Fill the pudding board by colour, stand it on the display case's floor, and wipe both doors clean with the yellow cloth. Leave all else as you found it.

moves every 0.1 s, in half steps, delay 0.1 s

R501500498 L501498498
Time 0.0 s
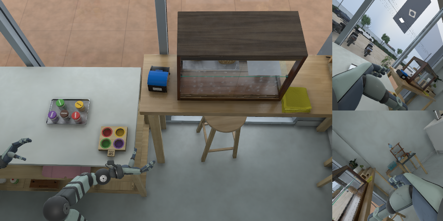C563 R463826361554505584582520447081t513490603i518589604m503590605r489590602e392778295 L319839375600496503503501400081t513510603i518411604m503411605r489410602e252818289

R501496498 L501494498
R501486498e500488503 L502486497e500488503
R502472497e499472504 L502472497e500474503
R502460497e499460504 L502458497e500462503
R501450496e500456497 L501450498e502456501
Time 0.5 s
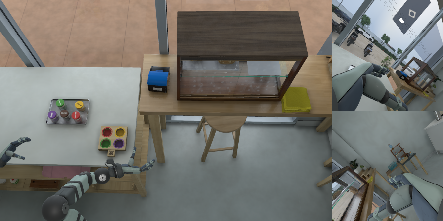C563 R463821361554505584582520447081t513490603i518589604m503590605r489590602e392773295 L319833375600496503503501400081t513510603i518411604m503411605r489410602e252813289

R500446497e499456494 L501446498e502454501
R501450498e498458499 L501450496e502456501
R501456498e500460503 L501454496e502460501
R501460498e501460506 L501460498e500462503
R501462498e500460507 L501460498e501462506
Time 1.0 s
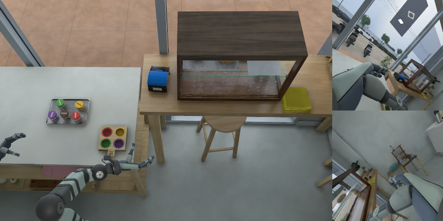C563 R463808361554505584582520447081t513490603i518589604m503590605r489590602e393761293 L319820375600496503503501400081t513510603i518411604m503411605r489410602e252801288

R501458498e499460504 L501456498e500460503
R502458497e499460504 L501456498e500460503
R502458497e499460504 L502458497e500460503
R501458498e498460506 L502460497e502462504
R501458498e499460504 L502458497e502460504
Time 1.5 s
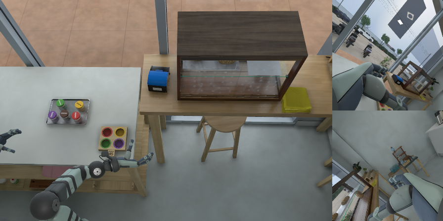C563 R463796361554505584582520447081t513490603i518589604m503590605r489590602e392750293 L319808375600496503503501400081t513510603i518411604m503411605r489410602e252789288

R501460498e498460506 L501460498e500462503
R502468497e497462513 L501466498e501466506
R502480497e498472516 L501478498e501476506
hold
hold
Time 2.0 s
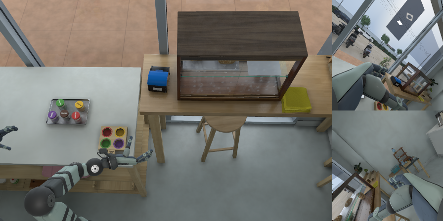C563 R463790361554505584582520447081t513490603i518589604m503590605r489590602e392741295 L319803375600496503503501400081t513510603i518411604m503411605r489410602e252782289

hold
L501496496
hold
B501501498
B505504491
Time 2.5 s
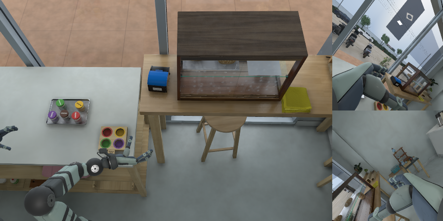C563 R464790361554505584582520446081t513490603i518589604m503590605r489590602e392742295 L319802375600496502502501400081t513510603i518411604m503411605r489410602e252782289

B512510478
B521516465
B528520454
B534524444
B538528435
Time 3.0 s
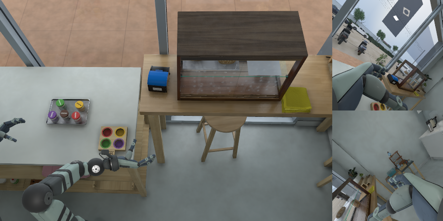C563 R467790355565505576574520436081t513490603i518589604m503590605r489590602e388742300 L326802390599496489489501401081t513510603i518411604m503411605r489410602e249782314

B542530429
B545531424
B546532423
B546532423
B544531426
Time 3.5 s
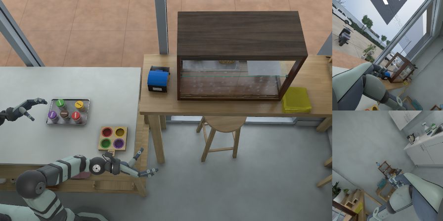C563 R473790343583505555553520418081t513490603i518589604m503590605r489590602e381742311 L347802414592496462462501408081t513510603i518411604m503411605r489410602e251782363

B541529431
B536526438
B531523447
B524518458
B518513469
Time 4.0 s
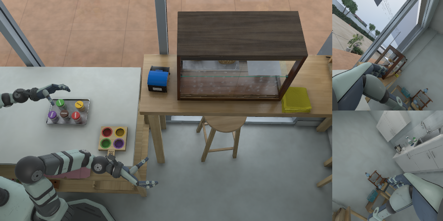C563 R475790332593505536534519408081t513490603i518589604m503590605r489590602e378741320 L367802429582496442442501418081t513510603i518411604m503411605r489410602e262781399

B510508483
hold
hold
hold
hold
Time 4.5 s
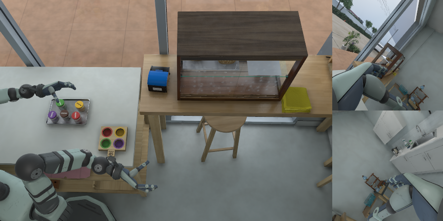C563 R474790329594505533531520407081t513490603i518589604m503590605r489590602e378741322 L370802430580496440440501420081t513510603i518411604m503411605r489410602e264782404

hold
hold
hold
hold
hold
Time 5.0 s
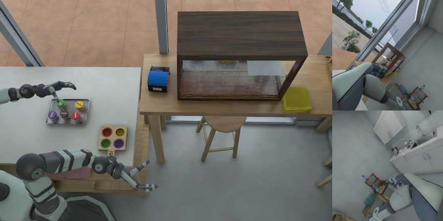C563 R475790330594505533531520407081t513490603i518589604m503590605r489590602e378742322 L370802431580496440440501420081t513510603i518411604m503411605r489410602e264782404

L477514497502492507500t500498501i500502501m500503500r500503500
L454532505502482514500t500494501i500506501m500506500r500506500
L436544509504476518500t500491501i500509501m500509500r500509500
L428550508504474521500i500505500m500505500r500505500
L424554507504474521500t500495500i500504500m500505500r500505500
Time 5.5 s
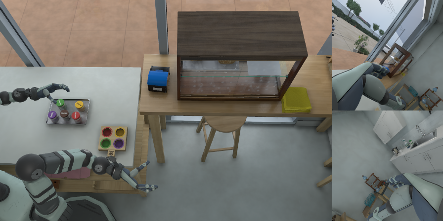C563 R475790330594505533531520407081t513490603i518589604m503590605r489590602e378742322 L359812433588507454454496411071t513502605i518419605m503418605r490418602e254778399

L426552509504474521500t500496500m500502500r500504500
L427552510506472522500t500484501i500509501m500505500
L428552508505472524500t500499500i500502500m500502500
L428552508503472522500
L428552508504472521500
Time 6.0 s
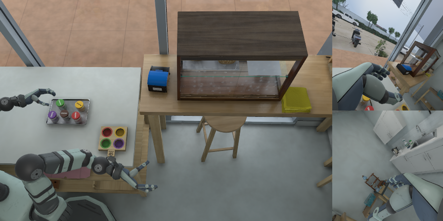C563 R475790330594505533531520407081t513490603i518589604m503590605r489590602e378742322 L339827437594527478479493402060t513496605i518424606m503422605r490422602e240777389

L428552508504474521500
L430552507503474522500
R501500498 L428552508505472524500
L430552509506472522500
L431552508506472522500
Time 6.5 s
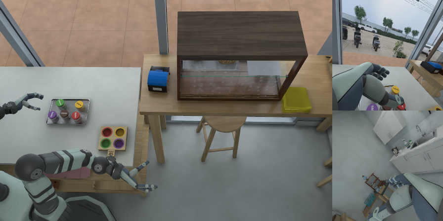C563 R475790330594505533531520407081t513490603i518589604m503590605r489590602e378742322 L319842441589546503506495400063t513499605i518423605m503422605r490422602e233777383

L434550507504472521500
L445540506504478518500
L458532503502484514500
L477516500501490508500
hold
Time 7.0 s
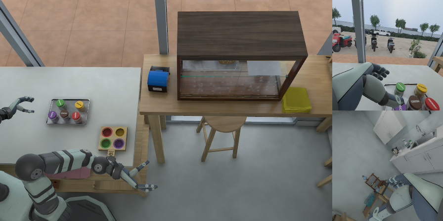C563 R475790330594505533531520407081t513490603i518589604m503590605r489590602e378742323 L306853443579557520525500403063t513499605i518423605m503422605r490422602e232778382

L501498498
hold
L502502497
L504524491501492498500
L507548488501482498500
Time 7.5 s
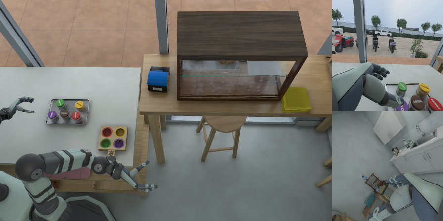C563 R475790330594505533531520407081t513490603i518589604m503590605r489590602e378742323 L306856443579557524529500404063t513499605i518423605m503422605r490422602e231780383

L511564486500478500500
L511568486500476500500e514576548
L509564484500476500500e531568551
L507556485500480500500e539558548
L507538488500488500500e532540534
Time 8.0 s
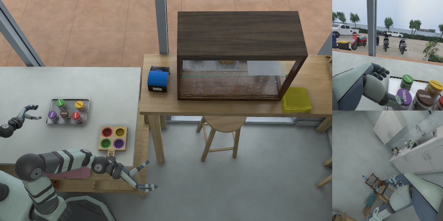C563 R475790331594505533531520407081t513490603i518589604m503590605r489590602e378742323 L308871441573557538546500411064t513499605i518423605m503422605r490422602e236798395

L503516492500494500500
hold
hold
hold
hold
hold
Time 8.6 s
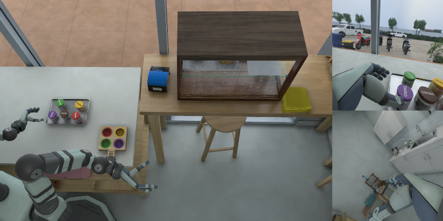C563 R475790330594505533531520407081t513490603i518589604m503590605r489590602e378742322 L308874440572557540549500413064t513499605i518423605m503422605r490422602e238800397

L502498494
hold
hold
L504500498
L522506507
L542516514
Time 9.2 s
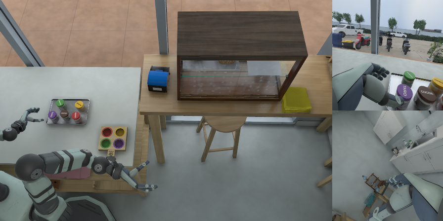C563 R474790330594505533531520407081t513490603i518589604m503590605r489590602e378742322 L310874441572557540548500413064t513499605i518423605m503422605r490422602e240800399

L551532519
L548544516
L533546510
L513540503
L502524497
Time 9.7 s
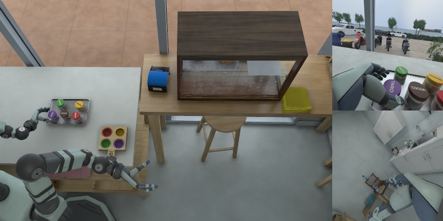C563 R475790331594505533531520407081t513490603i518589604m503590605r489590602e378742322 L320885445572557540548500413064t513499605i518423605m503422605r490422602e255806407

hold
L500500497
hold
hold
Lt500499500i500501500m500502500r500502500
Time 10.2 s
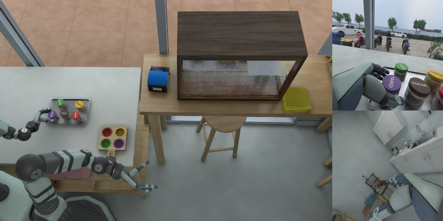C563 R475790330594505533531520407081t513490603i518589604m503590605r489590602e378742322 L320886445572557540548500413063t513499605i518423605m503422605r490422602e256807408

Lt500495500i500505500m500505500r500505500
Lt500492500i500508500m500508500r500508500
Lt500489500i500510500m500510500r500510500
Lt500489500i500511500m500511500r500511500
Lt500496500i500502500m500501500r500505500
Lt501483498i500508499m500503499r500503500
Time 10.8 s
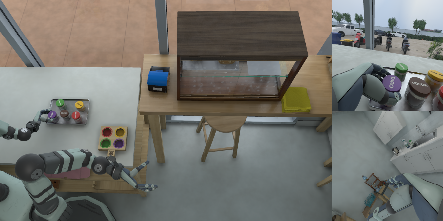C563 R475790330594505533531520407081t513490603i518589604m503590605r489590602e378742322 L320886445572557540548500413044t513490605i518433606m503433606r490435602e256807408

Lt502468492i499516497m500507498
Lt504461486i499522495m500512497
Lr500506499
Lt504461485i500526493m501516496r500507499
Lt503462485
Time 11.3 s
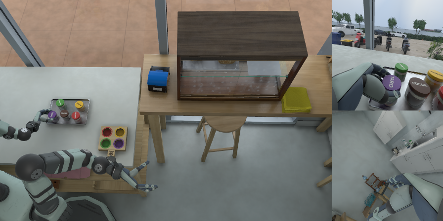C563 R475790330594505533531520407081t513490603i518589604m503590605r489590602e378742322 L320886445572557540548500413041t514486605i517432605m503433605r489437602e256807408

Lt502464487i500525494m501515497
L500492497t501469490i499520496m500512497
L500466497t500473493i499517497m500510498r500504499
L501436496t500476494i499515497m500509498r500503499
L509414492500502500500t500478495i499513498m500508498
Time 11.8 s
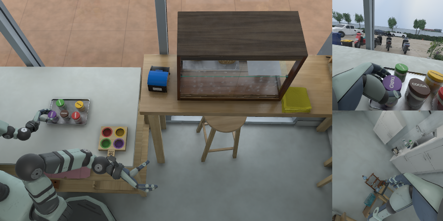C563 R475790331594505533531520407081t513490603i518589604m503590605r489590602e378742322 L320882445572558540549500413042t513488605i518433605m503434605r489438602e251803405

L524408485500506500500t500479496m500507499r501502500
L551430476500510500500i500513498
L576460467500514503500t500474493i500515497m501508498
L591484464500518503500t501470492i500517497m501510498r500504499
L596496463500518503500t502467490i500519496m501511497
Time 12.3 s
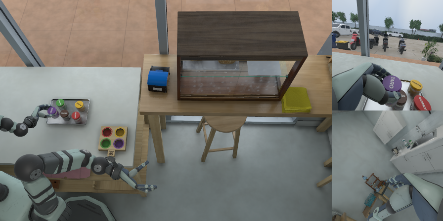C563 R474790330594505533531520407081t513490603i518589604m503590605r489590602e378742323 L333865439575558533541500409042t512488605i518434605m503434605r490437602e254795405

L596498460499518502500t503464488i499520495m500512497r500505499
L593498458499518502500e582516525
L591498456500518503500t503466489m500511497e583520520
L593498458500518503500t502467490i500519496
L596498460500518500500t502470491i500518496m501510497r501504499
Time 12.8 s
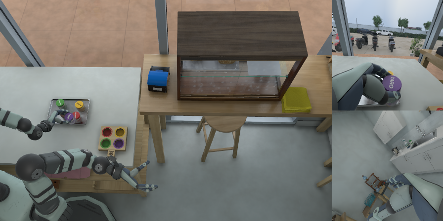C563 R475790330594505533531520407081t513490603i518589604m503590605r489590602e378742322 L359865429578559520524501403041t513487605i517434605m503434605r489438602e277798411

L595498462500518500500t501472493i500516497m501509498
L593498460500518503500t501474493i500515497r501503500
L594498459500520503500t501475494m500508498
L594496459500520500500t501476495i500514498
L593496460500518500500t501475494
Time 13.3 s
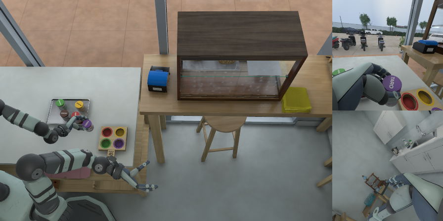C563 R475790330594505533531520407081t513490603i518589604m503590605r489590602e378742322 L385865418579560506507501400042t512488604i518434605m503434605r490438602e298799410

L592496459499518502500t501474493r500504499
L592498459499518502500t501473493i499515497
L590502461502518501500t502470492i499517496m501510498
L585508464502516501500t502468491i499519496
L565526471500514500500
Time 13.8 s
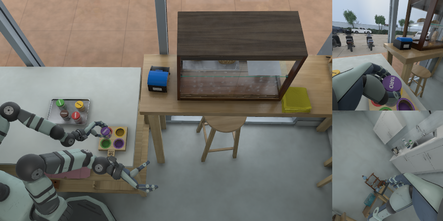C563 R475790330594505533531520407081t513490603i518589604m503590605r489590602e378742322 L410866408578562493491501400042t513488604i517434605m503434605r489438602e316801403

L539544482500508500500i500518496
L516552492500504500500
L501544498
L496526499t502470492i500517497
hold
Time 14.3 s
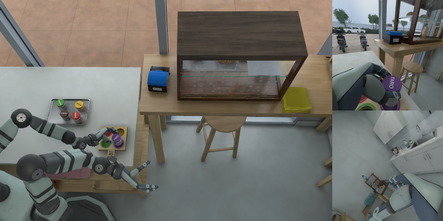C563 R475790330594505533531520407081t513490603i518589604m503590605r489590602e378742322 L419877404578562488485500401042t512488604i518434605m504434605r489438602e323808400

hold
hold
Lt502471493i499516497m500509498
hold
L494496501t502472493
L492496501
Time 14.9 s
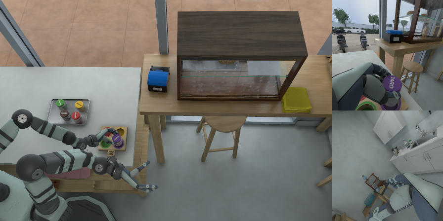C563 R475790330594505533531520407081t513490603i518589604m503590605r489590602e378742322 L418877404578562489485500401042t513488604i518434605m503434605r489438602e322808400

hold
hold
L498498499
hold
L498502499501500498500
L498506499
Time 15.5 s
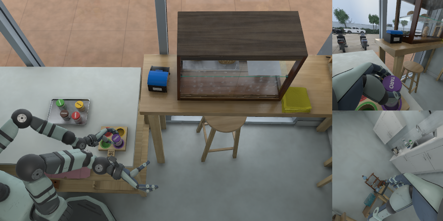C563 R475790330594505533531520407081t513490603i518589604m503590605r489590602e378742322 L418877405578562489485500401042t513488604i518434605m503434605r489438602e322808400

L500508497504500498500
L500510497
L500510497504500498500
L500508497504500498500
L498508499504500498500
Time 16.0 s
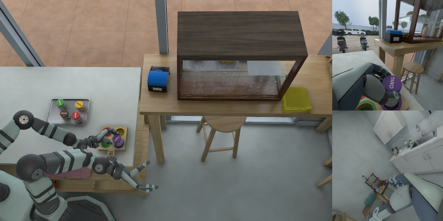C563 R475790330594505533531520407081t513490603i518589604m503590605r489590602e378742322 L419881404579561491485504401042t513488604i518434605m503434605r489438602e324810399

L498508499
L497512498
L497516498
L497520500
L497524500
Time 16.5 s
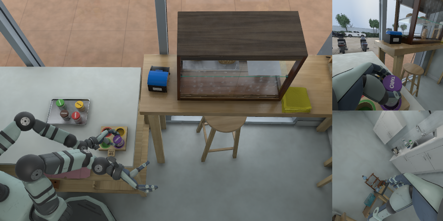C563 R475790330594505533531520407081t513490603i518589604m503590605r489590602e378742322 L419881404580560492486506401042t514489605i518435605m504434605r490438602e325811399

L497498500499500502500
Lt498471493
hold
hold
hold
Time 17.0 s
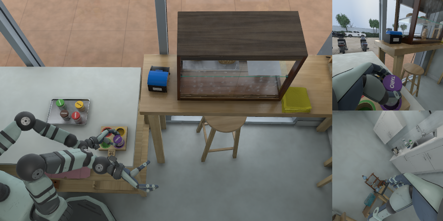C563 R475791330594505533531520407081t513490603i518589604m503590605r489590602e378742322 L419881405580560492486506401042t513489605i518435605m503434605r489438602e325811399

hold
L497502498499500502500
L497506498
L497510498499502502500
L497514498
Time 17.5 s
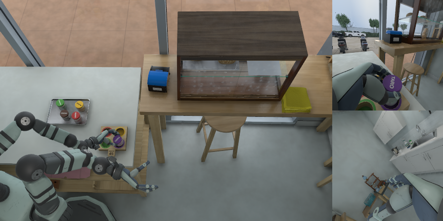C563 R475790330594505533531520407081t513490603i518589604m503590605r489590602e378742322 L419882404579560492486505401042t513489605i518435605m504434605r489438602e325811399

L496518499
L496522499498500503500
L499500502500500500500
L499498502499500502500t502470492
hold
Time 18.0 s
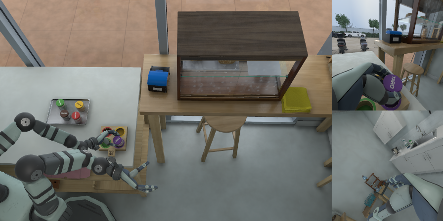C563 R475790330594505533531520407081t513490603i518589604m503590605r489590602e378742323 L419882404579560492485507401042t512489605i518435605m504434605r489438602e325811399

hold
hold
hold
hold
L496504499
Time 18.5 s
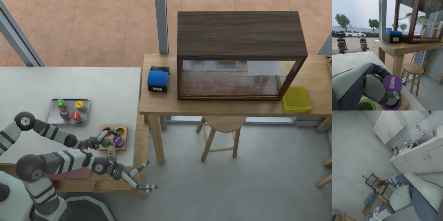C563 R475790330594505533531520407081t513490603i518589604m503590605r489590602e378742322 L419882404579560492485506401042t514489605i518435605m504434605r489438602e325811399

L496504499499500502500t500471493
L498502499
L498500499
L496500499
hold
L498498503t501472493i499515497
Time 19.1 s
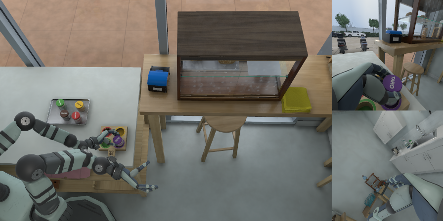C563 R475790330594505533531520407081t513490603i518589604m503590605r489590602e378742322 L419881404579561491485505401042t513489605i518435605m503434605r489438602e325811399

hold
L498498499
L500496500
L500500500
L498502499
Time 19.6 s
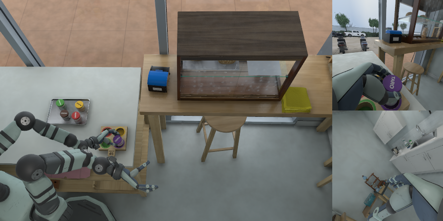C563 R475790330594505533531520407081t513490603i518589604m503590605r489590602e378742322 L419881405579561491485505401042t513489605i518435605m503434605r489438602e325811399

hold
L497504498
Lt500473493i499514497
hold
L500502497
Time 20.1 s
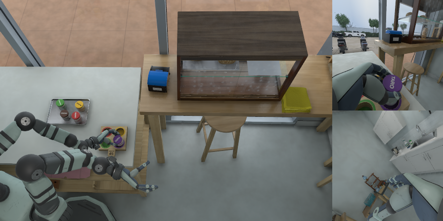C563 R475790330594505533531520407081t513490603i518589604m503590605r489590602e378742322 L419882404579561492485505401042t513489604i518435605m503434605r489438602e325811399

L498500496t500471493i499514497
L496500495
hold
L495498496
hold
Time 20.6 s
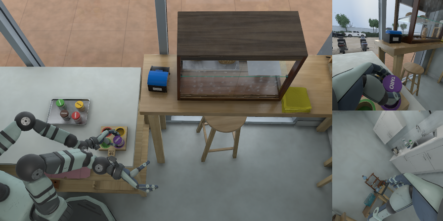C563 R475790330594505533531520407081t513490603i518589604m503590605r489590602e378742322 L419881404579561492485505401042t511489604i518435605m503434605r489437602e325811399

L494498498
L494496498
L496500499t503472493
L497502500
hold
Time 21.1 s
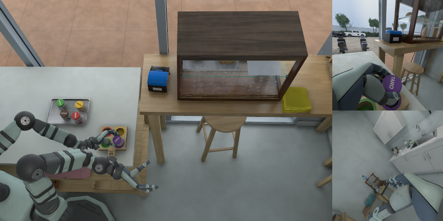C563 R475790330594505533531520407081t513490603i518589604m503590605r489590602e378742322 L419881404579561491485505401042t512489604i518435605m503434605r489438602e325811399

L497504500
L497504500
L497504500t502470493i499515497
hold
L496500502
hold
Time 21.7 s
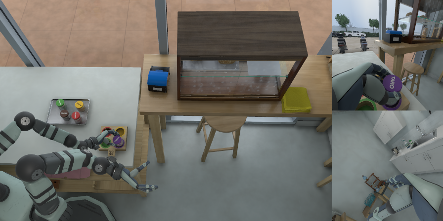C563 R475790330594505533531520407081t513490603i518589604m503590605r489590602e378742322 L419882404579561491485505401042t513489605i518435605m503434605r489438602e325811399

L497502500
L498504499
L498506499
L497506500
L496504502t500471493
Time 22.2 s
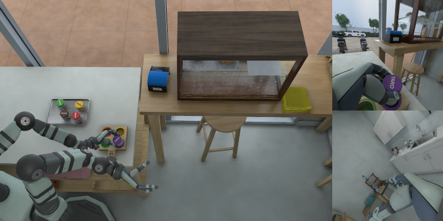C563 R475790330594505533531520407081t513490603i518589604m503590605r489590602e378742322 L419882404579561491485505401042t513489605i518435605m504434605r489438602e325811399

L498502503
hold
L499504502
L497504500
hold
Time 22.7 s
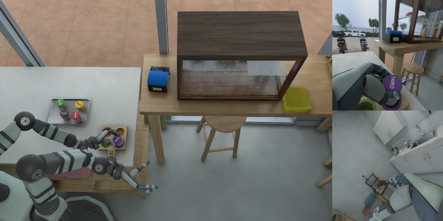C563 R475790330594505533531520407081t513490603i518589604m503590605r489590602e378742322 L419882404579561491485505401042t513489605i518435605m504434605r489438602e325811399

L497502500
L498500503
L501500506
hold
L500498503
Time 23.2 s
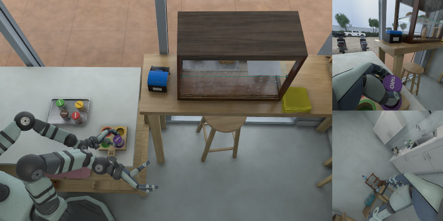C563 R475790330594505533531520407081t513490603i518589604m503590605r489590602e378742322 L419881405579561491485505401042t513489605i518435605m503435605r489438602e325811399

hold
L502498501
L502496497
L499498494
L498502493
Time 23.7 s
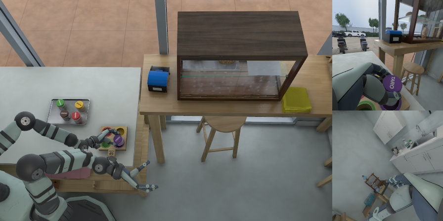C563 R475790330594505533531520407081t513490603i518589604m503590605r489590602e378742322 L420881405579561491485505401042t512489605i518435605m503434605r489438602e325811399

hold
L499502494
L501504496
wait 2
L501500496
L502500494
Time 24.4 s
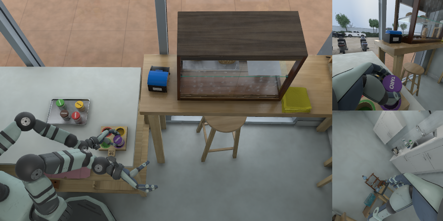C563 R475790330594505533531520407081t513490603i518589604m503590605r489590602e378742322 L420881404579561492485505401042t512489604i518435605m503434605r489438602e325811398

hold
L499498492
hold
hold
L497496498
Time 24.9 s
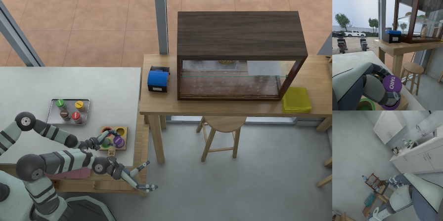C563 R475790330594505533531520407081t513490603i518589604m503590605r489590602e378742322 L420882403579561491485505401042t512489604i518435605m503434605r489438602e325811398

L496498499
L497500500
L500502500
L498504499
L498506499
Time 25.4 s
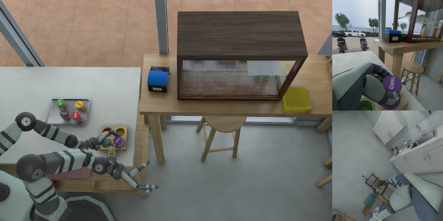C563 R475790330594505533531520407081t513490603i518589604m503590605r489590602e378742322 L420882403579561491485505401042t512489604i518435605m503434605r489438602e326812398

L498506499
L497506500497500500500
L496506499
L496506499496500502500
L497506498494500501500
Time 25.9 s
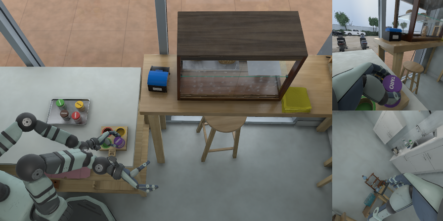C563 R475790330594505533531520407081t513490603i518589604m503590605r489590602e378742322 L420885403578562489485502401042t512489604i518435605m503434605r489438602e326813398

L497506498
L497508498497500500500
L497510498497500500500
L497510498496500502500
L498510496496500502500t500470492i500517497m501510497r500504499
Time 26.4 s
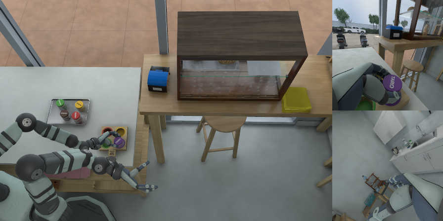C563 R475790330594505533531520407081t513490603i518589604m503590605r489590602e378742322 L419885404578561488486499401042t514488605i518434605m503434605r489438602e325814398

L499508494494500501500t499469491
L499508494494500501500t499468491i499518496
L498508496496502502500t498468491m500511497
L496508495496502502500
L498498499500500500500
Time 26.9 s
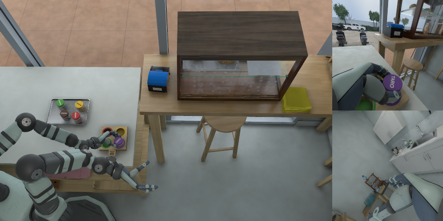C563 R475790330594505533531520407081t513490603i518589604m503590605r489590602e378742322 L420886404579560486486496401041t514488605i519435605m504434605r489438602e325814399

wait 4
Lt499474494i500514497m500509498
Lt499490499i500506500m500503500r500501500
Lt500501500i500499500m500499500r500499500
hold
Li500499500m500499500r500499500
Lt499500500i500499500m500499500r500499500
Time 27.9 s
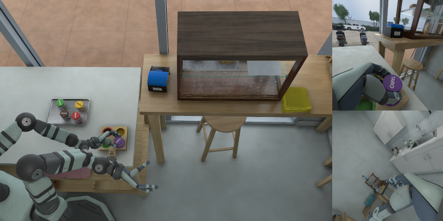C563 R475790330594505533531520407081t513490603i518589604m503590605r489590602e378742322 L420886404578561486486496401046t513491605i519432605m503432605r489437602e325814399

L498500499t499502500i500498500m500497500r500497500
Lt499507500i499494500m500493500r500492500
Lt500508500i499491500m500491500r500488500
Lt500507500i499491500m500491500r501488500
Li500496500m500495500
Lt500501500m500499500
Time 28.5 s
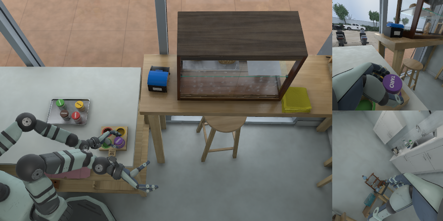C563 R475790330594505533531520407081t513490603i518589604m503590605r489590602e378742322 L420886404578561486486496401065t513499605i518422606m503421605r489423602e325814399

hold
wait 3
L497494498
L494472501
L486446505500498500500
L461442518501492498500
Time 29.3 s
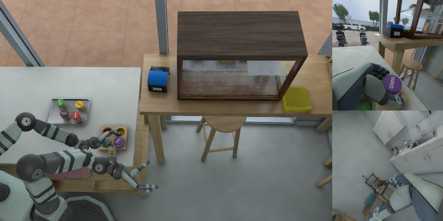C563 R475790330594505533531520407081t513490603i518589604m503590605r489590602e378742322 L419880404578561487486496401064t513499605i518423606m503422605r490422602e323810400

L433456532501488498500
L413476542501486498500
L406492544501484498500
L408498545500484500500
L409498544502484501500
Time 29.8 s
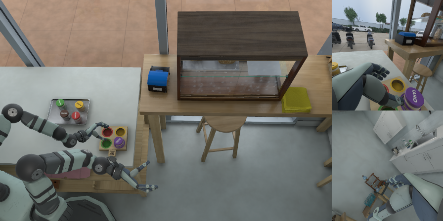C563 R475790330594505533531520407081t513490603i518589604m503590605r489590602e378742322 L398874415580560498499497400064t513499605i518423606m503422605r490422602e307803408

L408498545503482500500
L409500544501482498500
L408498545501484498500
L406500544501484498500
L409498544501484498500
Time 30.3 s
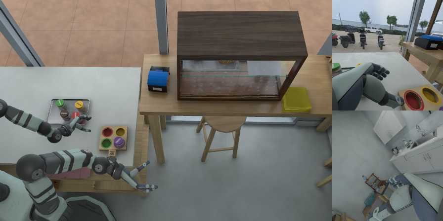C563 R475790330594505533531520407081t513490603i518589604m503590605r489590602e378742322 L373874428580559511515498401064t513499605i518423606m503422605r490422602e289799411

L409498544500484500500e434486500
L409498544502484501500e434488497
L409500544503484500500
L409500544501484498500
L410498545501484498500
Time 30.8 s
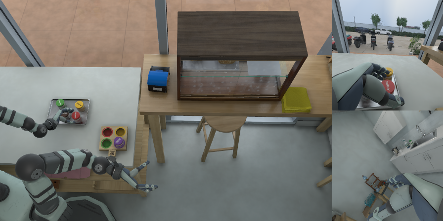C563 R475790330594505533531520407081t513490603i518589604m503590605r489590602e378742322 L351874440578559523529499404064t513499605i518423606m503422605r490422602e271795410

L412498543501484498500
L410498542503482500500
L409498544502482501500
L413500542500484500500
L425500536501486498500
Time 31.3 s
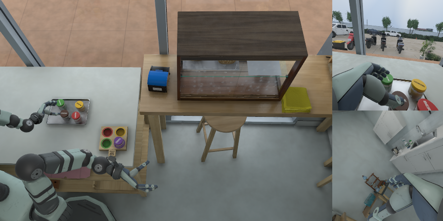C563 R475790330594505533531520407081t513490603i518589604m503590605r489590602e378742322 L326874452574558535543500410064t513499605i518423606m503422605r490422602e257793406

L442498526501490498500
L469498514
L489498504502498501500
hold
L502498497
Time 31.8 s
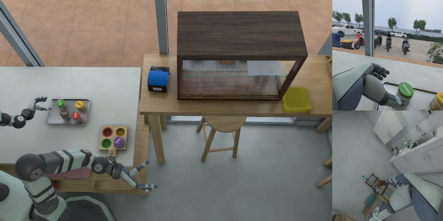C563 R475790330594505533531520407081t513490603i518589604m503590605r489590602e378742322 L316874458572557540549500413064t513499605i518423606m503422605r490422602e252793404

L504500498
L520506510
L541516526
L553532533
L551544532
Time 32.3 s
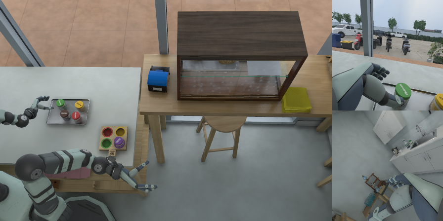C563 R474790330594505533531520407081t513490603i518589604m503590605r489590602e378742322 L322877462572557540549500413064t513499605i518423606m503422605r490422602e260796408

L535548520498500499500
L518546506
L506528499
hold
hold
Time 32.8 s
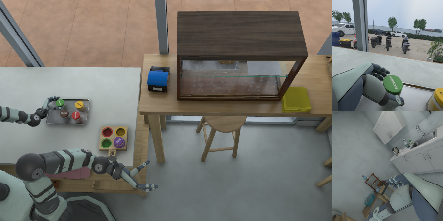C563 R475790330594505533531520407081t513490603i518589604m503590605r489590602e378742322 L328887466572557540549499413064t513499605i518423606m503422605r490422602e268804411

hold
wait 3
L501498498
hold
hold
hold
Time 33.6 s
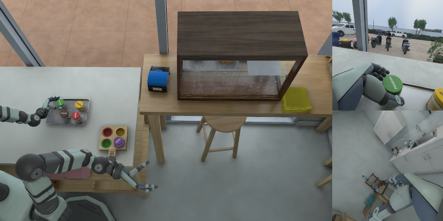C563 R475790330594505533531520407081t513490603i518589604m503590605r489590602e378742322 L328887466572557540549499413064t513499605i518423606m503423605r490422602e268804411

Lt500498500i500502500m500503500r500503500
Lt500494500i500505500m500507500r500507500
Lt500491500i500509500m500510500r500510500
Lt500489500i500510500m500511500r500511500
Lt500489500i500511500m500510500r500507500
Li500504500m500505500r500505500
Lt500497500i500502500m500501500r500505500
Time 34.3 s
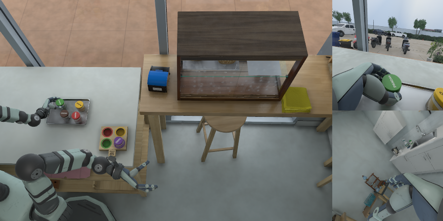C563 R475790330594505533531520407081t513490603i518589604m503590605r489590602e378742322 L328887466572557540549499413044t513490605i518434606m503434606r490435602e268804411

Lt501480496i499510498m500505498
Lt503465490i499519495m500510497
Lt503460486i499522494m500512497r500506499
Li500522494
Lt503460485i500525493m501515496
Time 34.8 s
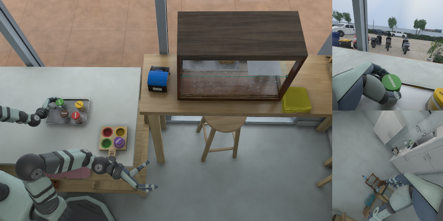C563 R475790330594505533531520407081t513490603i518589604m503590605r489590602e378742322 L328887466572557540549500413041t514488605i517435605m503434605r489437602e268804411

Lt502463487i500523494m501514497
Lt501467490i499521495m501513497
Lt500472492i499517496m500510498r501504499
L500484497t500478495i499514497m500508498
L500452497t499481496i500512498r500503499
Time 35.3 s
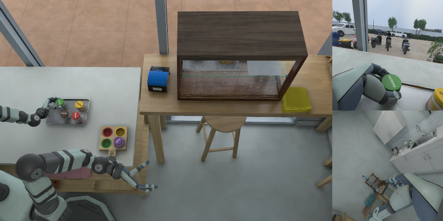C563 R475790330594505533531520407081t513490603i518589604m503590605r489590602e378742322 L328887466572557540549500413041t513489605i518435605m503434605r490437602e267803411

L505420494t500482497i500511499m501507499r500502500
L518404483500504500500t500479496i500512498
L537416468500510503500t501474494i499514497m500509498r500503500
L560450448500516503500t501472494i499515497r500504499
L578480434500520503500t502469492i499517496m500510497r501505499e534492506
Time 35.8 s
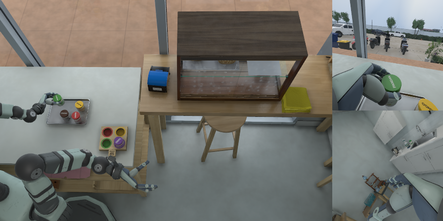C563 R474790330594505533531520407081t513490603i518589604m503590605r489590602e378742322 L336867459574558535542500409041t512489604i517436606m503435605r489437602e263791407

L585498432499520502500t502468492m501511497r501505499
L586504430499522502500
L585502429500522500500t502469492m501510498
L583504428502522501500
L585504429502522501500t502471493i500515497r500504499
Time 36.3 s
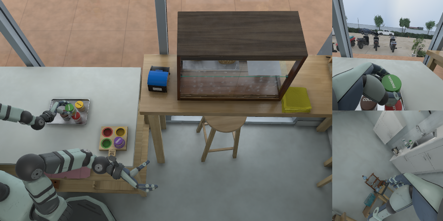C563 R475790330594505533531520407081t513490603i518589604m503590605r489590602e378742322 L359868441578559520524501403041t512489604i517436605m504435605r490438602e278791410

L583504430499522502500
L583504430499522502500t502473494i500514497m500509498
L583504430499522502500t502474494
L583502430499522502500
L583502430500522503500t501475495i499513497r501503499
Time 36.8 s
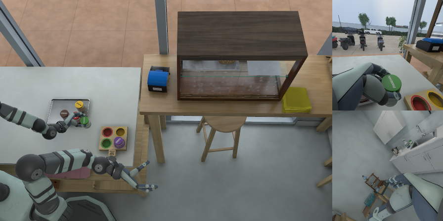C563 R475790330594505533531520407081t513490603i518589604m503590605r489590602e378742322 L380870424579561504506500400041t512489604i518436606m503435606r489438602e296794409

L583504430502522501500
L579508432500520500500
L572518439499518502500t501474494i500514497
L551530456500514500500
L524542475500508500500t502472494
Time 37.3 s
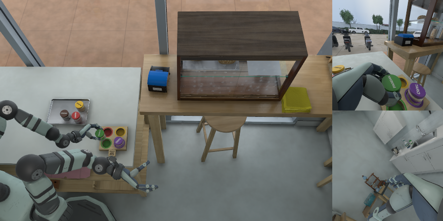C563 R475790330594505533531520407081t513490603i518589604m503590605r489590602e378742322 L401873406578562490487500401041t512489604i518436605m503435606r490438602e313799405

L503540492
L496520499
hold
hold
hold
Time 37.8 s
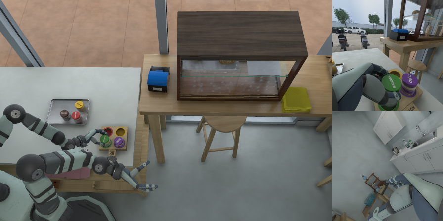C563 R475790330594505533531520407081t513490603i518589604m503590605r489590602e378742322 L403880405578562488485500401041t512489604i518436605m503435606r490437602e315802404

hold
hold
L497502500
L496506499
L494510498
L494510498
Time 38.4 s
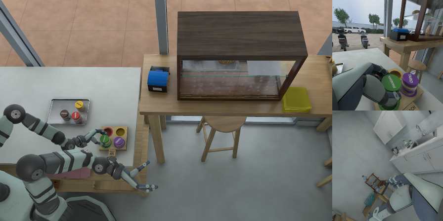C563 R475790330594505533531520407081t513490603i518589604m503590605r489590602e378742322 L402881405578562488485500401041t513489604i518436605m503435606r490437602e316803404

L494510498
L495508496
L497508498
L497510498
L497510498
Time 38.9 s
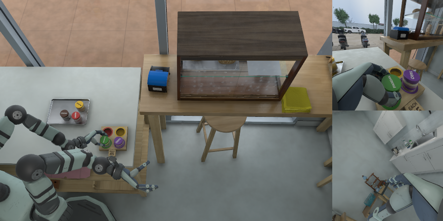C563 R475790330594505533531520407081t513490603i518589604m503590605r489590602e378742322 L402885404578562488485500401041t513489604i518436605m503435606r490437602e316805404

L498508499
L497508500
hold
hold
hold
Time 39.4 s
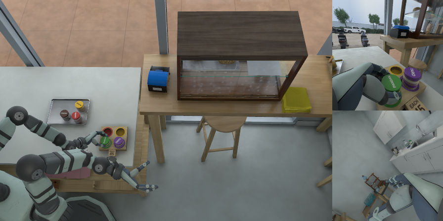C563 R475790330594505533531520407081t513490603i518589604m503590605r489590602e378742322 L402886404578562488485500401041t513489604i518436605m503435606r490438602e317806403

L498502499t501477496i499512498m500508498r500502500
Lt500491499i500504499m500503499r500501500
Lt499500500i500499500m500499500r500499500
Lt500501500
Li500499500m500499500r500499500
Li500499500m500499500r500499500
Lt500502500i500497500m500497500r500497500
Lt499505500i500494500m500494500r500492500
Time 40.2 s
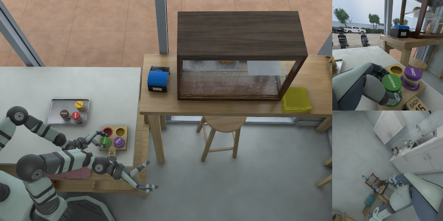C563 R475790330594505533531520407081t513490603i518589604m503590605r489590602e378742322 L402887405578562488485500401047t513492605i518433605m503432605r490436602e317806403

Lt499507500i500491500m500492500r500489500
Lt500507500i500491500m500492500r500489500
Lt500504500
Lt500501500
hold
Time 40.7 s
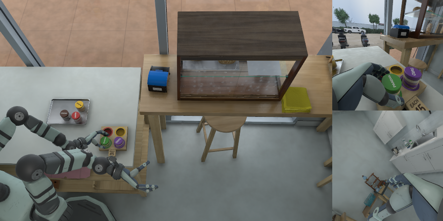C563 R475790330594505533531520407081t513490603i518589604m503590605r489590602e378742322 L402887404578562488485500401064t513499605i518423605m503423605r490422602e317806403

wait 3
L497494500
L495470504
L488442509
L469442531500504497500
L445458556500508497500e434454520
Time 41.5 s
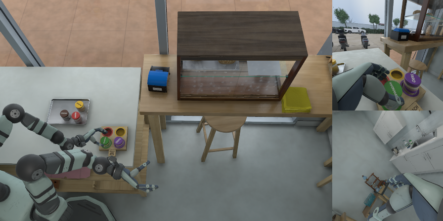C563 R475790330594505533531520407081t513490603i518589604m503590605r489590602e378742322 L399878408578562488484500401064t513499605i518423605m503423605r490422602e312799405

L430476575500508497500
L426490580500508497500
L425498579500510497500
L426498577500510497500
L428496578500510497500
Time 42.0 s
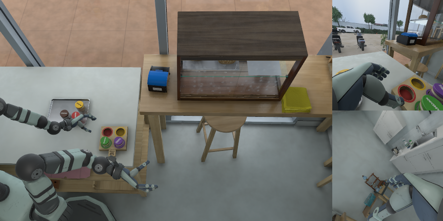C563 R475790330594505533531520407081t513490603i518589604m503590605r489590602e378742322 L378875430578560480475500403064t513499605i518423605m503423605r490422602e293794410

L428498578498510499500
L428498578498508499500
L428498578500508497500
L429498577500510497500
L428498578498510499500
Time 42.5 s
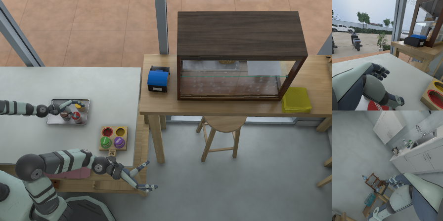C563 R475790330594505533531520407081t513490603i518589604m503590605r489590602e378742322 L361875450577558474468500405064t513499605i518423605m503423605r490422602e278797411

L429498577500508500500
L431498573500508497500
L440496562500508497500
L454496548
L475496526500502500500
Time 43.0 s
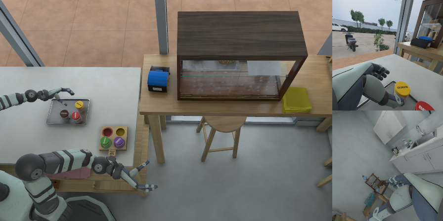C563 R475790330594505533531520407081t513490603i518589604m503590605r489590602e378742322 L343874469576557468461500408064t513499605i518423605m503423605r490422602e272807412

L492498507
hold
hold
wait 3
L502498497
hold
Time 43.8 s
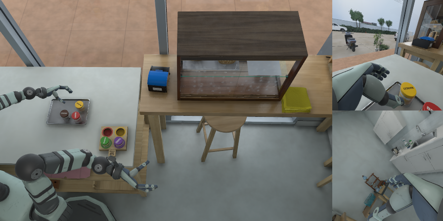C563 R475790330594505533531520407081t513490603i518589604m503590605r489590602e378742322 L343874469575557468461500408064t513499605i518423605m503423605r490422602e272808412

hold
hold
L528506483501508498500
L556514473503516500500
L569530469502518501500
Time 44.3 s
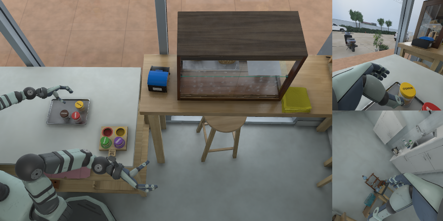C563 R474790330594505533531520407081t513490603i518589604m503590605r489590602e378742322 L347876467575557465457500410064t513499605i518423605m503423605r490422602e276810412

L566542470502516501500
L545550477500510500500
L521546486
L505528494
L501508496500500500500
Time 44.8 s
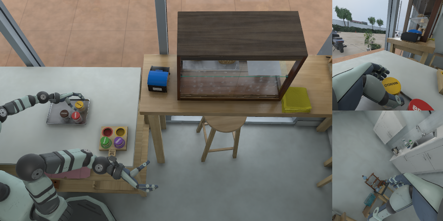C563 R475790330594505533531520407081t513490603i518589604m503590605r489590602e378742322 L359887462570557458449500414064t513499605i518423605m503423605r490422602e284822412

hold
hold
Lt500499500i500501500m500502500r500502500
Lt500495500i500505500m500505500r500506500
Lt500492500i500508500m500508500r500509500
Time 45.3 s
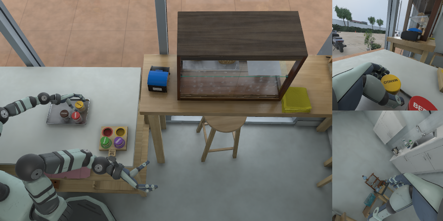C563 R475790330594505533531520407081t513490603i518589604m503590605r489590602e378742322 L359887462570557458449500414061t513498605i518424605m503425605r490425602e284823412

Lt500490500i500510500m500510500r500510500
Lt500489500i500511500m500511500r500510500
Lt500491500i500505500m500505500r500505500
Lt500502500i500505500m500500499r500504500
Lt501486498i499507499m500504499r500501500
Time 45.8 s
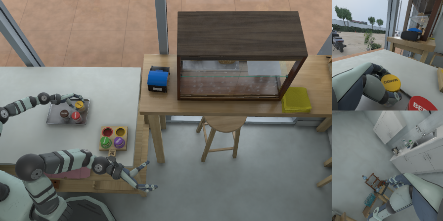C563 R475790330594505533531520407081t513490603i518589604m503590605r489590602e378742322 L359887462570557458449500414044t513491605i518436606m503433605r490436602e284823412

Lt502470493i499515497m500509498r500503500
Lt504458486i499521494m500513497r500505499
Lt503460486r500506499
Lt503460486i499523493m501516496
Lt501467490i499520495m501514497r501505499
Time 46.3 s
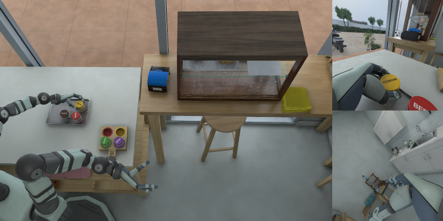C563 R475790330594505533531520407081t513490603i518589604m503590605r489590602e378742322 L359887462570557458449500414040t514487605i517436605m503434605r489436602e284822412

Li500519495m501513497
Lt500473493i500516497m501510498r501504500
Lt499479495i500512497m501509498r500503500
Lt498487498i499507499m500506499r500502500
L501482496t498489499i499505499
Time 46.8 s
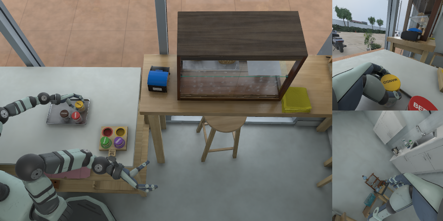C563 R475790330594505533531520407081t513490603i518589604m503590605r489590602e378742322 L359887462570557458449500414041t513490605i518437605m503435605r490436602e284822412

L508454493t499487498i500506499
L526436482t500481497i500508499m500507499
L551440463502498501500t502473495i500512498m500509498r500503499
L569458449502496501500t503465490i499517496m501512497r500504499
L581474444502494501500t503464489i499518495r501505499
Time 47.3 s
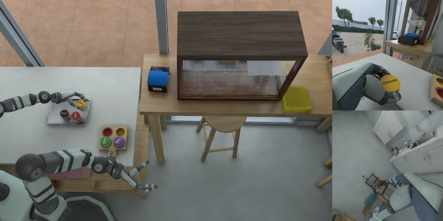C563 R475790330594505533531520407081t513490603i518589604m503590605r489590602e378742322 L368875456571558459450501413040t512489605i518437605m503435606r489436602e286807412

L585486442500494503500t503466490
L586490440500496503500t502468491i499517496
L585490442502496501500t501471492i499515496m500511497r500504499
L585488442502494501500t501474494i500513497m500510497
L583488440502494501500t500478496i500511498m500509498r500503500
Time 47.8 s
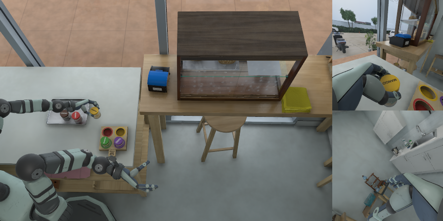C563 R475790330594505533531520407081t513490603i518589604m503590605r489590602e378742322 L392873441572559463454500411040t513489605i518437605m503435606r489436602e301800409

L582488442502494501500t500480496i500510498m501508498r501502500
L582490442500496503500t500481496i499509498
L582490442500496503500t500481497i499508498m500507498
L576496447502494501500t501478496i499510498m500508498
L565510454t501472493i500513497m500510497r500504499
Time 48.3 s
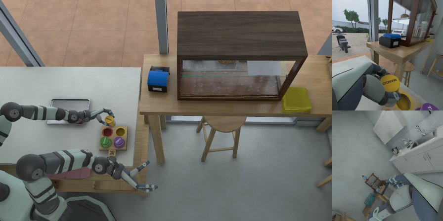C563 R475790330594505533531520407081t513490603i518589604m503590605r489590602e378742322 L414871426572561467458500409041t512489604i518437605m503435605r490436602e317798402

L546526467500496500500t502469492i500515497m501511497
L519538485t502468492
L501534496
L494516501t502470492m500511497
Lt501472493i499513497m500510497
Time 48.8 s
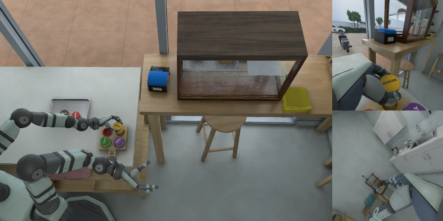C563 R475790330594505533531520407081t513490603i518589604m503590605r489590602e378742322 L420879422573561468460500408040t513489604i518438605m503435605r489436602e323806400

Lt501474494i499512497
Lt501476495i499511498m500509498r501503500
Lt501477496
Li499510498
L493498500t501478496
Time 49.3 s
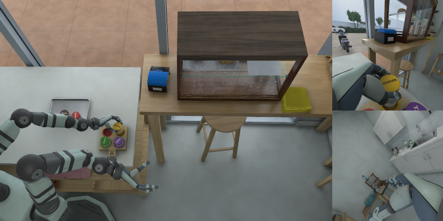C563 R475790330594505533531520407081t513490603i518589604m503590605r489590602e378742322 L420879422573561468460500408040t512489605i518437605m503435606r490436602e323806400

hold
Lt501476495i500511498
Lt501474494i500512497
Lt501473494i500513497m501510497r500504499
hold
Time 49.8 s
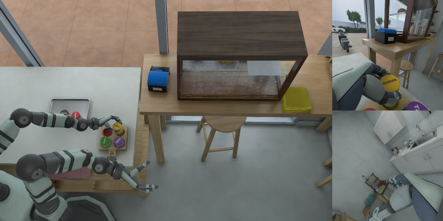C563 R475790330594505533531520407081t513490603i518589604m503590605r489590602e378742322 L420879422573561468460500408040t513489605i518438605m503435605r490436602e323805400

L498502499
L500506497
L501508496502500501500
L501508496
L501508496
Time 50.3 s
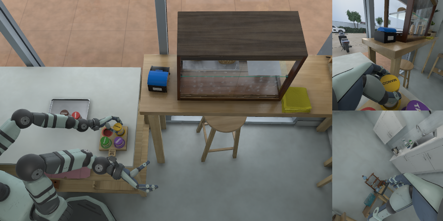C563 R475790330594505533531520407081t513490603i518589604m503590605r489590602e378742322 L421881421572562469460500408040t513489605i518438605m503435605r489437602e324807399

L500508497
L501508498499500502500
L500508497
L500508497
L497510498
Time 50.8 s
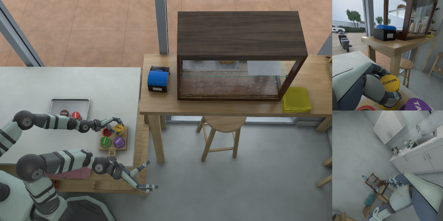C563 R475790330594505533531520407081t513490603i518589604m503590605r489590602e378742322 L421884421572562468460499408040t513489605i518438605m503435605r489437602e325810399

L497510498
L497508498
L498508499
L498506499
L496504499
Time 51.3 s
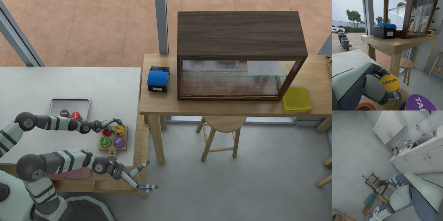C563 R475790330594505533531520407081t513490603i518589604m503590605r489590602e378742322 L422887421572562468460500408040t513489605i518438605m503435605r489437602e325812398

hold
L496502499
hold
L497498500500500500500
hold
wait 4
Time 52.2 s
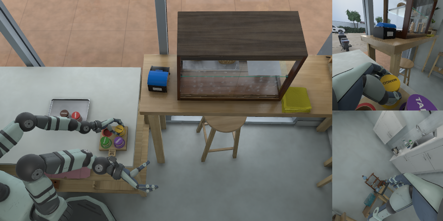C563 R475790330594505533531520407081t513490603i518589604m503590605r489590602e378742322 L422886421572562469460500408040t513489605i518438605m503435605r490437602e325812398

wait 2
Lt499477495i499511498m500508498r501503500
Lt499490499i499505499m500504499r500501500
Lt500501500i500499500m500499500r500499500
hold
Li500499500m500499500r500499500
Lt500499500i500499500m500499500r500499500
Lt500501500i500498500m500498500r500497500
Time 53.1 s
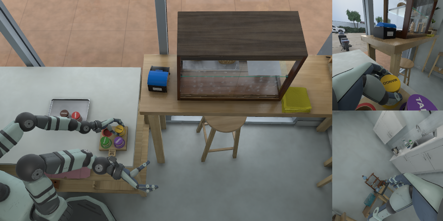C563 R475790330594505533531520407081t513490603i518589604m503590605r489590602e378742322 L422887421572562469460500408045t513492605i518436605m503434605r489436602e325812398

Lt500505500i500492500m500494500r500493500
Lt499508499i500490500m500491500r500490500
Lt499508500i500489500m500491500r500489500
Lt499504500i499493500
Lt500501500
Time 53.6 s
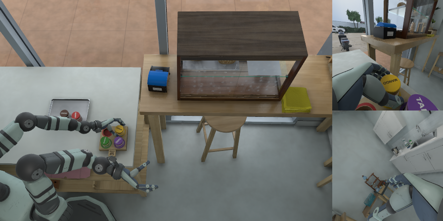C563 R475790330594505533531520407081t513490603i518589604m503590605r489590602e378742322 L421887421572562468460500408064t512500605i518423605m503423605r489423602e325812398

Lt500499500
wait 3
L497496498
L494476498
L488450503
L463444515500504500500
L432456526498508499500
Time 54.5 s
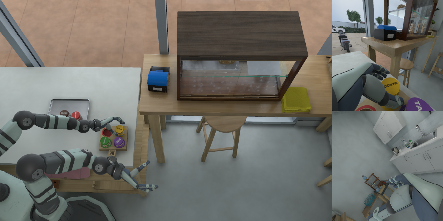C563 R475790330594505533531520407081t513490603i518589604m503590605r489590602e378742322 L420880422572562468460500408064t512499604i517422605m503423605r489422602e322804400

L412474536498508499500
L405488538500508497500
L405496538500510497500
L404496540498510499500
L405496538498510499500
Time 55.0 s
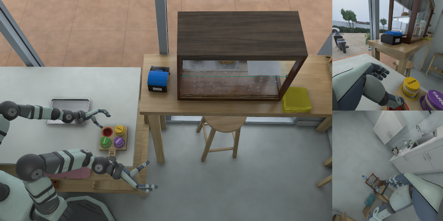C563 R475790330594505533531520407081t513490603i518589604m503590605r489590602e378742322 L397875432570561462453500412064t512499604i517422605m503423605r489422602e304798408

L404498537498510499500
L405498538498510496500
L404496540498510496500
L404496540498510499500
L405498538498510499500
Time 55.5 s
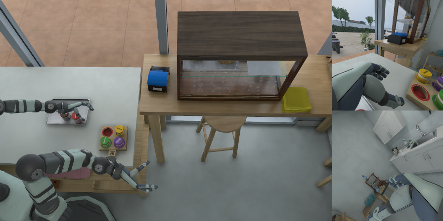C563 R475790330594505533531520407081t513490603i518589604m503590605r489590602e378742322 L371875442567559455445500416064t512499604i517422605m503423605r489422602e286800412

L406498537498510499500
L409498536498508499500
L420496532500508497500
L439496524
L465496513500504500500
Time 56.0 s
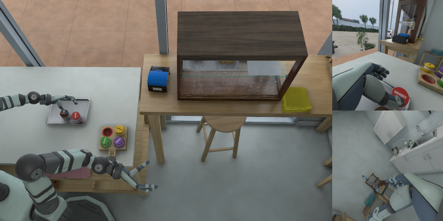C563 R475790330594505533531520407081t513490603i518589604m503590605r489590602e378742322 L348874452565557450438500421064t512499604i517422605m503423605r489422602e274806412

hold
hold
hold
hold
hold
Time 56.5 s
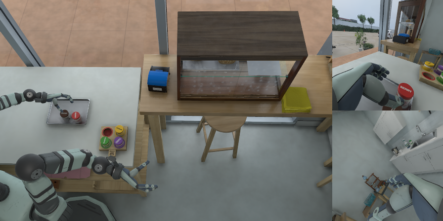C563 R475790330594505533531520407081t513490603i518589604m503590605r489590602e378742322 L345874453564557449437500422064t512499604i517422605m503423605r489422602e273806412

hold
L504498495
hold
L502498497
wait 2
L520508480
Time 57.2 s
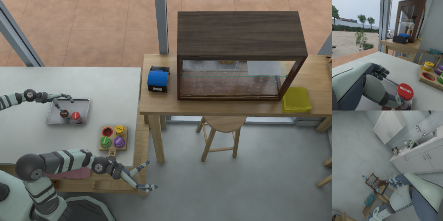C563 R475790330594505533531520407081t513490603i518589604m503590605r489590602e378742322 L345874453564557449438500422064t512499604i517422605m503423605r489422602e273806412

L541518463
L551532456
L548544461501498498500
L532550471
L514546485
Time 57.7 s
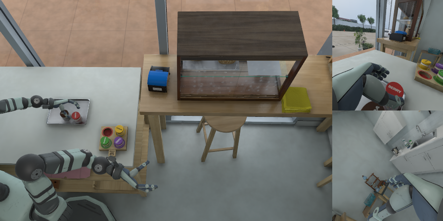C563 R475790330594505533531520407081t513490603i518589604m503590605r489590602e378742322 L356884445565557449438500421064t512499604i517422605m503423605r489422602e280810412

L503526492
L500506497
hold
L500498497
Lt500498500i500501500m500502500r500502500
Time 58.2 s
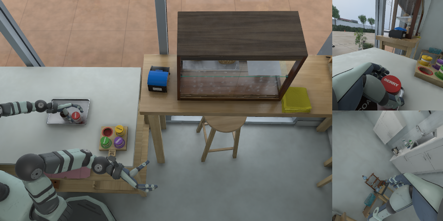C563 R475790330594505533531520407081t513490603i518589604m503590605r489590602e378742322 L357887444565557449438500421064t512499604i517422605m503423605r489422602e281813412

Lt500495500i500505500m500505500r500505500
Lt500491500i500508500m500508500r500509500
Lt500489500i500510500m500510500r500510500
Lt500489500i500511500m500511500r500511500
Lt500496500i500502500m500501500r500505500
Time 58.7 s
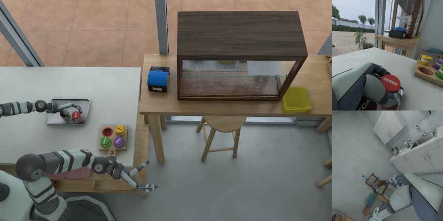C563 R475790330594505533531520407081t513490603i518589604m503590605r489590602e378742322 L357887444565557449438500421043t513489605i517435606m503433606r489434602e281813412

Lt501484498i500507499m500504499r500503500
Lt502468492i500514497m501508498r500504499
Lt503461486i500520495m501512497r500506499
hold
Lt503462485i499523494m500517496
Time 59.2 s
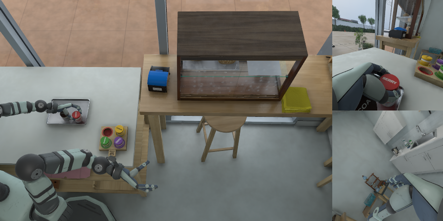C563 R475790330594505533531520407081t513490603i518589604m503590605r489590602e378742322 L357887444565557449438500421039t514485604i518435605m504433605r489434602e281813412

Lt502464487i499522494m500516496
Lt501468489i499520495m500515496r501506499
Lt499472492i500516497m501511498r501505499
Lt498477494i500513498m501509498r501504500
L500500497t498481495i500511498m501508498r501503500
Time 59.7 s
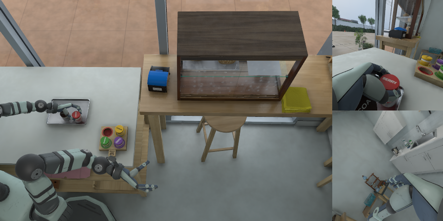C563 R475790330594505533531520407081t513490603i518589604m503590605r489590602e378742322 L357887444565557449438500421039t514486605i518436605m503433605r489435602e281813412

Lt498484497i499509499m500508499
Lt498484497i499508499
Lt499479496i499510498m500509498
Lt500476495i500511498
Lt500473493i500512497m500510497r500504499
L501484496t501471492i499514497
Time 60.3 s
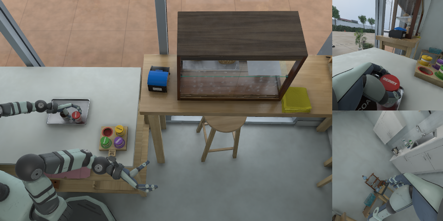C563 R475790330594505533531520407081t513490603i518589604m503590605r489590602e378742322 L357887444565557450438500421040t513488604i518437605m503434605r490435602e281813412

L506456495
L525438487502496501500t501471492
L552440472500492503500
L574456459500488503500
L586474453503486502500t501474494i500512498m501510498
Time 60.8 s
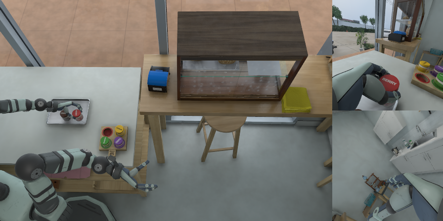C563 R475790330594505533531520407081t513490603i518589604m503590605r489590602e378742322 L367875439567558453443500418039t512487604i517437605m503434605r489435602e285799411

L590484451503486502500t501475494
L589486452502486504500t500476494i500511498m501509498
L588488454502486504500t500477495r501503500
L588488451502486501500t500478495i500510498
L581496454502486501500
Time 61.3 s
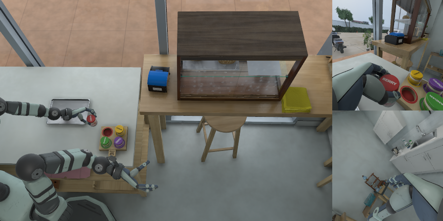C563 R475790330594505533531520407081t513490603i518589604m503590605r489590602e378742322 L391873427570561463454500411040t512487604i518436605m503434605r490434602e302793408

L570508461502488501500
L551524473502492501500
L523538487t501477495i499511498
L502534497500498500500
Lt501476495r500504499
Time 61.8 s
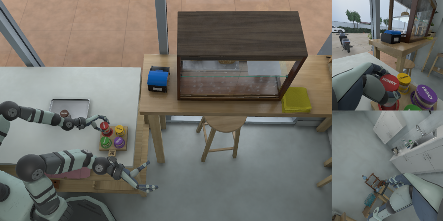C563 R475790330594505533531520407081t513490603i518589604m503590605r489590602e378742322 L403879422572562468459500409040t512487604i517437605m503434605r490434602e312799405

hold
hold
L497498498
hold
hold
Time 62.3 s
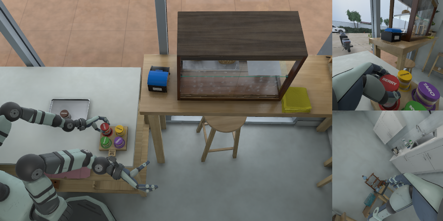C563 R475790330594505533531520407081t513490603i518589604m503590605r489590602e378742322 L402880421572562468460500408040t512487605i517437605m503434605r489435602e312799405

L497498500
L496498499
L496498499t501475494
hold
hold
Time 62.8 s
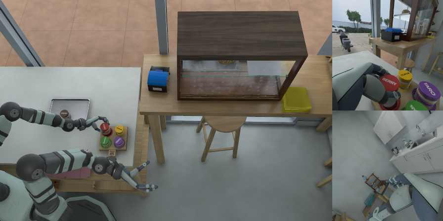C563 R475790330594505533531520407081t513490603i518589604m503590605r489590602e378742322 L402880422572562468460500408040t512487604i517437605m503434605r489435602e312799405

L500500497t501474494i500512498m500510498
L500504497
L499508494
L499510494
L501510496
L501508496502500501500
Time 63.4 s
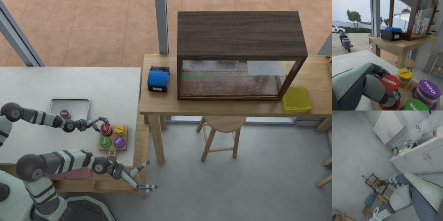C563 R475790330594505533531520407081t513490603i518589604m503590605r489590602e378742322 L403882421572562468460500408039t512487605i518437605m503434606r489435602e313801405

L498508496t501475494i500511498
L497510498
L498510499
L498510499
L497510498
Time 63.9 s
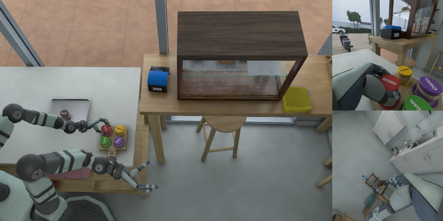C563 R475790330594505533531520407081t513490603i518589604m503590605r489590602e378742322 L403885421572562469460500408040t512487605i518437605m503434606r489435602e314804405

L497506498
hold
hold
L498502499
hold
L498498499
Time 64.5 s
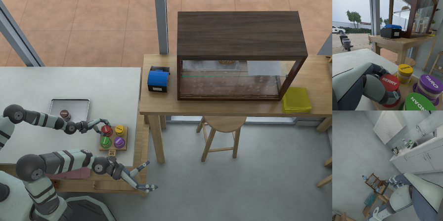C563 R475790330594505533531520407081t513490603i518589604m503590605r489590602e378742322 L403886421572562469460500408040t513487605i518437605m503434606r489435602e314805405

hold
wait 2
Lt501482496i499508498m500507498r501503500
Lt500494500i500503500m500503500r500501500
Lt500501500i500499500m500499500r500499500
hold
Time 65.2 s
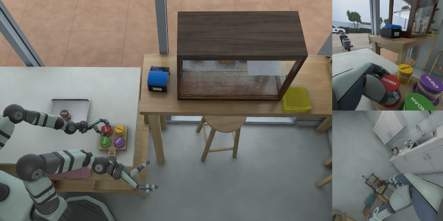C563 R475790330594505533531520407081t513490603i518589604m503590605r489590602e378742322 L403886421572562469460500408044t513490604i518435605m503432606r489433602e314804405

Li500499500m500499500r500499500
Lt500500499i500499500m500499500r500499500
Lt500502500i500497500m500497500r500497500
Lt500506500i500493500m500494500r500493500
Lt500509500i500490500m500491500r500491500
Lt500508500i500490500m500492500r500491500
hold
Lt500502500
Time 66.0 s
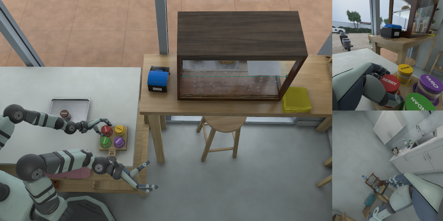C563 R475790330594505533531520407081t513490603i518589604m503590605r489590602e378742322 L403886421572562469460500408063t513498604i518424606m503423606r489423602e314804405

hold
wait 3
L498494499
L497472498
L494444498
L476428499497498498500
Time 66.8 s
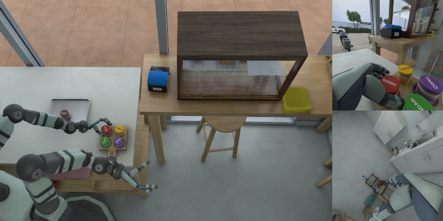C563 R475790330594505533531520407081t513490603i518589604m503590605r489590602e378742322 L403883421572562469460500408065t512499604i518422605m503422606r489422602e313799405

L449428501494494498500
L425442503492492497500
L409458504490490497500
L402468506488490496500
L401468505488490496500
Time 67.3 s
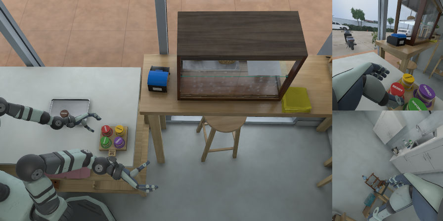C563 R475790330594505533531520407081t513490603i518589604m503590605r489590602e378742322 L386867422575559470466495406065t513499604i518422605m503422606r489422602e295785406

L402470503488490496500
L405468503488490496500
L405468503490492497500
L405468503488492499500
L405468503488490496500
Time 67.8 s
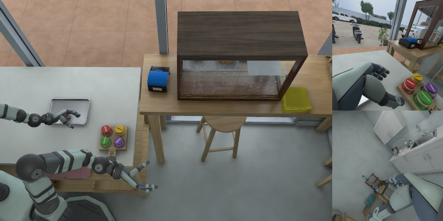C563 R475790330594505533531520407081t513490603i518589604m503590605r489590602e378742322 L358858423580552471475485404065t513499604i518422605m503422606r489422602e270777403

L406470504488490496500
L422476503491492498500
L444482500493494500500
L471490498
hold
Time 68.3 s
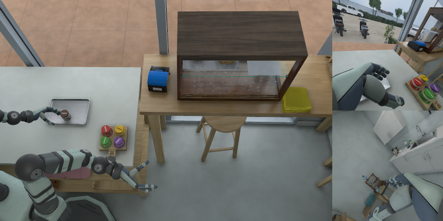C563 R474790330594505533531520407081t513490603i518589604m503590605r489590602e378742322 L340852424583548473481478404065t513499604i518422605m503422606r489422602e253774395

L501498498
hold
hold
B501497501
B501491503
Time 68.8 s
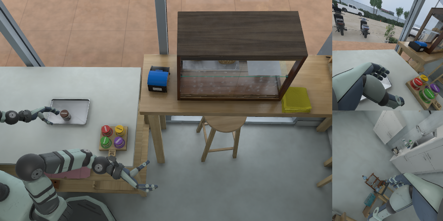C563 R475790330594505533531520407081t513490603i518589604m503590605r489590602e378742322 L340852424583548473481478404065t513499604i518422605m503422606r489422602e253773395

B502485506
B504478508
B505472510
B506466512
B507461514
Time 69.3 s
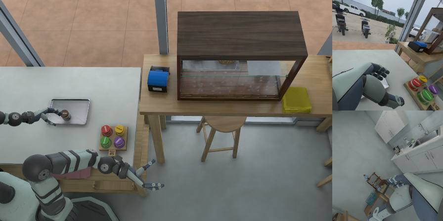C563 R486790332593505536534520408081t513490603i518589604m503590605r489590602e391742321 L349852422584548475485478404065t513499604i518422605m503422606r489422602e263773390

B508456516
B509452517
B510447519
B510443521
B511439522
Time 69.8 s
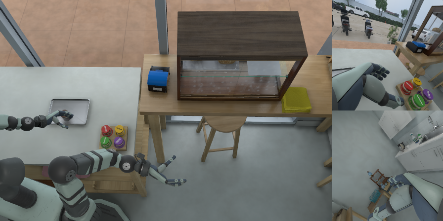C563 R507790337591505541540520410081t513490603i518589604m503590605r489590602e415742320 L365852418585548480490478403065t513499604i518422605m503422606r489422602e283773380

B512436523
B512434524
B513431525
B513431525
B514429526
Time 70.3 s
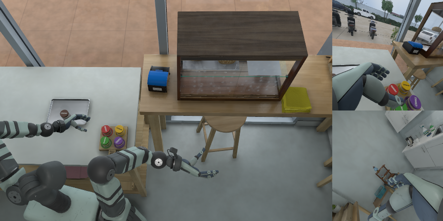C563 R542790347586505550548520415081t513490603i518589604m503590605r489590602e449742321 L392852413587548489500478403065t513499604i518422605m503422606r489422602e312773368

B513429526
B513430525
B513431525
B513432525
B512434524
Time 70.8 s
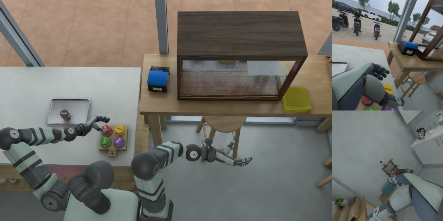C563 R572790358582505557556520419081t513490603i518589604m503590605r489590602e484742325 L416852412587548496508478403065t513499604i518422605m503422606r489422602e343773359

B512436523
B511440522
B511443521
B510447519
B509451517
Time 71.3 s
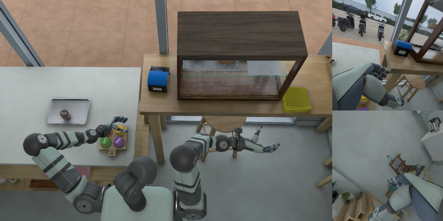C563 R599790372577505564562520424081t513490603i518589604m503590605r489590602e513742331 L440852412587548504516478404065t513499604i518422605m503422606r489422602e370773354

B507457516
B506462514
B506467512
B505473510
B504479508
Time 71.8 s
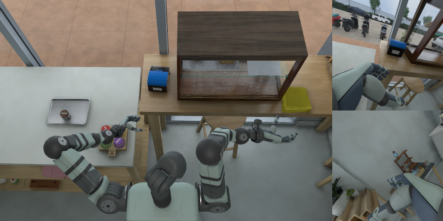C563 R616790382573505568566520428081t513490603i518589604m503590605r489590602e531742336 L455852413587548508522478405065t513499604i518422605m503422606r489422602e387773352

L496500499 B502485506
B501492503
hold
hold
hold
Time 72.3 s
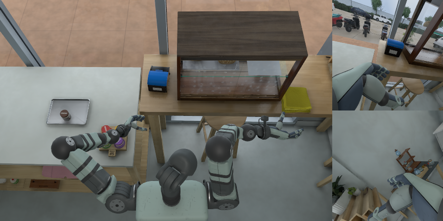C563 R620790384572505569567520429081t513490603i518589604m503590605r489590602e535742337 L458852414587548510523478405065t513499604i518422605m503422606r489422602e390773351

hold
hold
hold
hold
hold
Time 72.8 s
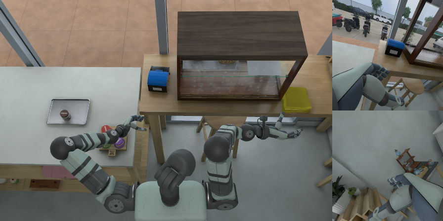C563 R620790385572505569567520429081t513490603i518589604m503590605r489590602e535742337 L458852414587548510523478405065t513499604i518422605m503422606r489422602e390773351

hold
R489520514492490504500 L488496486498500499500
R476540532483478509500 L477494477495498496500
R471548538480474513500 L474494475496498495500
R469548537480472513500 L474494478496498495500
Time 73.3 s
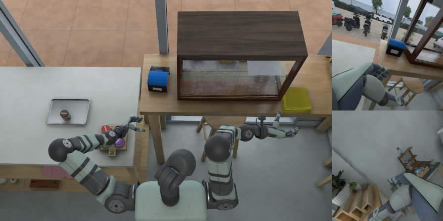C563 R616796389564514575573517434081t513490603i518589604m503590605r489590602e536741337 L455852411588547509523475406065t513499604i518422605m503422606r489422602e387773346

R468548539481472511500 L473494479495496496500
R467546540481472511500 L472496481495496496500
R466546537481472511500 L470496480495496496500
R464544538484470511500 L466496482495496496500
R458542536486470512500 L463496482494494495500
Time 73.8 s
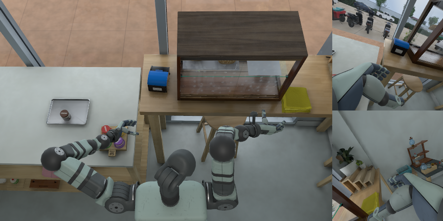C563 R606809401541533585587515452081t513490603i518589604m503590605r489590602e541741338 L446851406589544511525471408065t513499604i518422605m503422606r489422602e382773337

R453542535486468512500 L462498484494494495500
R450538532487468510500 L464500485494492495500
R449538531490468510500 L464502488494492495500e501492486
R446536532493466510500 L463502489494492495500e510484497
R445534529493466510500 L463502492495492496500e514482505
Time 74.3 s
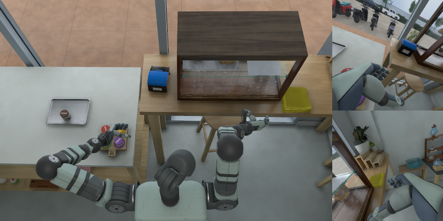C563 R591821411511546588595520477081t513490603i518589604m503590605r489590602e547741338 L436851403591540514530464412065t513499604i518422605m503422606r489422602e382771332

R443532529494466511500 L462504494494492495500e513486510
R439530527497466510500 L462508491494492495500e511490511
R436526524500466510500 L460508492494492495500e512492514
R434524520501466508500 L462508494494492495500e511494516
R434522520503466510500 L464510495494490495500e508498519
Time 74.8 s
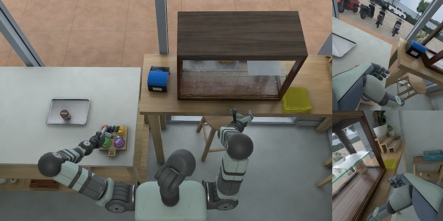C563 R573829418480549585596528507081t513490603i518589604m503590605r489590602e555742340 L425853402591537519534457416065t513499604i518422605m503422606r489422602e385768335

R435518519506468509500 L464510495492490494500
R437516517508468509500 L464510495492490494500
R432514516511466509500 L464512495494490495500
R436508511516468509500 L465512493494492495500
R440504509518472509500 L466512494492492494500e495510506
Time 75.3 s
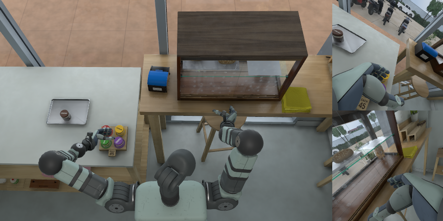C563 R552834424448539576585533541081t513490603i518589604m503590605r489590602e567747346 L414856401591533525539449423065t513499604i518422605m503422606r489422602e383770335

R444502507521474506500 L469512494492490494500e502508517
R451502511524476505500 L471512495494492495500e499508512
R459498511526478505500 L474510495495492496500e493512502
R473494512529482502500e591588532 L476508495495492496500
R496496512530490497500e584602534 L476508492495492494500
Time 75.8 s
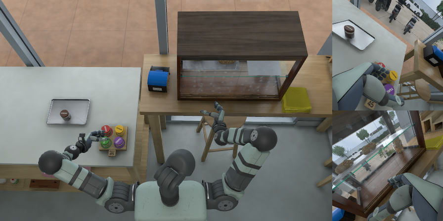C563 R539834427432522570573526563081t513490603i518589604m503590605r489590602e586762354 L406859401590531529542443429065t513499604i518422605m503422606r489422602e382772336

R519498515529500495500 L475510493495492494500
R521498511519502495500 L482508494
R512498504
hold
hold
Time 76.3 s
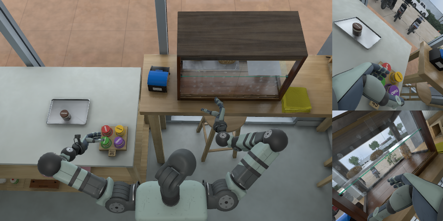C563 R541833430431512572573513568081t513490603i518589604m503590605r489590602e596777358 L402861400590529532543440433065t513499604i518422605m503422606r489422602e380774335

L501498498500500500500
hold
hold
R502500497
hold
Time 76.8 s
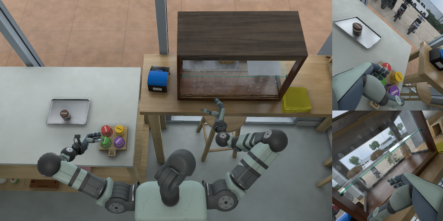C563 R541833430431512571572513568081t513490603i518589604m503590605r489590602e596777358 L402861400590529532543440433065t513499604i518422605m503422606r489422602e380774335

hold
R501500496
Lt511494501i500494499m500498500
Lt534475497i501482495m500487500r500493499
Lt547453484i503469485m501472496r499483498
Lt536437468i504468480m501457483r497468489
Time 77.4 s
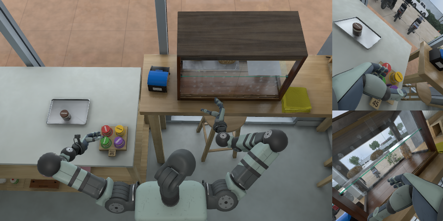C563 R541833429431512571572513568081t513490603i518589604m503590605r489590602e596777358 L402861400590529532543440433060t545479602i519404600m503408606r489414602e380774335

Lt502435461i503478484m501468485r497470486
Lt487455471i501490492m500482488r497476484
Lt484477485i501495495m500493493
Lt492493496i501496496m500494494r499493493
Lt495498500m500496496
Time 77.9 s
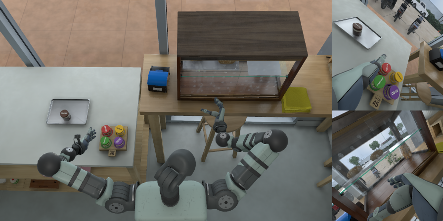C563 R541833429431512571572513568081t513490603i518589604m503590605r489590602e596777358 L402861400590529532543440433024t549414563i522381583m504373588r485380584e380774335

Rt512507502i500505498m500502500 Lt497499500r500499498
Rt538530498i502515492m500512498r499506498
Rt550556484i503522487m500523493r498514494
Rt535573467i504524481m500531485r497525485
Rt502570461r497520487
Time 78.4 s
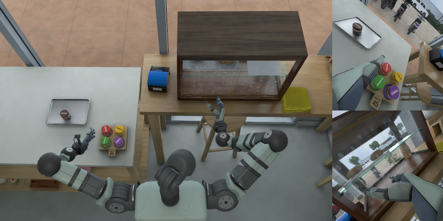C563 R541833429431512571572513568051t567552584i521612590m503618596r487609593e596777358 L402861400590529532543440433025t546413563i523379581m504371586r485379582e380774335

Rt484547471m500513490r498514490
Rt482524485m500507493r499509492
Rt490508496i501504496m500505495r499506494
R501500498500502500500t495503499
R503502512503514500500
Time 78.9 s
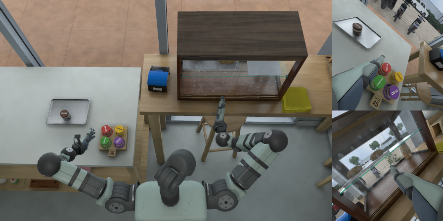C563 R541833430432512573574513566024t548587562i522619584m503629586r485622582e596777358 L402861400590529532543440433025t546413563i523379581m504371586r485379582e380774335

R505504526504526498500t498501501i500500499
R503506535505530496500i500500499
R502502534507528498500t499500500i500502498
R507502533506530499500
R512502540507536498500t500500499
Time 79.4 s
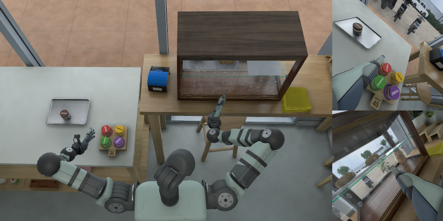C563 R541834439452509587588510547025t546587563i523621581m503629586r485622582e598791363 L402861400590529532543440433025t546413563i523379581m504371586r485379582e380774335

R515502549508540496500i500500499
R512504557507534498500i500501498
R514504561503526500500
R514500554502514501500i500501499
R512498540
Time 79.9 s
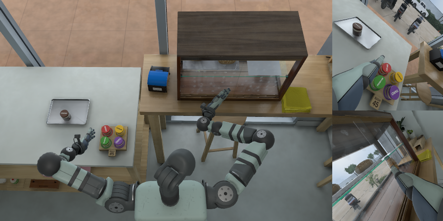C563 R546835456478506597597507522025t546587562i522620582m503630584r485622582e593810371 L402862400590529532543440433025t546413563i523379581m504371586r485379582e380774335

R508496529i500501498
R505498529i500500499m501498503
R504500528m503498503
R503502522501494498500
Ri502499501m504496505
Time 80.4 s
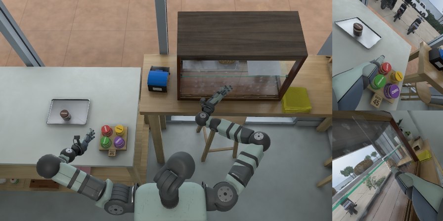C563 R547835458483506598598507517028t546587562i522622579m501634579r485623581e591814373 L402861399590528532543440433025t546413563i523379581m504371586r485379582e380774335

Ri501498502m505495506r500499501
Ri501498502m505493509
Ri501497502m505491511r500498502
R503498515i501497502m505490512
R523498515i501497502m505490512
R548498516i501497502m505489513
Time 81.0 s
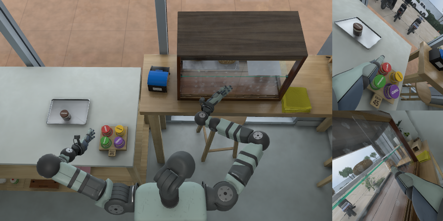C563 R548835458484506598598507516028t546587562i523622580m502633580r486622582e592814373 L402861399590528532543440433025t546413563i523379581m504371586r485379582e381774335

R571498516i501498500m505489513r499499502
R581498516i501498501m505490512
R585500517i501499499m506487513
R585500517i501498499m506486514r500497503
R582498518m506485515r500496504
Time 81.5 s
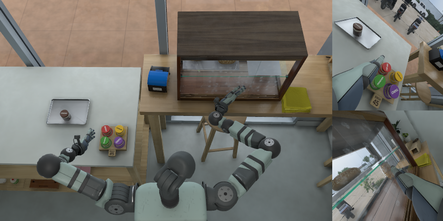C563 R569835458484506599599507515027t546587562i523621578m503633580r486622582e603813362 L402861399590529532543440433025t546413563i523379581m504371586r485379582e381774335

R582498518i500498501m506485515r499497503
R583498520i499500502m506485515r499500500
R583498520i499501502m506485516 L504500505
R578498520i499500502m506484516r499500499
R573498520m506483517r499500499
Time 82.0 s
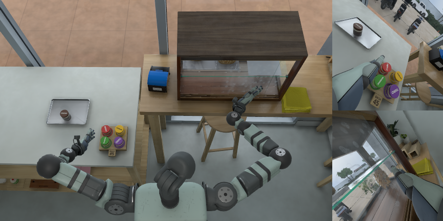C563 R591835458485506599599507515027t546587562i523621579m503633581r485622582e611812351 L402861399590528532543440433025t546413563i523379581m504371586r485379582e380774335

R557498521m506484517r499499500
R540498520i499499502m507483517r500499501
R531498521
R527498521i499499503m507480519r501500500
R527498521m507479519
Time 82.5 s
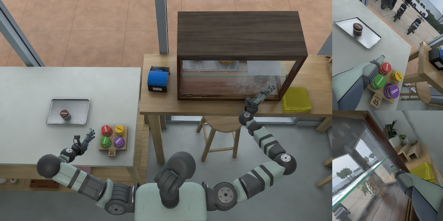C563 R603835457485507599599507515026t546587562i522621581m503630584r485621582e614812346 L402861399590528532543440433025t546413563i523379581m504371586r485379582e380774335

R531498521i500498503m507479518
R526500522i500499501
Ri500500499
Ri500500499m507489509
Ri500499500m507490508
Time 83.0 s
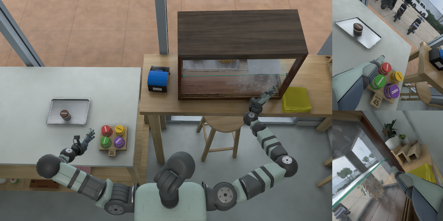C563 R607835457484507599599507515020t546587562i522618584m504621593r485621582e614812344 L402861399590529532543440433025t546413563i523379581m504371586r485379582e381774335

Rm507491507
R500496520i501503496m506491507
R501496516m506492507
R500496493m506493506
R497498468503486500500m507494505
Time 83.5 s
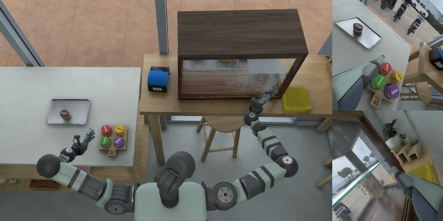C563 R607835456482506598598507518019t546587562i522618585m507619596r485621582e615812343 L402861400590529532543440433025t546413563i523379581m504371586r485379582e380774335

R481498443502484501500m506497502
R460496424499486502500m500503498
R438492433498484503500m495509493
R424494457496482505500m494509492
R432498481495484504500
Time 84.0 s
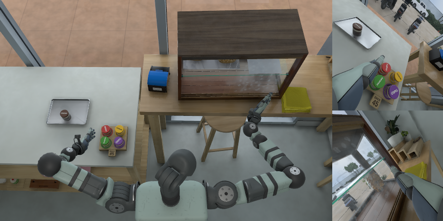C563 R595834442470507595595510529022t546587562i522618585m506624591r485621582e619812331 L402861399590529532543440433025t546413563i523379581m504371586r485379582e381774335

R448500493495488504500i500499500m498503496
R471500495i500502497m499504496
hold
hold
Rm500503496
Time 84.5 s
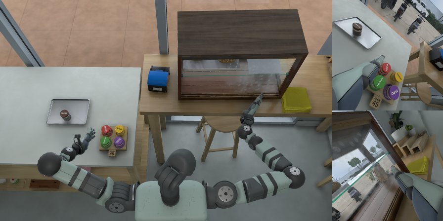C563 R588835441465509593593512533023t546587562i522618585m504627588r485621582e619812331 L402861400590529532543440433025t546413563i523379581m504371586r485379582e380774335

Rm500502498
hold
R499498502
Rm500502497
R498498499
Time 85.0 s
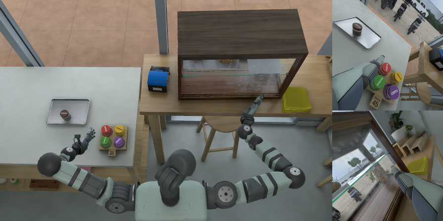C563 R588835441465509593593512534024t546587562i522618585m504629586r485621582e619812331 L402861400590529532543440433025t546413563i523379581m504371586r485379582e381774335

Rm500500499
Rm500499501
hold
L501498498 B500501500
L507498498 B500503500
L513500500 B500506500
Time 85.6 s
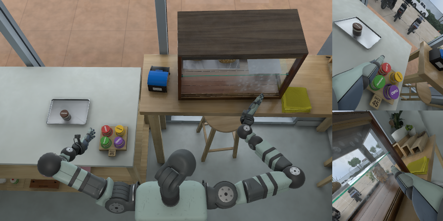C563 R588835441465509593593512534024t546587562i522618585m504629585r485621582e618812331 L402861400590529532543440433025t546413563i523379581m504371586r485379582e380774335

Ri500499500 L517500501 B499509500
Ri500502497 L520500500 B499511500
L521500499 B499513500
L526500499 B499514500
L527498501 B499514500
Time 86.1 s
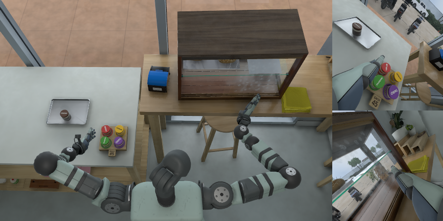C563 R581835441465509593593512534024t546587562i522618585m504629586r485621582e612812331 L402861400590529532543440433025t546413563i523379581m504371586r485379582e375773336

L527498501 B499514500
L526498499 B499513500
L521500499 B499511500
L515500497 B500507500
L510498497 B500504500
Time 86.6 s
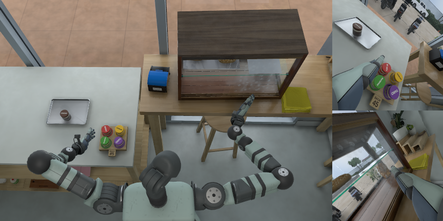C563 R575835440465509593593512534024t546587562i522618585m504629586r485621582e606812330 L402861400590529532543440433025t546413563i523379581m504371586r485379582e370772337

hold
hold
L502498497
hold
hold
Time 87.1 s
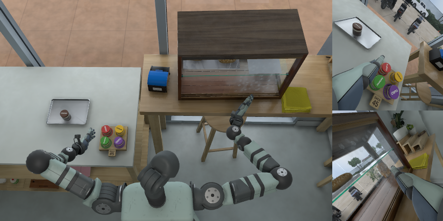C563 R575835440465509593593512534024t546587562i522618585m504629586r485621582e606812330 L402861400590529532543440433025t546413563i523379581m504371586r485379582e370772337

R495498496500498500500
R474496491494490501500i500499500
R449494484490480500500i500502497 L498500496
R431492478487472500500
R420492476483468502500 L495498496
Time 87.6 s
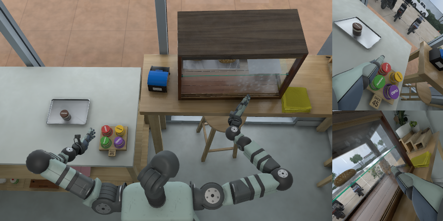C563 R565834437454515587588515545023t546587562i522617585m504629586r485621582e606811328 L402861399590529532543440433025t546413563i523379581m504371586r485379582e370772337

R415492476483468502500
R415492476483466502500 L497500498
R415494476483466502500
R414494477483466502500 L498500496
R408496475483468502500
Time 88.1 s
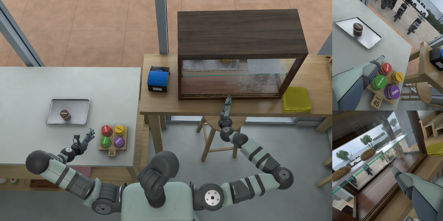C563 R542833431429526566571525566024t546587562i522618585m504629586r485621582e605807332 L401861399590529532543440433025t546413563i523379581m504371586r485379582e370772337

R401498472483468502500 L497498498
R399502471483472502500 L497498498
R399506471486476502500 L497500498
R397510469488480503500e465474566 L497500498
R397514469489486504500e455480576 L498500496
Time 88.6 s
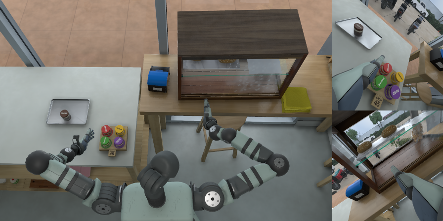C563 R514835422416532543553537576024t546587562i522618585m504629586r485621582e599799347 L400862399590529532543440433025t546413563i523379581m504371586r485379582e370773337

R397516469490490503500i500499500 L498498496
R399518468492492504500i501502497 L498498496
R399522468492494504500
R399524468494498505500 L498498496
R400524469495500504500i500503496 L498500496
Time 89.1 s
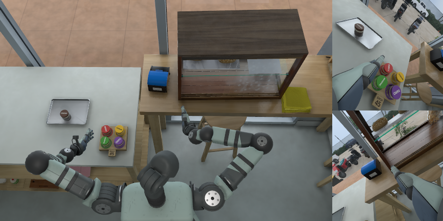C563 R487841414412532535547545576024t546587562i522618585m504629586r485621582e579792368 L400861399590529532543440433025t546413563i523379581m504371586r485379582e370773336

R400524466494500505500e377480569 L497500498
R400524466494500505500e371488557 L498498496
R400526466494500505500e365494545 L498498496
R400526466495500504500e363500531
R401526467495500504500e370510519 L501498496
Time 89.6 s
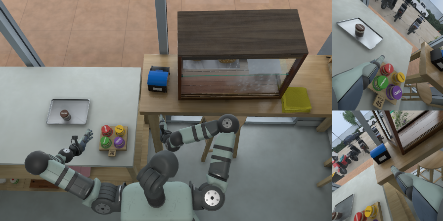C563 R459848406411531533545551573024t546587562i522618585m504629586r485621582e543788382 L398862399590529532543440433025t546413563i523379581m504371586r485379582e369773336

R401526467494500505500e378516508 L501498496
R401528467494500505500e389524501
R403536472492500504500e402536496 L500498497
R409540481491500506500 L500498497
R427540490492502504500 L500498497500498500500
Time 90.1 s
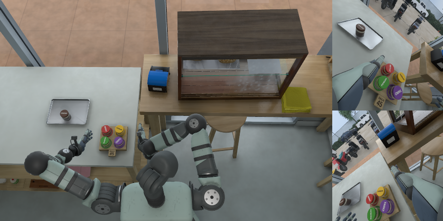C563 R435856399410530532543557570024t546587562i522618585m504629586r485621582e515796382 L398862398590529532543440433025t546413563i523379581m504371586r485379582e369773336

R448534496495502504500
R472520497498500503500i500499500 L502498497
Ri500502497
hold
hold
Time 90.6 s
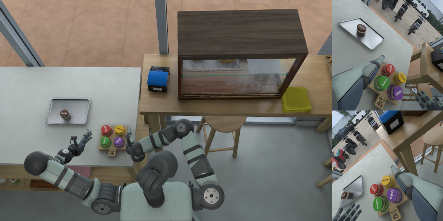C563 R425862398409529531542560568023t546587562i522617586m504629586r485621582e509800381 L398862398590529533544439433025t546413563i523379581m504371586r485379582e369773336

hold
hold
R504498498 L502498497
R505496496 L505496496
hold
L504498498
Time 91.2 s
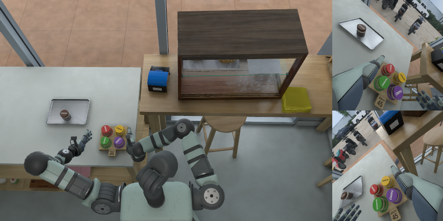C563 R425862398409529531542560568024t546587562i522618585m504629586r485621582e509800381 L398862398590529533544439433025t546413563i523379581m504371586r485379582e369772336

hold
hold
R498530506 L506526509500502500500
R493560512 L510556520
R489574517 L510574523
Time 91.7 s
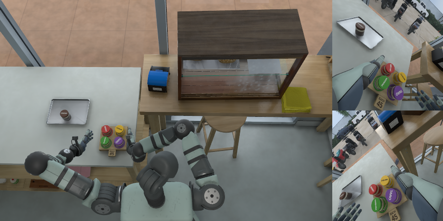C563 R424870400409529531542560568024t546587562i522618585m504629586r485621582e509804382 L399870401590528532543439433025t546413563i523379581m504371586r485379582e367778338

R489576514498500499500e490552500 L511576519
R489564504i500499500e496558499 L516564509
R487548497i501502497e497556498 L520548500
R481526495e494546495 L528526496502502501500
R475510496e490538493 L532508497
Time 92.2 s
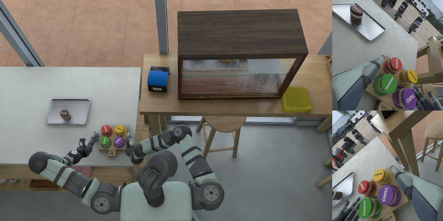C563 R420883402409529531542560567023t546587562i522617585m504629586r485621582e507817381 L403883403590528532543440433025t546413563i523379581m504371586r485379582e363793343

R472500497i500503496e489534489 L532500497
R473498499500502500500e489532491 L535496497
R468498499e486530489 L541496499m499502503r499501502
R467498497m500497504r500496506e486526489 L541496499m499506508
L534496498m499509512r499506508
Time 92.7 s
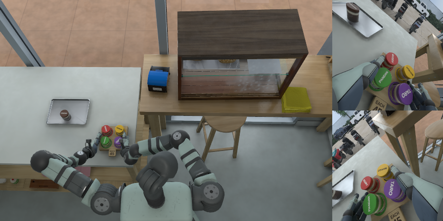C563 R414884402411532533546559566027t546587562i522618585m504636575r485629571e504826379 L409883403589532534546442433029t546413563i523379581m504363574r485370570e365793345

Rm500493510r500491513 Lm499512516r499508511
Rm500491512r499491514 L526496499m499513517r499509513
Rm500490514r500488517 Lm499514518r499511515
Rm500489514r499489514 Lm499516519r499512516
R482492494m500488515r500488516 L524492498m500515519r499513517
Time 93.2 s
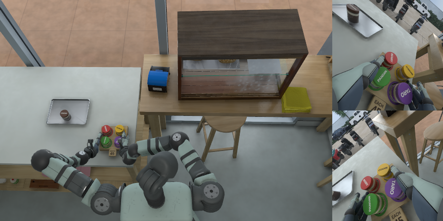C563 R414884402412533534547558566027t546587562i522618585m504636576r485628573e504827378 L409884403588533535548442434029t546413563i523379581m504363574r485371571e365793346

R482474494i500499500m500488515r500487515 L527474498m500518521r500514518
R488452493i500502497m500486516 L532452497m500518521r500515518
R503434492m502486517r502485517 L550432500m502519521r502515518
R522426491m503485518 L569426502m503519521r503516518
R536426495m503483519r503484518 L585426504m504520522r504517519
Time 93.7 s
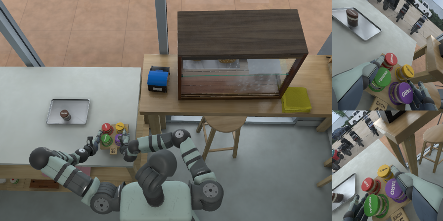C563 R418874404412533534548558566027t546587562i522618585m501635577r483628573e509824381 L413874404588533535548441435028t546413563i523379581m501365577r482373574e368783345

R544428498m503482520r503483519 L594428506m504521522r505518519
R547430498m504481520r504482520 L598428510m505522522r505519520
R545430497m503480521r503481521 L598430510m505520521r505520520
R544430496m503479521r503480521 L597430508m505521521r505521520
R544428496m503479521r503480521 L600428508m505522521r505523521
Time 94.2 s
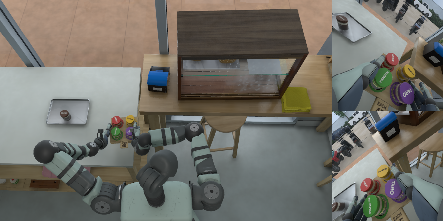C563 R436859407413534535549558565026t546587562i522618585m503634579r484627575e524816386 L430859407587534535549441435027t546413563i523379581m502366580r484374577e379769347

R545430494m503478521r503479521e570442503 L604428506m505523522r505523521
R546432495m503477522r503478522e576426500 L606432506m504524522r505524521
R549438495m502476522r502477522e586436493 L608438507m504525522r505525521
R549446495m502475522r502476523 L612444508m504526522r505525521
R552456497m501474523r502474523 L618452510m504527522
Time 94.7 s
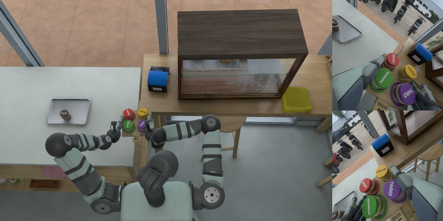C563 R458844411413535536550558565025t546587562i522618585m504632581r485625578e542798385 L450844410587534536549442435026t546413563i523379581m504368582r486376579e397754348

R557464498501490516500m501473523r502473523 L621462510m503528522r504526521
R558472499i500499500m501472523 L626472510m502529522
R558480499i501502497r502474521 L630478508m502529522r503526520
R556484500m502472522r503474521e607542459 L628484507m502529522r503526520
R553486500m502472522r503473521e603548451 L628488507r503526520
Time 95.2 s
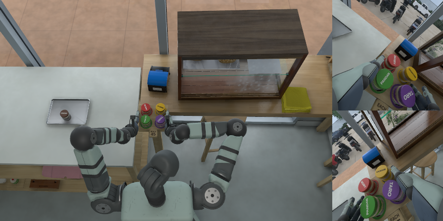C563 R482841414414535537550558564024t546587562i522618585m504630584r485623580e569798377 L473840415587535536550442435025t546413563i523379581m505370584r486378581e422749351

R553490500501488516500i500503496m502471522e599546443 L628490507m502529521r503526519
R552488502501488516500e593546435 L628490507r503527519
R552488502m502471522 L628488507m501529521
R552490502m502470522 L628490507r502526519
R550488503502488514500 L629490506e536536535
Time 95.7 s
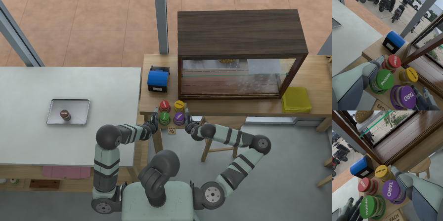C563 R506841418414534537551558564024t546587562i522618585m503630584r485623581e592805359 L497841419586536536550443435025t546413563i523379581m504372586r486379582e443751352

R548488504 L629490506e518542549
R546490505 L625488508e517548551
R545490507m502470522 L626490506502514481500m502527520e518554552
R544488506 L625490505e518560552
R539486505r504475519 L620490501e520560550
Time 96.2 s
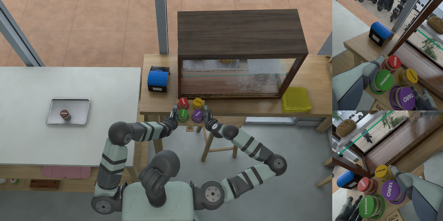C563 R527841421414535538551558563024t546587562i522618585m503630585r485622581e603809340 L518841423587535535550443435025t546413563i523379581m504372586r485378582e449761361

R523488503502486514500 L604488499m501527520r503525519e517556543
R504488501i500499500r504475518 L585490494e513548535
R481490498i500502497 L562490492m501526519e507536523
Le503522515
hold
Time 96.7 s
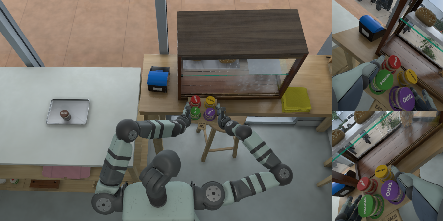C563 R538841423414535538552559562023t546587562i522617585m503629585r485621582e605809333 L529840425587535535549443434025t546413563i523379581m504371586r486378581e452768366

hold
Lr502526519
hold
R456488504m503471521r504477517 L538492496499512484500e497522518
R458490526 L538492516m501526519e491538531
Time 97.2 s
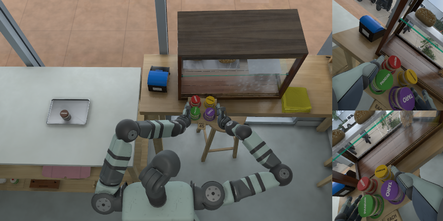C563 R538841424414535538552558562024t546587562i522618585m503629585r485621582e605809334 L529840426587535535550443435025t546413563i523379581m504371586r485378582e452768366

R458490546503482515500 L538492536501510483500e490546536
R457492556 L536494548
R458492558502482514500 L538494549501510483500
R460490555502482514500m502471520r504478517 L540492546499510484500m502525518
R460488555505482514500 L539490545e509556527
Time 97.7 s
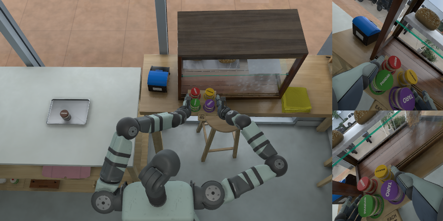C563 R539842440413535536550559563024t546587562i522618585m504629586r485621583e601809344 L530841442586535537551443436025t546413563i523379581m504372587r485379582e452776372

R459488554505482514500m502472520 L539490545502510484500m502524518e508560526
R455490556 L538494546
R456490554503482512500r504479516 L539496545501510483500
R456496544i500499500m502473519r504480516 L539500535499510484500m501523517
R455502526i500502497r504480515 L539508515
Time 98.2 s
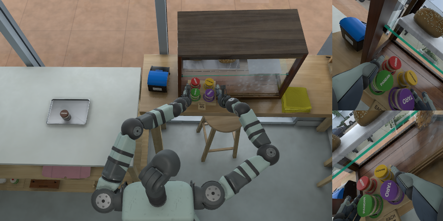C563 R540844455413535534548559564023t546587562i522617586m504628586r485620584e594808355 L530842457585534539552442437024t546413563i523379581m504373587r486379582e455787375

R454508510505484514500m502474519 L540512498m501522517
R454506498 L538512486m501522516
R452502494i501503496r503481515 L538506484m501521516r502524518
R452500494r502482514 L538500484
Rm499475518 L538498486501512486500
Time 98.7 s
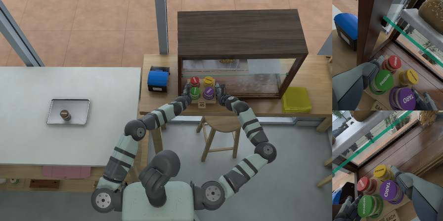C563 R540846456413534534548558566023t546587562i522618585m507628587r488620583e593810357 L530846458585534539552442437025t546413563i523379581m504372587r486379582e457791376

Rr500482514 L538496486m500521516
Rm498476518
R458496496500486513500r499483513 L531496486500512487500m500520516
R471496495501490511500m497476518 L515496487502510491500m500520516
R481496495501496508500m497477517r499484512 L503496487502510494500r501523517
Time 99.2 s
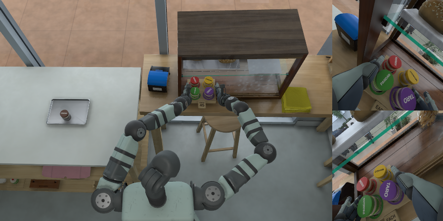C563 R541846456413535536550557565022t546587562i522618585m505625590r487617586e594810357 L529846457585535540553444437023t546413563i523379581m504376591r486383587e456790376

R489496494501500508500r499485511 L491494488502508497500
R496494492501500506500i500499500m498479514r499487510 L490492490502506497500m500514510r501520513
R502492491500502503500i500502497r500490507 Lr502516509
R502492494502502501500i500503496m499487508e500510503 Lm501507504r503512507
R496492495502500504500m499491506r501497502e500510503 Lm501501501r503508505
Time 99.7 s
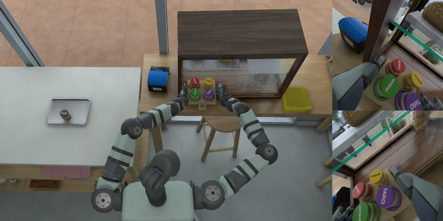C563 R544846456416536541555555563016t546587562i522618585m502614599r485607594e595810355 L526846457585536539553444436018t546413563i523379581m503386598r485393595e453788376

Rm501494504r501500501 Lm501498499r503505503
Rm501496503r501502499 Lm501496498r503503502
Rm501497502r501504498 Lm501499499r503502501
Ri500499500m502500500r501504497 Lm501496496r503501501
Ri500502497m502500500r501506495 Lm500492492r503500500
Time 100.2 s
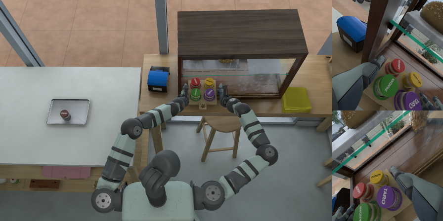C563 R544846456416535541554556563018t546587562i522618585m502617597r486612592e595811355 L527846456586535538552444435020t546413563i523379581m504382596r486390593e453788376

Rm502501499r500507493 Lm500491491r503499499
Rm502501499r499506494 Lm500493493r502498499
Rm502502498r499506494 Lr501498498
Rm501502498 Lm500498498r500497498
Rm501503497 Lr499497497
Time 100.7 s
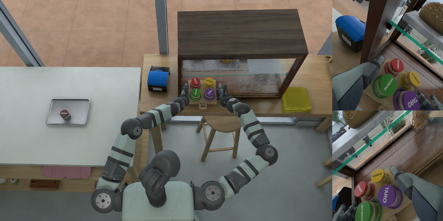C563 R543846456415534540553556564020t546587562i522618585m504621594r485621583e595811355 L528845456586534538551444435025t546413563i523379581m504372586r488386590e453788376

Rm500507493 Lr498494494
Rm499507493
Lr498495495
hold
hold
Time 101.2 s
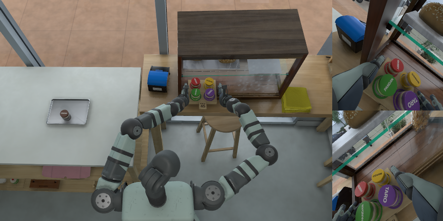C563 R543846456415534540553556564024t546587562i522618585m504629586r485622582e595811355 L527845456586534538551444435025t546413563i523379581m504371586r485378582e453788376

hold
Ri500499500 L495498496r500500499
R494498498i500502497 L492498497
Lr500500499
Ri501504495
hold
Lr500500501
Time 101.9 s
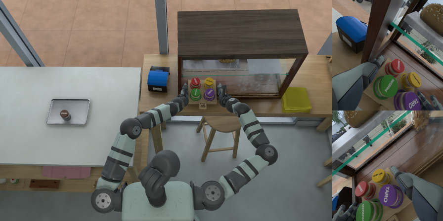C563 R543846456415534540553556564024t546587562i522618585m504629586r485622582e595811355 L527845456586534538551444435025t546413563i523379581m504371586r485378581e452788377

R496496495 L498498493
R498496473i500499500 L498498473
R498494446502498501500i500502497 L497496445503500500500
R501494423504498501500 L498494423504500498500
R501492413504496501500 L498494413504502498500
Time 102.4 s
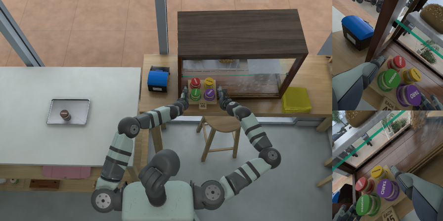C563 R543845444414533540552555565023t546587562i522618585m504629586r485622582e600811347 L527845445586533538550445433025t546413563i523379581m504371586r485378582e450782375

R501494413503496502500 L500496412504502498500
R498494418503496502500 L500498417504502498500
R474498442508492506500 L522500441508506493500
R451500475511488509500 L546502472510512490500
R457504510511490506500 L541506506509510492500e512538514
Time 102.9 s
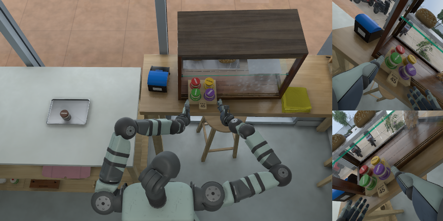C563 R537844430410526536544553572024t546587562i522618585m504629586r485622582e605811334 L534845429590526535543447427025t546413563i523379581m504371586r485378582e450779373

R480502535 L515504537507504498500e499538517
R492500550 L500500550
R497498553502500501500 L496496552
R498498552 L496496552
R497498553 L497498553
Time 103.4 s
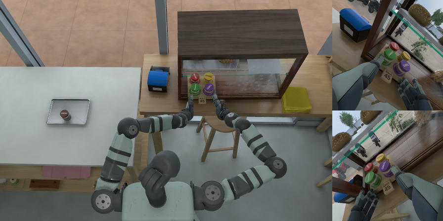C563 R536845443410525536543552573024t546587562i522618585m503629586r485622582e601812344 L534845443590525535543448426025t546413563i523379581m502371586r485378582e451786376

R499498554m502500500e475510546 L497498553
R499498554i500499500 L497498553
R497498553i500502497 L496498555m502500500
R497498553m502501499 L497498553
R497498550 L497498550
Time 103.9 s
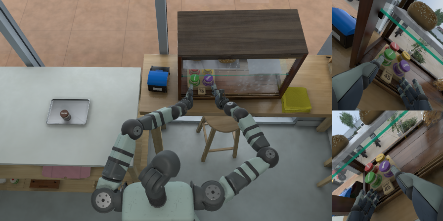C563 R536845457410524535543552573023t546587562i522617585m503629586r485622582e594813355 L534845457590525535543448426025t546413563i523379581m503371586r485378582e454794378

R498498546501502498500 L498498546501502498500
R498498529 L497498528
hold
hold
hold
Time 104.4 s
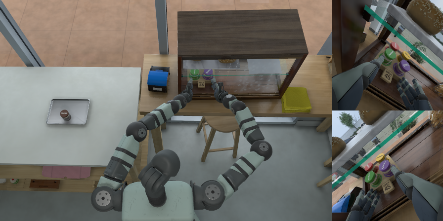C563 R536845464410525536544552573024t546587562i522618585m505629585r485622582e591813360 L534845464591525534542448425025t546413563i523379581m505372586r485378582e457799378

Rm499500500 Lm499500500
hold
R498496486 L498496486
R498492456 L497492458
R499486426 L499486426
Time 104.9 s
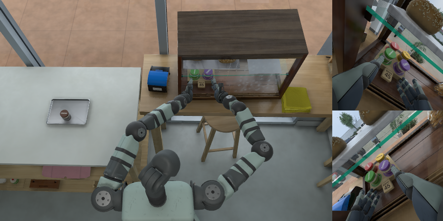C563 R536844458410525536544552573024t546587562i522618585m504629585r485622582e593813357 L534844459591524534542448425025t546413563i523379581m504372586r485378582e455796378

R498482403i500499500 L498482403
R502480396i500502497 L499482393
R507482395 L494484392
R522484409506500499500 L481486403
R554486436511504499500 L451486420500500503500
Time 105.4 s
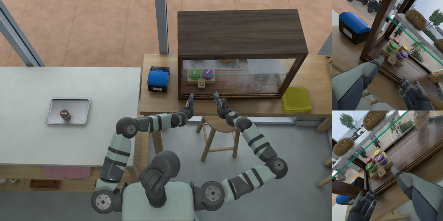C563 R541840433411524538545549574024t546587562i522618585m504629585r485622582e604811336 L532840432591524534542449425025t546413563i523379581m504372586r485378582e447780375

R582488462517506498500 L423488439502498504500
R596490483520506497500 L405490460503498502500
R601492497521508496500 L398494472503500502500e424466490
R603492501521510496500 L394494477503500502500
R603492501520510497500 L394494477502498504500
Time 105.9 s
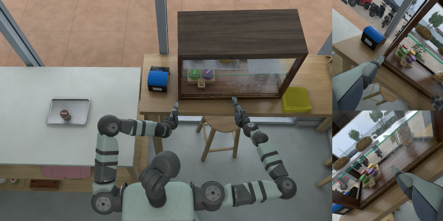C563 R565837431414519548552536578024t546587562i522618585m504629585r485622582e608811318 L509838423590526536544452424025t546413563i523379581m504372586r485378582e429770372

R604492499520508497500 L395494475502498504500
R604492499521508496500 L395494475
R601492499521510496500 L395492475503500502500
R598490500522510497500 L397492477503500502500
R603490501522508497500 L396494478503498502500
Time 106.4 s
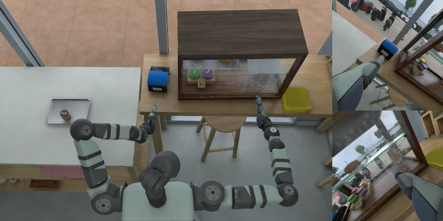C563 R593835432419512558559519579024t546587562i522618585m504629585r485622582e608812314 L482837417588527538547455424025t546413563i523379581m504372586r485378582e402767365

R600492501521508496500 L398494482502498504500
R600492504520510497500 L395494485502498504500
R589492515518508499500i500499500 L394494490503500502500
R558494537511506499500i501502497 L392494493503500502500
R527496553506504499500 L389494493505498504500e399568405
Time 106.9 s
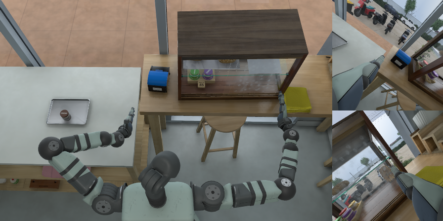C563 R617834436423504564564505577023t546587562i522617586m504629585r485622582e607814324 L454835414587529540549458423025t546413563i523379581m504372586r485378582e373776346

R510496553e486520565 L386494488e407582391
R502496540i500503496 L390494479503498502500e423598386
R501498526 L405492473e443616396
R501496518 L420492469503500502500e462648411
R497498513i501503496 L421494468e486670423
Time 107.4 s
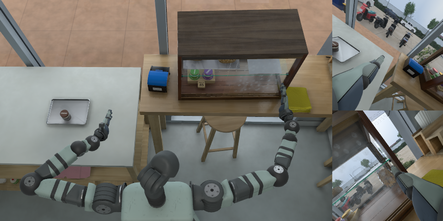C563 R619834446424503565565504576023t546587562i522618585m503628587r485622582e604817335 L426833408586530541550463422025t546413563i523379581m504372586r485378582e354806318

Ri501503496 L414496467500500503500e507650432
L413500469500496503500e515600434
Ri500499500 L431496475e514554448
Rm501502497 L458496486500498503500e507520468
Ri500503497m501503497 L482500497
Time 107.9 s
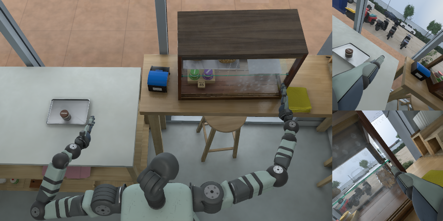C563 R619834446425503567567504574022t546587562i522617586m503627588r485622582e604817335 L409832401585531543553465423025t546413563i523379581m504372586r485378582e357830303

Ri500504495m501504496
Ri500504495m501504495
Ri500500499m501503496
Rm501504495
Ri500499500m501504494
R496498509i501503496 L502502507
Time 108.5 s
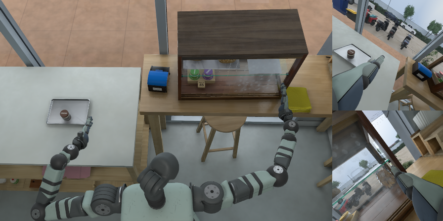C563 R619834446425503567567504574022t546587562i522617586m504627588r485622582e604817335 L409832401584531544553465423025t546413563i523379581m504372586r485378582e357830303

Ri501504495m501505493 L504504511
Ri501504494
Ri500503496m501505493
Ri500502497m501505492
Ri500499500m501505492
R491498508m501505491
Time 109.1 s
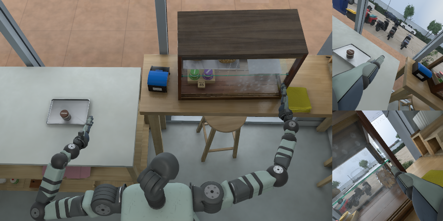C563 R619834446425504567567505574023t546587562i522619584m504627588r485622582e604817335 L409833402584531544553465423025t546413563i523379581m504372586r485378582e356830303

R467500507i500499500m501505491
R436500504i500503496m501505491
R408498502i500502497m501504492
R392498500m500503492
R387496499i499498502m500503492r500499501
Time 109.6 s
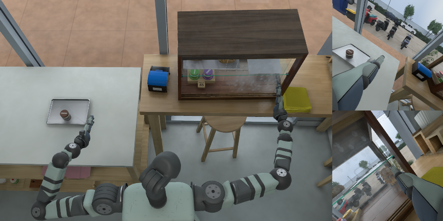C563 R606834446426503567567504574028t546587562i523622580m505634579r485623581e606815329 L410833403584531543553465423025t546413563i523379581m504372586r485378582e356830304

R388498498i500499500
R393498499i500497502m499498504
R396498498i500499499m499496509r500499501
R394498497i500497501m499495509
R394498497i500499499m500496506r500498501
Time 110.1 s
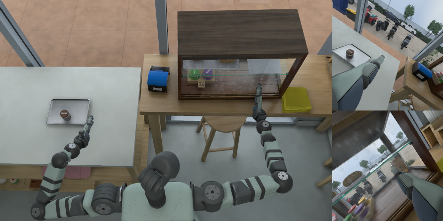C563 R583834446425503566566504575028t546587562i523622580m504633580r485623581e606814328 L409833403584531543553464423025t546413563i523379581m504372586r485378582e356830303

R406496498i500498500r500498501
R420498496m500495507r500499501
R437498497m500496505r500499502
R450498497i500498502
R461496498m500494507r501499502
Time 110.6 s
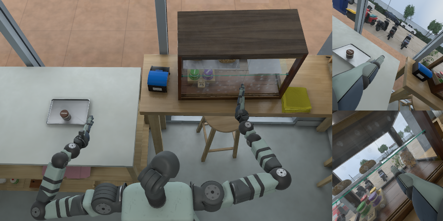C563 R563834446425503566566504575027t546587562i523621579m504633580r485621582e605815332 L409833403584531543553464423025t546413563i523379581m504372586r485378582e356830303

R464498498i500499502r501500501
R464498498i500499502m500493508
R466498499m500493508r501499501
Ri500499502m500492509r500497503
R478496499m500491511r500497502
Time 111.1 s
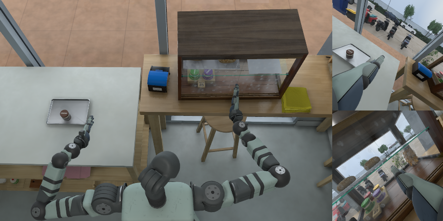C563 R559834446426503567567504574028t546587562i523621580m504634578r486620584e605815334 L410833403584531543553465423025t546413563i523379581m504372586r485378582e356830303

R480496497m500490512r500499500
Ri500498503m500489513r500501498
R482498494i500499502m500488514r500503497
R493496470498492499500m500487515
R502496438497492498500i500498502m500486516
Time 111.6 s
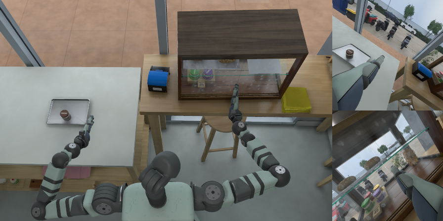C563 R559834444425504566566504575027t546587562i523620581m504633580r486621582e605815332 L410833403584532543553464423025t546413563i523379581m504372586r485378582e356830303

R495492421491492486500i500499500m500486515
R488488423485494471500i500500499m500501500
R473486439479492461500m500507494
R460490457474490458500i500501500
R454490468473492457500
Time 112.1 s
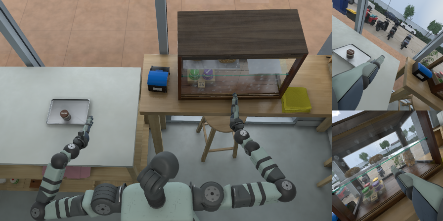C563 R554832427426532558561499579024t546587562i523620581m504627588r486621582e608812317 L409833402584531544553465423025t546413563i523379581m504372586r485378582e356830303

R451488468474492455500
R453488466475492453500m500501499
R454490465475492453500
R463492469478494460500i500500499
R473494477481496468500m500500499
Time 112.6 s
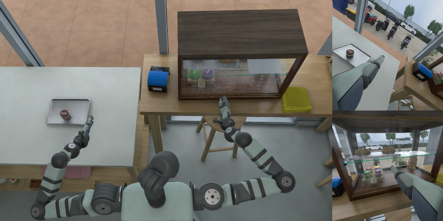C563 R543831419441568544555494583025t546587562i523620582m504628587r486621582e605805332 L409833403584531543553464423025t546413563i523379581m504372586r485378582e356830303

R485496486489498481500
hold
Rm500499500
Rm500499500
Rm500503496
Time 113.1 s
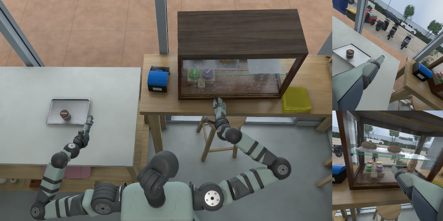C563 R540831417449576539554493584023t546587562i523620581m504625590r486621582e603801338 L409833403584531543553464423025t546413563i523379581m504372586r485378582e356830303

hold
hold
R501502498
hold
hold
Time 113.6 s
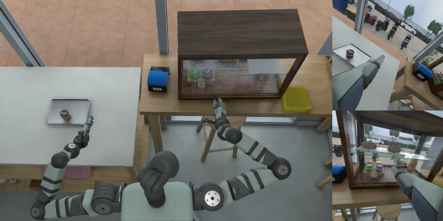C563 R541831417449577539554493584023t546587562i523620581m504626589r486621582e603802338 L409833403584531543553464423025t546413563i523379581m504372586r485378582e356830303

hold
hold
Rt508495503i499497504m500502497
Rt519475516i498489512m500496503r500496504
Rt514450531i497481517m500483511r502488511
Rt487429538i496475518m500470514r503476517
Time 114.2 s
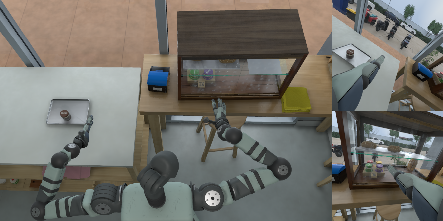C563 R541831417449577539554493584037t563566576i521611592m504620595r486617587e603802338 L409833403584531543553464423025t546413563i523379581m504372586r485378582e356830303

Rt455426528i497482511m500470510
Rt455451514i498487507r502485508
Rt471471500r501489504
Rt489487497
Rt492493498
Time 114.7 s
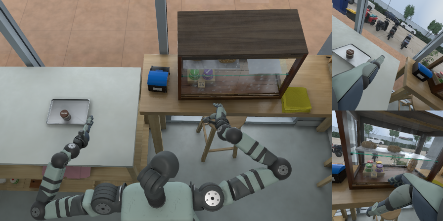C563 R541831417449577539554493584081t518492604i518589604m504590605r489591602e603802338 L409833403584531543553464423025t546413563i523379581m504372586r485378582e356830303

B500496501
B499488503
Rt499500500 B498479506
B498471508
B498462510
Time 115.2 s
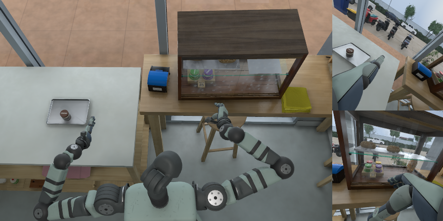C563 R546831417448577538552493585081t513489603i518589604m504590605r489590602e610802339 L414833401584531545554464424025t546413563i523379581m504372586r485378582e364830301

B497455511
B497448513
B497443515
R501498498 B496439517
B496436517
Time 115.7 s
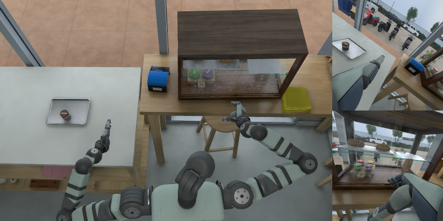C563 R568831420446577535548493588081t513489603i518589604m504590605r489590602e636802345 L438833397581531549558464427025t546413563i523379581m504372586r485378582e392830294

B496434517
B496433517
B496434518
B497436517
B497439516
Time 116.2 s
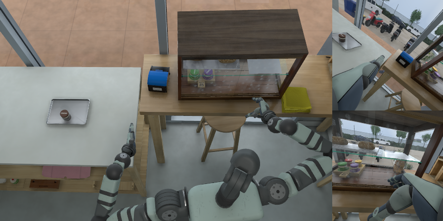C563 R596831424444576532542493590081t513489603i518589604m504590605r489590602e668801354 L467833393578531554563464431025t546413563i523379581m504372586r485378582e428830288

B496443515
B496448514
B497455512
B498463509
B498470508
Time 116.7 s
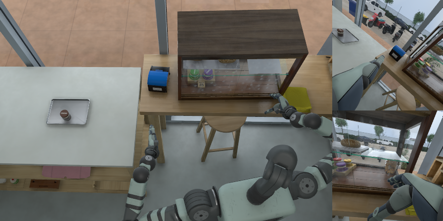C563 R617831429442576529538494592081t513489603i518589604m504590605r489590602e691802362 L490833391575532558566465434025t546413563i523379581m504372586r485378582e455830284

B499479506
B499488503
hold
hold
hold
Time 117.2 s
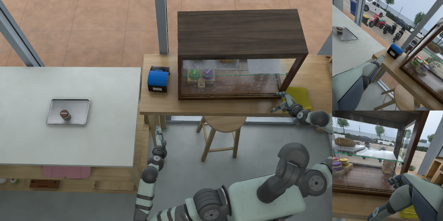C563 R620831430442577528537493593081t513489603i518589604m504590605r489590602e697801364 L494833391575531559566464434025t546413563i523379581m504372586r485378582e461830283

hold
hold
hold
hold
hold
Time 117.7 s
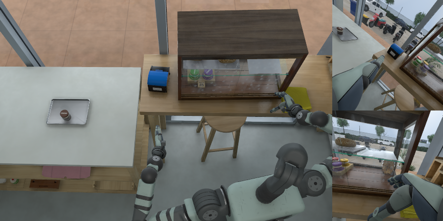C563 R620831430442576528537493593081t513489603i518589604m504590605r489590602e697802364 L494833391575531559566464434025t546413563i523379581m504372586r485378582e461830284

hold
R523506503496498489500t500503501i500496501m499497500r500497500
R552514507493498477500t500504501i500494502m499498500r500496500
R573520510489496469500t500514503i500490503m500495501
R580524514488496463500t500501500i500499500m500498500
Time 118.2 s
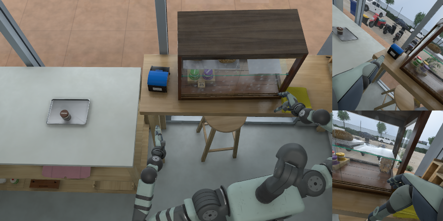C563 R632835432456587522533493594074t513497605i518582606m503587606r489586602e698802362 L494833391575531559566464434025t546413563i523379581m504372586r485378582e461830284

R585526514488496460500m500498500
R583526513485494461500t500495499i500504499
R583526513485494461500e498486499
R581526516488496460500e496480502
R570524531490496464500e486474515
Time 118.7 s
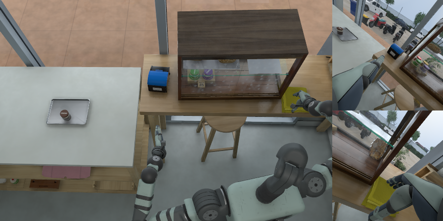C563 R655843437489599509526494596080t513493604i518585605m503586605r489586602e698800361 L494833391575531559566464434025t546413563i523379581m504372586r485378582e461830284

R553522546490496470500e478474529
R528514552493498480500e473474535
R505506546e473476532
R497500528500500497500
hold
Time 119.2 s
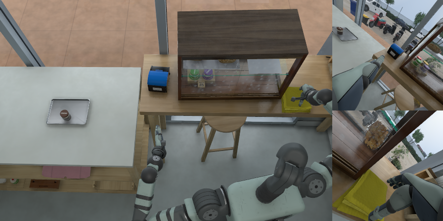C563 R660845447501600504524495597080t513493604i518586605m503586605r489586602e692794368 L494833391575531559566464434025t546413563i523379581m504372586r485378582e461830284

hold
hold
hold
hold
R504512508
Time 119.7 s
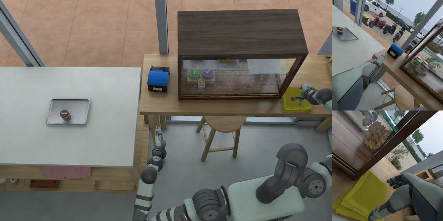C563 R660845447501600505524495597080t513493604i518586605m503586605r489586602e692794368 L494833391575531559566464434025t546413563i523379581m504372586r485378582e461830284

R513534525
R519556537
R521570539
R517572528
R509564514
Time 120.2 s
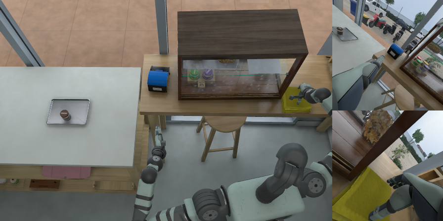C563 R664862456501600504524495597080t513493604i518586605m503586605r489586602e690798372 L494833391575531559567464434025t546413563i523379581m504372586r485378582e461830284

R503546502
R501524498
R500510497
R500506497
R500508497
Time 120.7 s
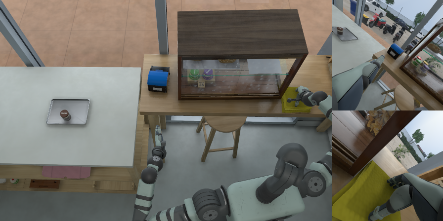C563 R665867457501600505524495597080t512493604i518586605m503586605r489586602e690800373 L494833391575531559566464434025t546413563i523379581m504372586r485378582e461830283

R501510498
hold
hold
Rt501503501m500499500r500498500
Rt501506501i500497500m500495500r500494500
R502508494
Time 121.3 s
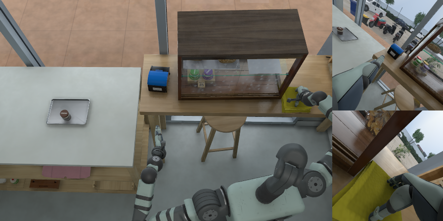C563 R664867457501600505524495597078t512493604i517584606m503583605r489582602e690800373 L494833391575531559566464434025t546413563i523379581m504372586r485378582e461830284

Ri500497500m500495500r500494500
R502508497t501506501i500496500m500495500r500494500
Rt501507501i500496500m500495500r500494500
Ri500496500m500495500r500494500
Ri500496500m500495500r500495500
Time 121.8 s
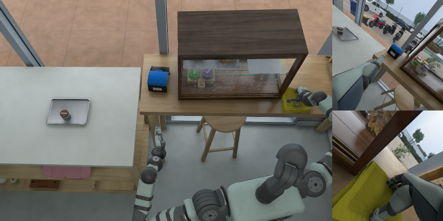C563 R664867457501600504524495597073t511493604i517579606m503578605r489574602e690800373 L494833391575531559566464434025t546413563i523379581m504372586r485378582e461830284

Rt501508501i500496500m500495500r500495500
Ri500496500m500495500r500495500
Rt501508501i500496500m500495500r500495500
Rt501508501i500496500m500495500r500495500
Rt501508501i500495500m500495500r500495500
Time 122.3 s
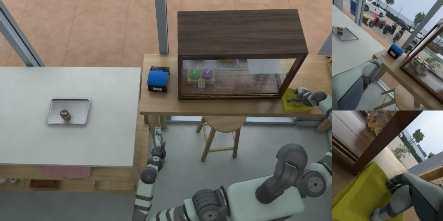C563 R664867457501600505524495597064t511496604i517573605m503571605r489566602e690800373 L493833391575531559566464434025t546413563i523379581m504372586r485378582e461830284

Rt501508501i500495500m500495500r500495500
Ri500495500m500495500r500495500
Rt501508501i500495500m500495500r500495500
Ri500495500m500495500r500495500
Ri500495500m500495500r500495500
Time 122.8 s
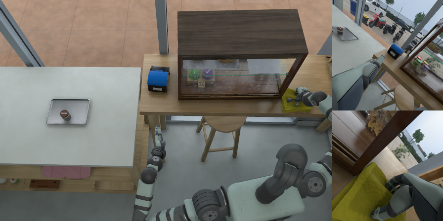C563 R664867457501600505524495597055t511498604i517567605m503564605r489558602e690800373 L493833391575531559566464434025t546413563i523379581m504372586r485378582e461830284

Ri500495500m500495500r500495500
Ri500495500m500495500r500495500
Rt501502501i500495500m500495500r500495500
Ri500494500m500495500r500495500
Ri500494500m500495500r500495500
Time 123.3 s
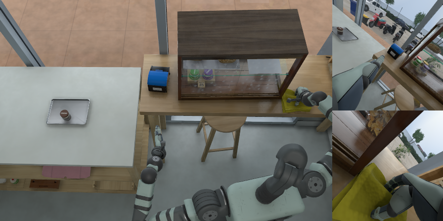C563 R664867457501600505524495597049t511497604i517560606m503557605r489550602e690800373 L494833391575531559566464434025t546413563i523379581m504372586r485378582e461830284

Rt501501500i500494500m500494500r500495500
R504508495i500494500m500494500r500495500
Ri500494500m500494500r500495500
Ri500493500m500494500r500495500
Rt501501501i500493500m500494500r500495500
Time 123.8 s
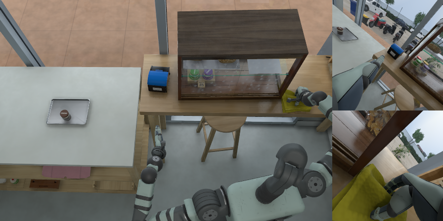C563 R664867457501600505524495597042t511497604i517552606m503549606r489544602e690800373 L494833391575531559566464434025t546413563i523379581m504372586r485378582e461830284

Ri500493499m500494499r500495500
Ri500492499m500494499r500496500
Rt501500500i500493499m500494500
Ri500494499m500495500
Rt501499500i500495499m500495500
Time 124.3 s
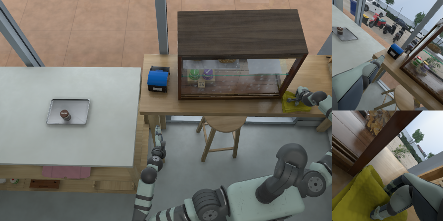C563 R664867457501600505524495597033t512496604i517543605m503541605r489538602e690800373 L494833391575531559566464434025t546413563i523379581m504372586r485378582e461830284

Ri500496499
Rt501509501m501498499
Rt502526500i499489494m501495496
Rt503542496i498482490m501491494
Rt503543493i498483490
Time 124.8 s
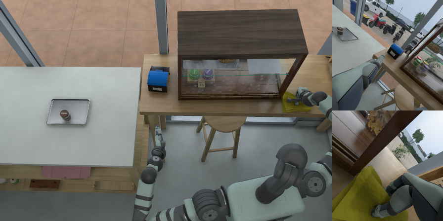C563 R664867456501600505524495597011t511510605i517532601m504534602r489538602e690800373 L493833391575531559566464434025t546413563i523379581m504372586r485378582e461830284

Rt505542484i498485490m501493496
Rt505540484
hold
hold
Rt506540484
hold
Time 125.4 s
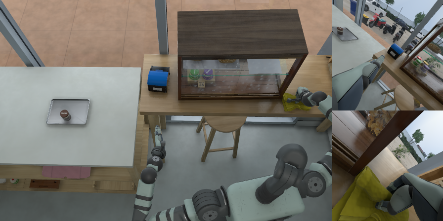C563 R664867457501600505524495597007t511514604i517533602m504534603r489538602e690800373 L493833391575531559566464434025t546413563i523379581m504372586r485378582e461830284

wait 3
R503472500
R504442498
R501418496503498500500
R499410489507496498500
R494408475516488492500
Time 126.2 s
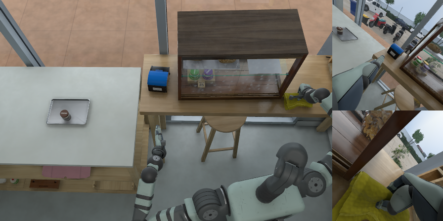C563 R665855457502600506523493597007t511515604i517534602m504535603r489538602e691795370 L494833391575531559566464434025t546413563i523379581m504372586r485378582e461830284

R491420463527478488500
R490446457535472484500m501492495
R490470454538470484500i497483489
R489482451539470482500
R486484452539468482500
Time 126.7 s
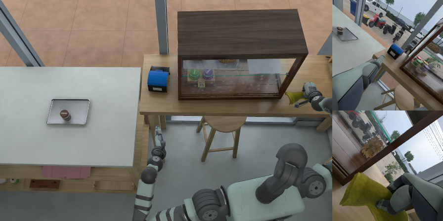C563 R662839448510593535499464593007t512516604i517535603m504535603r489538602e703806352 L494833391575531559566464434025t546413563i523379581m504372586r485378582e461830284

R480486454539468482500
R469490459539468482500
R447496467539468482500
R427500477539470482500
R416504488535474484500
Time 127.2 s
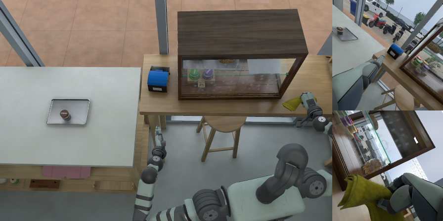C563 R653836439508572569466437570006t514517604i517536603m504535604r489538602e706822334 L494833391575531559566464434025t546413563i523379581m504372586r485378582e461830284

R411508498530478487500
R412510503527480488500
R415512503526480489500e464434623
R414512504526482489500e442452639
R404512504527480488500
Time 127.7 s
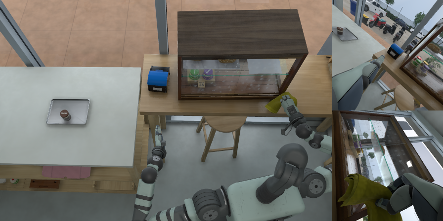C563 R629839439500551586446428543006t515517604i517536603m504536604r489538602e699809360 L494833391575531559567464434025t546413563i523379581m504372586r485378582e461830284

R396512504529478489500
R392514503531478489500e415538601 Le500498500
R391514505530478487500e425560571
R397516507527480488500e432556553
R403518512526480489500
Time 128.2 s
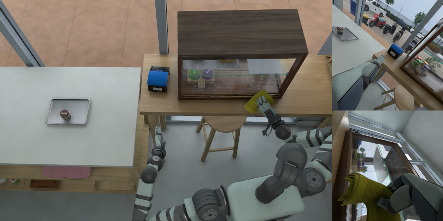C563 R597843441485526595431428509006t515518604i518537604m504536604r489538602e678818385 L494833391575531559566464434025t546413563i523379581m504372586r485378582e461830283

R413520522519486492500
R426522531512490494500
R441524538
R451524538
R459522537
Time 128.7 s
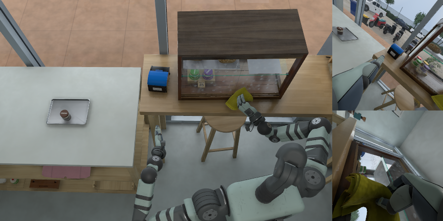C563 R577849450478518596428430497006t516518604i518537604m504536604r489538602e661824394 L493833391575531559566464434025t546413563i523379581m504372586r485378582e461830283

R469518531
R485510516
hold
R502500507
hold
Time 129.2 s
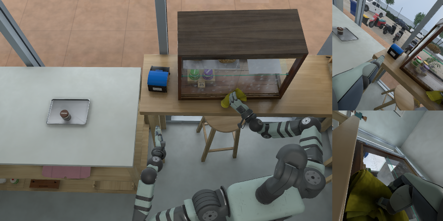C563 R572852453478518596428430497006t516519604i518538604m504536604r489538602e655826395 L494833390575531559566464434025t546413563i523379581m504372586r485378582e461830283

hold
hold
hold
R505476506503500500500
R504440505504498501500
R504406505
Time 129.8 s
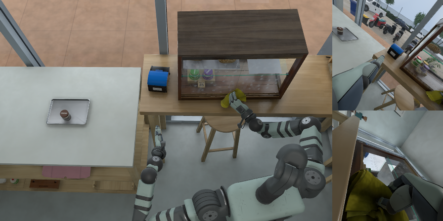C563 R572847453478518596428431496006t516519604i518538604m504536604r489538602e656823395 L493833391575531559566464434025t546413563i523379581m504372586r485378582e461830284

R505388504
R506380505
R508380503502500501500
R508380503
R506380505
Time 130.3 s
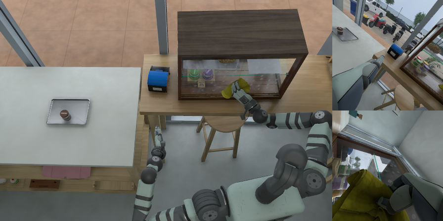C563 R572817453477517596428430496006t516519604i518538604m504536604r489538602e664802393 L493833391575531559566464434025t546413563i523379581m504372586r485378582e461830283

R506380502
R506380502
R503390502502500501500
R498404503
R482434504
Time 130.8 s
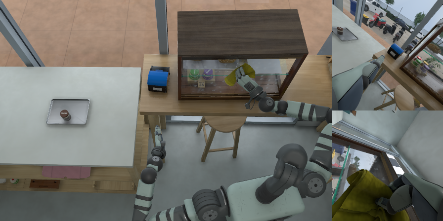C563 R571791453478517596428430496006t516519604i518538604m504536604r489538602e668784386 L494833391575531559566464434025t546413563i523379581m504372586r485378582e461830284

R459468504502498501500
R456512504
R471554505501498498500
R490584507
R502604507500500500500
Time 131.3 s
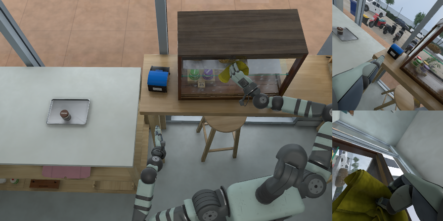C563 R562792453476517596428430494006t516519604i518538604m504537605r489538602e659785391 L493833391575531559566464434025t546413563i523379581m504372586r485378582e461829284

R507618508
R508620509500500500500
R507620508
R506618509
R507620510
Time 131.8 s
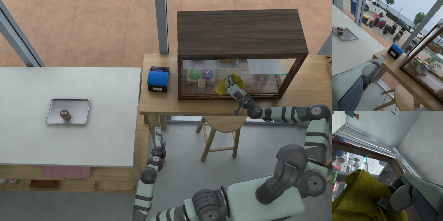C563 R562821453476517596429430494006t516519603i518538604m504537605r489538602e650803398 L493833391575531559566464434025t546413563i523379581m504372586r485378582e461829284

R508620509
R506608509
R498596509
R481566508501500498500
R461530508501498498500
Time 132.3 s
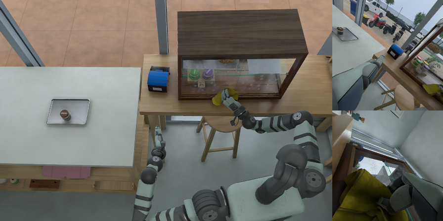C563 R560849453476517596429430494006t516519603i518538604m504537605r489538602e641821399 L494833391575531559566464434025t546413563i523379581m504372586r485378582e461829284

R460486507
R472446507
R489412504
R502392504
R509382504502500501500
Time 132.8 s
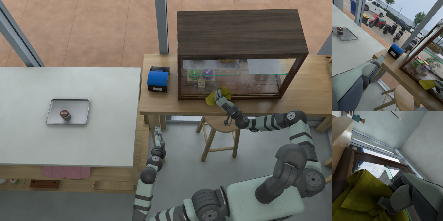C563 R552836453475517595428431494006t516519603i518538604m504537605r489538602e639811400 L493833391575531559566464434025t546413563i523379581m504372586r485378582e461830284

R509378504
R508380503
R506382505502500501500
R506380505
R508380503
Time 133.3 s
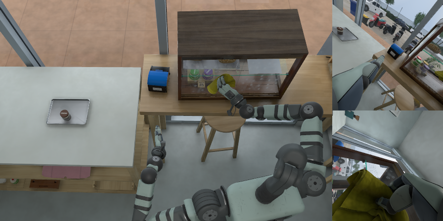C563 R552805453475517595429430494006t516519603i518538604m504537605r489538602e647788395 L493833391575531559566464434025t546413563i523379581m504372586r485378582e461830283

R505388504
R499404504502498501500
R481434505
R461468505500498500500
R461492505
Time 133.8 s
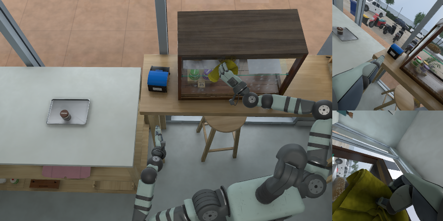C563 R549785453474517595429430493006t516519603i518538604m504537605r489538602e647777391 L494833391575531559566464434025t546413563i523379581m504372586r485378582e461830284

R481500505
hold
hold
hold
R506502505
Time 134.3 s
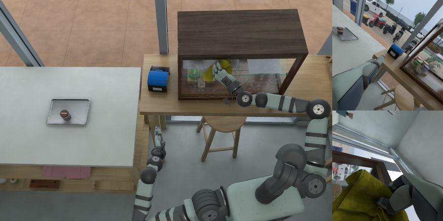C563 R544785453474517595429430493006t516519603i518538604m504537605r489538602e644777391 L494833391575531559566464434025t546413563i523379581m504372586r485378582e461829284

R501530506
R497564508
R498594509
R503608510
R506616509
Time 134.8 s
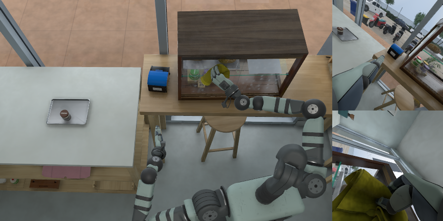C563 R542802453473517595429430493006t516519603i518538604m504537605r489538602e638784395 L493833391575531559566464434025t546413563i523379581m504372586r485378582e461829284

R508620509
R510620510
R508618509
R507620510
R507618510501500498500
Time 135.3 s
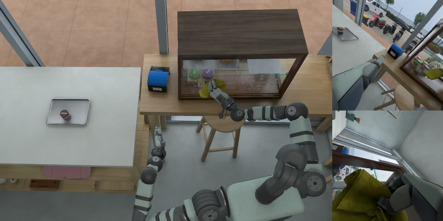C563 R542832453473517595429430492006t516519603i518538604m504537605r489538602e627802399 L493833390575531559566464434025t546413563i523379581m504372586r485378582e461829284

R503606510i496478486
R496590509
R476554509
R458518508500498500500
R464472508
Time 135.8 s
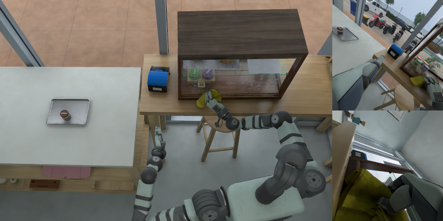C563 R538850453473517595429430492006t516519603i518538604m504537605r489538602e618817398 L494833391575531559566464434025t546413563i523379581m504372586r485378582e461829284

R480436507
R495406506
R506388505
R511380506
R510380507503500500500
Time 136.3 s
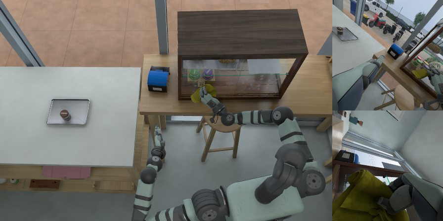C563 R532827453472518594429430492006t516519603i518538604m504537605r489538602e622799398 L493833391575531559566464434025t546413563i523379581m504372586r485378582e461829284

R508380506
R506380505502500501500
R508380506
R508384506
R504392505
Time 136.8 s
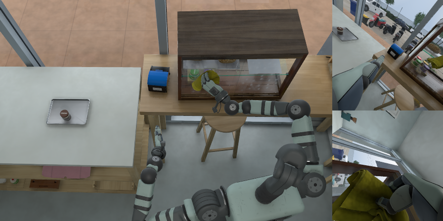C563 R532797453472517594429430492006t516519603i518538604m504537605r489538602e631781394 L493833391575531559566464434025t546413563i523379581m504372586r485378582e461830284

R495410506
R477444507503498500500
R457480507
R461526508500498500500
R478564509500498500500
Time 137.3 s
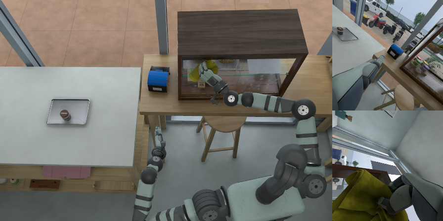C563 R525785452471517594429430490006t516519603i518538604m504537605r489538602e625778392 L494833391575531559566464434025t546413563i523379581m504372586r485378582e461829284

R496592509
R506608509
R510616510
R510618510
R507618510
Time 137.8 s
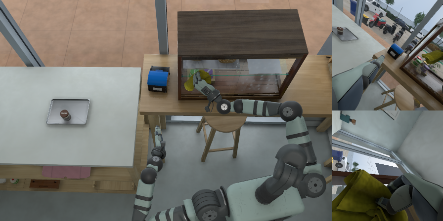C563 R523811453470517594429430490006t516519603i518538604m504537605r489538602e616789395 L494833391575531559566464434025t546413563i523379581m504372586r485378582e461829284

R507618510
R509618512
R510618510
R510606510
R510588510
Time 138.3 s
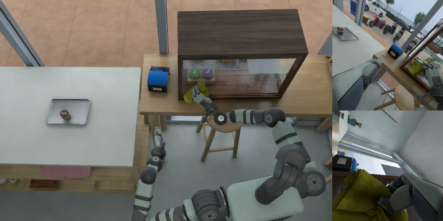C563 R522841452469517594429430490006t516519603i518538604m504537605r489538602e606808395 L493833391575531559566464434025t546413563i523379581m504372586r485378582e461829284

R508552509
R510522510
hold
hold
hold
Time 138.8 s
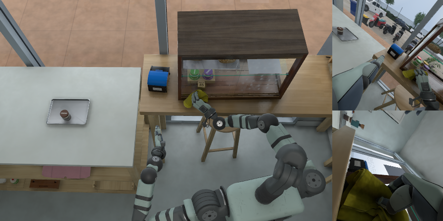C563 R522850452469517594429430490006t516520603i518538604m504537605r489538602e604814394 L493833391575531559566464434025t546413563i523379581m504372586r485378582e461829284

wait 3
R503500500500500500500
R503500500501502498500e511520506
Re527536508
R508500503e530542507
Re526542505
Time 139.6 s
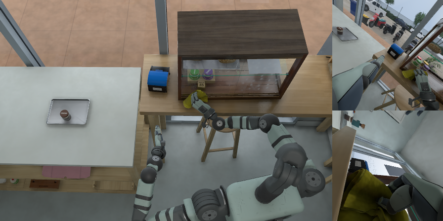C563 R522851452470517594429430490006t516519603i518538604m504537605r489538602e608819395 L493833391575531559566464434025t546413563i523379581m504372586r485378582e461830284

Re526542502
R506500505e526542499
Re525544497
R508498496e525538497
R516492472e526514502
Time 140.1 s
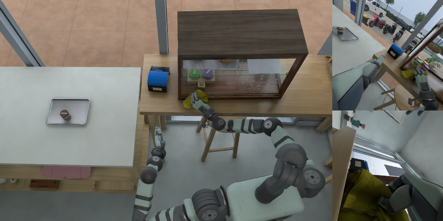C563 R522851452471517594429430490006t516520603i518538604m504537605r489538602e614829395 L493833391575531559566464434025t546413563i523379581m504372586r485378582e461830283

R529486452500500500500e527492511
R560484451500502500500e543480516
R592490462500504500500e563482516
R609494480500504500500e576484513
R614498492500506500500
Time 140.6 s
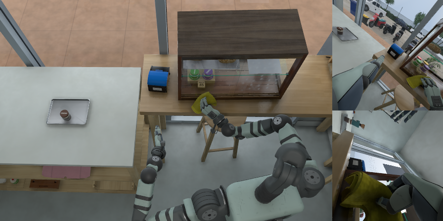C563 R539848442473517595429431492006t516519603i518538604m504537605r489538602e628825399 L493833391575531559566464434025t546413563i523379581m504372586r485378582e461830283

R614498496502506501500e583494500
R612500495500506500500e597508491
R613500493500506500500e611520479
R613498493500506500500e602510475
R614498496
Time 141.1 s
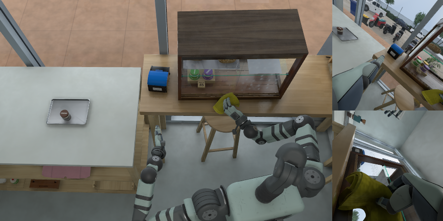C563 R573848442479518596428431497006t516519603i518538604m504537605r489538602e655826395 L494833391575531559566464434025t546413563i523379581m504372586r485378582e461830283

R605498505502504501500e584490469
R582504528502504501500e565496471
R556510548500504500500e536498482
R529508557
R510508550
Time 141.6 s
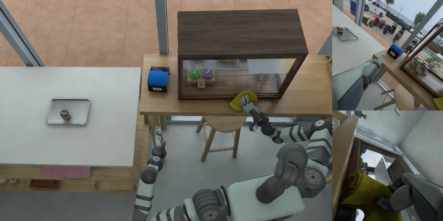C563 R589850452481517597428430498006t516519603i518538604m504537605r489538602e669824390 L494833391575531559566464434025t546413563i523379581m504372586r485378582e461830283

R503504530
hold
hold
hold
hold
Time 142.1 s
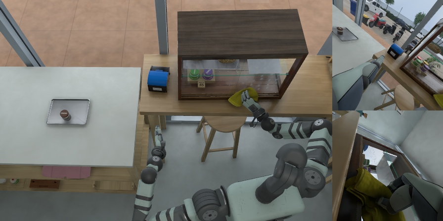C563 R589850454481517597428431498006t516519603i518538604m504537605r489538602e668824391 L494833391575531559566464434025t546413563i523379581m504372586r485378582e461830283

hold
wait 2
R502500501
R502500504
hold
hold
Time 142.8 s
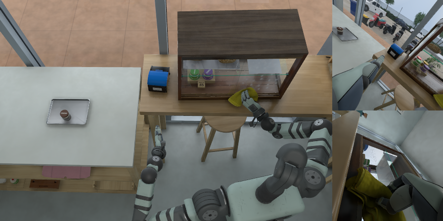C563 R588851455481518597428431498006t516519603i518538604m504537605r489538602e667824391 L494833391575531559566464434025t546413563i523379581m504372586r485378582e461830283

R502500504
hold
hold
R502500504
hold
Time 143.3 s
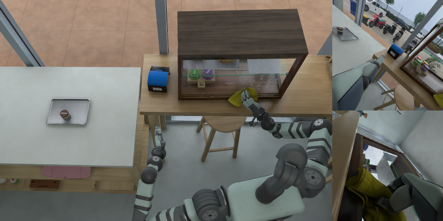C563 R588851455481518597428431498006t516519603i518538604m504537605r489538602e667824391 L494833391575531559566464434025t546413563i523379581m504372586r485378582e461830283

hold
R503496502
R499472504
R496440505502500501500
R498408503
R500390503
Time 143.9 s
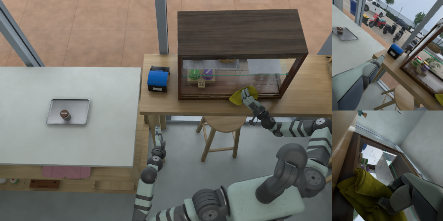C563 R588843455481518597428430498006t516519603i518538604m504537605r489538602e670817390 L494833391575531559566464434025t546413563i523379581m504372586r485378582e461830283

R502382504
R502380504
R503380502
R505380504
R504380505502498501500
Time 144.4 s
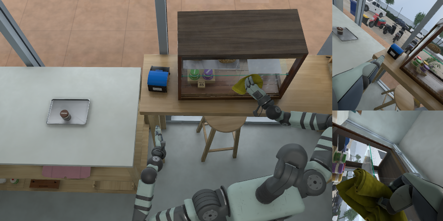C563 R587810455481518597428431498006t516519603i518538604m504537605r489538602e677798385 L494833391575531559566464434025t546413563i523379581m504372586r485378582e461830283

R505382504
R508392503502500501500
R515408504
R529440505502502501500
R546476505
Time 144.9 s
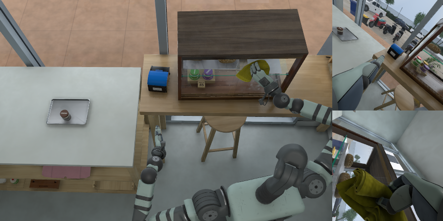C563 R590785455481517597428430498006t516519603i518538604m504537605r489538602e681786377 L493833391575531559566464434025t546413563i523379581m504372586r485378582e461830284

R546522505
R534560506500502500500
R517592508
R506608509
R501618508
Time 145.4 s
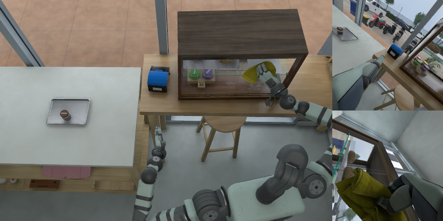C563 R596801455481517597428430499006t516519603i518538604m504537605r489538602e684794378 L494833391575531559566464434025t546413563i523379581m504372586r485378582e461829284

R504620508
R506620509
R506620509
R506618509
R506618509501502498500
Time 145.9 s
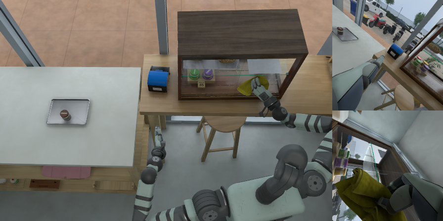C563 R596828456481517597429430499006t516519603i518538604m504537605r489538602e676809387 L494833390575531559566464434025t546413563i523379581m504372586r485378582e461829284

R508608509
R514592508
R530558507
R548524506
R545478507500502500500
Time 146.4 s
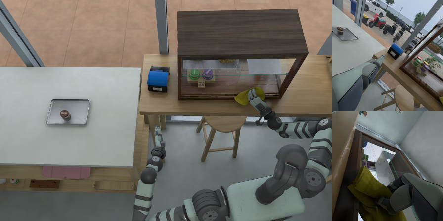C563 R599850456482517597428430499006t516519603i518538604m504537605r489538602e673820388 L493833391575531559566464434025t546413563i523379581m504372586r485378582e461829284

R531440506502504501500
R516408505
R506390505
R502382504
R502380504
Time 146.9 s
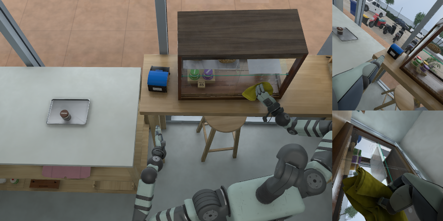C563 R604828456483517597428430500006t516519603i518538604m504537605r489538602e682805382 L494833391575531559566464434025t546413563i523379581m504372586r485378582e461830284

R502380504
R502380504
R503380502502498501500
R505382504
R506392505
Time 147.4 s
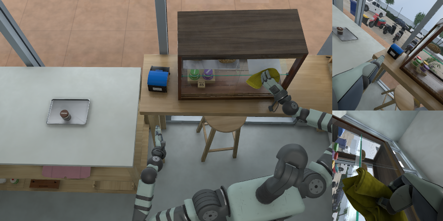C563 R604797455483517597428431500006t516519603i518538604m504537605r489538602e688791372 L494833391575531559566464434025t546413563i523379581m504372586r485378582e461829284

R512410504
R530440503502502501500
R548474504
R542494504
hold
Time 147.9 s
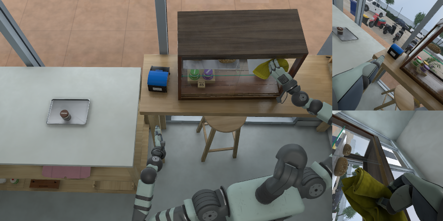C563 R611785455483517597428430500006t516519603i518538604m504537605r489538602e693789365 L493833391575531559566464434025t546413563i523379581m504372586r485378582e461829284

hold
R502500504501502498500
hold
hold
R505504504
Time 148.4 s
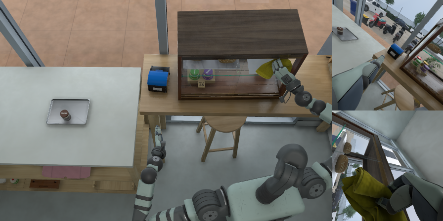C563 R611785455484517597428431501006t516519603i518538604m504537605r489538602e693789365 L494833391575531559566464434025t546413563i523379581m504372586r485378582e461829284

R508528506
R511560506
R511590506
R510608507
R507616508
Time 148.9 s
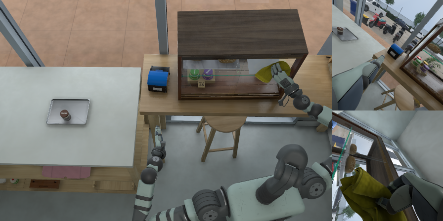C563 R613801456484517597428431500006t516519603i518538604m504537605r489538602e693795368 L494833391575531559566464434025t546413563i523379581m504372586r485378582e461829284

R504620508
R502620507
R504620508500502500500
R504618508
R504618508
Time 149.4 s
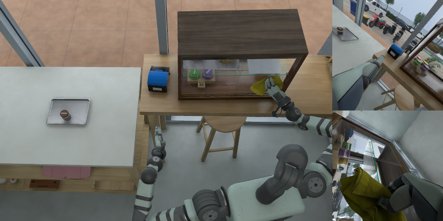C563 R613832456485517597428430501006t516519603i518538604m504537605r489538602e685806379 L494833391575531559566464434025t546413563i523379581m504372586r485378582e461829284

R507606508
R512592507
R530558507
R546522505500502500500
R544478506
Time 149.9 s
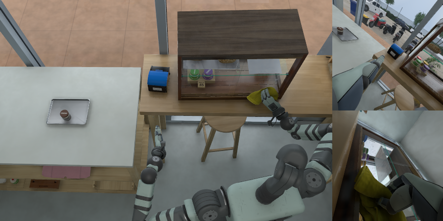C563 R616850456484517597428430501006t516519603i518538604m504537605r489538602e681816382 L493833391575531559566464434025t546413563i523379581m504372586r485378582e461829284

R531440506
R515408504
R505390504
R501382506
R500382503
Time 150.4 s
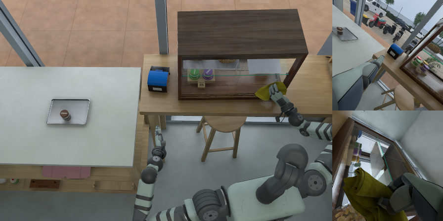C563 R622831456486518597428431502006t516519603i518538604m504537605r489538602e691803373 L494833391575531559566464434025t546413563i523379581m504372586r485378582e461829284

R502382504
R502380504
R502380504
R502384504
R505392504
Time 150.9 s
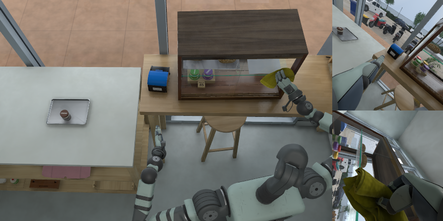C563 R622798456486518597428431502006t516519603i518538604m504537605r489538602e697794361 L494833391575531559566464434025t546413563i523379581m504372586r485378582e461829284

R512408504502500501500
R529440505
R545476504503502500500
R544522506
R531560506502502501500
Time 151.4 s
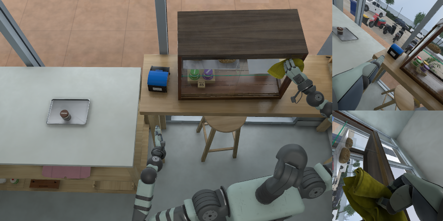C563 R627785455487517598428431502006t516519603i518538604m504537605r489538602e700795356 L493833391575531559566464434025t546413563i523379581m504372586r485378582e461829284

R515592507
R507608508
R504618508
R504618508
R504620508
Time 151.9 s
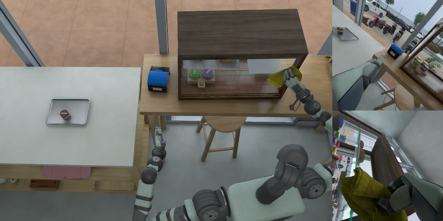C563 R630813456487517598428430502006t516519603i518538604m504537605r489538602e698800361 L494833390575531559566464434025t546413563i523379581m504372586r485378582e461829284

R506620509
R506620509500502500500
R504618508
R504608508
R504590508
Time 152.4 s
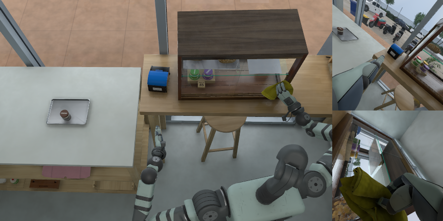C563 R630843456487517598428430503006t516519603i518538604m504537605r489538602e688810376 L494833390575531559566464434025t546413563i523379581m504372586r485378582e461829284

R502558507
R502524507
R502506507
hold
hold
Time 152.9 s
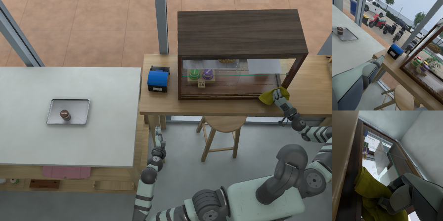C563 R630850456487517598429430503006t516519603i518538604m504537605r489538602e685815379 L494833390575531559566464434025t546413563i523379581m504372586r485378582e461829284

R509484479e529490472
R520466455497502500500e555480441
R534452443488508506500i496479487e570476412
R543446440479516511500e573484387 Le501494496
R544456456469522517500e564506383
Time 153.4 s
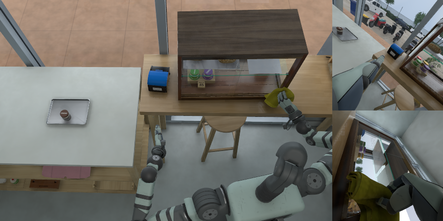C563 R638841445495528596433428517006t515519604i518538604m504537605r489538602e699811361 L494833391575531559566464434025t546413563i523379581m504372586r485378582e461829283

R540472478464526520500e544532390
R539480492461528521500e526546407
R538484496460528520500e516550419
R539482495460526520500e507544442
R542482494461528518500
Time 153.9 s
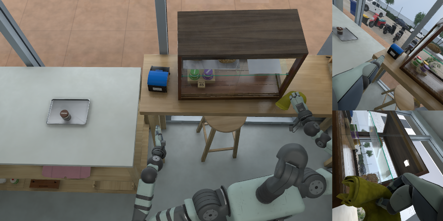C563 R648837443508557582454429554006t515518604i518537604m504537604r489538602e706821338 L494833391575531559566464434025t546413563i523379581m504372586r485378582e461829283

R544486498461528518500
R542490504461528518500
R539498515460530520500
R535502527460530520500
R529510537460530520500
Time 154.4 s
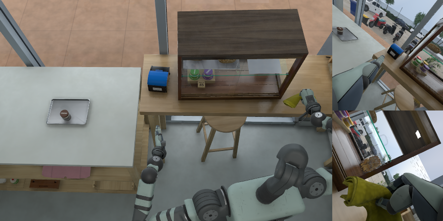C563 R659836445514584553484449585006t514517604i518536603m504536604r489538602e705811347 L494833391575531559566464434025t546413563i523379581m504372586r485378582e461829283

R526516545460530520500
R524522551460530520500
R522526554460530520500
R520540556461528518500
R518552549467524517500
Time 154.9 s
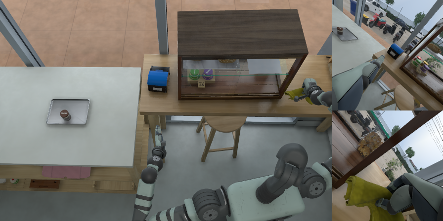C563 R665844459505599513518486597006t513517604i517536603m504536604r489538602e692792367 L494833391575531559567464434025t546413563i523379581m504372586r485378582e461829283

R514566531479516511500
R509576514489508504500
R506578502496504502500
R501570498
R500556497
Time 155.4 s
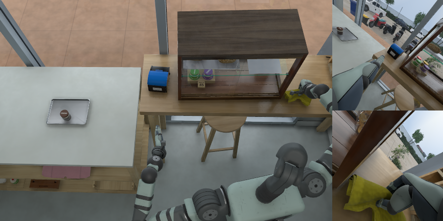C563 R667863462502600505524495597006t513517604i517536603m504536604r489538602e686795376 L494833391575531559567464434025t546413563i523379581m504372586r485378582e461829283

R500538497
R501520496
hold
hold
R504508498
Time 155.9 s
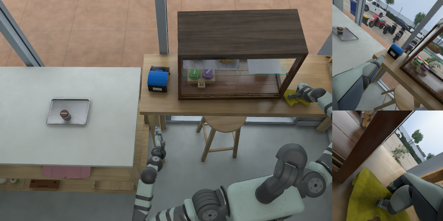C563 R666866463502600506524494597006t513517604i517536603m504536604r489538602e686796376 L494833391575531559566464434025t546413563i523379581m504372586r485378582e461829283

hold
R501500498500500500500
hold
hold
hold
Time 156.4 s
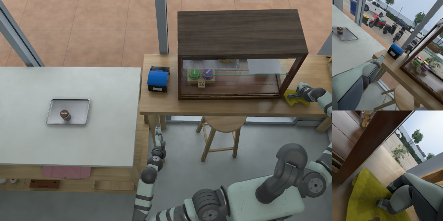C563 R666866463502600506524494597006t513517604i517536603m504536604r489538602e686796376 L494833391575531559566464434025t546413563i523379581m504372586r485378582e461829283

hold
R501500498
hold
R501500498
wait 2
R502504497t503531490i498490494m500498498r499507502
R504508495497500500500t501507501i501517504m499522504r497525504
R506508495t500485502i501539504m499541503r499541501
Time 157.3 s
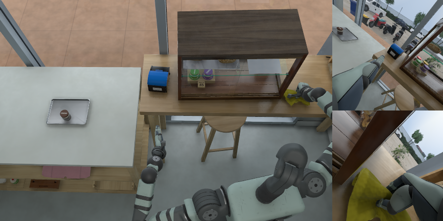C563 R666866463502600505524495597014t513520605i518544606m503547606r487553606e686796376 L494833391575531559566464434025t546413563i523379581m504372586r485378582e461829283

R505506496t500476501i501545501m500542501r501535499
Rt500472498i498541496m502533497
Rt500475494i497527493m502522494r502511497
R502504494500498500500t501481494i499507498m501507498r501507498
Rt501487495i500496501m500499500
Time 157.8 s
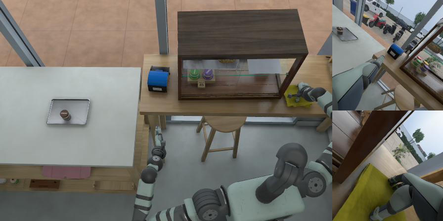C563 R666867463501600504524495597081t513488602i517591603m504590603r489584603e686796376 L494833391575531559566464434025t546413563i523379581m504372586r485378582e461829283

Rt500494497m499496502
Rt500499499i501497501
R501500498t500502501
Rt501504502
Rt502506503
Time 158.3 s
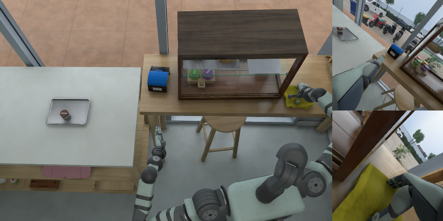C563 R666867463501600505523495597081t513484601i518584606m503586605r490586602e686796376 L494833391575531559566464434025t546413563i523379581m504372586r485378582e461829283

R501498498t502508503i500503499
R501476498t501509503
R500446497t499510502
R495418486t498506502i500502500
R493406467t498501501
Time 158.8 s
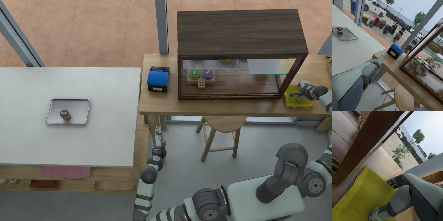C563 R666855461501600505523495597078t513495605i518585605m503586605r490586602e687793374 L494833391575531559566464434025t546413563i523379581m504372586r485378582e461829283

R488410446t499498500
R485422428
R485438431
R488452443t500499500
R493472467
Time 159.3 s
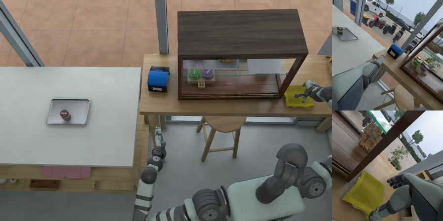C563 R663837445501600505523495597080t513493604i518586605m503586605r490586602e692788365 L494833391575531559566464434025t546413563i523379581m504372586r485378582e461829283

R498488486
hold
hold
R500500497
hold
hold
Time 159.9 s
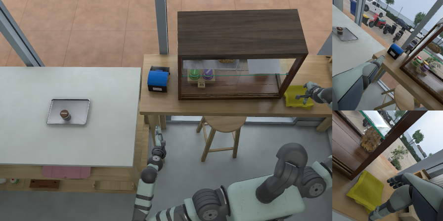C563 R663837444502600504524495597080t513493604i518586605m503586605r490586602e693787364 L494833391575531559566464434025t546413563i523379581m504372586r485378582e461829283

hold
hold
hold
hold
hold
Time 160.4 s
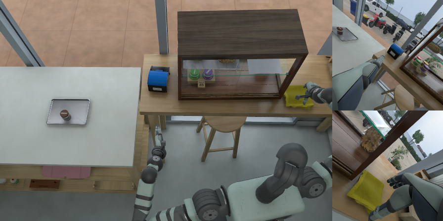C563 R663837444502600504524495597080t513493604i518586605m503586605r490586602e693787364 L494833391575531559566464434025t546413563i523379581m504372586r485378582e461829283

hold
hold
hold
hold
hold
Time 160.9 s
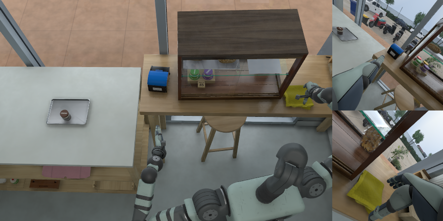C563 R663837444502600504524495597080t513493604i518586605m503586605r490586602e693787364 L494833391575531559566464434025t546413563i523379581m504372586r485378582e461829283

done
